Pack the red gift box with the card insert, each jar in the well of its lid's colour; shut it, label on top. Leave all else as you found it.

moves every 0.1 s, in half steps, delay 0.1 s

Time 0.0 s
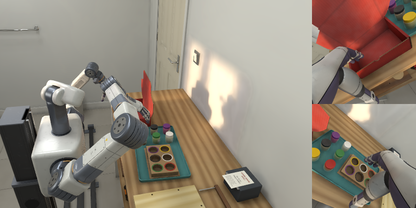C530 R478666501500600500597500523096t515488623i521606624m504606625r487607622l472604602e480621415 L436688588500600500403500477096t515512623i521394624m504394625r487393622l472396602e356698595

hold
Rm500498500
Ri498500500m500481499r500489501l500498501
Ri496500500m500456485r500458494l502476507
Ri495500500m502445462r502437467l506446496
Rm502460457r503450448l507439468
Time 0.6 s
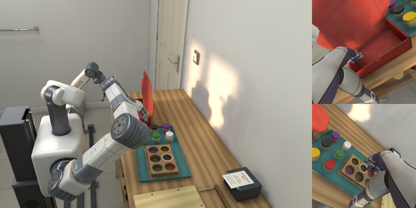C530 R478666501500600500597500523085t515488623i518605624m504571617r487576620l473588608e480621415 L436688588500600500403500477096t515512623i521394624m504394625r487393622l472396602e356698595

Ri498500500m502483470r502478457l505462455
Rm501496487l501489465
Rm500499494l500500486
Rt500501500i500499500m500500495r500501495l500502494
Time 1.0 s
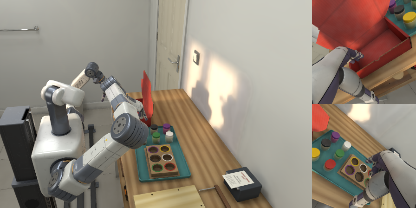C530 R478666501500600500597500523072t515488623i515605624m506544578r490540570l478538564e480621415 L436688588500600500403500477096t515512623i521394624m504394625r487393622l472396602e356698595

R511512496t500512501i500489501
R530530489500502500500t500515501i500487501
R551550482500504500500t500515501i500485501
R562564478500506500500t500509500i500493500
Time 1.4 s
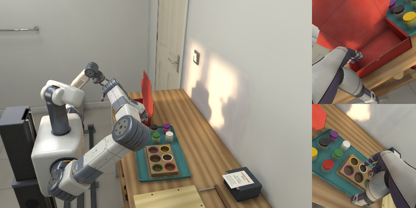C530 R481670499500600500598500522053t515501624i516593625m506544574r490541566l478539560e482623414 L436688588500600500403500477096t515512623i521394624m504394625r487393622l472396602e356698595

R568572477500506500500t500510500i500489500m500500499r500500499l501500499
R569574474500504500500t500505500i500495500m500500501r500499500l501500500
R573570473500504500500t500511500i500490500m500500499r500500499l500500499
R575568472500504500500t499500500i500501500m500500501r500500501l500499500
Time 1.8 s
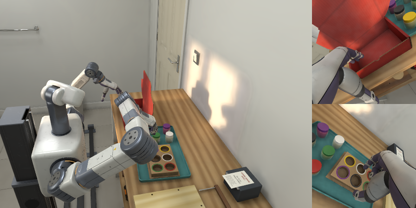C530 R495684494500600500598500519038t515510624i516582625m506544574r490540566l479539559e488631409 L436688588500600500403500477096t515512623i521394624m504394625r487393622l472396602e356698595

R571566474500504500500t500498500
R566568475
R553562481e517532480
R534556489
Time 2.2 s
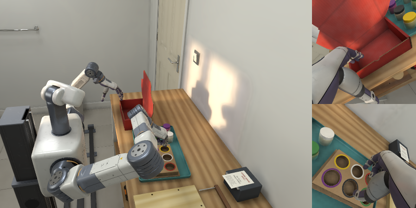C530 R509698489499600500599501517038t515510625i515583625m506544575r490540566l479539560e494640403 L436688588500600500403500477096t515512623i521394624m504394625r487393622l472396602e356698595

R515538495
R504518499
hold
hold
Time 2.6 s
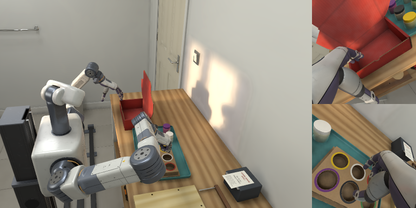C530 R512704488500600500599500517039t515510624i515584625m506544575r490540566l479539560e496644401 L436688588500600500403500477096t515512623i521394624m504394625r487393622l472396602e356698595

R500518500500502500500t500505500i500495500
R500538500
R500552500t500505500i500495500
R500548500t500504500i500495500
R498542501t500503500i500495500
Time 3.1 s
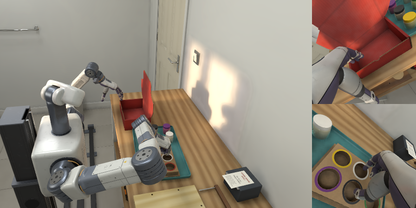C530 R512710488500600500599500516032t515514625i516579625m506544575r490540566l479539560e497646402 L436688588500600500403500477096t515512623i521394624m504394625r487393622l472396602e356698595

R498530501t500503500i500495500
R500516500t500504500i500495500
R502506499t500504500i499496500
Rt500505500i500496500
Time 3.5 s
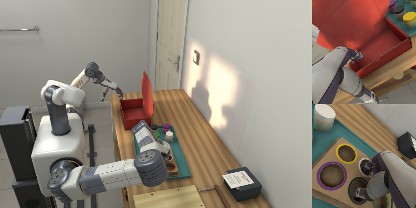C530 R512717488500600500599500516025t515518625i516573625m506544575r490540566l479539560e499649403 L436688588500600500403500477096t515512623i521394624m504394625r487393622l472396602e356698595

R500500500t500505500i500495500
Rt500505500i500495500
Rt500505500i500495500
Rt500505500i500495500
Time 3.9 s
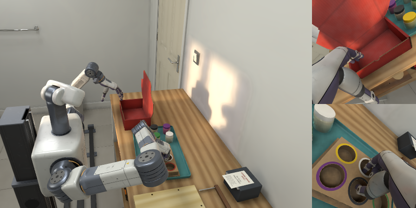C530 R512717488500600500599500516016t515524625i516567625m506544575r490540566l479539560e499649403 L436688588500600500403500477096t515512623i521394624m504394625r487393622l472396602e356698595

Rt500505500i500495500
Rt500505500i500495500
Rt499505500i500495500
Rt499505500i500494500
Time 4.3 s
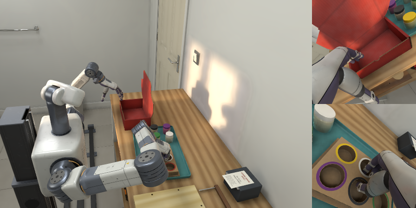C530 R512717488500600500599500516008t515530625i516562626m506544575r490540566l479539560e499649403 L436688588500600500403500477096t515512623i521394624m504394625r487393622l472396602e356698595

Rt500501500i500498500
Rt501511496i502489496m500500498r500500498l500501499
Rt502521492i504479491m500500497r500500497l501500498
Rt503529488i505473487m500500497r500500497l501500497
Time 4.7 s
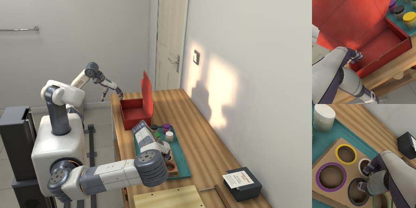C530 R512717488500600500599500516004t515532625i516559626m506544574r490540566l479539559e499649403 L436688588500600500403500477096t515512623i521394624m504394625r487393622l472396602e356698595

Rt503528488m500500497r500500497l501501497
Rt503528488i504473487m500500497r500500497l501501497
Rm500500497r500500497
Rm500500497r500500497l500500498
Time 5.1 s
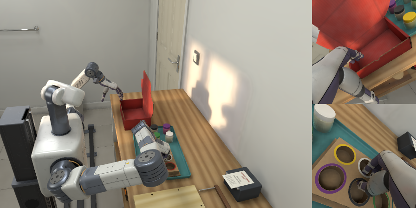C530 R512717488500600500599500516002t515534624i517558625m506544570r490540562l479540556e499649403 L436688588500600500403500477096t515512623i521394624m504394625r487393622l472396602e356698595

hold
R500498500m500500497r500501497l500500498
R500488500
R500476500t504527489m500500497r500501498l500501498
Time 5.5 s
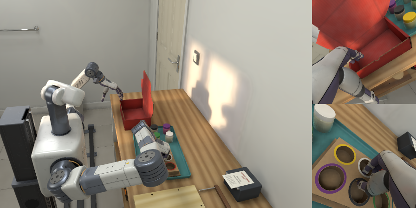C530 R512716488500600500599500516002t515534624i517558626m506544566r490540558l479540553e499649403 L436688588500600500403500477096t515512623i521394624m504394625r487393622l472396602e356698595

R500464500
R499456498m500501498r500501499
R494442494
R483432484500498500500
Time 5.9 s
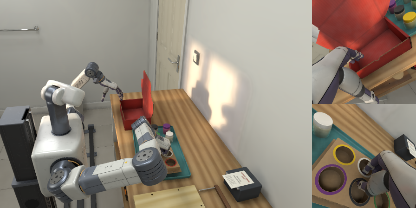C530 R512707488500600500599500516003t515534624i517558626m506545564r490542557l478541551e497645402 L436688588500600500403500477096t515512623i521394624m504394625r487393622l472396602e356698595

R462430466500496500500m500500499r499501499l500501499
R442436447500494500500e467462441
R429448434500490500500
R427458433500484500500
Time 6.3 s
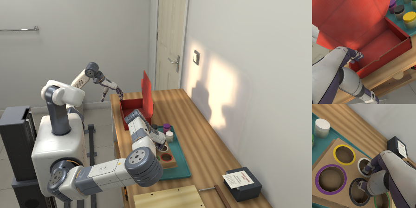C530 R503696481500600500598500519003t515534624i517558626m506545563r490542556l478542551e493640395 L436688588500600500403500477096t515512623i521394624m504394625r487393622l472396602e356698595

R438470442498482501500
R453476458498484501500t505528489i504473487r500501500
R474486477
hold
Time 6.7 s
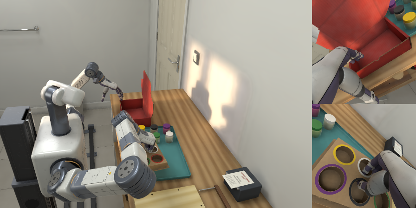C530 R492690470501600500596499529003t515534624i517558625m506545563r490543556l478542551e487638382 L436688588500600500403500477096t515512623i521394624m504394625r487393622l472396602e356698595

hold
hold
hold
B500502500
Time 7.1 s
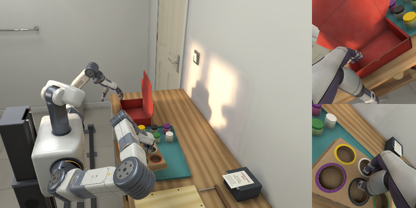C530 R492689470500600500595500530003t515534624i516558625m506545563r490543556l478542550e486638381 L436688588500600500403500477096t515512623i521394624m504394625r487393622l472396602e356698595

B500506499
B500513497
B500521495
B500529494
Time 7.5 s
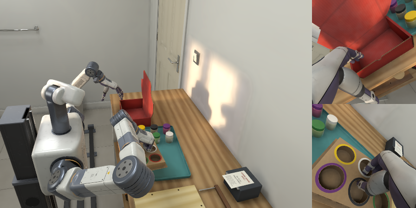C530 R491690472500600500596500529003t515534624i516558625m506545563r490543556l478542550e486638382 L436688591500600500403500477096t515512623i521394624m504394625r487393622l472396602e356698597

B499536493
B499543492
B499549490
B498554489
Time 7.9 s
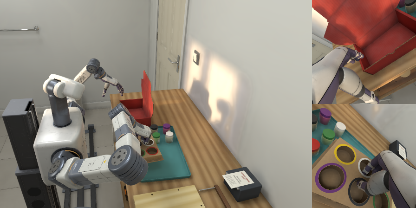C530 R487689485500600500596500527003t515534624i516558625m506545563r490543556l478542550e481638394 L435688605500600500402500479096t515512623i521394624m504394625r487393622l472396602e355698612

Rt506528488 B498560488
B497564487
B496568486
B495571486
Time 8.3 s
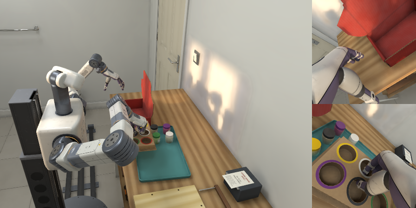C530 R482690506500600500597500524003t518534624i516558625m506545563r490543556l478542550e472638414 L433688628500600500401500483096t515512623i521394624m504394625r487393622l472396602e354698636

B495574485
Rt502528488 B494576485
B493577484
B491577484
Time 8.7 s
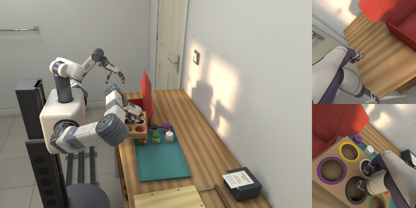C530 R474690531500600500598500520003t519534624i516558625m506545563r490543556l478542550e461638439 L431688655500600500401500487096t515512623i521394624m504394625r487393622l472396602e353698666

B491577484
Rt501527488 B491574485
B490573486
B489569486
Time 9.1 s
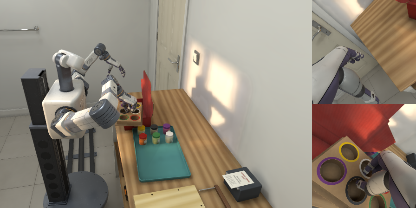C530 R467689557500600500599500515002t518534624i516558625m506545563r490543556l478542550e450638466 L429688683500600500400500492096t515512623i521394624m504394625r487393622l472396602e351698697

B489567486
B489562487
B489557488
Rt500527489 B490551490
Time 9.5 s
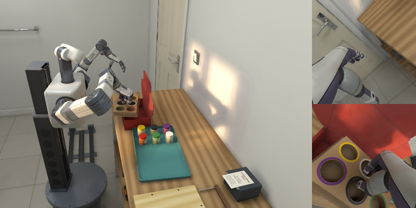C530 R460689580500600500599500511002t518534624i516558625m506545563r490543556l478542550e439638490 L427688707500600500400500495096t515512623i521394624m504394625r487393622l472396602e350698725

B491546491
B492539492
B493532493
B494526494
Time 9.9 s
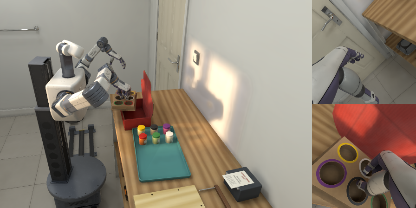C530 R455689595500600499600500509003t517534624i516558625m506545563r490543556l478542550e432638507 L425688723500600500400500498096t515512623i521394624m504394625r487393622l472396602e349698744

B496519496
B498512498
hold
hold
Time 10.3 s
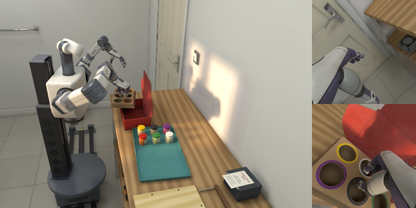C530 R453689601500600499600500508003t516534624i516558625m506545563r490543556l478542550e429638515 L425688729500600500400500499096t515512623i521394624m504394625r487393622l472396602e349698753

hold
hold
hold
hold
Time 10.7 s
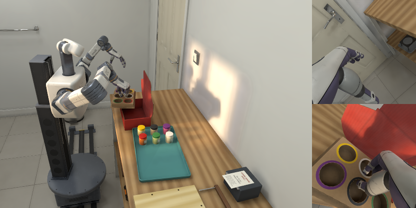C530 R453689600500600500600500508003t516534624i516558625m506545563r490543556l478542550e429638515 L425688729500600500400500499096t515512623i521394624m504394625r487393622l472396602e349698753

hold
hold
R512504486500490500500
R528508468500482500500
R545510448500478500500
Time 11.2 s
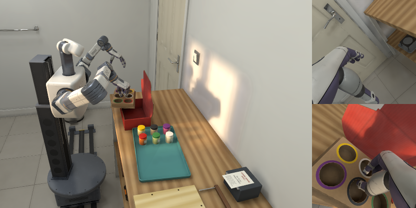C530 R454690600500600500599500510003t516534624i516558625m506545563r490543556l478542550e428639514 L425688729500600500400500499096t515512623i521394624m504394625r487393622l472396602e349698753

R550510438500482500500
R544518446500488500500
R532524463
R517520482
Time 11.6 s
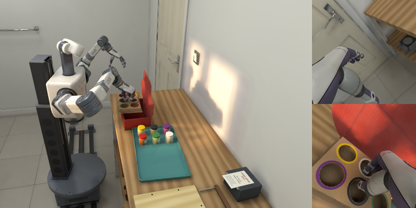C530 R463692589500600500597500522003t516534624i516558625m506545563r490543556l478542550e424649501 L425688729500600500400500499096t515512623i521394624m504394625r487393622l472396602e349698753

hold
hold
hold
R516502505499496498500
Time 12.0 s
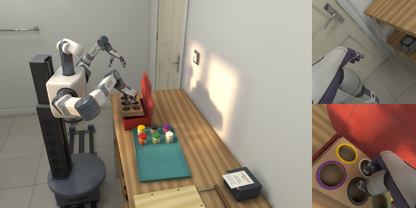C530 R465695587500600500597500523003t516534624i516558625m506545563r490543556l478542550e423651499 L425688729500600500400500499096t515512623i521394624m504394625r487393622l472396602e349698753

R532508509499494498500
R534516508
R525522507500496500500
R511528503e504508501
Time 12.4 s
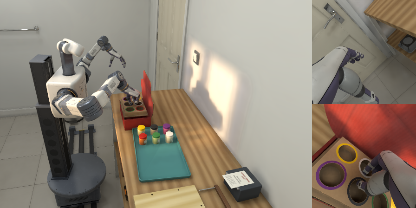C530 R470697588501600499597500526003t516534624i516558625m506545563r490543556l478542550e425653501 L425688729500600500400500499096t515512623i521394624m504394625r487393622l472396602e349698753

R504530501
R500536500
R500542500
R500554500
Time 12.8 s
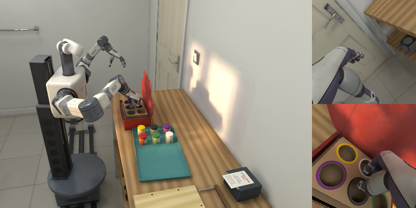C530 R471703589501600499596500527003t516534624i516558625m506545563r490543556l478542550e426655501 L425688729500600500400500499096t515512623i521394624m504394625r487393622l472396602e349698753

R499558498
R498552501
R500540500
R500524500
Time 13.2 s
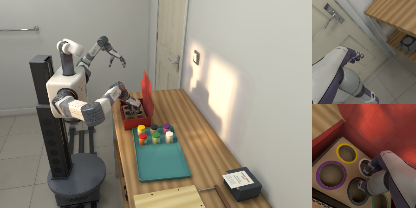C530 R471714589501600499596500527003t516534624i516558625m506545563r490543556l478542550e428660500 L425688729500600500400500499096t515512623i521394624m504394625r487393622l472396602e349698753

R500516500
R500508500
hold
hold
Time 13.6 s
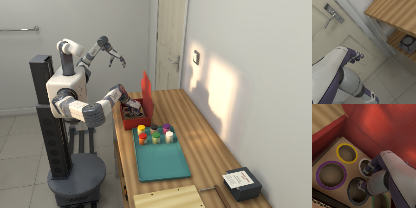C530 R471717589501600499596500527003t516534624i516558625m506545563r490543556l478542550e429662500 L425688729500600500400500499096t515512623i521394624m504394625r487393622l472396602e349698753

Rt501521492i504479491
R500498500t500507498i501492498
Rt500499500i500501500
R500496500t500497500i500503500
R500490500t500495500i500505500
R500480500t500484499i500517499m500499505r500498503l500498504
R500466500t500478500i500524500m500499504r500499503l500499503e494480500
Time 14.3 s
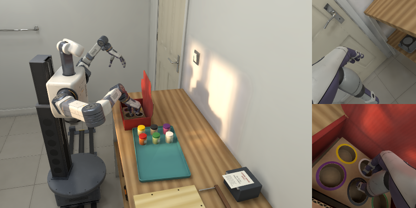C530 R471716589501600499596500527010t516529624i516563626m506545563r490543556l478542551e429661500 L425688729500600500400500499096t515512623i521394624m504394625r487393622l472396602e349698753

R500454500i499519500m500499508r500498507l501498505e490470501
R500440500t499491500m500500506r500500504
R500434500m500500506r500500502
R500436500r500500502l500500502
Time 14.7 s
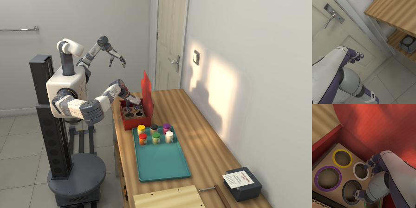C530 R471708588501600499596500527040t515509624i515584626m506543571r490541562l478539556e427657501 L425688729500600500400500499096t515512623i521394624m504394625r487393622l472396602e349698753

R500446500m500500502
R500466500r500500502l500500502
Rr500500502
R500500500500500500500l501500502
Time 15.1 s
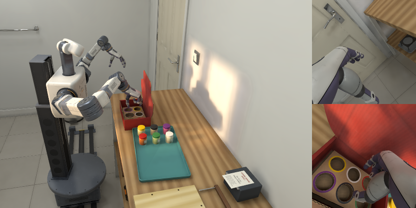C530 R471697588501600499596499527041t515509624i515585626m506543574r490541564l478539558e426652501 L425688729500600500400500499096t515512623i521394624m504394625r487393622l472396602e349698753

Rr500499501
Rr500499501
R500500500
hold
R500496500 L500496500
R500486500e500484500 L500486500e500486500
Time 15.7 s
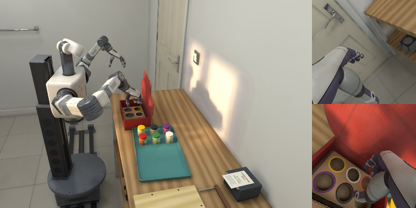C530 R471697589501600499596499527041t515509624i515585626m506543574r490540566l479539560e426652501 L425688729500600500400500499096t515512623i521394624m504394625r487393622l472396602e349698753

R500476500e500472500 L500476500e497474499
R500464500e500462500 L500466500e497464499
R500460500e500460500 L500460500e500458500
R500450500e498454501 L500448500e505452503
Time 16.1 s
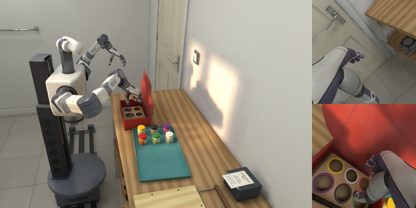C530 R471692589501600499596499527041t515509624i515585626m506543574r490540566l479539560e425648501 L425684729500600500400500499096t515512623i521394624m504394625r487393622l472396602e349694753

R500448500e498452501 L500446500e507452502
R500448500e500454500 L500450500e505452503
R500452500e500456500 L500454500e502456499
R500456500e500456500 L500456500e500456500
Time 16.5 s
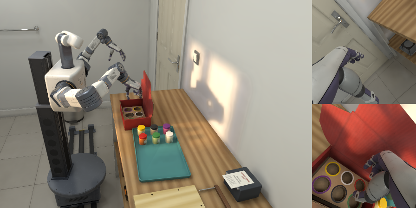C530 R471682588501600499596499527041t515509624i515585626m506543574r490540566l479539560e425639501 L425673729500600500400500499096t515512623i521394624m504394625r487393622l472396602e350684753

R500456500e500454500 L500454500e500456500
R500454500e500454500 L500454500e500454500
R500456500e500454500 L500456500e497454499
R500456500e500454500 L500456500e497454499
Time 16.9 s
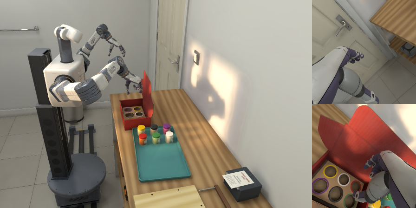C530 R471673588501600499596499527041t515509624i515585626m506543574r490540566l479539560e425629501 L425664729500600500400500499096t515512623i521394624m504394625r487393622l472396602e350675753

R500454500e500454500 L500454500e500454500
R500454500e500454500 L500454500e500454500
R500454500e500456500 L500456500e500456500
R500456500e500456500 L500458500e498456501
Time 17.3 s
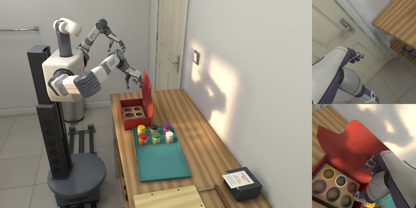C530 R471664588501600499596499527041t515509624i515585626m506543574r490540566l479539560e425620501 L425655729500600500400500499096t515512623i521394624m504394625r487393622l472396602e350666753

R500458500e500458500 L500458500e500458500
R500458500e500458500 L500458500e500458500
R500456500e500456500 L500456500e502456499
R500456500e500454500 L500454500e500454500
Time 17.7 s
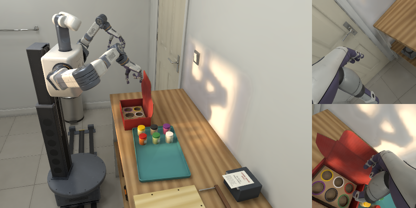C530 R471655588501600499596499527041t515509624i515585626m506544574r490540566l479539560e425612501 L425646729500600500400500499096t515512623i521394624m504394625r487393622l472396602e350657753

R500456500e500454500 L500454500e500454500
R500454500e500454500 L500454500e500454500
R500456500e500456500 L500456500e498456501
R500458500e500458500 L500458500e500458500
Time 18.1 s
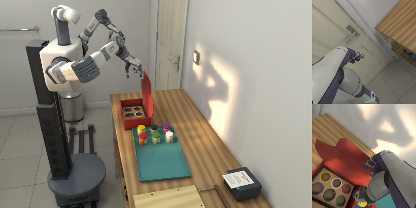C530 R471646588501600499596499527041t515509624i515585626m506543574r490540566l479539560e425602501 L425637729500600500400500499096t515512623i521394624m504394625r487393622l472396602e350648753

R500458500e500458500 L500458500e500458500
R500460500e500458500 L500460500e497460499
R500466500e502460499 L500466500e493462498
R500476500e502468499 L500476500e491470497
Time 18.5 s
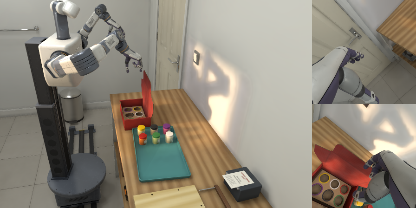C530 R471637589501600499596499527041t515509624i515585626m506543574r490540566l479539560e425592501 L425628729500600500400500499096t515512623i521394624m504394625r487393622l472396602e349638753

R500486500e502480499 L500486500e495482497
hold
hold
hold
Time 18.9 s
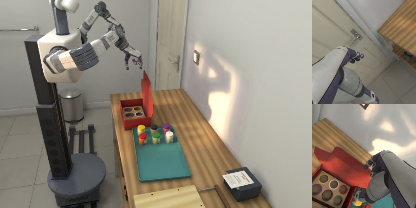C530 R471634588501600499596499527041t515509624i515585626m506543574r490540566l479539560e426589501 L425625729500600500400500499096t515512623i521394624m504394625r487393622l472396602e349635753

R503510489500510500500
R505524475500520500500
R510546459500530500500
R515558447500536500500
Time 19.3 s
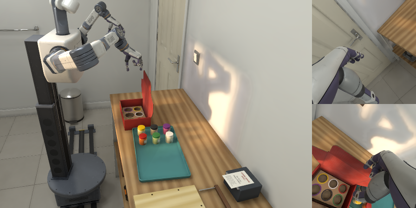C530 R472636586501600499598499521041t515509624i515585626m506543574r490540566l479539560e425590500 L425625729500600500400500499096t515512623i521394624m504394625r487393622l472396602e349636753

R520572437500536500500
R523578434500532500500
R521582433500528500500
R521584433500526500500
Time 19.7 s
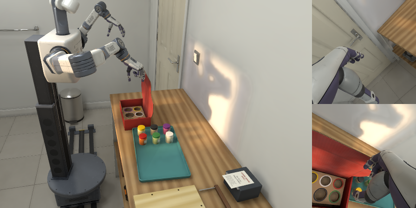C530 R475650575500600500600500497041t515509624i515585626m506544574r490540566l479539560e424597496 L425625729500600500400500499096t515512623i521394624m504394625r487393622l472396602e349636753

R520586435500522500500e482540476
R518588438500518500500e480536477
R517588440500516500500
R516590443500516500500
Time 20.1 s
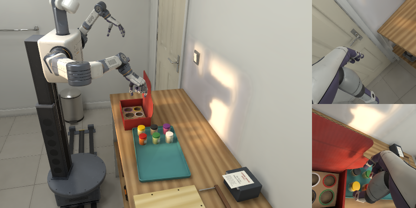C530 R479667562500600500598500482041t515509624i515585626m506544574r490540566l479539560e420606491 L425625729500600500400500499096t515512623i521394624m504394625r487393622l472396602e349636753

R514592445500514500500
R513596448500512500500
R513592454499510498500
R509588462499508498500
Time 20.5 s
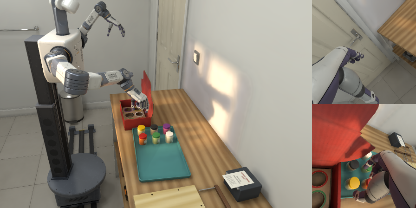C530 R482686551499600500596501472041t515509624i515585626m506544574r490540566l479539560e417614488 L425625729500600500400500499096t515512623i521394624m504394625r487393622l472396602e349636753

R504578474
R502560485e505518503
R502534493
hold
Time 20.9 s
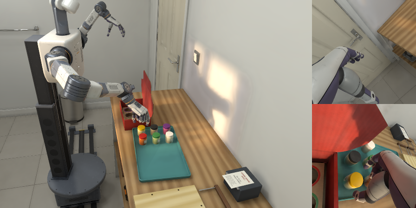C530 R483702545500600500595500469041t515509624i515585626m506544574r490540566l479539560e418620488 L425625729500600500400500499096t515512623i521394624m504394625r487393622l472396602e349636753

R500500500
hold
hold
R503510501t500505500i500497500
R505522503
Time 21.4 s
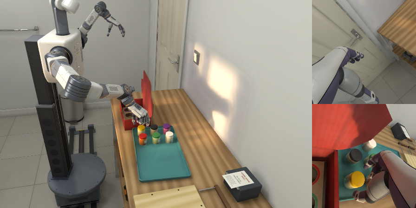C530 R483703544500600500595500469041t515509624i515585626m506544574r490540566l479539560e418620488 L425625729500600500400500499096t515512623i521394624m504394625r487393622l472396602e349636753

R503528503i500496500
R501524502t500504500i500496500
R500514500i500496500
Rt500503500i500495500
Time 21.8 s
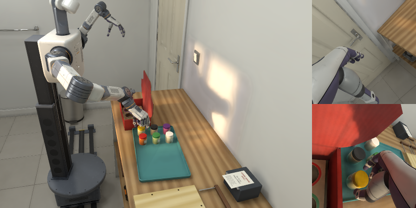C530 R484708545500600500595500469033t515514624i515581626m506544574r490540566l479539560e420623489 L425625729500600500400500499096t515512623i521394624m504394625r487393622l472396602e349636753

Rt500503500i500495500
Rt500504500i500494500
Rt500504500i500494500
Rt500504500i500493500
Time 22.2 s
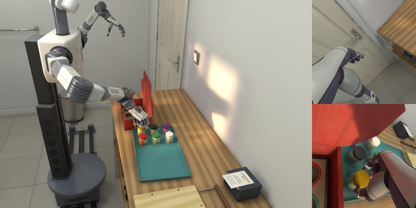C530 R484708545500600500595500469026t515518624i515575626m506543574r490540566l479539560e420623490 L425625729500600500400500499096t515512623i521394624m504394625r487393622l472396602e349636753

Rt500502500i500496499
Rt501509499i501490498m500500498r500500498l500500498
Rt501516497i502484496m500500497r500500497l500500497
Rt501518496i502483496m500500497r500500497l501500497
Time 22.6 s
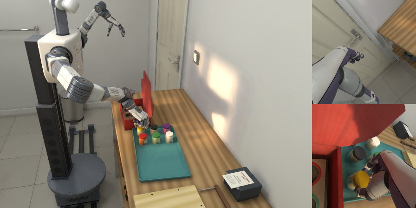C530 R484708545500600500595500469024t515519625i515572626m506544574r490540566l479539559e420623490 L425625729500600500400500499096t515512623i521394624m504394625r487393622l472396602e349636753

Rt501519496i502481495m500500497r500500497l501501497
R500488500m500500497r500500497
R500464500i503481495m500500497r500500497l500500498
R499434504m500500497r500500497l500500498
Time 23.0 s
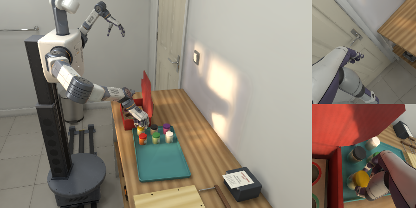C530 R484708545500600500595500469022t515520624i514571625m506544570r490540562l479540555e419623489 L425625729500600500400500499096t515512623i521394624m504394625r487393622l472396602e349636753

R500412515500502500500
R496406533500508500500m500500497r500501497l500501498e508460506
R493414557500512500500e532460523
R486440582501516502500m500500497l500501498
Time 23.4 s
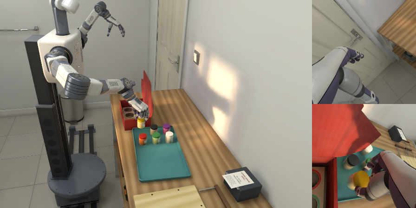C530 R484693547500600500594500467023t515520624i515571625m507544566r490540559l479540553e418617489 L425625729500600500400500499096t515512623i521394624m504394625r487393622l472396602e349636753

R478476597501518502500
R472502605500518500500m500501498r500501499l500501499
R473510607500516500500
R478510610500514500500
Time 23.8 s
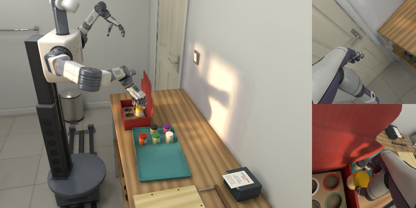C530 R480686565500600500590500456023t515520624i515571625m507544563r490541557l478541551e432614500 L425625729500600500400500499096t515512623i521394624m504394625r487393622l472396602e349635753

R482510610500512500500r499502499
R486512611500510500500e566510611
R490516610501508502500e554514613
R494526600501506502500
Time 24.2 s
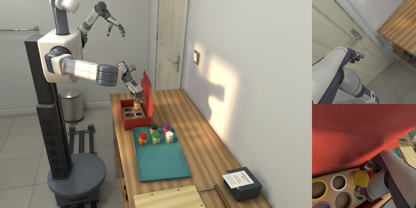C530 R476688587500600500585500448023t515520624i515571625m507545563r490543556l478542551e447617521 L425625729500600500400500499096t515512623i521394624m504394625r487393622l472396602e349635753

R495544585500504500500
R499550559
R499552532
R499538511
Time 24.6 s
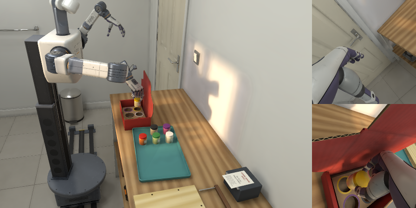C530 R475695605500600500584500445023t515520624i515571625m507545563r490543556l478542551e454623539 L425625729500600500400500499096t515512623i521394624m504394625r487393622l472396602e349636753

R499518503500500500500
hold
hold
hold
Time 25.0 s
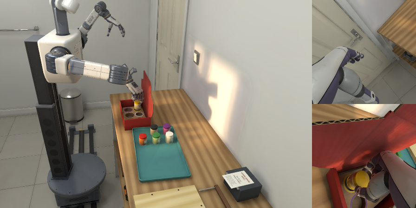C530 R475700606500600500584500445023t515520624i515571625m507545563r490543556l478542551e454626542 L425625729500600500400500499096t515512623i521394624m504394625r487393622l472396602e349636753

R500500500
R500502500
R500508500
R500510500
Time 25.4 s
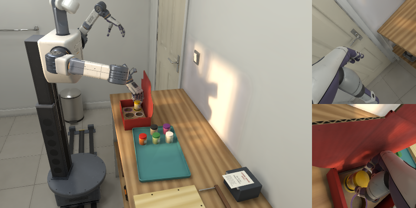C530 R475701606500600500584500445023t515520624i515571625m507545563r490543556l478542551e454626542 L425625729500600500400500499096t515512623i521394624m504394625r487393622l472396602e349636753

R500512500
R500512500
R500512500
R500510500
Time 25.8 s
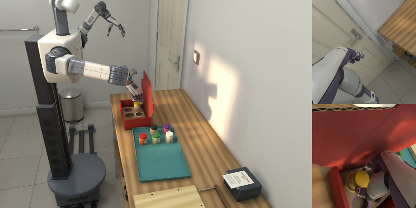C530 R475703606500600500584500445023t515520624i515571625m507545563r490543556l478542551e454627542 L425625729500600500400500499096t515512623i521394624m504394625r487393622l472396602e349636753

R500510500
R499512498
R499512498
R500512500
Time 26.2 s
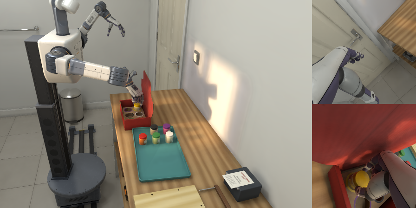C530 R475706606500600500584500445023t515520624i515571625m507545563r490543556l478542551e454629542 L425625729500600500400500499096t515512623i521394624m504394625r487393622l472396602e349636753

R500512500
R500510500
hold
R500500500
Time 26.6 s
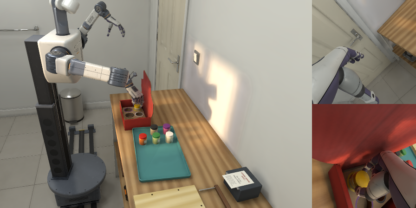C530 R475708606500600500584500445023t515520624i515571625m507545563r490543556l478542551e454630543 L425625729500600500400500499096t515512623i521394624m504394625r487393622l472396602e349636753

hold
hold
R500500500
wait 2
Rt502513497i502487497
R500498500t500504500i500496500
Rt500499500i500501500
R500494500t500497500i500503500
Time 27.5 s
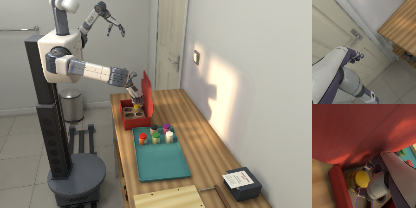C530 R475708606500600500584500445024t515519624i515572626m507545563r490543556l478542551e454630543 L425625729500600500400500499096t515512623i521394624m504394625r487393622l472396602e349636753

R500488500t500495500i500506500m500500501
R498478501t500488499i500514499m500499505r500499502l500500503
R488462502t500492500i500510500m500499506r500498506l501498505
R477444501m500500506r500499504l501497505
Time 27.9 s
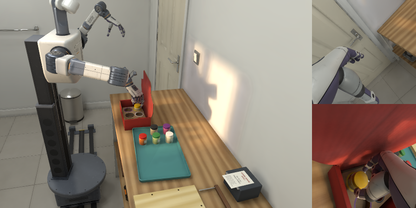C530 R475705606500600500584500445034t515513624i515579626m507544564r490543556l478542552e454628542 L425625729500600500400500499096t515512623i521394624m504394625r487393622l472396602e349636753

R467428502m500500506r500499506l501498504
R461416502m500500505r500499505l500499504e502442499 Le500500500
R459414504r500498503l500500502e501418510
R461420504t500501500m500500502r500500502l500500502e498404513
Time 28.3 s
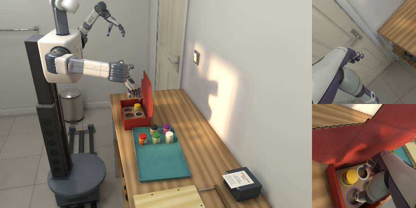C530 R469692606500600500584500445041t515508624i515585626m507544572r490541564l479539558e454621541 L425625729500600500400500499096t515512623i521394624m504394625r487393622l472396602e349636753

R468436504r500500501e493410519
R475452501e492426513
R487474500e494456506
hold
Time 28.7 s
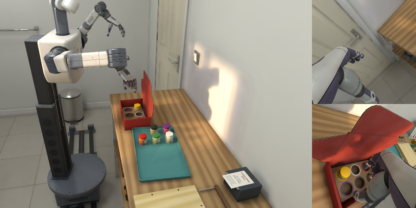C530 R462678607501600500584499445040t515509624i515585626m506544574r490540566l478539560e453603544 L425625729500600500400500499096t515512623i521394624m504394625r487393622l472396602e349636753

hold
hold
hold
hold
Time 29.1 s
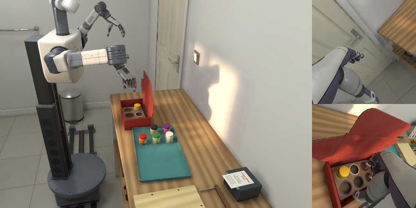C530 R462677607500600500584500445040t515509624i515585626m506544574r490540566l478539560e453601544 L425625729500600500400500499096t515512623i521394624m504394625r487393622l472396602e349636753

R497500503503502501500
R491502505506504505500e499498498
R484504509509506510500e498494501
R476506512512510513500e497490499
R469506516518514517500e496490495
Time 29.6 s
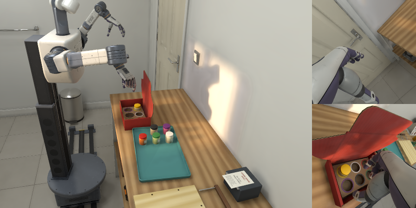C530 R460678608496600504582506443040t515509624i515585626m506544574r490540566l478539560e453600544 L425625729500600500400500499096t515512623i521394624m504394625r487393622l472396602e349636753

R460506521523518520500e496490493
R451504526527522525500e495488491
R444500530528526529500e496488493
R440494536529532533500e495486491
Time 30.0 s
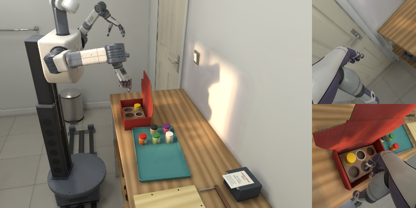C530 R452679613485597519573524436040t515509624i515585626m506544574r490540566l478539560e452599543 L425625729500600500400500499096t515512623i521394624m504394625r487393622l472396602e349636753

R433488540533538538500e493484490
R426480546534544542500e492482488
R424468551535550546500e490478488
R424458557534556550500e490478488
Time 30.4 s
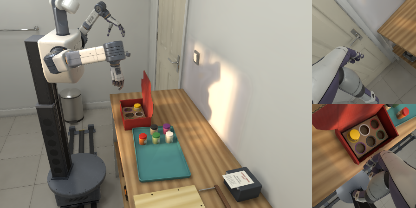C530 R439676622471585545546553429040t515509624i515585626m506544574r490540566l478539560e451596542 L425625729500600500400500499096t515512623i521394624m504394625r487393622l472396602e349636753

R427446561532562555500e491482484
R432434563531566559500e490486482
R439424565528572563500e488482483
R450414568525576568500e488480483
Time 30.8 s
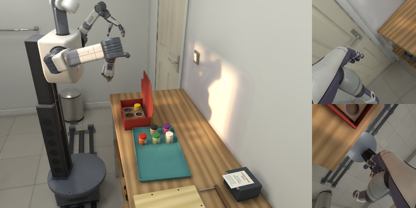C530 R424665635470560574493576436040t515509624i515585626m506544574r490540566l478539560e449591539 L425625729500600500400500499096t515512623i521394624m504394625r487393622l472396602e349636753

R461404569523580573500e486478483
R477398566520582578500e486480483
R492396561517584581500e487482479
R508396554515586583500e485482479
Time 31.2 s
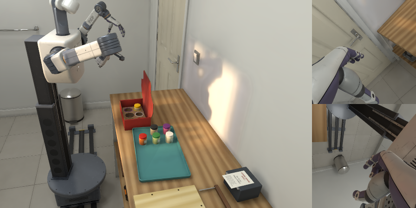C530 R416646649494538592430564469040t515509624i515585626m506544574r490540566l478539560e446586537 L425625729500600500400500499096t515512623i521394624m504394625r487393622l472396602e349636753

R523402545512586586500e485482479
R537408537511586589500e485484479
R548418527510584591500e483484480
R555430516508584592500e484484482
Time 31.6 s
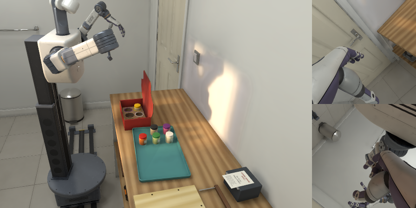C530 R421626658528537588404514525040t515509624i515585626m506544574r490540566l478539560e443581533 L425625729500600500400500499096t515512623i521394624m504394625r487393622l472396602e349636753

R562444504506584592500e484484482
R563456493507582588500
R563470480506580586500
R560484471505578582500
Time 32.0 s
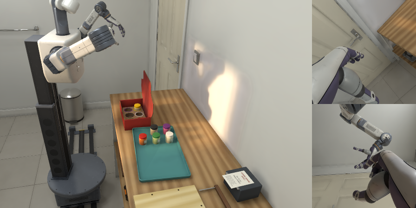C530 R434615659544558568443460571040t515509624i515585626m506544574r490540566l478539560e439577530 L425625729500600500400500499096t515512623i521394624m504394625r487393622l472396602e349636753

R553496462504576580500
R545506455504574574500
R536514449502572568500
R528520443501570563500e484488490
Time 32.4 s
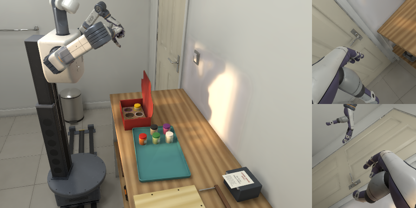C530 R444615651536580548514444582040t515509624i515585626m506544574r490540566l478539560e435573527 L425625729500600500400500499096t515512623i521394624m504394625r487393622l472396602e349636753

R518524442499566557500e486488490
R510524438495562552500e485488492
R504524440495558545500
R498524440494554542500
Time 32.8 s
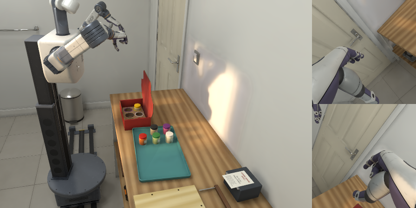C530 R448619639520591535568461562040t515509624i515585626m506544574r490540566l478539560e432571525 L425625729500600500400500499096t515512623i521394624m504394625r487393622l472396602e349636753

R491522444494550535500
R488520449493544531500
R488518454491538526500
R487514460492532521500e494496495
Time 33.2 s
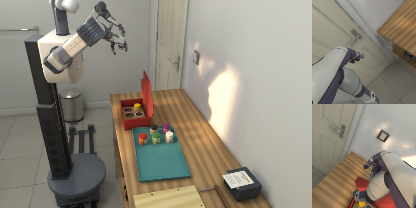C530 R446624627506596528593484534040t515509624i515585626m506544574r490540566l478539560e429569523 L425625729500600500400500499096t515512623i521394624m504394625r487393622l472396602e349636753

R487510464493526517500
R489508472496520514500
R493506479497514509500
R496504489497510505500
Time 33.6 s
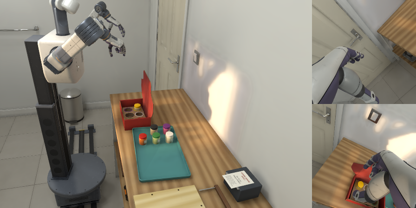C530 R443627620499597523599497516040t515509624i515585626m506544574r490540566l478539560e428568522 L425625729500600500400500499096t515512623i521394624m504394625r487393622l472396602e349636753

hold
hold
hold
R500500500
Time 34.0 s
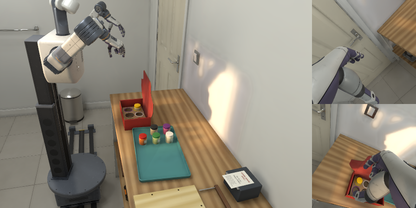C530 R443627618498597522599500512040t515509624i515585626m506544574r490540566l478539560e427568522 L425625729500600500400500499096t515512623i521394624m504394625r487393622l472396602e349636753

R508502491
R527504471
R548508445
R564510423
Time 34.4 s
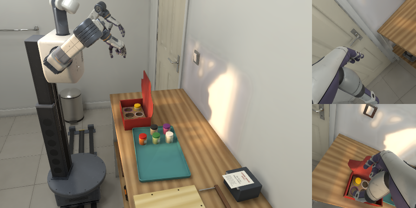C530 R446628615498597522599500512040t515509624i515585626m506544574r490540566l478539560e427569520 L425625729500600500400500499096t515512623i521394624m504394625r487393622l472396602e349636753

R569512413
R570516409
R566518410e460558425
R566522408e456556432
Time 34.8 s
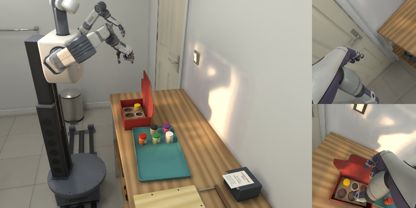C530 R459630598497597523599500512040t515509624i515585626m506544574r490540566l478539560e423581503 L425625729500600500400500499096t515512623i521394624m504394625r487393622l472396602e349636753

R564522409e456552440
R564528409
R564534409
R562542409
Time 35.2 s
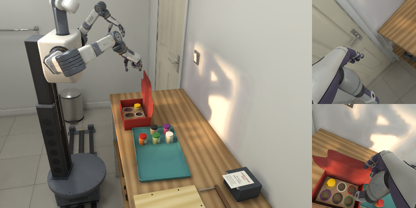C530 R472635580497597523599500512040t515509624i515585626m506544574r490540566l478539560e414592491 L425625729500600500400500499096t515512623i521394624m504394625r487393622l472396602e349636753

R559546414
R559552419500500500500
R558560423
R555568428e488526489
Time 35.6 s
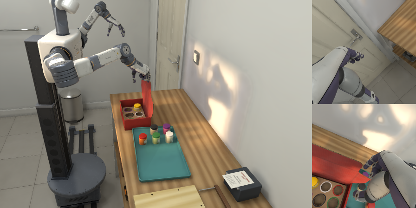C530 R484645562497597523599500512040t515509624i515585626m506544574r490540566l478539560e408602485 L425625729500600500400500499096t515512623i521394624m504394625r487393622l472396602e349636753

R551578436
R547586443
R543596455
R540602467
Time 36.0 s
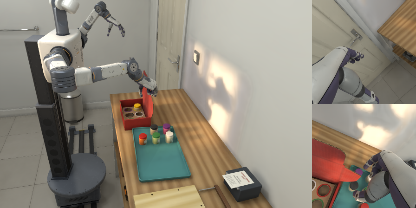C530 R494661550497597523599500512040t515509624i515585626m506544574r490540566l478539560e407608483 L425625729500600500400500499096t515512623i521394624m504394625r487393622l472396602e349636753

R533608479e524524509
R526610490e529520514
R521610500e532526515
R514608506e535536518
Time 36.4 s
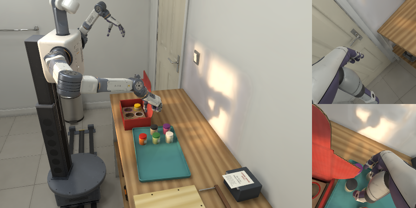C530 R500683546497597523599500512040t515509624i515585626m506544574r490540566l478539560e412613485 L425625729500600500400500499096t515512623i521394624m504394625r487393622l472396602e349636753

R509600510e533534519
R505582509
R502556506
R501528502
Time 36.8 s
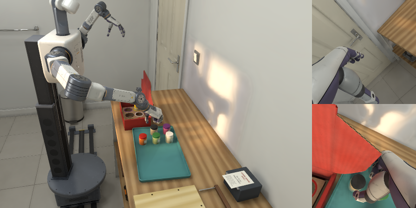C530 R502701548497597523599500512040t515509624i515585626m506544574r490540566l478539560e418620489 L425625729500600500400500499096t515512623i521394624m504394625r487393622l472396602e349636753

hold
hold
hold
R499512498t500503500i500497500
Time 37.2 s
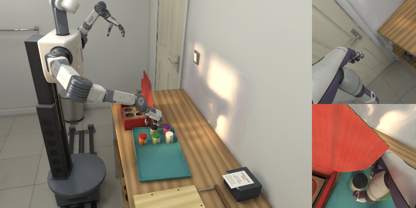C530 R502703548497597523599500512040t515509624i515585626m506544574r490540566l478539560e419621489 L425625729500600500400500499096t515512623i521394624m504394625r487393622l472396602e349636753

R501522496t500504500i500496500
R499528496t500504500i500496500
R501522497t500504500i500496500
R500514500t500503500i500495500
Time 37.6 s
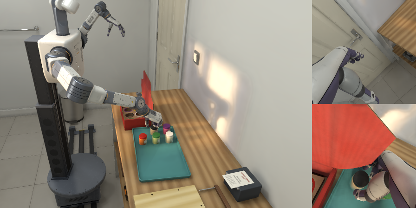C530 R502707547497597523599500512034t515513624i515581626m506544574r490540566l478539560e420623490 L425625729500600500400500499096t515512623i521394624m504394625r487393622l472396602e349636753

Rt500503500i500495500
R500500500t500504500i500494500
Rt500504500i500494500
Rt500504500i500494500
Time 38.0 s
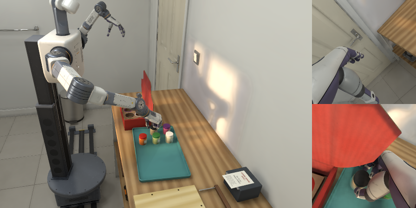C530 R502709547497597523599500512027t515517624i515575626m507544574r490540566l478539560e420624490 L425625729500600500400500499096t515512623i521394624m504394625r487393622l472396602e349636753

Rt500504500i500497500
Ri501494499
Rt501510498i501488497m500500497r500500498l501500498
Rt501517496i502482495r500500497
Rt502518496m500500497l501501497
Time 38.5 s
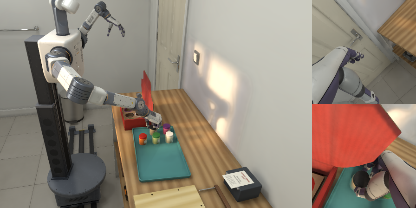C530 R502709547497597523599500512024t515518625i515572626m507544573r490540565l478539559e420624490 L425625729500600500400500499096t515512623i521394624m504394625r487393622l472396602e349636753

Rt501519496i502482496m500500497r500500497
R500486500m500500497r500500497l501501497
R500462500m500500497
R493438492500496500500t502518496m500500497r500500497l500500498
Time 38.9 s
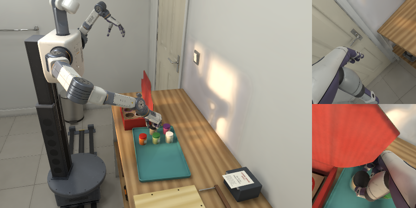C530 R502707547497597523599500512023t514519624i515571626m507544569r490540561l479540555e420624490 L425625729500600500400500499096t515512623i521394624m504394625r487393622l472396602e349636753

R474428477500488500500m500500497l500500498
R453434464500478500500m500500497r500501497l500500498
R433454460500470500500
R428470478501464502500i503482495m500501498r500501498l500501498e436492470
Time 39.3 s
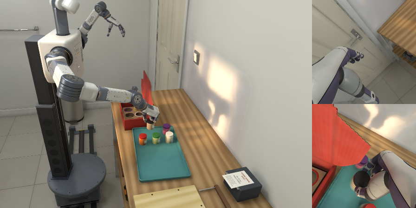C530 R496694542495597522598500522023t515519624i514571626m507544565r490541558l479540553e412619485 L425625729500600500400500499096t515512623i521394624m504394625r487393622l472396602e349636753

R435476506501460502500e457494482
R447472544500458500500e483494493
R453470571500460500500m500501499r500502499l500501499e500494500
R457468591500462500500e522490510
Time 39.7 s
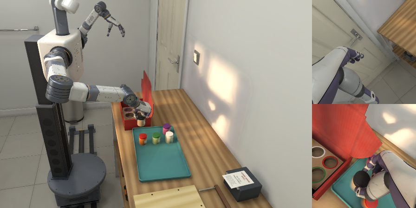C530 R483689545490597520588500547024t515519624i515571625m507545563r490541557l478541551e402617480 L425625729500600500400500499096t515512623i521394624m504394625r487393622l472396602e349636753

R460472600501466502500
R459480605501468502500
R459490605500472500500
R457506604500474500500e556492531
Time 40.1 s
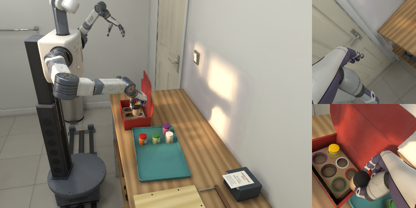C530 R475684565485597517575500566024t515519624i515571625m507546563r490543556l478542551e408616483 L425625729500600500400500499096t515512623i521394624m504394625r487393622l472396602e349636753

R455522598500476500500e559494536
R457544585501480502500
R465564561502486499500
R474572537502492499500
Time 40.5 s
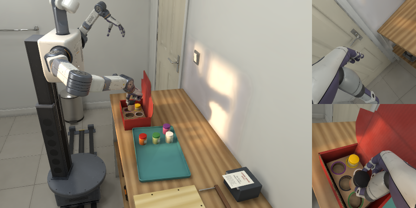C530 R466690583482597514564501577024t515519624i515571625m507546563r490543556l478542551e420615490 L425625729500600500400500499096t515512623i521394624m504394625r487393622l472396602e349635753

R484562517
R494540506
R498520501500500500500
R500504500
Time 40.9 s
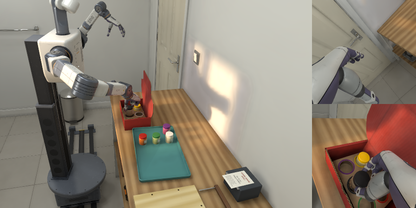C530 R464701587482597514562500579024t515519624i515571625m507546563r490543556l478542551e424621493 L425625729500600500400500499096t515512623i521394624m504394625r487393622l472396602e349635753

hold
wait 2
R502500499
R504504501
R503508501
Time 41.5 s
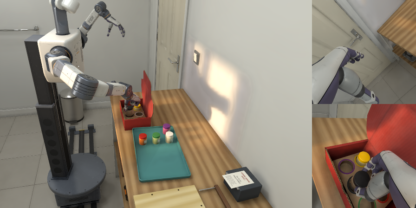C530 R464701587482597514562500579024t515519624i515571625m507546563r490543556l478542551e425621493 L425625729500600500400500499096t515512623i521394624m504394625r487393622l472396602e349635753

R500510500
R500512500
R500512500
R500512500
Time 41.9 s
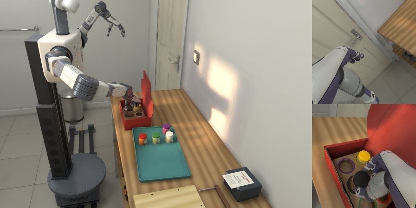C530 R464703587482597514562500579024t515519624i515571625m507546563r490543556l478542551e425622494 L425625729500600500400500499096t515512623i521394624m504394625r487393622l472396602e349635753

R500512500e505496503
R500512500e506498505
R500510500
R500510500
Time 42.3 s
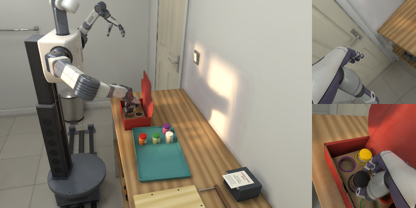C530 R464706587482597514562500579024t515519624i515571625m507546563r490543556l478542551e426622495 L425625729500600500400500499096t515512623i521394624m504394625r487393622l472396602e349636753

R499512498
R500512500
R500508500
hold
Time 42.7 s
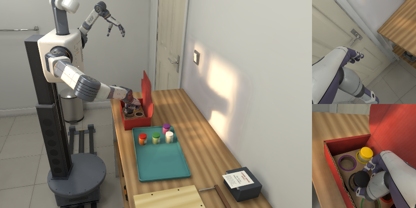C530 R464708587482597514562500579024t515519624i515571625m507546563r490543556l478542551e426623495 L425625729500600500400500499096t515512623i521394624m504394625r487393622l472396602e349635753

R500500500
hold
hold
R500500500
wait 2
Rt501509499i501491499
R500498500t500499500i500499500
Rt500498500i500502500
R500496500t500496500i500504500
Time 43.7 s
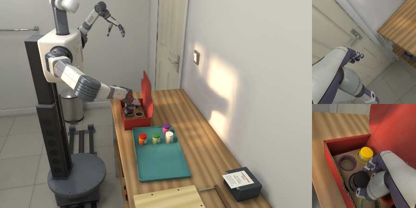C530 R464708587482597514562500579027t515517624i515571626m507546563r490543556l478542551e426623495 L425625729500600500400500499096t515512623i521394624m504394625r487393622l472396602e349635753

R500488500t500491500i500512500m500499503r500499502l500499501
R501476497t500490500i500513500m500499506r500497503l501497503
R505460484500498500500t500495500i500509500r500498506l500499504
R512444465499496498500i500503500m500500506r500499504l500499503
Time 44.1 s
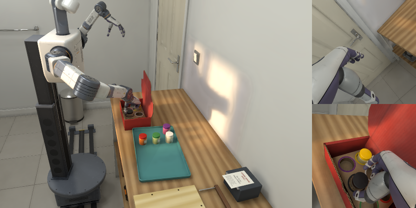C530 R464705587482597514562500579041t515508624i515584626m507544567r490541558l478540553e426622494 L425625729500600500400500499096t515512623i521394624m504394625r487393622l472396602e349635753

R521432441499496496500m500499505l501499506
R531430423497496497500t500501500m500499505r500500502
R538432413497494497500
R542430414496492495500r500500502
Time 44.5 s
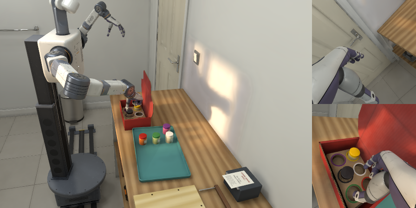C530 R469692574484598512560500580041t515508624i515585626m507543573r490540563l479539559e417618488 L425625729500600500400500499096t515512623i521394624m504394625r487393622l472396602e349635753

R545430417496492495500r500500502
R549428422496492495500e478480490
R555426426496492495500r500500502
R561428435496492493500
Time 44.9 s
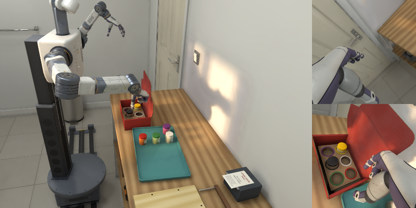C530 R478677558487599510555499583040t515509624i515585626m507543574r490540565l479539559e409615484 L425625729500600500400500499096t515512623i521394624m504394625r487393622l472396602e349636753

R573432444496490493500
R584444455493488492500
R597474476493486490500
R603512495493488490500e574500550
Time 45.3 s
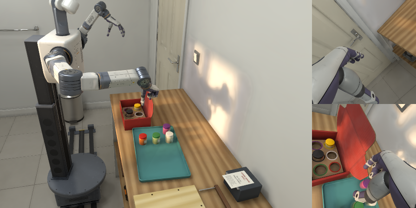C530 R493665547492600505549499587040t515509624i515585626m507543574r491540566l479539559e413612486 L425625729500600500400500499096t515512623i521394624m504394625r487393622l472396602e349636753

R595552508495488491500e578516555
R580578515496490493500e567530554
R564600516496492493500e558544551
R553606515e547550548
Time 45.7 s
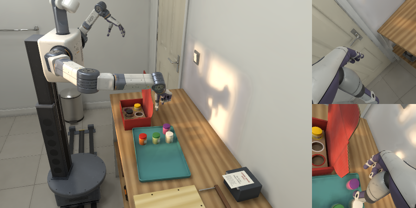C530 R511675548497600502542500591040t515509624i515585626m507543574r490540566l479539559e428615496 L425625729500600500400500499096t515512623i521394624m504394625r487393622l472396602e348635753

R541606510496498495500e541554544
R532606509497498497500e532556542
R521588506499498496500e523550533
R511570503e516540524
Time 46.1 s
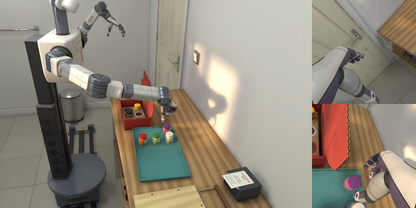C530 R519696550499600500540500592040t515509624i515585626m507543574r490540566l479539559e437625506 L425625729500600500400500499096t515512623i521394624m504394625r487393622l472396602e349635753

R504538501
hold
R500500500
hold
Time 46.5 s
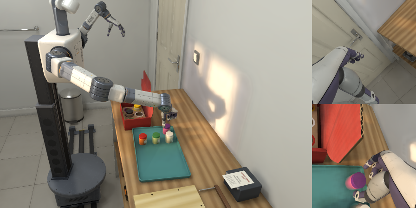C530 R520703551500600500540500592040t515509624i515585626m507543574r490540566l479539559e439631509 L425625729500600500400500499096t515512623i521394624m504394625r487393622l472396602e349636753

hold
R502512499t500505500i500497500
R504522499
R504528499i500496500
R503522501t500504500i500496500
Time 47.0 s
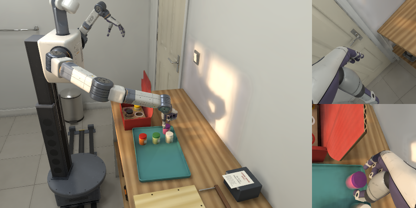C530 R521705550500600500540500592036t515512624i515583626m507543574r490540566l479539559e439632510 L425625729500600500400500499096t515512623i521394624m504394625r487393622l472396602e349636753

R500516500i500496500
Rt500503500i500495500
Rt500503500i500495500
Rt500504500i500494500
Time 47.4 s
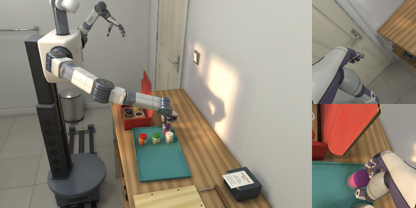C530 R521709550500600500540500592030t515516624i515578626m507543574r490540566l479539559e439634511 L425625729500600500400500499096t515512623i521394624m504394625r487393622l472396602e349636753

Rt500504500i500494500
Rt500504500i500493500
Rt501502500i501495499
Rt501509498i501489497m500500498r500500498l500501499
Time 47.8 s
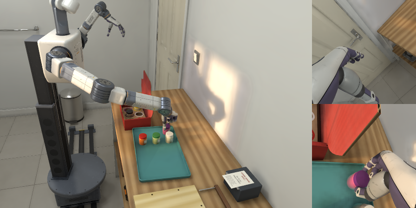C530 R521708550500600500540500592025t515519625i515573626m507543574r490540566l479539559e439634511 L425625729500600500400500499096t515512623i521394624m504394625r487393622l472396602e349636753

Rt501516497i502484496m500500497r500500497l500500497
Rt501519496i502483496m500500497
Rt501519496i502483496m500500497r500500497l501500497
R500486500m500500497r499500497
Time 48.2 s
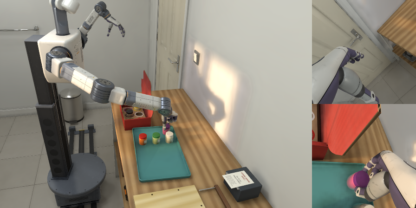C530 R521709550500600500540500592023t515519624i515571625m507543571r491540563l479539557e439634511 L425625729500600500400500499096t515512623i521394624m504394625r487393622l472396602e349636753

R500464500m500500497l501501498
R493438492m500500497r500500497l500500498
R478424477500502500500e472452456
R457426457500504500500m500500497r500501497l500500498e453450437
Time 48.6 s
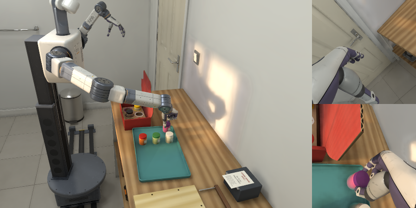C530 R521702550500600500540500592023t515520624i515571625m507544568r490540560l479540554e438631509 L425625729500600500400500499096t515512623i521394624m504394625r487393622l472396602e349636753

R440440441500506500500e435456426
R423460436501506502500m500500497l500501498e426468425
R414470441501506502500
R406476462501510502500m500501498r500501499l500501499
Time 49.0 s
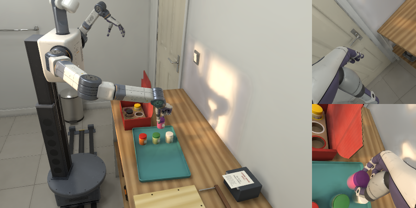C530 R510690540500600500543500590023t515520624i515571625m507544565r490541557l479540552e427622495 L425625729500600500400500499096t515512623i521394624m504394625r487393622l472396602e349635753

R401478493500512500500
R405486532500512500500
R420488565500510500500m500501500r499501499l500501500e456484478
R436492589501510502500e486482494
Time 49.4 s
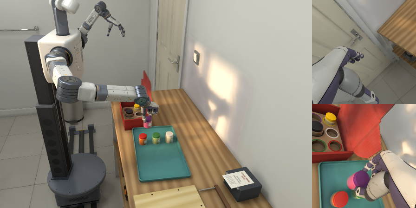C530 R491686537501600500550500587023t515520624i515571625m507545563r490542557l478541551e409619483 L425625729500600500400500499096t515512623i521394624m504394625r487393622l472396602e349636753

R451496599501508502500
R457498604501508502500
R459498605
R459498605503506501500
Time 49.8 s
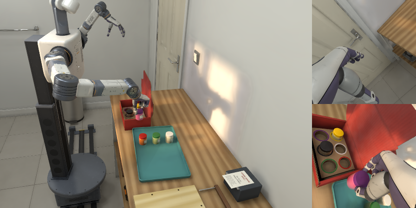C530 R480685556500600500555500584024t515520624i515571625m507545563r489543556l478542551e408616483 L425625729500600500400500499096t515512623i521394624m504394625r487393622l472396602e349636753

R459502605502506499500
R461504602500508500500e558490538
R461508602500506500500
R461514602500506500500
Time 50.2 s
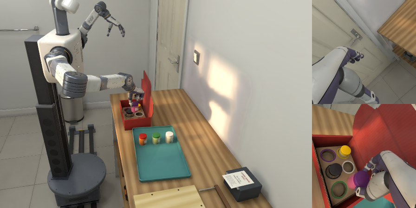C530 R472686576500600500558500581024t515520624i515571625m507545563r489543556l478542551e418615488 L425625729500600500400500499096t515512623i521394624m504394625r487393622l472396602e349635753

R458522599503506501500
R459534590
R464548572500504500500t500518496i503482495
R474556550e538542542
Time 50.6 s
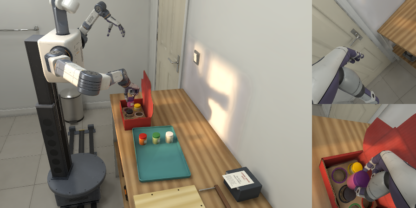C530 R464690596500600500561500579024t515520624i515571625m507545563r489543556l478542551e431619499 L425625729500600500400500499096t515512623i521394624m504394625r487393622l472396602e349635753

R484552528
R493538511
R496520501
hold
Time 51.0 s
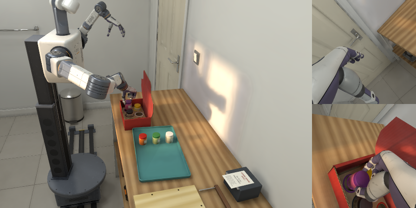C530 R460700603500600500562500579024t514520624i515571625m507545563r489543556l478542551e436627505 L425625729500600500400500499096t515512623i521394624m504394625r487393622l472396602e349636753

hold
hold
hold
R500502500
R499506498
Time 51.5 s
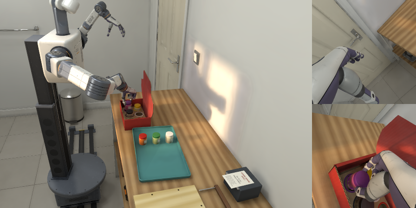C530 R460701603500600500562500579024t514520624i515571625m507545563r489543556l478542551e436627505 L425625729500600500400500499096t515512623i521394624m504394625r487393622l472396602e349636753

R499510498
R500510500
R500510500
R500512500
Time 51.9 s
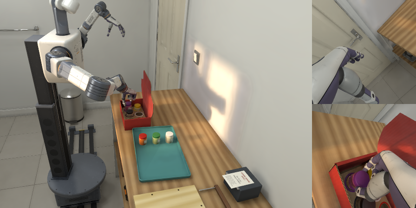C530 R460703603500600500562500579024t514520624i515571625m507545563r489543556l478542551e436628505 L425625729500600500400500499096t515512623i521394624m504394625r487393622l472396602e349636753

R500512500
R500512500
R500512500
R500512500
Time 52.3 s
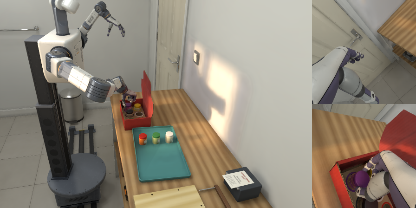C530 R460705603500600500562500579024t514520624i515571625m507545563r489543556l478542551e436630505 L425625729500600500400500499096t515512623i521394624m504394625r487393622l472396602e349636753

R500512500t502518497i502483496
R500512500
R498510501
R498506501
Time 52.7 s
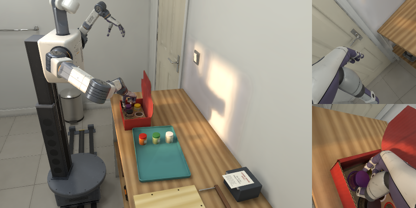C530 R460708603500600500562500579024t514520624i515571625m507545563r489543556l478542551e436632505 L425625729500600500400500499096t515512623i521394624m504394625r487393622l472396602e349636753

R500500500
hold
hold
R500500500
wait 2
Rt501513498i501487498
R500498500t500504500i500496500
Rt500499500i500501500
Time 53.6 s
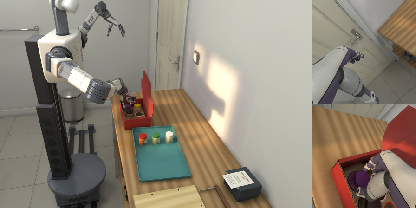C530 R460708603500600500562500579024t514519625i515572626m507545563r489543556l478542551e436632506 L425625729500600500400500499096t515512623i521394624m504394625r487393622l472396602e349636753

R500496500t500497500i500503500
R500488500t500495500i500506500m500500501r500500501
R501478497500502500500t501488499i501513499m500499505r501498503l500500503
R507464483500504500500t501492500i501510500m500499506r500498506l500499504
R515456462500510500500i500505500m500500506r500499504l501498506
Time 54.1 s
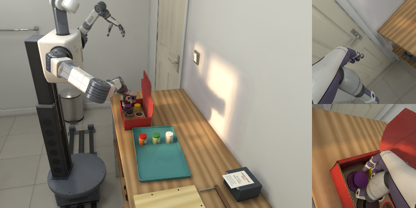C530 R460705603500600500562500579034t514513625i515579626m507545564r490542557l478542552e436631505 L425625729500600500400500499096t515512623i521394624m504394625r487393622l472396602e349636753

R527460431500516500500m499500506
R533472410500522500500t500501500m499499505r500500502l500500502
R537484398500528500500l500500502e435478441
R537490396500532500500r500500502e435482447
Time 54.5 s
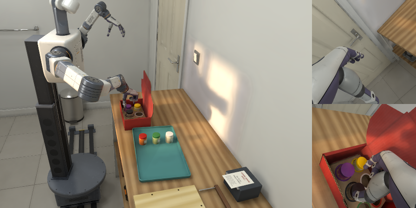C530 R464698591500600500569500572041t515508625i515584626m506544573r490541562l478540557e428625496 L425625729500600500400500499096t515512623i521394624m504394625r487393622l472396602e349636753

R535494399500536500500r500500502e437486453
R534496401500538500500r500500502
R534490401500538500500r500500502
R533490398500536500500m500500501l501499501
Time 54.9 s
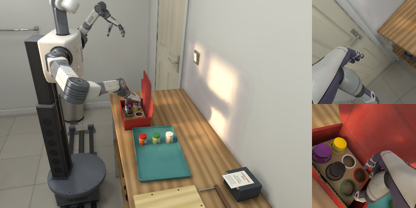C530 R471696571500600501584500554040t515509624i515584626m506543574r490541564l478540559e415623487 L425625729500600500400500499096t515512623i521394624m504394625r487393622l472396602e349636753

R532490396500532500500
R534494395498528501500
R536500394498524501500
R535508397500520500500
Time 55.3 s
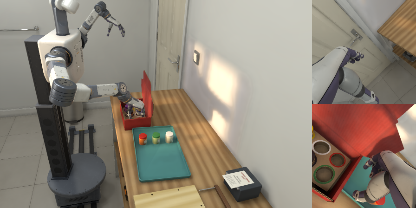C530 R478695550500600501594500533040t515509624i515584626m506543574r490541566l479539560e403622481 L425625729500600500400500499096t515512623i521394624m504394625r487393622l472396602e349636753

R532518400500516500500e471494488
R528528409499512498500
R523538432497508499500
R514542458
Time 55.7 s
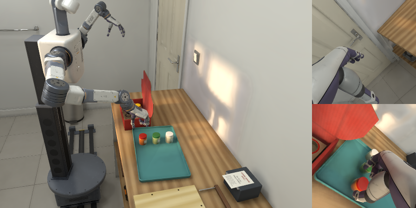C530 R484698530500600501598500522040t515509624i515584626m506543575r490541566l479539560e397621478 L425625729500600500400500499096t515512623i521394624m504394625r487393622l472396602e349636753

R507528483
R503512495500500500500
hold
hold
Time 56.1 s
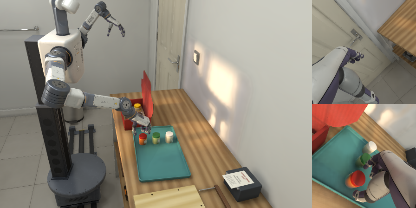C530 R486703524500600500598500520040t515509624i515584626m506543575r490541566l479539560e398622479 L425625729500600500400500499096t515512623i521394624m504394625r487393622l472396602e349636753

R501502502t500504500i500496500
R505506503
R505514503t500504500
R503518501t500504500i500495500
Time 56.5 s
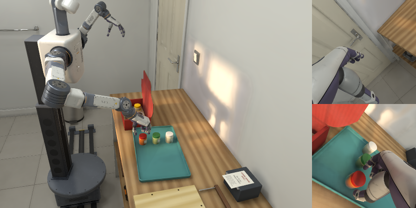C530 R487704525500600500598500520036t515512624i515581626m506543575r490541566l479539560e399623479 L425625729500600500400500499096t515512623i521394624m504394625r487393622l472396602e349636753

R498520501
R500520500t500504500i500495500
R500514500t500504500i500494500
Rt500504500i500494500
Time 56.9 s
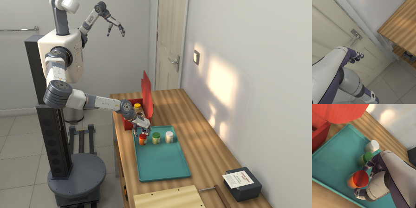C530 R487708525500600500598500520029t515516624i515577626m506543575r490541566l479539560e400624479 L425625729500600500400500499096t515512623i521394624m504394625r487393622l472396602e349636753

Rt500504500i500493500
Rt500500499i500497500
Rt500507499i500492498m500500499r500500499l500500499
Rt501514498i502486497m500500497r500500497l500500497
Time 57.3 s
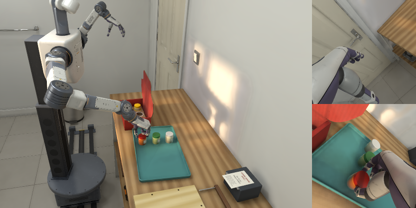C530 R487708525500600500598500520025t515518625i515572626m506543574r490541566l479539560e400624480 L425625729500600500400500499096t515512623i521394624m504394625r487393622l472396602e349636753

Rt501519496i502482495l501500497
Rm500500497r500500497
Rt501519496i502482495m500500497r500500497l501501497
R500486500m500500497
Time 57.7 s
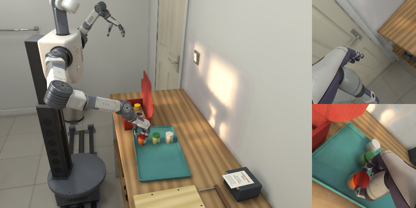C530 R487708525500600500598500520023t515519624i515571625m506543571r490540563l479539557e400624480 L425625729500600500400500499096t515512623i521394624m504394625r487393622l472396602e349636753

R500462500m500500497r500500497l500500498
R500436508500504500500m500500497r500501497l500500498
R500416525500510500500
R495418552500518500500m500500497r500501497l500501498
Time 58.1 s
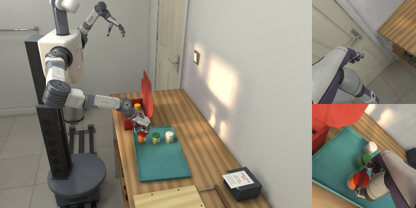C530 R487702525500600500598500519023t515519624i515571625m506543567r490541559l479539554e398623479 L425625729500600500400500499096t515512623i521394624m504394625r487393622l472396602e349636753

R491434578500526500500e533486511
R486456595500534500500e557488522
R482470598500538500500m500501498r500501499l500501499e575490531
R481480594500540500500
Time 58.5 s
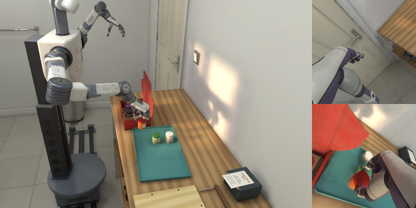C530 R485689539500600500600500502023t515519624i515571625m506543564r490541557l479540552e403620481 L425625729500600500400500499096t515512623i521394624m504394625r487393622l472396602e349636753

R481486588500540500500
R483490581500540500500
R487492573501538502500
R495498571501538502500
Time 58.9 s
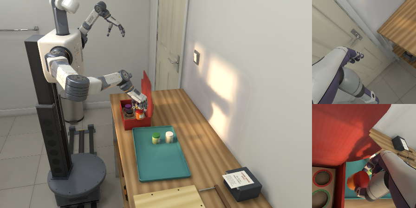C530 R481685556501600500597499475023t515519624i515571625m506544563r490542556l478541551e420620489 L425625729500600500400500499096t515512623i521394624m504394625r487393622l472396602e349636753

R502510568501540502500e583510579
R508534560500536500500e572520576
R512560546500526500500e554532567
R509574529498516501500e533542546
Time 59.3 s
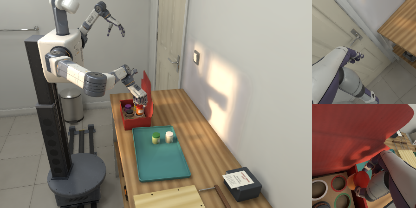C530 R482687570500600500587500451023t515519624i515571625m506544563r490542556l478541551e435622504 L425625729500600500400500499096t515512623i521394624m504394625r487393622l472396602e349635753

R506564513e517536526
R501542504e505522509
Re501510504
hold
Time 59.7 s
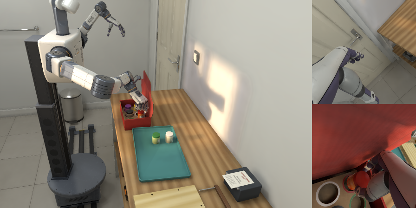C530 R483700574500600500583500445023t515519624i515571625m506544563r490542556l478541551e440629511 L425625729500600500400500499096t515512623i521394624m504394625r487393622l472396602e349636753

R500498500
hold
hold
R501502502
R501504502
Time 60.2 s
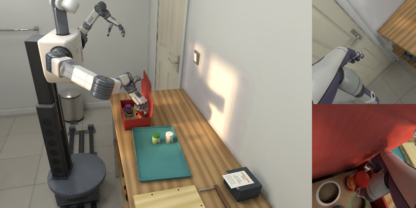C530 R483701574500600500584500445023t515519624i515571625m506544563r490542556l478541551e440630511 L425625729500600500400500499096t515512623i521394624m504394625r487393622l472396602e349636753

R501506502
R500508500
R500512500
R500512500
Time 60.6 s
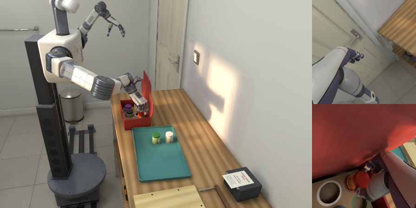C530 R483702574500600500584500445023t515519624i515571625m506544563r490542556l478541551e440630511 L425625729500600500400500499096t515512623i521394624m504394625r487393622l472396602e349636753

R500512500
R501512502
R499512503
R500512500
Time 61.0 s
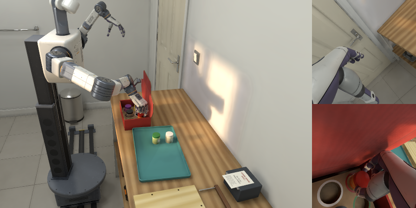C530 R483705574500600500584500445023t515519624i515571625m506544563r490542556l478541551e440632512 L425625729500600500400500499096t515512623i521394624m504394625r487393622l472396602e349636753

R500512500
R500512500
R500510500
R500510500
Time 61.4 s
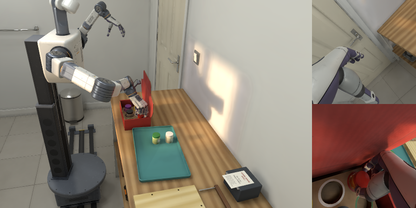C530 R483707574500600500584500445023t515519624i515571625m506544563r490542556l478541551e440633512 L425625729500600500400500499096t515512623i521394624m504394625r487393622l472396602e349636753

Re503496503
R500498500
Re496504495
R500500500
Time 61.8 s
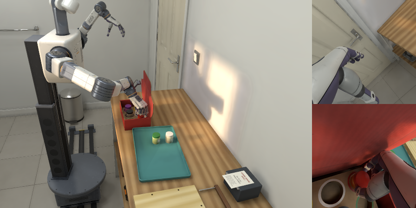C530 R483708574500600500584500445023t515519624i515571625m506544563r490542556l478541551e441633512 L425625729500600500400500499096t515512623i521394624m504394625r487393622l472396602e349636753

hold
hold
hold
Rt502514498i502487497r500501500
R500498500t501505499i501495499
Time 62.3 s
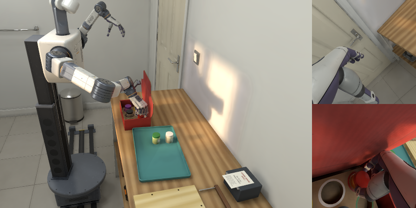C530 R483708574500600500584500445024t515519624i515571625m506544563r490542556l478541551e440634512 L425625729500600500400500499096t515512623i521394624m504394625r487393622l472396602e349636753

Rt500499500i500501500r500499500
R500494500t500497500i500503500r500499500
R500488500t500495500i500505500
R499476498t500488500i500514500m500499505r500499504l500499501
R497458490502494499500t500492500i500511500m500500506l501498505
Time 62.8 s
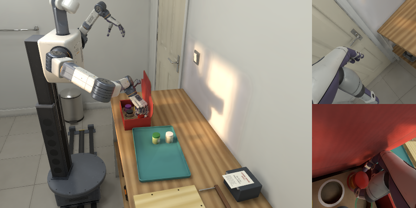C530 R483706574500600500584500445030t515515624i515576626m506544563r490542556l478541551e440634512 L425625729500600500400500499096t515512623i521394624m504394625r487393622l472396602e349636753

R493442477502486499500t500496500i500506500m500500506r500499507l500499504e477460461
R491446450500476500500m500500506
R491464425500468500500t500501500m500500505r500500504l500500502
R498486406501462502500
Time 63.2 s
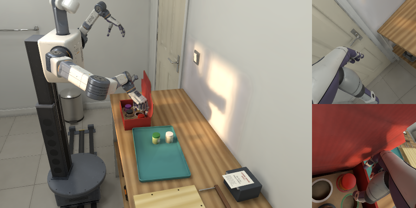C530 R482696568500600500589500455041t515508624i515585626m506544571r491540564l478540556e436627505 L425625729500600500400500499096t515512623i521394624m504394625r487393622l472396602e349635753

R511500400500460500500m500500502r500500502
R527508397500460500500l500500502e410484434
R542508401500462500500e423482449
R557506407500462500500e446482467
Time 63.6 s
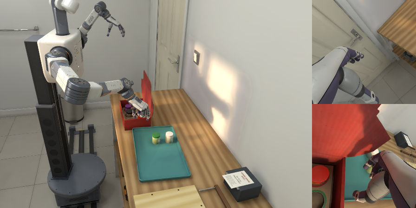C530 R485696548500600500598500481040t515509624i515584626m506544574r491540566l478539558e417623488 L425625728500600500400500499096t515512623i521394624m504394625r487393622l472396602e349636753

R569504413500462500500l501500501
R579506425502466499500
R579514438501470497500
R560528463499480498500
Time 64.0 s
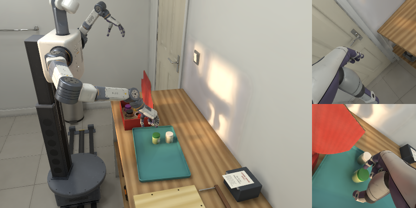C530 R499697532499600501600501505040t515509624i515584626m506544574r491540566l479539559e410621484 L425625729500600500400500499096t515512623i521394624m504394625r487393622l472396602e349636753

R534540481
R513532496
hold
R500500500
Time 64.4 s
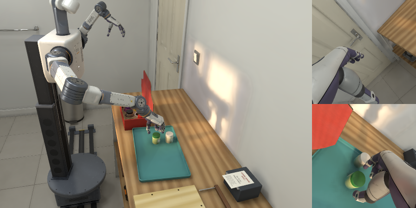C530 R505703528500600500599500511040t515509624i515584626m506544574r491540566l479539559e415623486 L425625729500600500400500499096t515512623i521394624m504394625r487393622l472396602e349636753

hold
hold
R503512501500498500500t500505500i500496500
R503522501
R503528501i500496500
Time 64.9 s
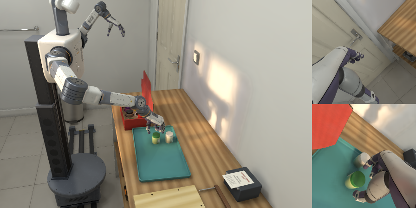C530 R505704528500600500599500511039t515510624i515584626m506544574r491540566l479539559e415623487 L425625729500600500400500499096t515512623i521394624m504394625r487393622l472396602e349636753

R500524500t500504500i500495500
R500514500i500495500
R500506500t500504500i500495500
Rt500504500i500494500
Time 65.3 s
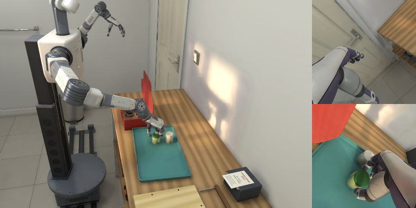C530 R505709528500600500599500512030t515515624i515577626m506544574r491540566l479539559e416625487 L425625729500600500400500499096t515512623i521394624m504394625r487393622l472396602e349636753

Rt500504500i500494500
Rt500504500i500494500
Rt500502500i500496499
Rt501509499i501490498m500500498r499500498l500500499
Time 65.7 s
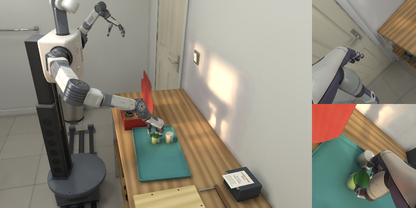C530 R506709528500600500599500512025t515518624i515573626m506544574r491540566l479539559e416625487 L425625729500600500400500499096t515512623i521394624m504394625r487393622l472396602e349636753

Rt501516497i501484496m500500497r500500497l500500497
Rt502518496i502483496m500500497r500500497
Rt501519496i502482495m500500497r500500497l501500498
Rm500500497r500500497l501501498
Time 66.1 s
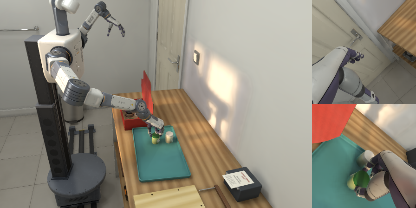C530 R506709528500600500599500512023t515520624i515571625m506544571r490540563l479539556e416625487 L425625729500600500400500499096t515512623i521394624m504394625r487393622l472396602e349636753

R500486500m500500497r500500497l501501498
R500460500m500500497r500500497l500500498
R491434505500498500500m500500497r500500497l500500498e481472487
R469420514500490500500e466466479
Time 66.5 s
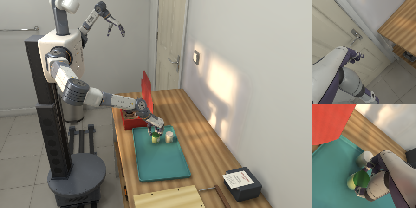C530 R506706528500600500599500512023t515519624i515571625m506544568r490540560l479540554e415624487 L425625729500600500400500499096t515512623i521394624m504394625r487393622l472396602e349636753

R442426531500482500500m500500497r500501498l500501498e454472473
R422444545500474500500e447482472 Le498500501
R414466560500468500500
R416474568500462500500m500501498r499501499l500501499
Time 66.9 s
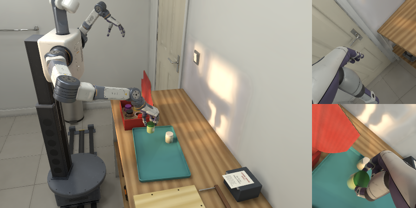C530 R496692533500600500597500523023t515519624i515571625m506544564r491541558l479541552e407619482 L425625729500600500400500499096t515512623i521394624m504394625r487393622l472396602e348635753

R427478575501460502500
R440480575501460502500
R450480576501460502500r500501499
R459482578500458500500
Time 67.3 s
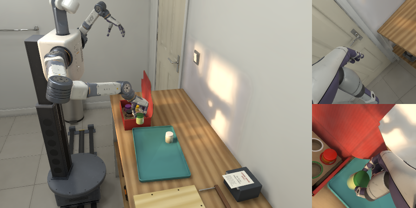C530 R481687547500600500588500547023t515519624i515571625m506545562r490542557l478542551e402618480 L425625729500600500400500499096t515512623i521394624m504394625r487393622l472396602e348635753

R462492579500458500500e532490515
R460508581502460499500e537494518
R461534571503466501500e539502519
R467562554501474502500
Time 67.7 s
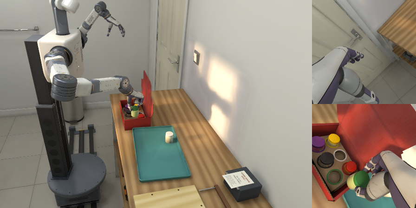C530 R473686563501600500571500570023t515519624i515571625m506545562r490542556l478542551e407617482 L425625729500600500400500499096t515512623i521394624m504394625r487393622l472396602e348635753

R477572532500484500500
R486568515
R495544504
R498520501
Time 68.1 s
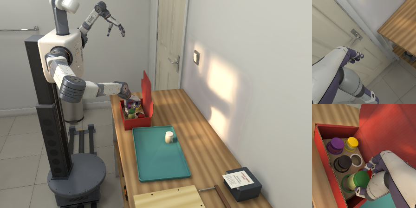C530 R468698571500600500562500579023t515519624i515571625m506545562r490542556l478542551e413621486 L425625729500600500400500499096t515512623i521394624m504394625r487393622l472396602e348635753

hold
hold
hold
R500502500
R501504497
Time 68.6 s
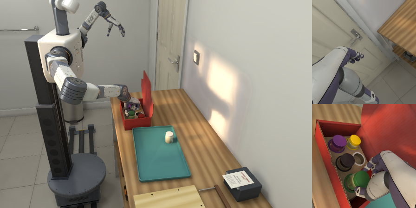C530 R467701571500600500562500579023t515519624i515571625m506545562r490542556l478542551e414622486 L425625729500600500400500499096t515512623i521394624m504394625r487393622l472396602e348635753

R499508498
R500510500
R500512500
R500510500
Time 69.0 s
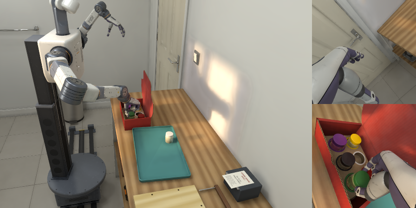C530 R467703571500600500562500579023t515519624i515571625m506545562r490542556l478542551e414623486 L425625729500600500400500499096t515512623i521394624m504394625r487393622l472396602e348635753

R500510500
R500512500
R500512500
R500512500
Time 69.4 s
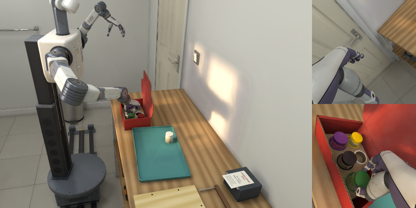C530 R468705571500600500562500579023t515519624i515571625m506545562r490542556l478542551e415624486 L425625729500600500400500499096t515512623i521394624m504394625r487393622l472396602e348635753

R501512502
R500512500
R500510500
R500508500
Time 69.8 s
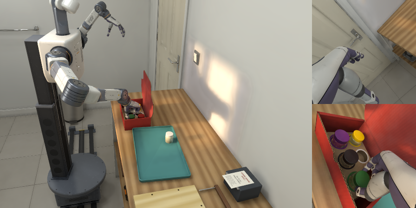C530 R468707571500600500562500579023t515519624i515571625m506545562r490542556l478542551e415625487 L425625729500600500400500499096t515512623i521394624m504394625r487393622l472396602e348635753

R500506500
R500500500
hold
hold
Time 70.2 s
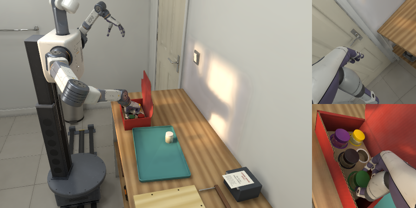C530 R468708571500600500562500579023t514519624i515571625m506545562r490542556l478542551e415625487 L425625729500600500400500499096t515512623i521394624m504394625r487393622l472396602e348635753

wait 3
R499500498t501514497i502487497
R499498498t500505499i500495499
Rt500499500i500501500
R500494500t500497500i500503500
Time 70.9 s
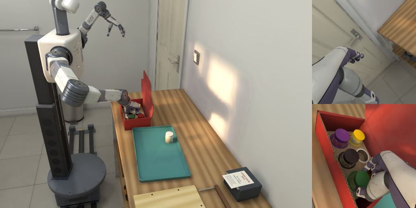C530 R468708571500600500562500579024t514519624i515572625m506545562r490542556l478542551e415625487 L425625729500600500400500499096t515512623i521394624m504394625r487393622l472396602e348635753

R501488502t500495500i500505500
R502476499t500488500i500513500m500499505r500500503l500498504
R507458489500504500500t500492500i500510500m500499506r500499504l500499503
R518440476500508500500t501496500m500500506r500500505l501498506
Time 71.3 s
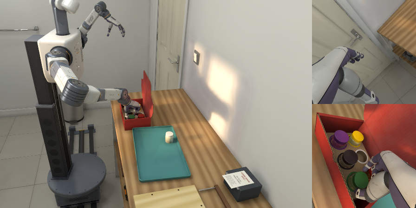C530 R468706571500600500562500579034t514513624i515579625m506544563r490542557l478541552e415624486 L425625729500600500400500499096t515512623i521394624m504394625r487393622l472396602e348635753

R533444446500514500500m500500506r500500504l500500503
R546462419501518502500m500500506r500500504l500500503
R551490400501522502500r500500502l500500502
R554510397500522500500r500500502
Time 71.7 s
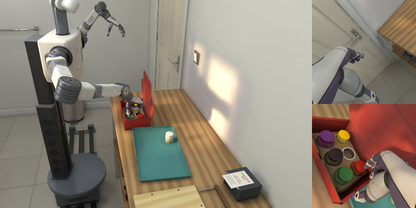C530 R473696561500600500568500573041t515509624i515585625m506544572r490542563l478540557e408620483 L425625729500600500400500499096t515512623i521394624m504394625r487393622l472396602e348635753

R559526400500524500500e487500493
R568528410500524500500r500499501l500500501
R583520424498522501500r500499501
R594512439498520501500
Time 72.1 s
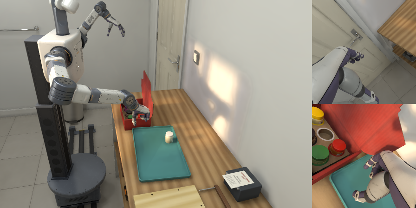C530 R485699542500600501579500561041t515509624i515585625m506544574r490542565l478540559e405620481 L425625729500600500400500499096t515512623i521394624m504394625r487393622l472396602e348635753

R608500456497518499500r500499501l501499501
R612494469499518498500e571504541
R612492482499514498500e574504548
R606498490500512500500
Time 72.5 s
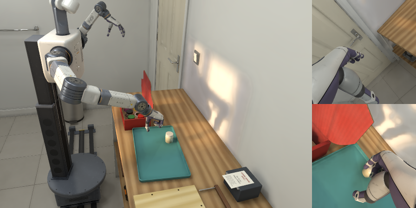C530 R505700532500600500586500550041t515509624i515585625m506544574r490540566l479539560e416622487 L425625729500600500400500499096t515512623i521394624m504394625r487393622l472396602e349635753

R583514497500508500500
R554530500
R527526500497502499500
hold
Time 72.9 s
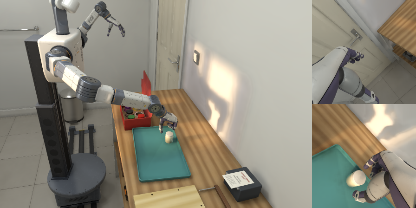C530 R522702530499600501589500545041t515509624i515585625m506544574r490540566l479539560e428626497 L425625729500600500400500499096t515512623i521394624m504394625r487393622l472396602e348635753

hold
hold
hold
R503512501t500505500i500495500
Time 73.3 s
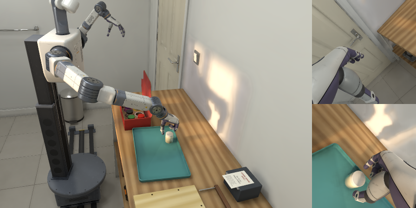C530 R523703530500600500590500545041t515509624i515585625m506544574r490540566l479539560e429627498 L425625729500600500400500499096t515512623i521394624m504394625r487393622l472396602e348635753

R505522503
R503526503501498497500i500495500
R503520501t500504500i500495500
R500514500500500500500i500495500
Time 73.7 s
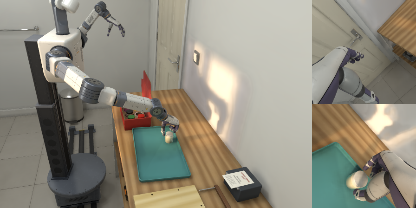C530 R524707531500600500589500545034t515513624i515580625m506544574r490540566l479539560e430629499 L425625729500600500400500499096t515512623i521394624m504394625r487393622l472396602e348635753

Rt500503500i500495500
Rt500504500i500495500
Rt500504500i500495500
Rt500504500i500495500
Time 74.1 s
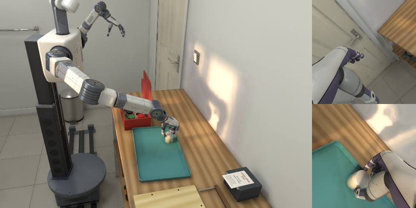C530 R524708531500600500589500545027t515517624i515574625m506544574r490540566l479539560e430630499 L425625729500600500400500499096t515512623i521394624m504394625r487393622l472396602e348635753

Rt500502500i500497500
Rt500508499i501491498m500500498r500500498l500500498
Rt501515497i502485496m500500497r500500497
Rt501517497i502483496m500500497r500500497l501500497
Rt501519496i502483496m500500497r500500497
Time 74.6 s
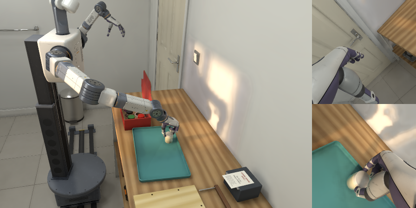C530 R524708531500600500589500545024t515519624i515571625m506544572r490540564l479539558e430630499 L425625729500600500400500499096t515512623i521394624m504394625r487393622l472396602e348635753

Rm500500497r500500497l501501497
R499486498m500500497r500500497
R500460500m500500497r500500497l500500498
R496430508500504500500m500500497r500500497l500500498e489452485
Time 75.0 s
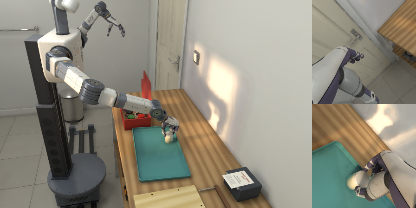C530 R524707531500600500589500545023t515520624i515571625m506544568r490540560l479540555e430629499 L425625729500600500400500499096t515512623i521394624m504394625r487393622l472396602e348635753

R488408521500512500500
R473402534500522500500m500500497r500501498l500501498
R456406541500532500500
R440422536500538500500
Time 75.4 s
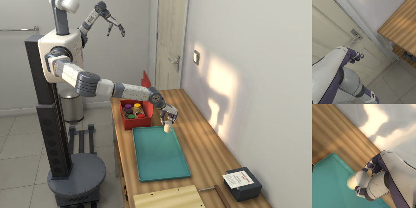C530 R519687536500600500594500533023t515520624i515571625m506544564r491541557l479540552e425615494 L425625729500600500400500499096t515512623i521394624m504394625r487393622l472396602e348635753

R429438522501540502500m500501499r499501499l500501499
R423454509501542502500
R420466504501542502500e453482471
R420476506502542499500r500502499l500501499e462486478
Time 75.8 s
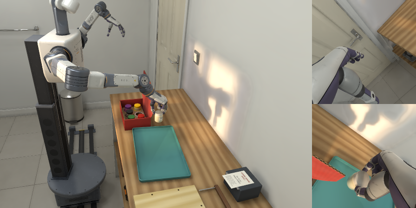C530 R507678539500600500600500509023t515520624i515571625m506545563r490541556l478541551e419610489 L425625729500600500400500499096t515512623i521394624m504394625r487393622l472396602e348635753

R421486514500542500500e472494484
R424496530501542502500e492502494
R428506552501542502500e521498512
R437516574501540502500e552492534
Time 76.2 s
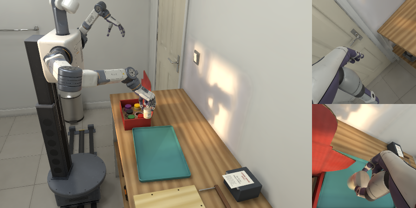C530 R491675543501600500598499480023t515520624i515571625m506545563r490543556l478542551e412608486 L425625729500600500400500499096t515512623i521394624m504394625r487393622l472396602e348635753

R448524594501536502500e582494560
R461530609501530502500e598498578
R472536611501526502500e602506592
R480542611501522502500e599514603
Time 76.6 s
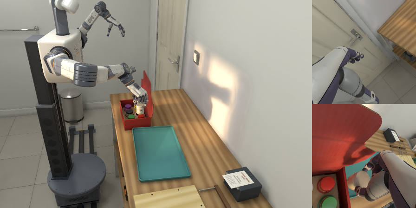C530 R481680562501600500591499458023t515520624i515571625m506545563r490543556l478542551e426607495 L425625729500600500400500499096t515512623i521394624m504394625r487393622l472396602e348635753

R486548609501520502500e591526612
R492556601501516502500e576538610
R496564587501510502500e558546599
R497564566500506500500
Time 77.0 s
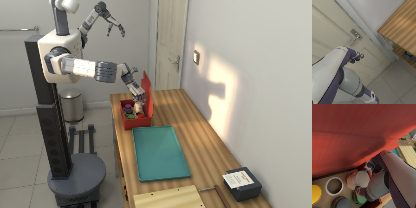C530 R479690583500600500585500447023t515520624i515571625m506545563r490543556l478542551e444612516 L425625729500600500400500499096t515512623i521394624m504394625r487393622l472396602e349635753

R499556538
R499540517
R499518504
hold
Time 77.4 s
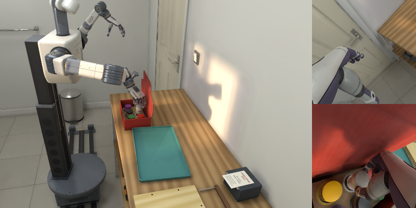C530 R479701590500600500584500445023t515520624i515571625m506545563r490543556l478542551e450620528 L425625729500600500400500499096t515512623i521394624m504394625r487393622l472396602e349636753

hold
hold
R500500500
R502502499
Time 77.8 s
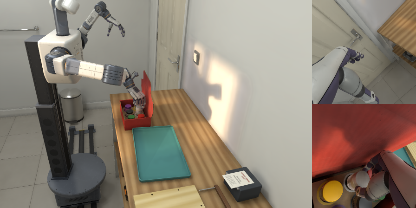C530 R479701590500600500584500445023t515520624i515571625m506545563r490543556l478542551e450621528 L425625729500600500400500499096t515512623i521394624m504394625r487393622l472396602e349636753

R502506499
R501508502
R501512502
R500512500
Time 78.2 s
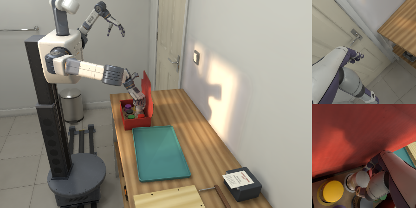C530 R479702590500600500584500445023t515520624i515571625m506545563r490543556l478542551e450621528 L425625729500600500400500499096t515512623i521394624m504394625r487393622l472396602e349636753

R500512500
R500512500
R500512500
R500512500
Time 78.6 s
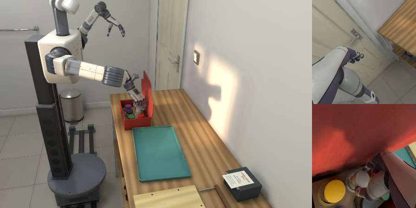C530 R479705590500600500584500445023t515520624i515571625m506545563r490543556l478542551e450623528 L425625729500600500400500499096t515512623i521394624m504394625r487393622l472396602e349636753

R500510500
R498512501
R498512501t502518496e501502504
R500512500e501500504
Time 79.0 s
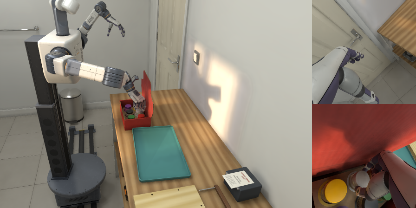C530 R479707590500600500584500445023t515520624i515571625m506545563r490543556l478542551e450625529 L425625729500600500400500499096t515512623i521394624m504394625r487393622l472396602e349636753

R502506499
R500500500 L500500500
hold
hold
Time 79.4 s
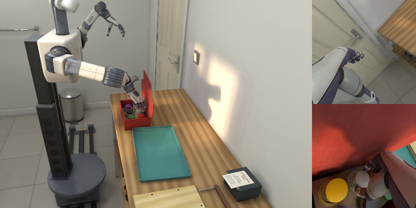C530 R479708590500600500584500445023t515520624i515571625m506545563r490543556l478542551e450624529 L425625729500600500400500499096t515512623i521394624m504394625r487393622l472396602e348635753

hold
hold
hold
hold
Lm500503500
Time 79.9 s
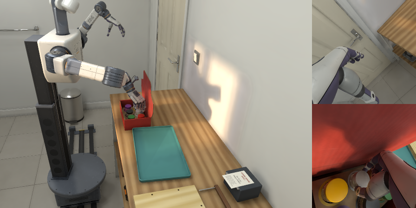C530 R479708590500600500584500445023t515520624i515571625m506545563r490543556l478542551e450624529 L425625729500600500400500499096t515512623i521394624m504394625r487393622l472396602e348635753

Li498500500m500520498r500513502l500503502
Li496500500m500547483r501546492l502524507
Li495500500m502555459r502561468l506556494
Lm502538455r502548450l507560465
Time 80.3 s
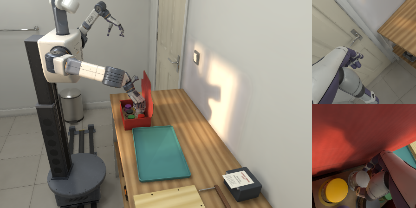C530 R479708590500600500584500445023t515520624i515571625m506545563r490543556l478542551e450624529 L425625729500600500400500499084t515512623i518395624m504431615r488427619l473412609e348635753

Li498500500m502514468r502520459l504536454
Ll501508468
Ll500499486
Rt501516497i502484496 Lt500498501i500502501r500500494l501499494
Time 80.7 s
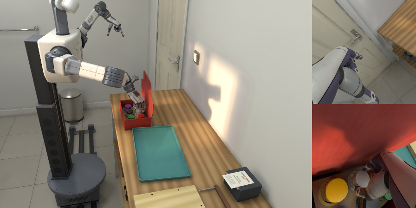C530 R479708590500600500584500445023t515520624i515571625m506545563r490543556l478542551e450624529 L425625729500600500400500499072t515512623i515395624m506456575r490460571l478461564e348635753

Rt501507499i501493499 L508510485494500500500t500488501i500511501
R500498500t500499500i500501500 L520522464484502501500i500512501
Rt500497500i500503500 L535538445477504501500t500487501i500513500e511510501
R502496499t500496500i500504500 L548550433473504502500i500512500e513506502
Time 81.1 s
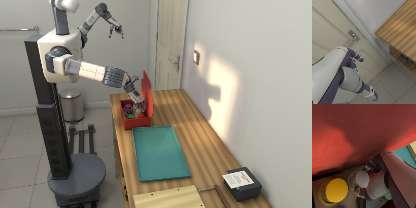C530 R479708590500600500584500445026t515518624i515573625m506545563r490543556l478542551e450624529 L428628724500600493400500500055t515501626i516407625m506456575r490460566l479461559e348635753

R502490499t500492500i500509500m500499504r500499502l500499501 L557556428473504500500t500494499i500506500e518510503
R499482498t500495500i500507500m500500506r500498506l501498505 L560558429473504500500t500491499i500506500e522504504
R492468488506498498500m500500506r500499504l500498504 L560558431475504500500t500497500i500505500e523494506
R483454474511494496500m500500506r500497504l501498506 L562560430475504501500i500502500e526484509
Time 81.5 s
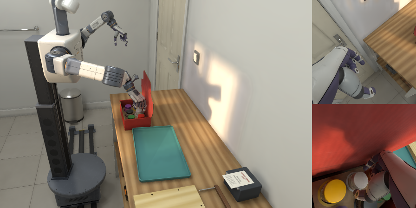C530 R479705590500600500584500445036t515512624i515581625m506544568r490541559l478540554e450623529 L439639709498597476400499503040t515491624i516416625m506456575r490460566l479461559e352636753

R479458454520488492500m500499505r500498504 L561558427475504500500t500496500i500504500e532482509
R479478439528484489500m500499504l501500504 L558558425477502499500t501484499i501514499m500500497r500499498l500500498
R487494437532482488500l500500502 L556558424477502499500t500497500i499500500m500501500r500499500l500500501
R497500444534480487500r500500502 L555558422477502501500i499495500m500500501l500500501
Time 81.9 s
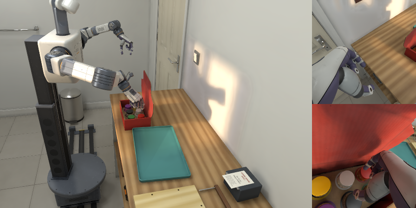C530 R475698582506599516588502453036t515512624i515582625m506543574r490539564l479539559e442619513 L450650694496592460400498506027t516483624i516427625m506456573r490460565l479461558e359633755

R503506451534480487500 L553558421477502501500t499506500r500500501
R505504455534480487500r500501501 L548556418479502500500
R496498453533480485500r500501501e398508423 L543556415479502498500e585430497
R482492449533480485500 L539554410479502498500e605416486
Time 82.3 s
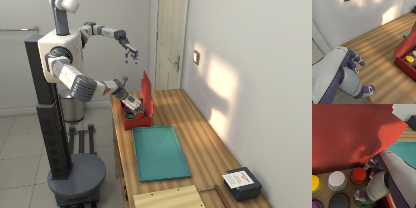C530 R476699573510592539594504466036t515512624i515582625m506543574r490540565l478539559e423622492 L460661678494584447400498508036t515488624i515419625m506456575r490460566l479461560e371622757

R459488444534482487500 L533552410481502500500e614412477
R441486439532484488500 L526550408483502499500e621436464
R440490449524488490500 L514544416484502501500e599478469
R456498468513492494500 L506532433485502500500e569512479
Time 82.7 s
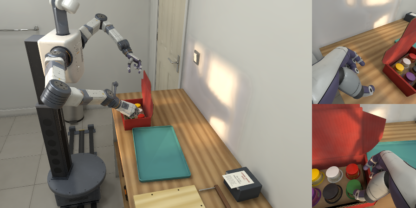C530 R467696562512580559598501478036t515512624i515582625m506543574r490540566l478539559e398623479 L466672659493577437400500510036t515488624i515418625m506456575r490460566l479461560e393606753

R474504485506494498500 L505524455489500499500e550518480
R480508489504496499500 L506524460491500499500e548500481
R486508490 L505526461494500500500e558484469
R491504492 L500530460496500501500e560478464
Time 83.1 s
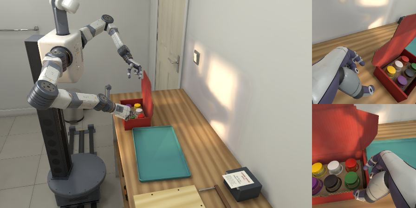C530 R461696559512577563598500482036t515512624i515582625m506543574r490540566l478539559e386623476 L467677649493572431401500511036t515488624i515418625m506456575r490460566l479461560e405607748

L498526467498500501500e551482467
L498516482498500501500e529488480
R501500502 Le510496493
hold
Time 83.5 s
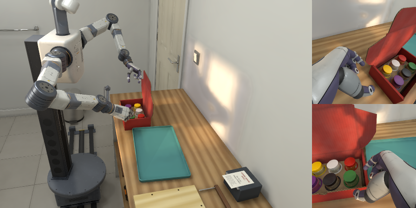C530 R461697558512577563598500482036t515512624i515582625m506543574r490540566l478539559e384623475 L467681643492571430401500511036t515488624i515418625m506456575r490460566l479461560e415604742

hold
hold
L502500499
L504498507501498497500
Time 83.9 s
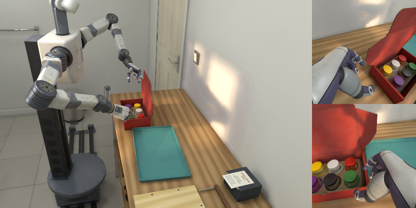C530 R461697558512577563598500482036t515512624i515582625m506543574r490540566l478539559e384623475 L467681644492571430401500511036t515488624i515418625m506456575r490460566l479461560e415604742

L508496518503496497500
L512494532505492494500
L518492545506488494500
L522488556508486493500
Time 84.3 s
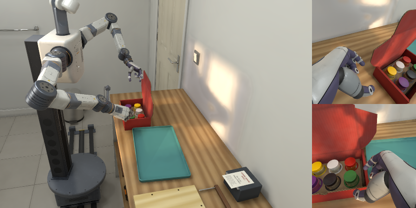C530 R461697558512577563598500482036t515512624i515582625m506543574r490540566l478539559e384623475 L469680648497573431400502507036t515488624i515418625m506456575r490460566l479461560e413603743

L522486564508484493500
L521484573510480493500e450490522
L519484580510478491500e441496527
L516484585510478491500e437500526
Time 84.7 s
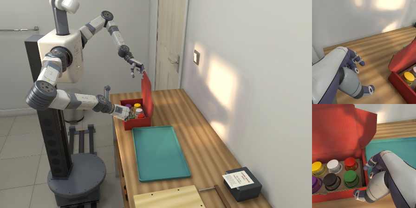C530 R461697558512577563598500482036t515512624i515582625m506543574r490540566l478539559e384623475 L474677661509577436400507495036t515488624i515418625m506456575r490460566l479461560e405600747

L512486586510476493500e431506528
L508486586509476495500e432514523
L501490577508476498500e432522523
L497496570504478499500e433532521
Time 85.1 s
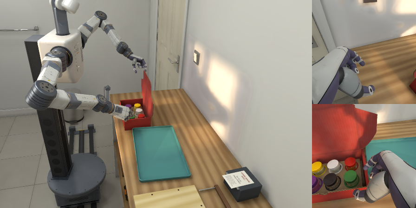C530 R461697558512577563598500482036t515512624i515582625m506543574r490540566l478539559e384623475 L476675679522580443403513480036t515488624i515418625m506456575r490460566l479461560e392601752

L491502557502480499500e438546517
L489506545499482503500e440552517
L486510528497488503500e449558512
L485516507494492506500e463566507
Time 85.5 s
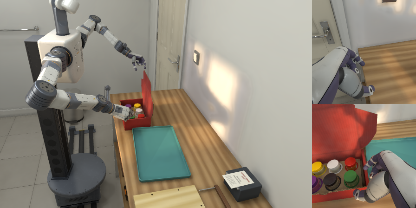C530 R461697558512577563598500482036t515512624i515582625m506543574r490540566l478539559e384623475 L475675690529580447406512467036t515488624i515418625m506456575r490460566l479461560e379610756

L486518488492498507500e471572503
L487520471490504507500
L488514455490510507500e494574495
L489512438490514507500e512566492
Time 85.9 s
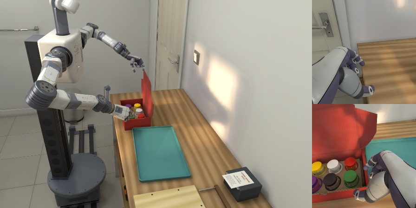C530 R461697558512577563598500482036t515512624i515582625m506543574r490540566l478539559e384623475 L472679686525578442406506466036t515488624i515418625m506456575r490460566l479461560e373625757

L491508430491518505500e522554491
L490504421491522505500e526562488
L490498419490524503500e531556484
L486494421492526502500e534550483
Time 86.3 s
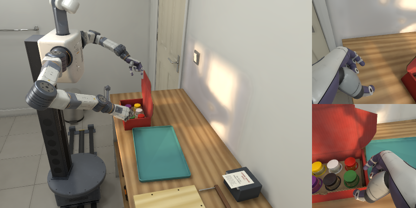C530 R461697558512577563598500482036t515512624i515582625m506543574r490540566l478539559e384623475 L469680672514575435402500479036t515488624i515418625m506456575r490460566l479461560e376638755

L484492423494526502500e537540484
L484490428496526501500e539534484
L485488433496526499500e537528484
L486488442496522499500e533522485
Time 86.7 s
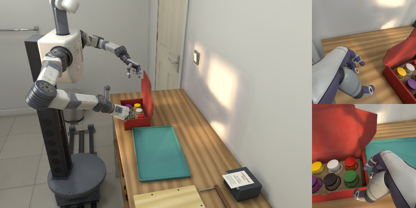C530 R461697558512577563598500482036t515512624i515582625m506543574r490540566l478539559e384623475 L465678656501572431400498497036t515488624i515418625m506456575r490460566l479461560e383647751

L488490454497518499500e527516487
L489492464497514499500e522510491
L490496476499510498500
L494496487500506500500
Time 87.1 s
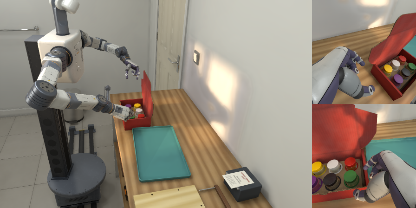C530 R461697558512577563598500482036t515512624i515582625m506543574r490540566l478539559e384623475 L463676647493571430400500509036t515488624i515418625m506456575r490460566l479461560e389650749

hold
hold
hold
R500512500 L509510495
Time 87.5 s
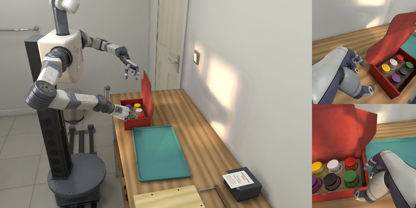C530 R461697558512577563598500482036t515512624i515582625m506543574r490540566l478539559e384623475 L462676646492571430401499511036t515488624i515418625m506456575r490460566l479461560e390651748

R500522500 L517518488
R502530499 L524524484497500499500
R502526499 L529522485
R500516500 L541516489
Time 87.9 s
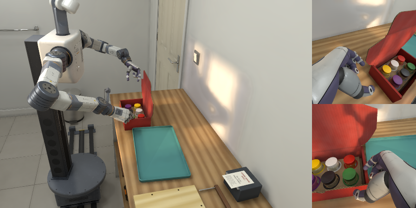C530 R461700558512577563598499482035t515512624i515580625m506543574r490540566l478539559e386624476 L466679644492570429401500511036t515488624i515418625m506456575r490460566l479461560e393654746

R498514501 L552506492
R501514502501500504500i499501500 L551502488
L537502478
Ri498502500 L520500469
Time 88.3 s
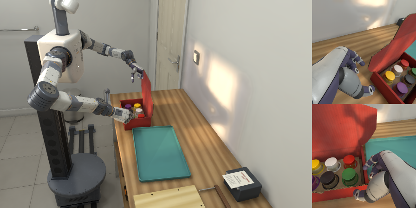C530 R461701558513576563598498482035t515512624i516580625m506543574r490540566l478539559e386625476 L474681642492570429401500511036t515488624i515418625m506456575r490460566l479461560e399659741

R499512503 L506500465
Ri497503501 L486500469
L469502476
L454502474498492501500
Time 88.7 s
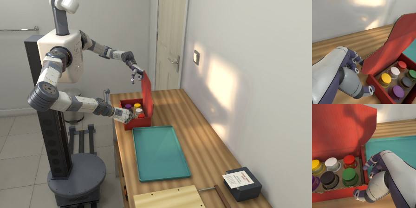C530 R461701558513576563598498482035t515512624i516580625m506543574r490540566l478539559e386625476 L474681636492570429401500511036t515488624i515418625m506456575r490460566l479461560e403663737

Ri497503500 L448504468494482502500
Ri497504500 L449506457490474501500
L456508447487470500500i501503500
R500514500 L468506437487468500500
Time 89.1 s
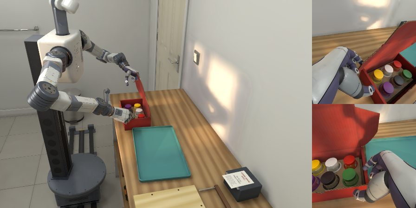C530 R461701558513576563598498482035t515512624i515580626m506543574r490540566l478539559e386625476 L464681630502567426400500497037t515488624i514415625m506456575r490460566l479461560e398670734

L483502432487468498500i502505501
Ri498504500 L499500429487468498500i502505501
L510500432487468498500i502506501
L522500435487468498500i502506500e493562385
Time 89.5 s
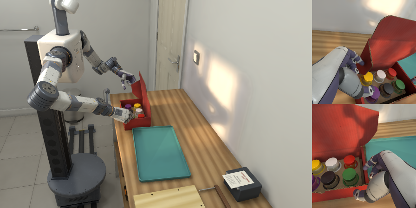C530 R461701558513576563598498482035t515512624i515581626m506543574r490540566l478539559e386625476 L462681617520560423403500475037t515488624i514417626m506456575r490460566l479461560e393688717

L534502441488466495500i502504500e495548389
L545502448488466495500
Ri497504500 L552502459490468495500i501500500
L552502471492476496500i500499500
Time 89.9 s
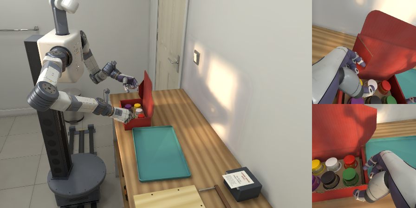C530 R461701558513576563598498482036t515512624i515581626m506543574r490540566l478539559e386625476 L469681607540553425412500453034t515488624i516422626m506456575r490460566l479461560e392698695

L548504485495484497500i500498500e524500469
L539502496i500497500e529492497
L528502502i499496500e522492504
L515502502500500500500i499496500e509498501
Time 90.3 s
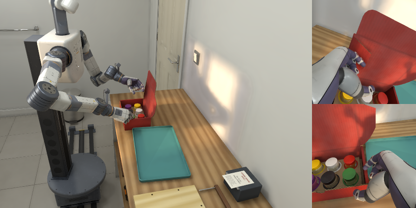C530 R461701558513576563598498482036t515512624i515581626m506543574r490540566l478539559e386625476 L477681604548550428417500445034t515488624i516422626m506456575r490460566l479461560e395699687

Li499495500
Ri497505499
Li499495499
Li500495499
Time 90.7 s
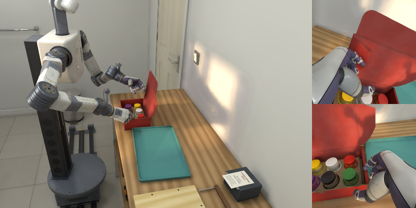C530 R461701558513576563598498482036t515512624i515582625m506543574r490540566l478539559e386625476 L478681605548550428417500445035t515488624i515420625m506456575r490460566l479461560e396699687

hold
R504502499 L491504497i500496500
R508480498 L463506490
R524462488501500504500i498503500 L435508487503500501500
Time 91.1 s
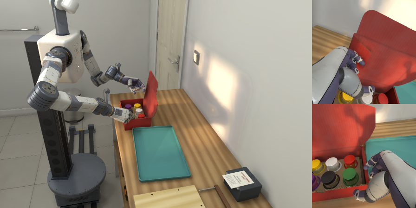C530 R461700558513576563598499482037t515512624i513584625m506543574r490540566l478539559e386625476 L477681604548550428417500445037t515488624i515417625m506456575r490460566l479461560e396699687

R545452477504496501500i502498501 L410510486505502503500e448512502
R565454465506496500500i502496501 L411516496510508505500i500500501e455504518
R573458465506494500500 L431524513515514508500i500501501e475496539
R571462467506496500500i501498500 L456526526520518511500i500503500
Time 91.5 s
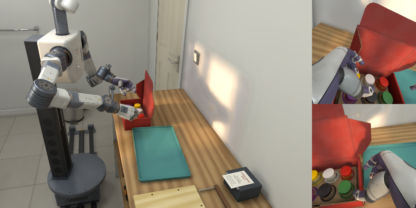C530 R470691553511575566599500484036t515512624i514583626m506543574r490540566l478539559e385622475 L460683603545554429415501447038t515488624i515415625m506456575r490460566l479461560e386701687

R561470473504496499500e523478506 L471524528520516511500
R547476477504496499500e523478507 L478518524518514509500i500502500
R539478477e523480507 L479516519515512508500
R540478475504498499500e519486507 L477516520515514508500
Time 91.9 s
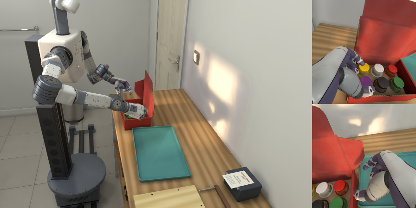C530 R482685548509573568599500487036t515512624i515581626m506543574r490540566l478539559e390617476 L454688608534565432410501456036t515488624i515418625m506456575r490460566l479461560e386699696

R545478476504498501500e516502503 L476522522518516509500
R550478485504498501500e518516503 L478526524518516509500
R552486505 L483530518514512506500
R546496526 L487534512510506505500
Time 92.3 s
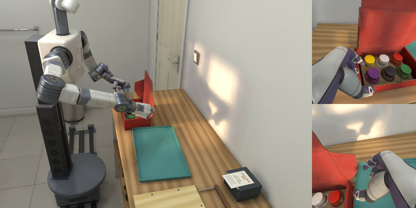C530 R491681544508571570599500488036t515512624i515581626m506543574r490540566l478539559e394617477 L449693613523574437406500466036t515488624i515419625m506456575r490460566l479461560e387697702

R532500534e545494515 L494536506
R513500536e526500509 L499534503
R496500535 L500532500500502500500
R482500529 L497526499
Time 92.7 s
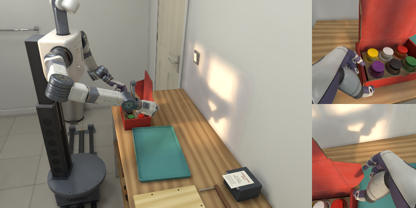C530 R496681551508571570599500488036t515512624i515581626m506543574r490540566l478539559e402617480 L448700614521577439405500467036t515488624i515419625m506456575r490460566l479461560e384696706

R467500516e481508491
R455504504e457520482
R441506499500504500500e441526479
R433506506498508501500e440522481 Li497500500e502500499
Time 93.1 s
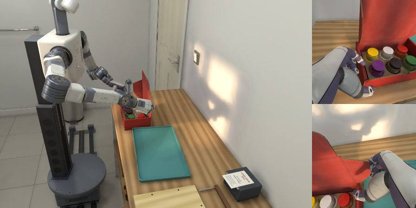C530 R489681554508571570599500488036t515512624i515583625m506543574r490540566l478539559e399618479 L448701614522576439405502468036t515488624i517419625m506456575r490460566l479461560e383696707

R434504525496510501500
R444504541496510501500i501495500 Li496500500
R457502557498510501500i501492500
R473500569498510501500i501490500
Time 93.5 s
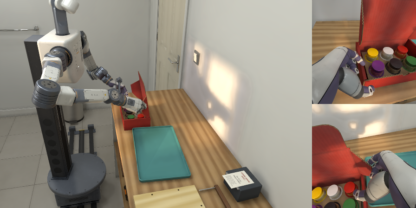C530 R477681558514572568598500480038t515512624i514587625m506543574r490540566l478539559e389621476 L447701614522576439405502468036t515488624i516418625m506456575r490460566l479461560e383695707

R492498576498510501500i501491500
R509498575498510501500
R525498572499510503500i502493500 Li496500500
R536500562499510503500e585510536
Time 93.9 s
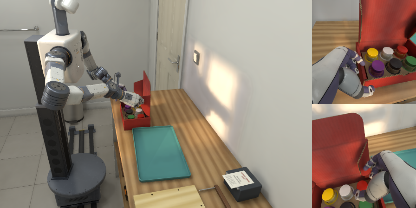C530 R476681571519573565596500473035t515512624i514579625m506543574r490540566l478539559e398625479 L447701614522576439405502468036t515488624i516418625m506456575r490460566l479461560e383695707

R542500548498508501500
R539500530498504501500i501500500
R529500518i501502500
R519502507i500504500
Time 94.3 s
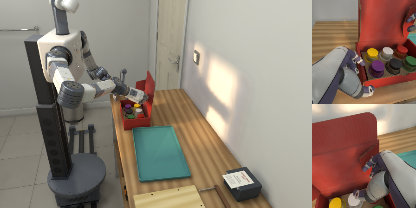C530 R483680579522574564595500468033t515512624i516576625m506543574r490540566l478539559e411626485 L448700614522576439405502468036t515488624i515418625m506456575r490460566l479461560e383695707

R511502503i500505501
Ri500505501
Ri500505500 Li496501500
Ri500505500
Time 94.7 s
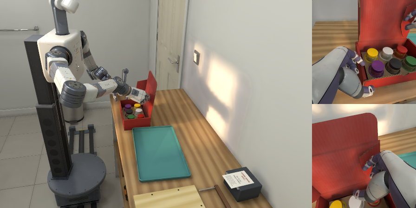C530 R485680580521574564595500468034t515512624i516579626m506543574r490540566l478539559e413627486 L447700614522576439405502468036t515488624i515418626m506456575r490460566l479461560e383695707

R500502500i499505500 Lt500504500i496497499
R479504494 L502502499i496495499
R451506484i499504500 L502484499
R426506477506502498500 L510458486504502505500i497495500
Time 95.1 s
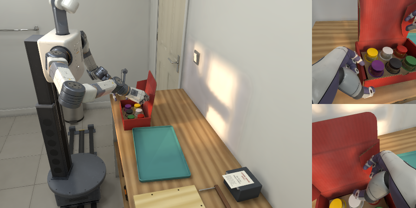C530 R482681579521574564595500468036t515512624i515582626m506543574r490540566l478539559e412627485 L447700614521576439405501469040t515491624i513417625m506456575r490460566l479461560e383695707

R412502479511504495500 L519432467507508502500i500498500
R426500492522508489500i500499500 L531420444515516502500i502500500e610500415
R452498507529510485500i500498500 L541418431521520500500e632484400
R478498517534510483500e482522497 L548414433523524501500i502501500e638464398
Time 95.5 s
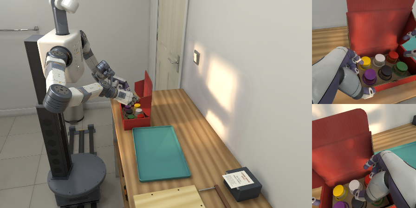C530 R467681576528566569593498464037t515512624i515584626m506543574r490540566l478539559e399629479 L451687607516581443403502475043t515492624i513413625m506456575r490460566l479461560e396696697

R488496521534508483500i501498500 L547406443523526501500e645432421
R491496519531508486500 L538408461521524500500e636412453
R491496518526508488500i500499500 L527424479516518499500e610408483
R493496517522506489500e496536508 L524434488515514500500e588412493
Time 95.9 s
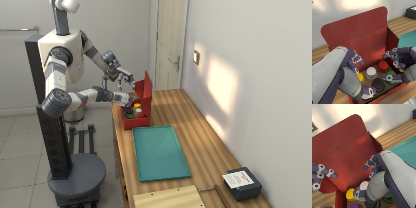C530 R465679581539546580591497458036t515512624i515582626m506543574r490540566l478539559e397634479 L459670596508589455400505492042t515492624i515414625m506456575r490460566l479461560e424685681

R494498514520504490500e479552507 L525440492513514500500e573416498
R495498512518504490500e464566507 L527444494513514500500e563418501
R495498510518506490500e455572510 L528448495511512501500e552422507
R493498511518506490500e450574515 L529450497511510501500e545422509
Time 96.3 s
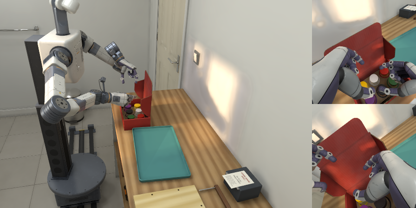C530 R464678584545531584589496454036t515512624i515581626m506543574r490540566l478539559e391647481 L465657595503593463400505503042t515492624i515414625m506456575r490460566l479461560e442664680

R493498513518506492500e446576521 L531448499510512499500e541418510
R494498514520506490500e432590532 L541446498513514500500e541406517
R493498517524506488500e416604547 L554440498515516500500e539392519
R491498518527508487500e396618570 L568440498517518501500e533380519
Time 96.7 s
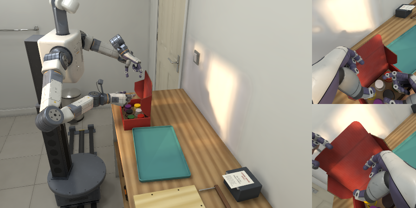C530 R463677586549518585587497451036t515512624i515581626m506543574r490540566l478539559e383659485 L471648595500595470401504511042t515492624i515414625m506456575r490460566l479461560e448651682

R491496519531510484500e377626603 L584448495519520500500e523390512
R498496521533512484500e373626636 L601462494519520500500e515416493
R518490524529510485500e407608646 L609486487516520499500e510450472
R537486524524508488500e462580625 L606516484515516500500
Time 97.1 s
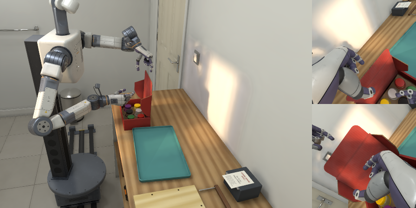C530 R462675590555495583583499445036t515512624i515581626m506543574r490540566l478539559e360683504 L488638594497599483403501525042t515492624i515414625m506456575r490460566l479461560e454629684

R550482520e514550577 L593546482510512499500
R546486513e535524533 L566566484506506498500
R527490506 L532568490
L507552496501502497500
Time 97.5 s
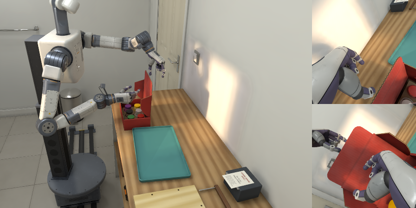C530 R471671594557486581582500443036t515512624i515581626m506543574r490540566l478539559e359694521 L505647591496599490405499532042t515492624i515414625m506456575r490460566l479461560e454627677

L496528501
hold
R500500500
hold
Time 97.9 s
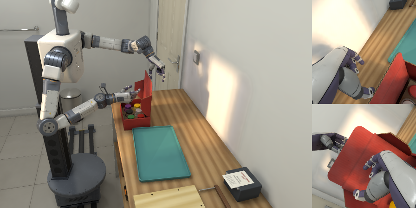C530 R471671594557486581582500443036t515512624i515581626m506543574r490540566l478539559e360695521 L505652591496599490406500533042t515492624i515414625m506456575r490460566l479461560e454631677

hold
hold
L475494495
Re491504511 L450490488
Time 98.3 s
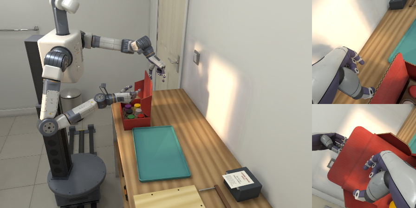C530 R471671594557486581582500443036t515512624i515581626m506543574r490540566l478539559e360695521 L505652591497599490405500533042t515492624i515414625m506456575r490460566l479461560e454631677

L432492483
L430500484500498500500
L430508484
L432516483501500497500
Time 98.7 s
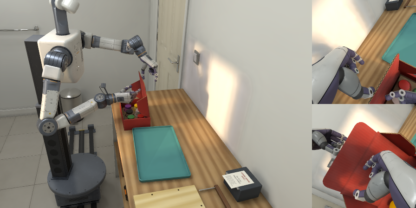C530 R471671594557486581582500443036t515512624i515581626m506543574r490540566l478539559e359695523 L492651588497599490405500532041t514491624i515414625m506456575r490460566l479461560e454632678

L438522484t501502500
L445530486501500496500
R503506503i500503500 L457538488501500496500t504506500e497518497
R508512506i501505500e491510524 L468546491501500496500e496520501
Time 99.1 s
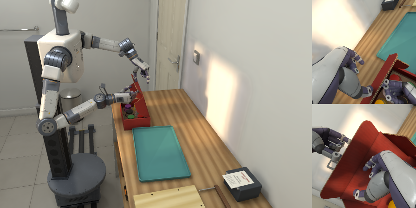C530 R471671593557486581582500442034t515512624i515578625m506543574r490540566l478539559e359695523 L481655585500600491405503532037t511487624i515414625m506456575r490460566l479461560e453636677

R510518505i500506500e485514534 L482546495501500496500t506508500
R510522505i500508501 L491548497501500496500t506508500
R509522503i499510501 L497544499503500495500t506509500
R507520502i499510501e487508531 L504540499503500495500
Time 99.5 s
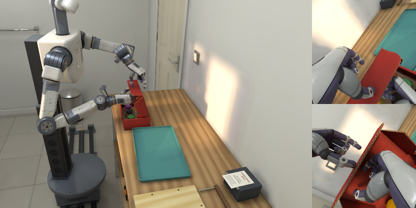C530 R472675594557486581582500442034t515512624i516577625m506543574r490540566l478539559e356697528 L477663585503600491405506532041t515491624i515414625m506456575r490460566l479461560e452639677

R497524497i499509500e468506544 L509534501t503506501
R482530495i499507500e444504557 L509530501501500497500
R457540488i499505499 L508522504501500496500t500500501
R433544485i500497500 L505516503t498497500
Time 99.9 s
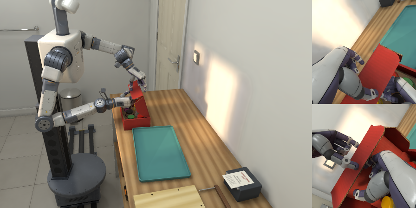C530 R470680594557486581582500443038t515512624i515587626m506543574r490540566l478539559e349698537 L478668585505600493406507532049t519499625i515414625m506456575r490460566l479461560e452642678

R412546479i500495500e381462583 L503512501t497495500
R408540481i500495500e392452569 L500508500t497495500
R439526486e430464538 Lt496495500
R477512493e474486517 Lt496495500
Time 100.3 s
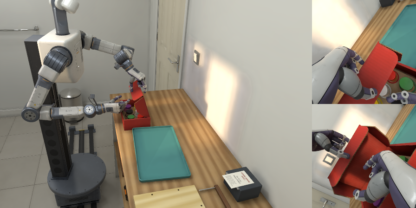C530 R453688590557487581582500442036t515512624i515582625m506543574r490540566l478539559e328692552 L478670585506600492406508532046t518496625i515414625m506456575r490460566l479461560e451643678

Re499500503
Lt497497499
hold
Lt499498500
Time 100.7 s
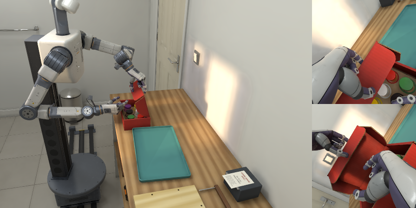C530 R452689589557486581582500443036t515512624i515582625m506543574r490540566l478539559e324690554 L478670585506600493406508532042t514492624i515414625m506456575r490460566l479461560e451643678

L503504501
R496498487 L501504502t500494500i500506500
R478494450e477480461 L495504504499500498500
R463490415e463464440 L489506504500500494500t501499500i501502500
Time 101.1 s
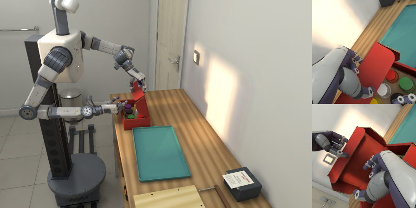C530 R451689588557486581582500443036t515512624i515582625m506543574r490540566l478539559e324690554 L478670585506600492406509532038t514489624i515417625m506456575r490460566l479461560e451643678

R454490399e458454431 L481510500503500489500t501489500i501512500m500500498r500500498l500500499
R456490399e459452442 L475516495505500484500t501478497i502524497m500500497r500500497l500500497
R457490402e462454453 L469522493506500479500t502469494i503532494m500500497r500500497
R463490415e467460468 L464530492507500475500t501477495i503523495m500500497r500500497l501499497
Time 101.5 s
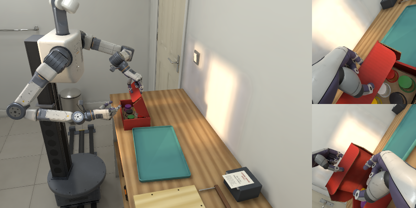C530 R442687568557487581582500443036t515512624i515582625m506543574r490540566l478539559e316682541 L474671584515599494407516532023t517479624i515426625m506456572r490460564l478460558e451644678

R470492432e474468479 L458536492509500468500t499485497i502516496m500500497r500500497
R479494454e484478488 L455542491510500465500t497496500i500508499m500500497r500500497l501499498
R490498476e492490496 L455548491510502463500t497499501i500504500m500500497r500500497l500500498
Re498498501 L462550493510500465500t497502500i500501500m500500497l500500498
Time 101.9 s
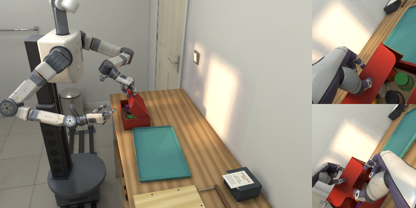C530 R437685555557487581582500443036t515512624i515582625m506543574r490540566l478539559e311675536 L466678582536593499412534533011t518471623i516433624m506456569r490460561l479459555e450647673

L470552497510500465500t496503500i500499500m500500497r500499498l500500498
L476552497509500468500t496504500i500499500e484538467
L480550498508500470500i500499501m500500501r500499500l500500501e476552476
L485548498508500472500t497502501i500498501m500500503r500500502l500500502e471558482
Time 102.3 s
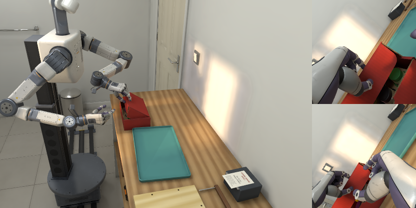C530 R437685555557486581582500443036t515512624i515582625m506543574r490540566l478539559e311675536 L460686581556583503422551536017t518475623i516431625m506456565r490459558l479459553e448651666

L489542499507500477500t497502500m500500504r500500503l500501503e471552488
L494536500m500500503r500500503e472550498
L496526501500500508500t497501500m500500503r500500503l501501502e475544514
L499518503496500522500l501500502
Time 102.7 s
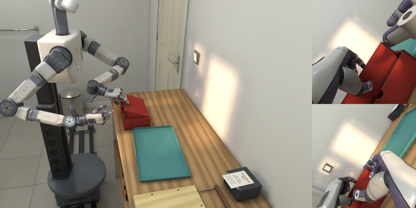C530 R437685555557486581582500443036t515512624i515582625m506543574r490540566l478539559e311675536 L457693580565576505428559537021t517478624i515428626m506456570r490459562l478460556e443662663

L503510501i500500499m500500502r500501502
R500500500
L504504501501500502500t498499500i500501500m500500501l500500501
Lm500500501
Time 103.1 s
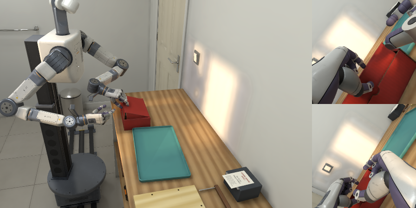C530 R437685555557486581582500443036t515512624i515582625m506543574r490540566l478539559e311675536 L456694580558582504423553536023t516480624i515427625m506456572r490460564l479460557e440666665

Lt499499500i500501500r500500501
L503508503500500513500
L504514505498500528500t500501500i500499500m500500499r500500499l500500499
L502516506495500537500t500503500i500497500r500500499
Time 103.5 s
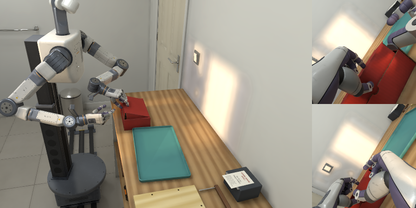C530 R437685555557486581582500443036t515512624i515582625m506543574r490540566l478539559e311675536 L456695581553585503420549536023t516480624i515427625m506456573r490460565l479460558e440666666

L499514503491500538500t500506500i500495500
L496514499491500538500t500507500i500493500m500500501r500500501l500500501e494510521
L497516499490500537500t499505500i500493500m500500502e495508518
L499520498493500531500t499503500i500494500r500500502e495508516
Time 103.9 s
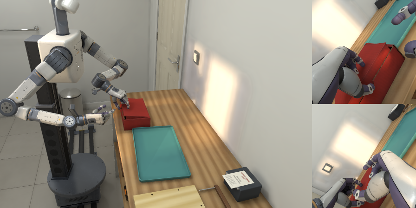C530 R437685555557486581582500443036t515512624i515582625m506543574r490540566l478539559e311675536 L454698581529596498410528534033t516486624i515420625m506456572r491460564l479460558e439669670

L500522500494500527500l500500501
L500520500496500520500i501498500m500500501
L500516500497500516500i501499500
L500512500i501501501
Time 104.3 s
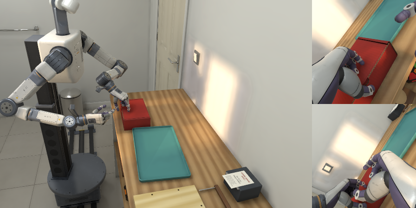C530 R437685555557486581582500443036t515512624i515582625m506543574r490540566l478539559e311675536 L454702581513599494407514533037t515488624i515415625m506456574r491460566l478460559e437671673

L502510499
L502512499i501503501
L502512499
Li501504500
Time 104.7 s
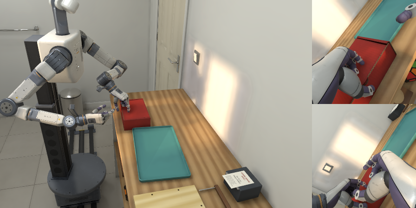C530 R436685556557486581582500443036t515512624i515582625m506543574r490540566l478539559e311675536 L454702581511599493406513533037t515488624i515415626m506456574r491460566l478460559e437671674

hold
Li501505500
R506500494497502499500t500509500i500490500 L500508500
R514500479487504498500t500511500i500488500 L500500500i501505500
R525498461476506497500t499510500i500488500 L500488500i501506500
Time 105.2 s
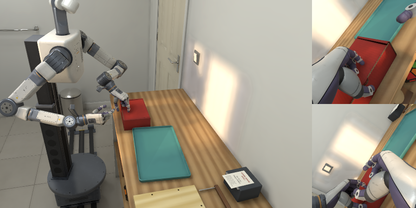C530 R437685555557487581581499442029t515516624i515577625m506543574r490540566l478539559e311675536 L454702581511599493406513533037t515488624i515415625m506456574r491460566l478460559e437672674

R536498441466508498500t499508500i500495500 L500468500i501506500
R545498429461510497500t500502500i500497500 L504452507i500502500
R550498424459510496500t500503500i500498500 L512452524499500496500i499498500e517476520
R551498421461510495500t501502499i501495499 L524460549498502492500
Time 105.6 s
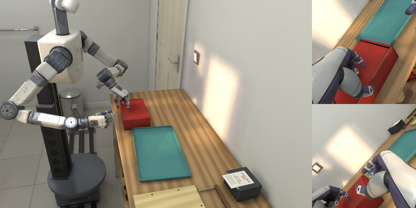C530 R445685543562504579578483440017t515524624i515569625m506543574r490540566l478539559e315676528 L454696582510599494406512533034t515488624i516421625m506456574r491460566l478460559e438670674

R551498421461510495500t500502500i500499500 L536470575496502489500
R551498421461510497500 L541480592496502489500i500499500
R552498419460510498500 L544484600496502487500e484478616
R552498419461510495500 L541488598496502487500e476474618
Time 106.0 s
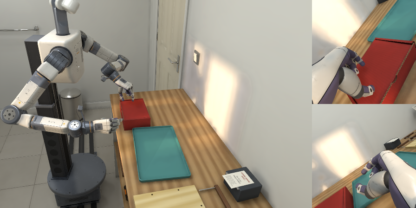C530 R455686526567524571574465442014t515526624i515567625m506543574r490540566l478539559e324676517 L461690597518598491408520534035t515488624i515419625m506456574r491460566l478460559e439666688

R552500419461510495500 L541490598495502485500e465472618
R552500419461510495500 L538490601495502485500e453472617
R553498421460510498500 L536488602495504483500e442470617
R553500421461510497500 L534486603492504482500e434464611
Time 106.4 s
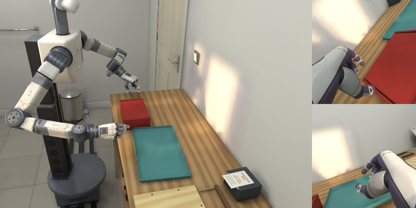C530 R466686509572539558569448450014t515526624i515567626m506543574r490540566l478539559e334676508 L470688616528595488411530534035t515488624i515419625m506456574r491460566l478460559e433660712

R555500420461510495500 L530484604493504479500
R554500418461510495500e558512484 L525480601493502477500
R554500418459510496500 L518478599493504477500
R554500418459512496500 L512478591491504478500
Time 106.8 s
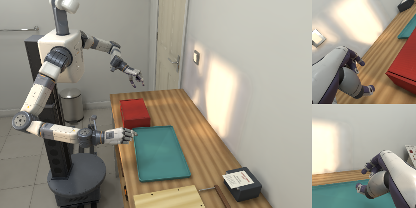C530 R477686493576551541565434462014t515526624i515567626m506543574r490540566l478539559e345677502 L476684636541589482418545535035t515488624i515419625m506456574r491460566l478460559e418653733

R554502418461512495500 L506480573492504480500
R554502418461510495500 L500486548493502483500
R555504416460510498500 L501492523
R557502415460510498500 L500498506
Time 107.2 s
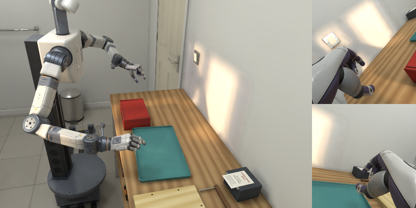C530 R488687475580557520560423477014t515526624i515567626m506543574r490540566l478539559e358679500 L477680650552582477425557534035t515488624i515419625m506456574r491460566l478460559e402647745

R553504421461510497500 L502500499
R549502428465510496500
R538502442474508496500
R527500460483504499500
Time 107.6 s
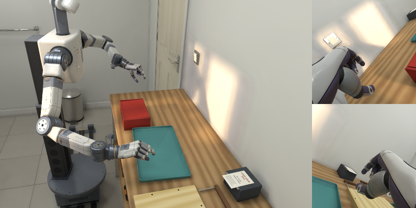C530 R498687459582558500558419494014t515526624i515567626m506543574r490540566l478539559e374680500 L478680650552582477425557534035t515488624i515419625m506456574r491460566l478460559e401647746

R514502479492502500500
hold
hold
hold
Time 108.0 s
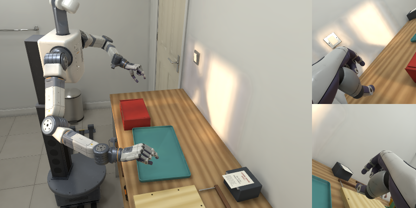C530 R501688455582558496558418497014t515526624i515567626m506543574r490540566l478539559e380679500 L478680650552582477425557534035t515488624i515419625m506456574r491460566l478460559e401647746

B500498501
R500500500 B502492505
B504482512
B507470519
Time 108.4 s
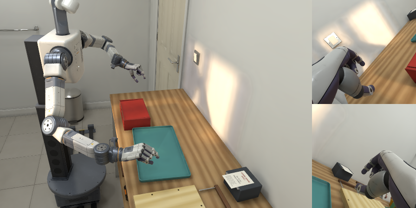C530 R502687455582558497557418498014t515526624i515567626m506543574r490540566l478539559e381679499 L477680650552582477425557533035t515488624i515419625m506456574r491460566l478460559e401647745

L502500493502500499500 B509459526
L502500493 B510450531
B510442536
B510436540
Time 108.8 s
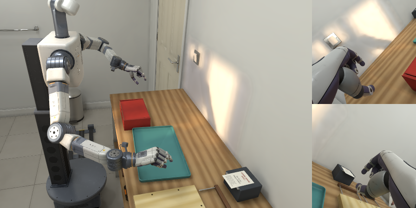C530 R519687449582558503558418502014t515526624i515567626m506543574r490540566l478539559e393679486 L479680641554582482423557527035t515488624i515419625m506456574r491460566l478460559e396647733

B509432543
B507430544
B505431543
B503433541
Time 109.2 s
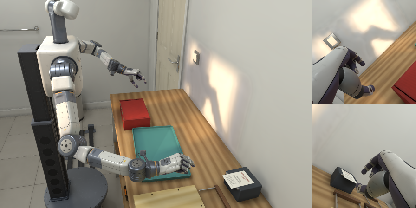C530 R542688442581558513557418509014t515526624i515567626m506543574r490540566l478539559e412679464 L479680628556582488420557518035t515488624i515419625m506456574r491460566l478460559e386647710

B500438538
B498444534
B498452530
B498463524
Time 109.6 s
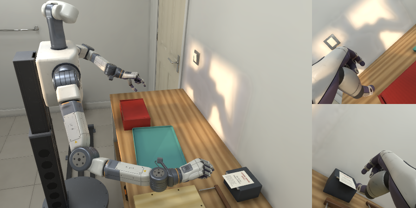C530 R560688437579558522556418515014t515526624i515567626m506543574r490540566l478539559e430679445 L478680615557582494418557509035t515488624i515419625m506456574r491460566l478460559e377647686

B498474517
B498486509
hold
hold
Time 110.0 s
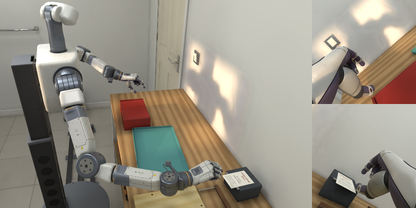C530 R567688436578558525555418517014t515526624i515567626m506543574r490540566l478539559e438679437 L477680610557582497418557506035t515488624i515419625m506456574r491460566l478460559e372647675

hold
hold
hold
hold
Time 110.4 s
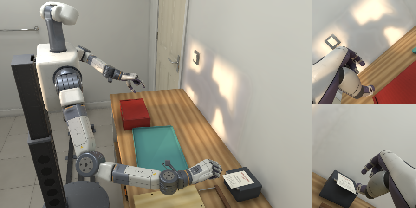C530 R567688437578558525555418517014t515526624i515567626m506543574r490540566l478539559e438679437 L477680611557582497418557506035t515488624i515419625m506456574r491460566l478460559e372647675

hold
hold
hold
hold
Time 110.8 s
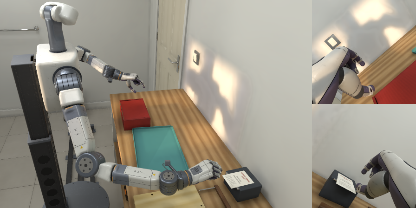C530 R567687437578558525555418517014t515526624i515567626m506543574r490540566l478539559e438679437 L477680611557582497418557506035t515488624i515419625m506456574r491460566l478460559e372647675

R511522501t500503500i500497500
R520544504t500505499i500495499r500500499
R530562509500502500500t500502500i500497500r499500500
R535564510t501505499i501494499r500500499
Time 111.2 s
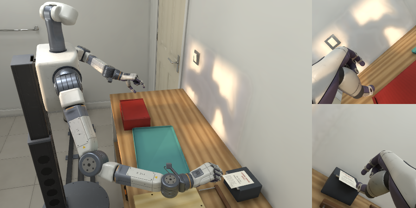C530 R569693437578558525555418517009t515530624i515564625m506543574r490540566l478539559e441680440 L477680611557582497418557506035t515488624i515419625m506456574r491460566l478460559e372647675

R533554511t500499500i500501500r500500501
R533538511
R535520510
R537510511
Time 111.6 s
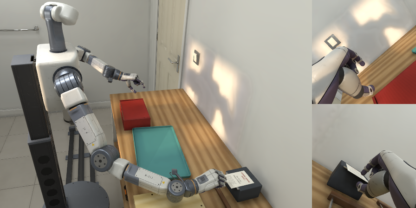C530 R576703439578557524555418517009t515529624i516564625m506543574r490540566l478539559e451681448 L477680611557582497418557506035t515488624i515419625m506456574r491460566l478460559e372647675

R535502510
R530500509
R518498505
hold
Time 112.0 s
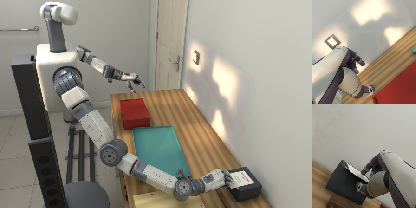C530 R583703441578557524555418517010t515529624i515565625m506543574r490540566l478539559e460676452 L477680611557582497418557506035t515488624i515419625m506456574r491460566l478460559e372647675

hold
hold
Rt500504500i500496500
hold
Ri500496500
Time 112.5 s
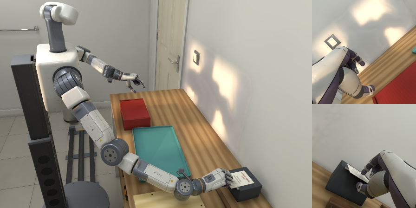C530 R583703441578558524555418517009t515530624i515564625m506543574r490540566l478539559e461675452 L477680611557582497418557506035t515488624i515419625m506456574r491460566l478460559e372647675

Rt500503500i500496500
Rt500503500i500496500
Rt500503500i501496500
Rt500503500i501496500
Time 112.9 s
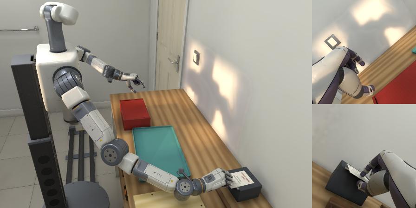C530 R583703441578558524555418517002t515534624i516558625m506543574r490540566l478539559e461675452 L477680611557582497418557506035t515488624i515419625m506456574r491460566l478460559e372647675

Rt500503500i501496500
Rt500503500i500497500
Rt500504500i500501500
Rt500505500
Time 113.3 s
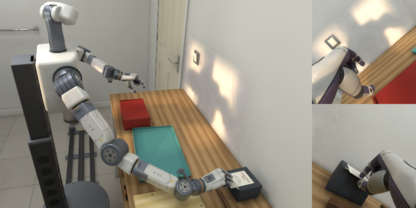C530 R583703441578558524555418517000t515536624i516556626m506543574r490540566l478539559e461675452 L477680611557582497418557506035t515488624i515419625m506456574r491460566l478460559e372647675

Rt500502500i500499500
Rt500503499i501492498r500500499
R503502501t501507497i502487496m500500497r500500497l501501498
Rt501511496i502486495
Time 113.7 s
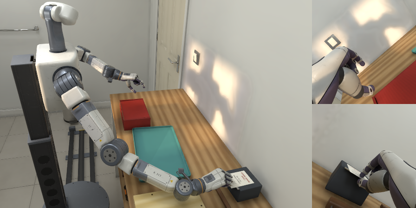C530 R583703441578557524555418517000t515538625i516556626m506543574r490540566l478539559e460675452 L477680611557582497418557506035t515488624i515419625m506456574r491460566l478460559e372647675

Ri502488495m500500497r500500497l501501497
Rm500500497r500500497
Rt501509497m500500497r500500497l500500498
Rt501508497m500500497r500500497l500500498
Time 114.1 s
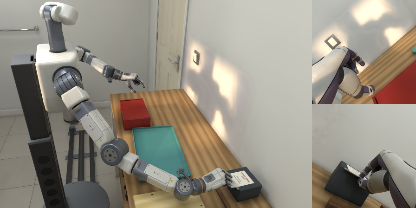C530 R583703441578557524555418517000t515540624i517554625m506543570r490540563l479540556e461675452 L477680611557582497418557506035t515488624i515419625m506456574r491460566l478460559e372647675

Rm500500497r500500497l500500498
Rm500500497l500501498
Rm500500497r500501497l500501498
hold
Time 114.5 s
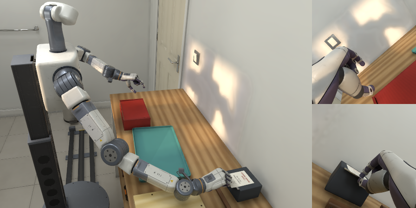C530 R583703441578557524555418517000t515540623i517554625m506544566r490540559l479540554e461675452 L477680611557582497418557506035t515488624i515419625m506456574r491460566l478460559e372647675

R500502500m500501498l500501498
R497492499r500501499
R495478497
R491460497
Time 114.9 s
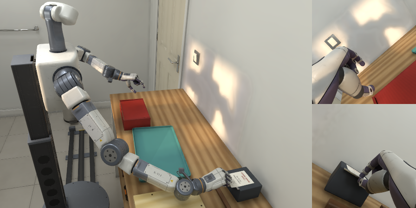C530 R583702441578557524555418517000t515541623i517554625m506544564r490541557l478542551e460675452 L477680611557582497418557506035t515488624i515419625m506456574r491460566l478460559e372647675

R488444495m500501499r499501499
R486432496
R489430497e470496465
R489424497
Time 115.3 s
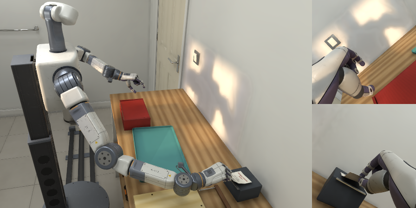C530 R581691440578558524555418517000t515541623i517552624m506545563r490542556l478542551e453676444 L477680611557582497418557506035t515488624i515419625m506456574r491460566l478460559e372647675

R491424497
R492448496
R495478497
hold
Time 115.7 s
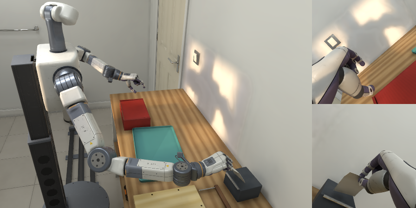C530 R579679440578558524555418517000t515541623i517552624m506546563r490542556l478542551e450673438 L477680611557582497418557506035t515488624i515419625m506456574r491460566l478460559e372647675

hold
hold
hold
R482498522502490499500 L496506499499510496500t500488500i500512500
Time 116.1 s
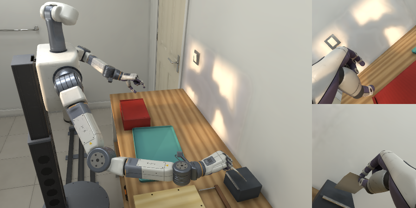C530 R579679440578558524555418517000t515541623i517552624m506546563r490542556l478542551e450673438 L477680611557582497418557506035t515488624i515419625m506456574r491460566l478460559e372647675

R464496547500480500500 L492516500498520492500
R447496571500474500500 L479534500498528488500t500489500i500512500
R440494582500472500500 L468548499498530488500t500490500i501512500
R433496588500472500500e457516490 L465560496500524492500t500490500i501512500
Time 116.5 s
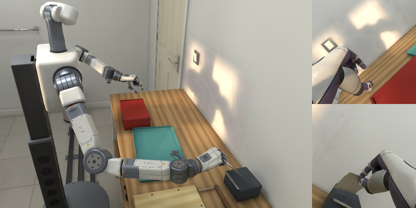C530 R573678448575558532553418523000t515541623i517552624m506546563r490542556l478542551e445674436 L476683611560579490422561514018t515477625i515430625m506456574r491460566l478460559e367646675

R433494588500470500500 L475556495499514496500t500489500i500506500
R436498589502472499500 L489536497499506498500t500496500i500505500
R436500589502472499500t502507498i501491497r500501500 L496514499t500496500
R436500589500472500500 Lt500494498i501508498m500500499r500500499
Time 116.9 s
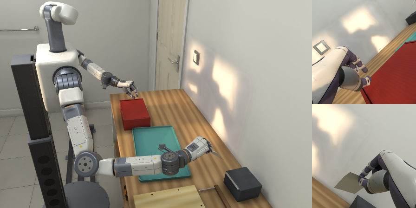C530 R560677466568557546547418532000t515541623i517552624m506546563r490542556l478542551e437677433 L471693610561577482426564523002t515466625i516440626m506456574r491460566l478460559e360650673

R435498587500472500500 L500500500t500499499i500502499m499500500r499500500
R435498587500472500500e479508500 Lt500499500i500499500
R436498589500472500500e482510503 Lt500501501m500500501
R436498591500472500500e486510502
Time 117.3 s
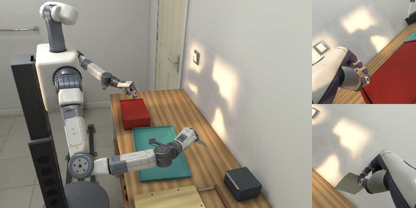C530 R546677484558557558541418540000t515541623i517551625m506546563r490543556l478542551e431678432 L471693610562577482427564523000t515463624i516445625m506456574r490460566l478460559e360650673

R436498589500472500500e490506501
R435498587500474500500e492506502
R436498589500474500500
R436500591503474501500
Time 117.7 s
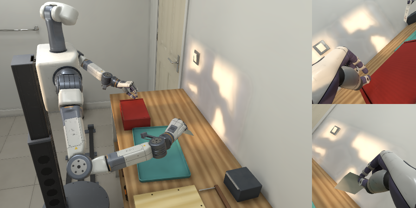C530 R533676503547557567532418548000t515541623i517551625m506546563r490543556l478542551e429680433 L471693610562577482427564523000t515463625i516443625m506456575r490460566l478460559e360651673

R438498589503474501500
R438498589500474500500 L500500500
R436498589500474500500e513508515
R434500590500474500500e517510520
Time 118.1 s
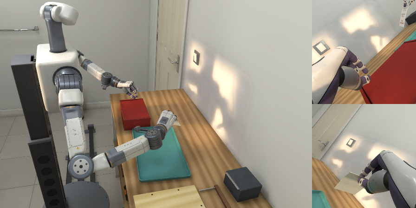C530 R520676521534557575524418552000t515541623i517551625m506546563r490543556l478542551e430680434 L471693610561577482427564523000t515463625i516443625m506456575r490460566l478460559e360651673

R436498591500474500500e520512523
R436498591500474500500
R436498591500474500500t503508497i501492497
R436500589500474500500
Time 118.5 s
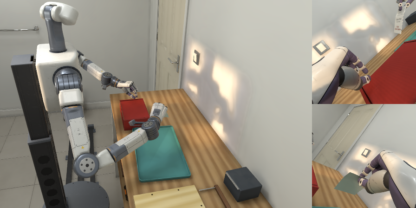C530 R505676542518557580513418556000t515541623i517552625m506546563r490543556l478542551e435683439 L471693610562577482427564523000t515463625i516443625m506456575r490460566l478460559e360651673

R438498589500476500500
R436500591500476500500e529518545
R434500592500476500500
R434500592500476500500
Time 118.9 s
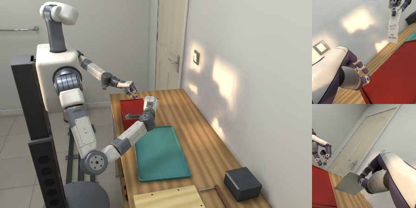C530 R493676558506558581504418557000t516541623i517552625m506546563r490543556l478542551e440684444 L471693610561577482427564523000t515463625i516443625m506456575r490460566l478460559e360650673

R436500591500476500500
R438504589500476500500
R440508584501478502500
R454514567501484502500e507520556
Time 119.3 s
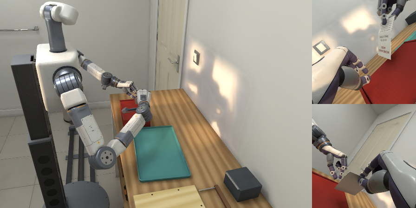C530 R480676576493558581495418557000t516541623i517552625m506546563r490543556l478542551e447688456 L471693610561577482427564523000t515463625i516443625m506456575r490460566l478460559e360650673

R465516549
R481512525500496500500
hold
hold
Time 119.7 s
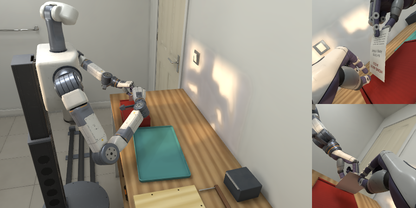C530 R472679587486557581491418557000t516541623i517552625m506546563r490543556l478542551e448691465 L471693610562577482427564523000t515463625i516443625m506456575r490460566l478460559e360650673

hold
R500500500
R500508500 L500500500
R500520500 L501500497
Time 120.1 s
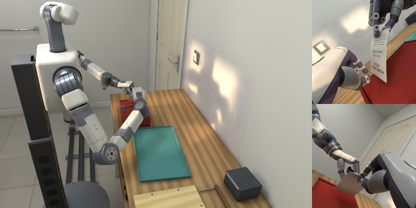C530 R472679587486557581491418557000t516541623i517552625m506546563r490543556l478542551e448691465 L471693610561577482427564523000t515463625i516443625m506456575r490460566l478460559e360650673

R503530495 L502500493
R505532488497500499500 L503502489
R504532480493500498500 L503506484
R506532477489500497500 L506510477
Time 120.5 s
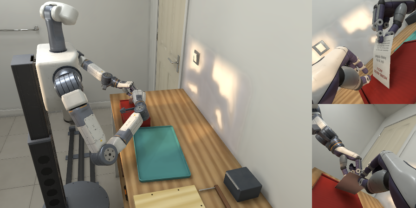C530 R472684586486558580490418557000t516541623i517552625m506546563r490543556l478542551e445692465 L471693609561577482427564523000t515463625i516443625m506456575r490460566l478460559e361651673

R506532477484500497500 L506514473
R507530481480502496500 L508518470
R505528484476502497500 L507522475
R503526489476500497500 L506522479
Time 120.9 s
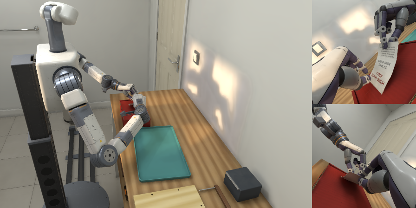C530 R473691581488566574489425565000t516541623i517552625m506546563r490543556l478542551e447689460 L472696604561577482427564523000t515463625i516443625m506456575r490460566l478460559e364655671

R500522494476498497500 L503520484
R499520496478498496500 L501516489e509512495
R500514500482500495500 L501512489e508508498
R502510499486500496500 L504508486t500504501e511508496
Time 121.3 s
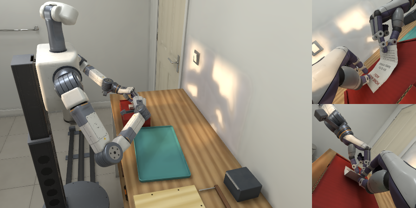C530 R474696579489577562487437576000t516541623i517552625m506546563r490543556l478542551e453684457 L473699600562577482427564523000t515460624i516443625m506456575r490460566l478460559e366660669

R503506501491500499500 L507506477
R503504501496500499500 L509506468t501507501
L509506462t501508502
L510504459t502509502
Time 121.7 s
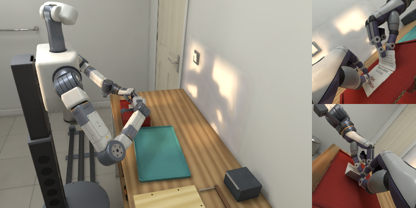C530 R474697579490582557486442580000t516541623i517552625m506546563r490543556l478542551e456683457 L474700596562577482427564523000t514458623i516443625m506456575r490460566l478460559e369662668

L509504468t502510503
L505506482t502510503
Lt502511503
Lt503511503
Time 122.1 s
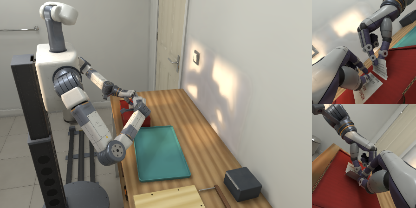C530 R474697579491582557486442581000t516541623i517552625m506546563r490543556l478542551e456683457 L475700590562577482427564523000t514460623i516443625m506456575r490460566l478460559e373665666

Lt503512503
Rt501506498i501493497
R502500499t500502499i500498499 L500510500t504513503
Rt500499500i500501500 L500512500t504513504
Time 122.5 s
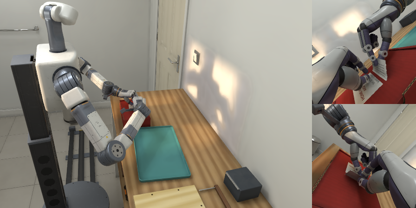C530 R474697579491582557486442580000t516541623i517552625m506546563r490543556l478542551e456683457 L475700590562576482427564523000t514460623i516443625m506456575r490460566l478460559e373665666

R501498497t500497500i499503500 L499514503t504514504
R501496497t500496500i499505500 L499516503t504515504
R501492497
R503490495 L501514502t503518504
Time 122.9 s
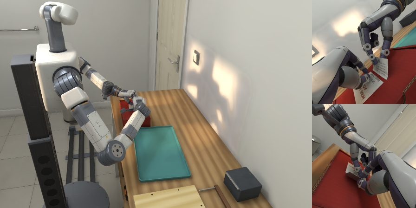C530 R474697579491582557486442581000t516536624i516555625m507546563r490543556l478542551e456682457 L475700591562576482427565523000t516458623i516443625m506456575r490460566l478460559e372665666

R504488492t501500499i500501500 Lt503519504
R504486492t501501499 Lt502521504
R504484492t501503499 Lt500522504
R503484491 Lt499523504
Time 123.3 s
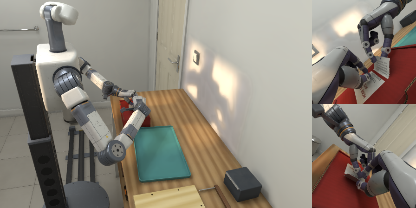C530 R474696579490582557486442581004t516532624i516557625m507546563r490543556l478542551e456682457 L475700591562576482427565523000t518458623i516443625m506456575r490460566l478460559e372665666

R505484490 Lt498523503
R505484490t500506498 Lt497524503
R503482491 L498514501501500502500t496525503
R504486492t500506497 Lt495526504
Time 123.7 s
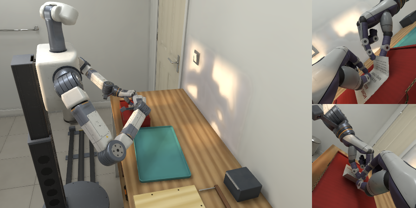C530 R474694578490582557486442581003t517533624i516557625m507546563r490543556l478542551e456681456 L475700591562576482427565523000t518459622i516443625m506456575r490460566l478460559e372665666

Lt495527504
Rt500506497 Lt495528505
R503492495t500504499 Lt494527504
Rt499498502i500502501m500498504r500498503l501498502
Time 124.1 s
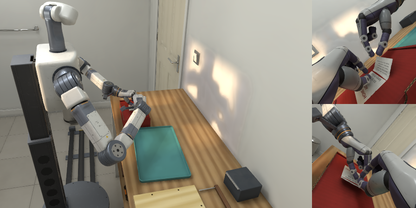C530 R474692577491582557486442580000t517539621i516557625m507546563r490543556l478542551e457681455 L475700590562576481428565523000t516462623i516443625m506456575r490460566l478460559e372665666

Rt499495503i500503501m500497505r500497504l500499503
Rm500499505r500498506l501498506
R501502504t499497501i499502500m500500503l500500504
R504504505m500500502l500500502 Lt495526504
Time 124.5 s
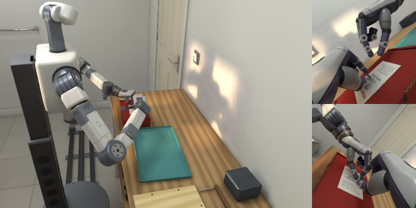C530 R474692577491582557486442580002t516534624i516560626m507543568r490540561l479540556e457680455 L475699590562576481428565523000t516462623i516443625m506456575r490460566l478460559e372665666

Rm500500502r500500502l500500502
Rm500500502r500500502
Rm500500502r500500502 Lt495526503
Rm500500502r500500502l500500501
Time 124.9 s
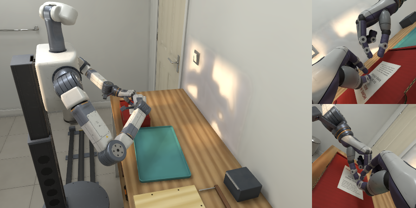C530 R474693577491582557486442580003t515534624i515561626m507543571r490540564l478540558e457681456 L475699590562576481428565523000t516461625i516443625m506456575r490460566l478460559e372665666

Rm500500502
R503500497t500488500i500511500m500500502 L501516504
R505496488t500486500i500514500m499500502l501499501 L503514501t495527502
R507492477t500488500 L503512495
R510484465 L504512486
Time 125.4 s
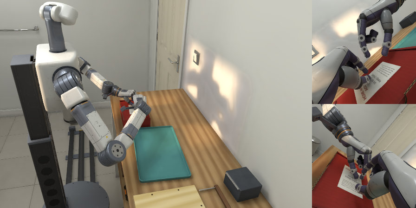C530 R475692575491582557486442580020t515523625i516572626m506543573r490540566l479539559e457680455 L475699590562576481428565523000t515463625i516443625m506456575r490460566l478460559e372665666

R512476457 L506514477t496524502
R514464452 L508516470t499522502e526516488
R514458452 L510518463t504520502
R517452453 L514520458499502503500t509517503
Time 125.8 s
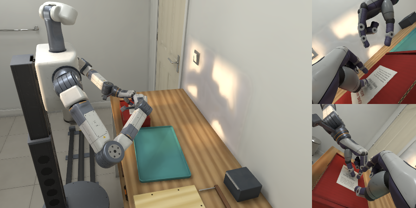C530 R476686567491582557486442580025t515519625i516575626m506543574r490540566l479539560e456676448 L476698586563576482428565523004t504468624i516443625m506456575r490460566l478460559e375667665

R515454460 L514520458t512515503
R511458469 L511520461t514514503
R507472481 L511520467t517513503
R506486492 L509518476t517512503
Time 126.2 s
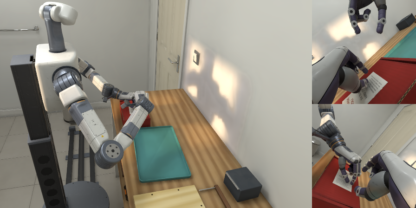C530 R478677559491582557486442581025t515519625i516575626m506543574r490540566l479539560e457670441 L477698579562576482428565524002t508467623i516443625m506456575r490460566l478460559e381670661

L506518486t516512503
Lt513512503
L501514496t509512503
Lt506513503
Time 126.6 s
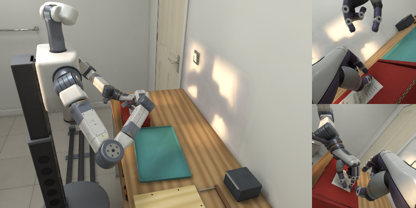C530 R478676559491582557486442581025t515519625i516575626m506543574r490540566l479539560e457669440 L478699577562576482427565524000t520463624i516443625m506456575r490460566l478460559e383672659

Lt503513503
Lt502513503
Lt501513503
R503500497 Lt500513503
R503500495 Lt499513503
Lt498513503
Lt497513503
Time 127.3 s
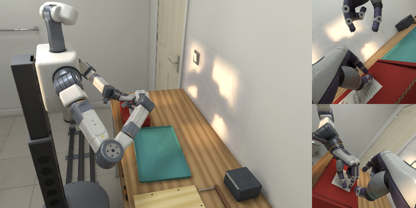C530 R479676558491582557486442581025t515519625i516575626m506543574r490540566l479539560e457669440 L478699576562576481427565523000t520463624i516443625m506456575r490460566l478460559e382672659

Lt496513503
R503502501
L503508503t495520502i499493500
L501484510t495534500i499482500
L496454522t495537499
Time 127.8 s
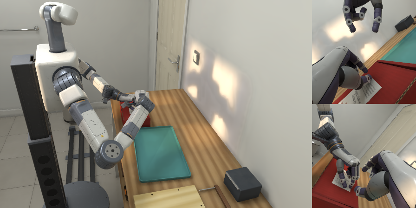C530 R479676558491582557486442580025t515519625i516575626m506543574r490540566l479539560e457669439 L478698576562576481427565523008t517469625i515436625m506456575r490460566l478460559e383672660

L482434543t495534497e486442544
L468424560t498516497e467424554
L461426569t501490500e448416554
L461434564t503482501e439420546
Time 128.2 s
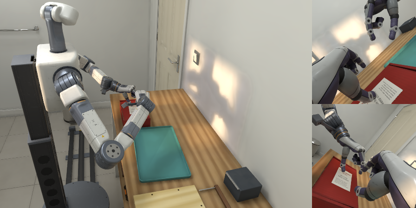C530 R479676558491582557486442580025t515519625i516575626m506543574r490540566l479539560e457669440 L474686585561577481427564523044t513500623i515425625m506456575r490460566l478460559e380662667

L469448554t502484501
L479460540t501492500
L488478523
Lt500498500
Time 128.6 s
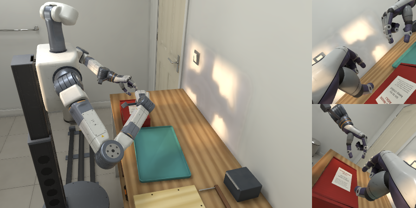C530 R479676558491582557486442580025t515519625i516575626m506543574r490540566l479539560e457669440 L468676595561577481427564523026t515482624i515425625m506456575r490460566l478460559e369649674

hold
hold
hold
hold
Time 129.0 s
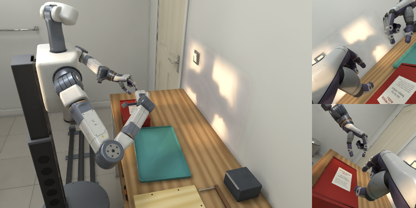C530 R479676558491582557486442581025t515519625i516575626m506543574r490540566l479539560e457669439 L468675595561577481427564523025t515481624i515425625m506456575r490460566l478460559e368647675

hold
hold
hold
hold
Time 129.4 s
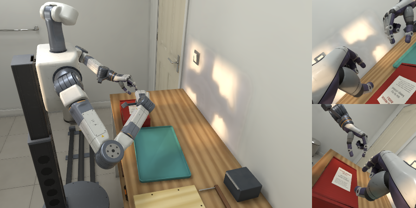C530 R479676558491582557486442581025t515519625i516575626m506543574r490540566l479539560e457669440 L468675595561577481427564523025t515481624i515425625m506456575r490460566l478460559e368647675

done
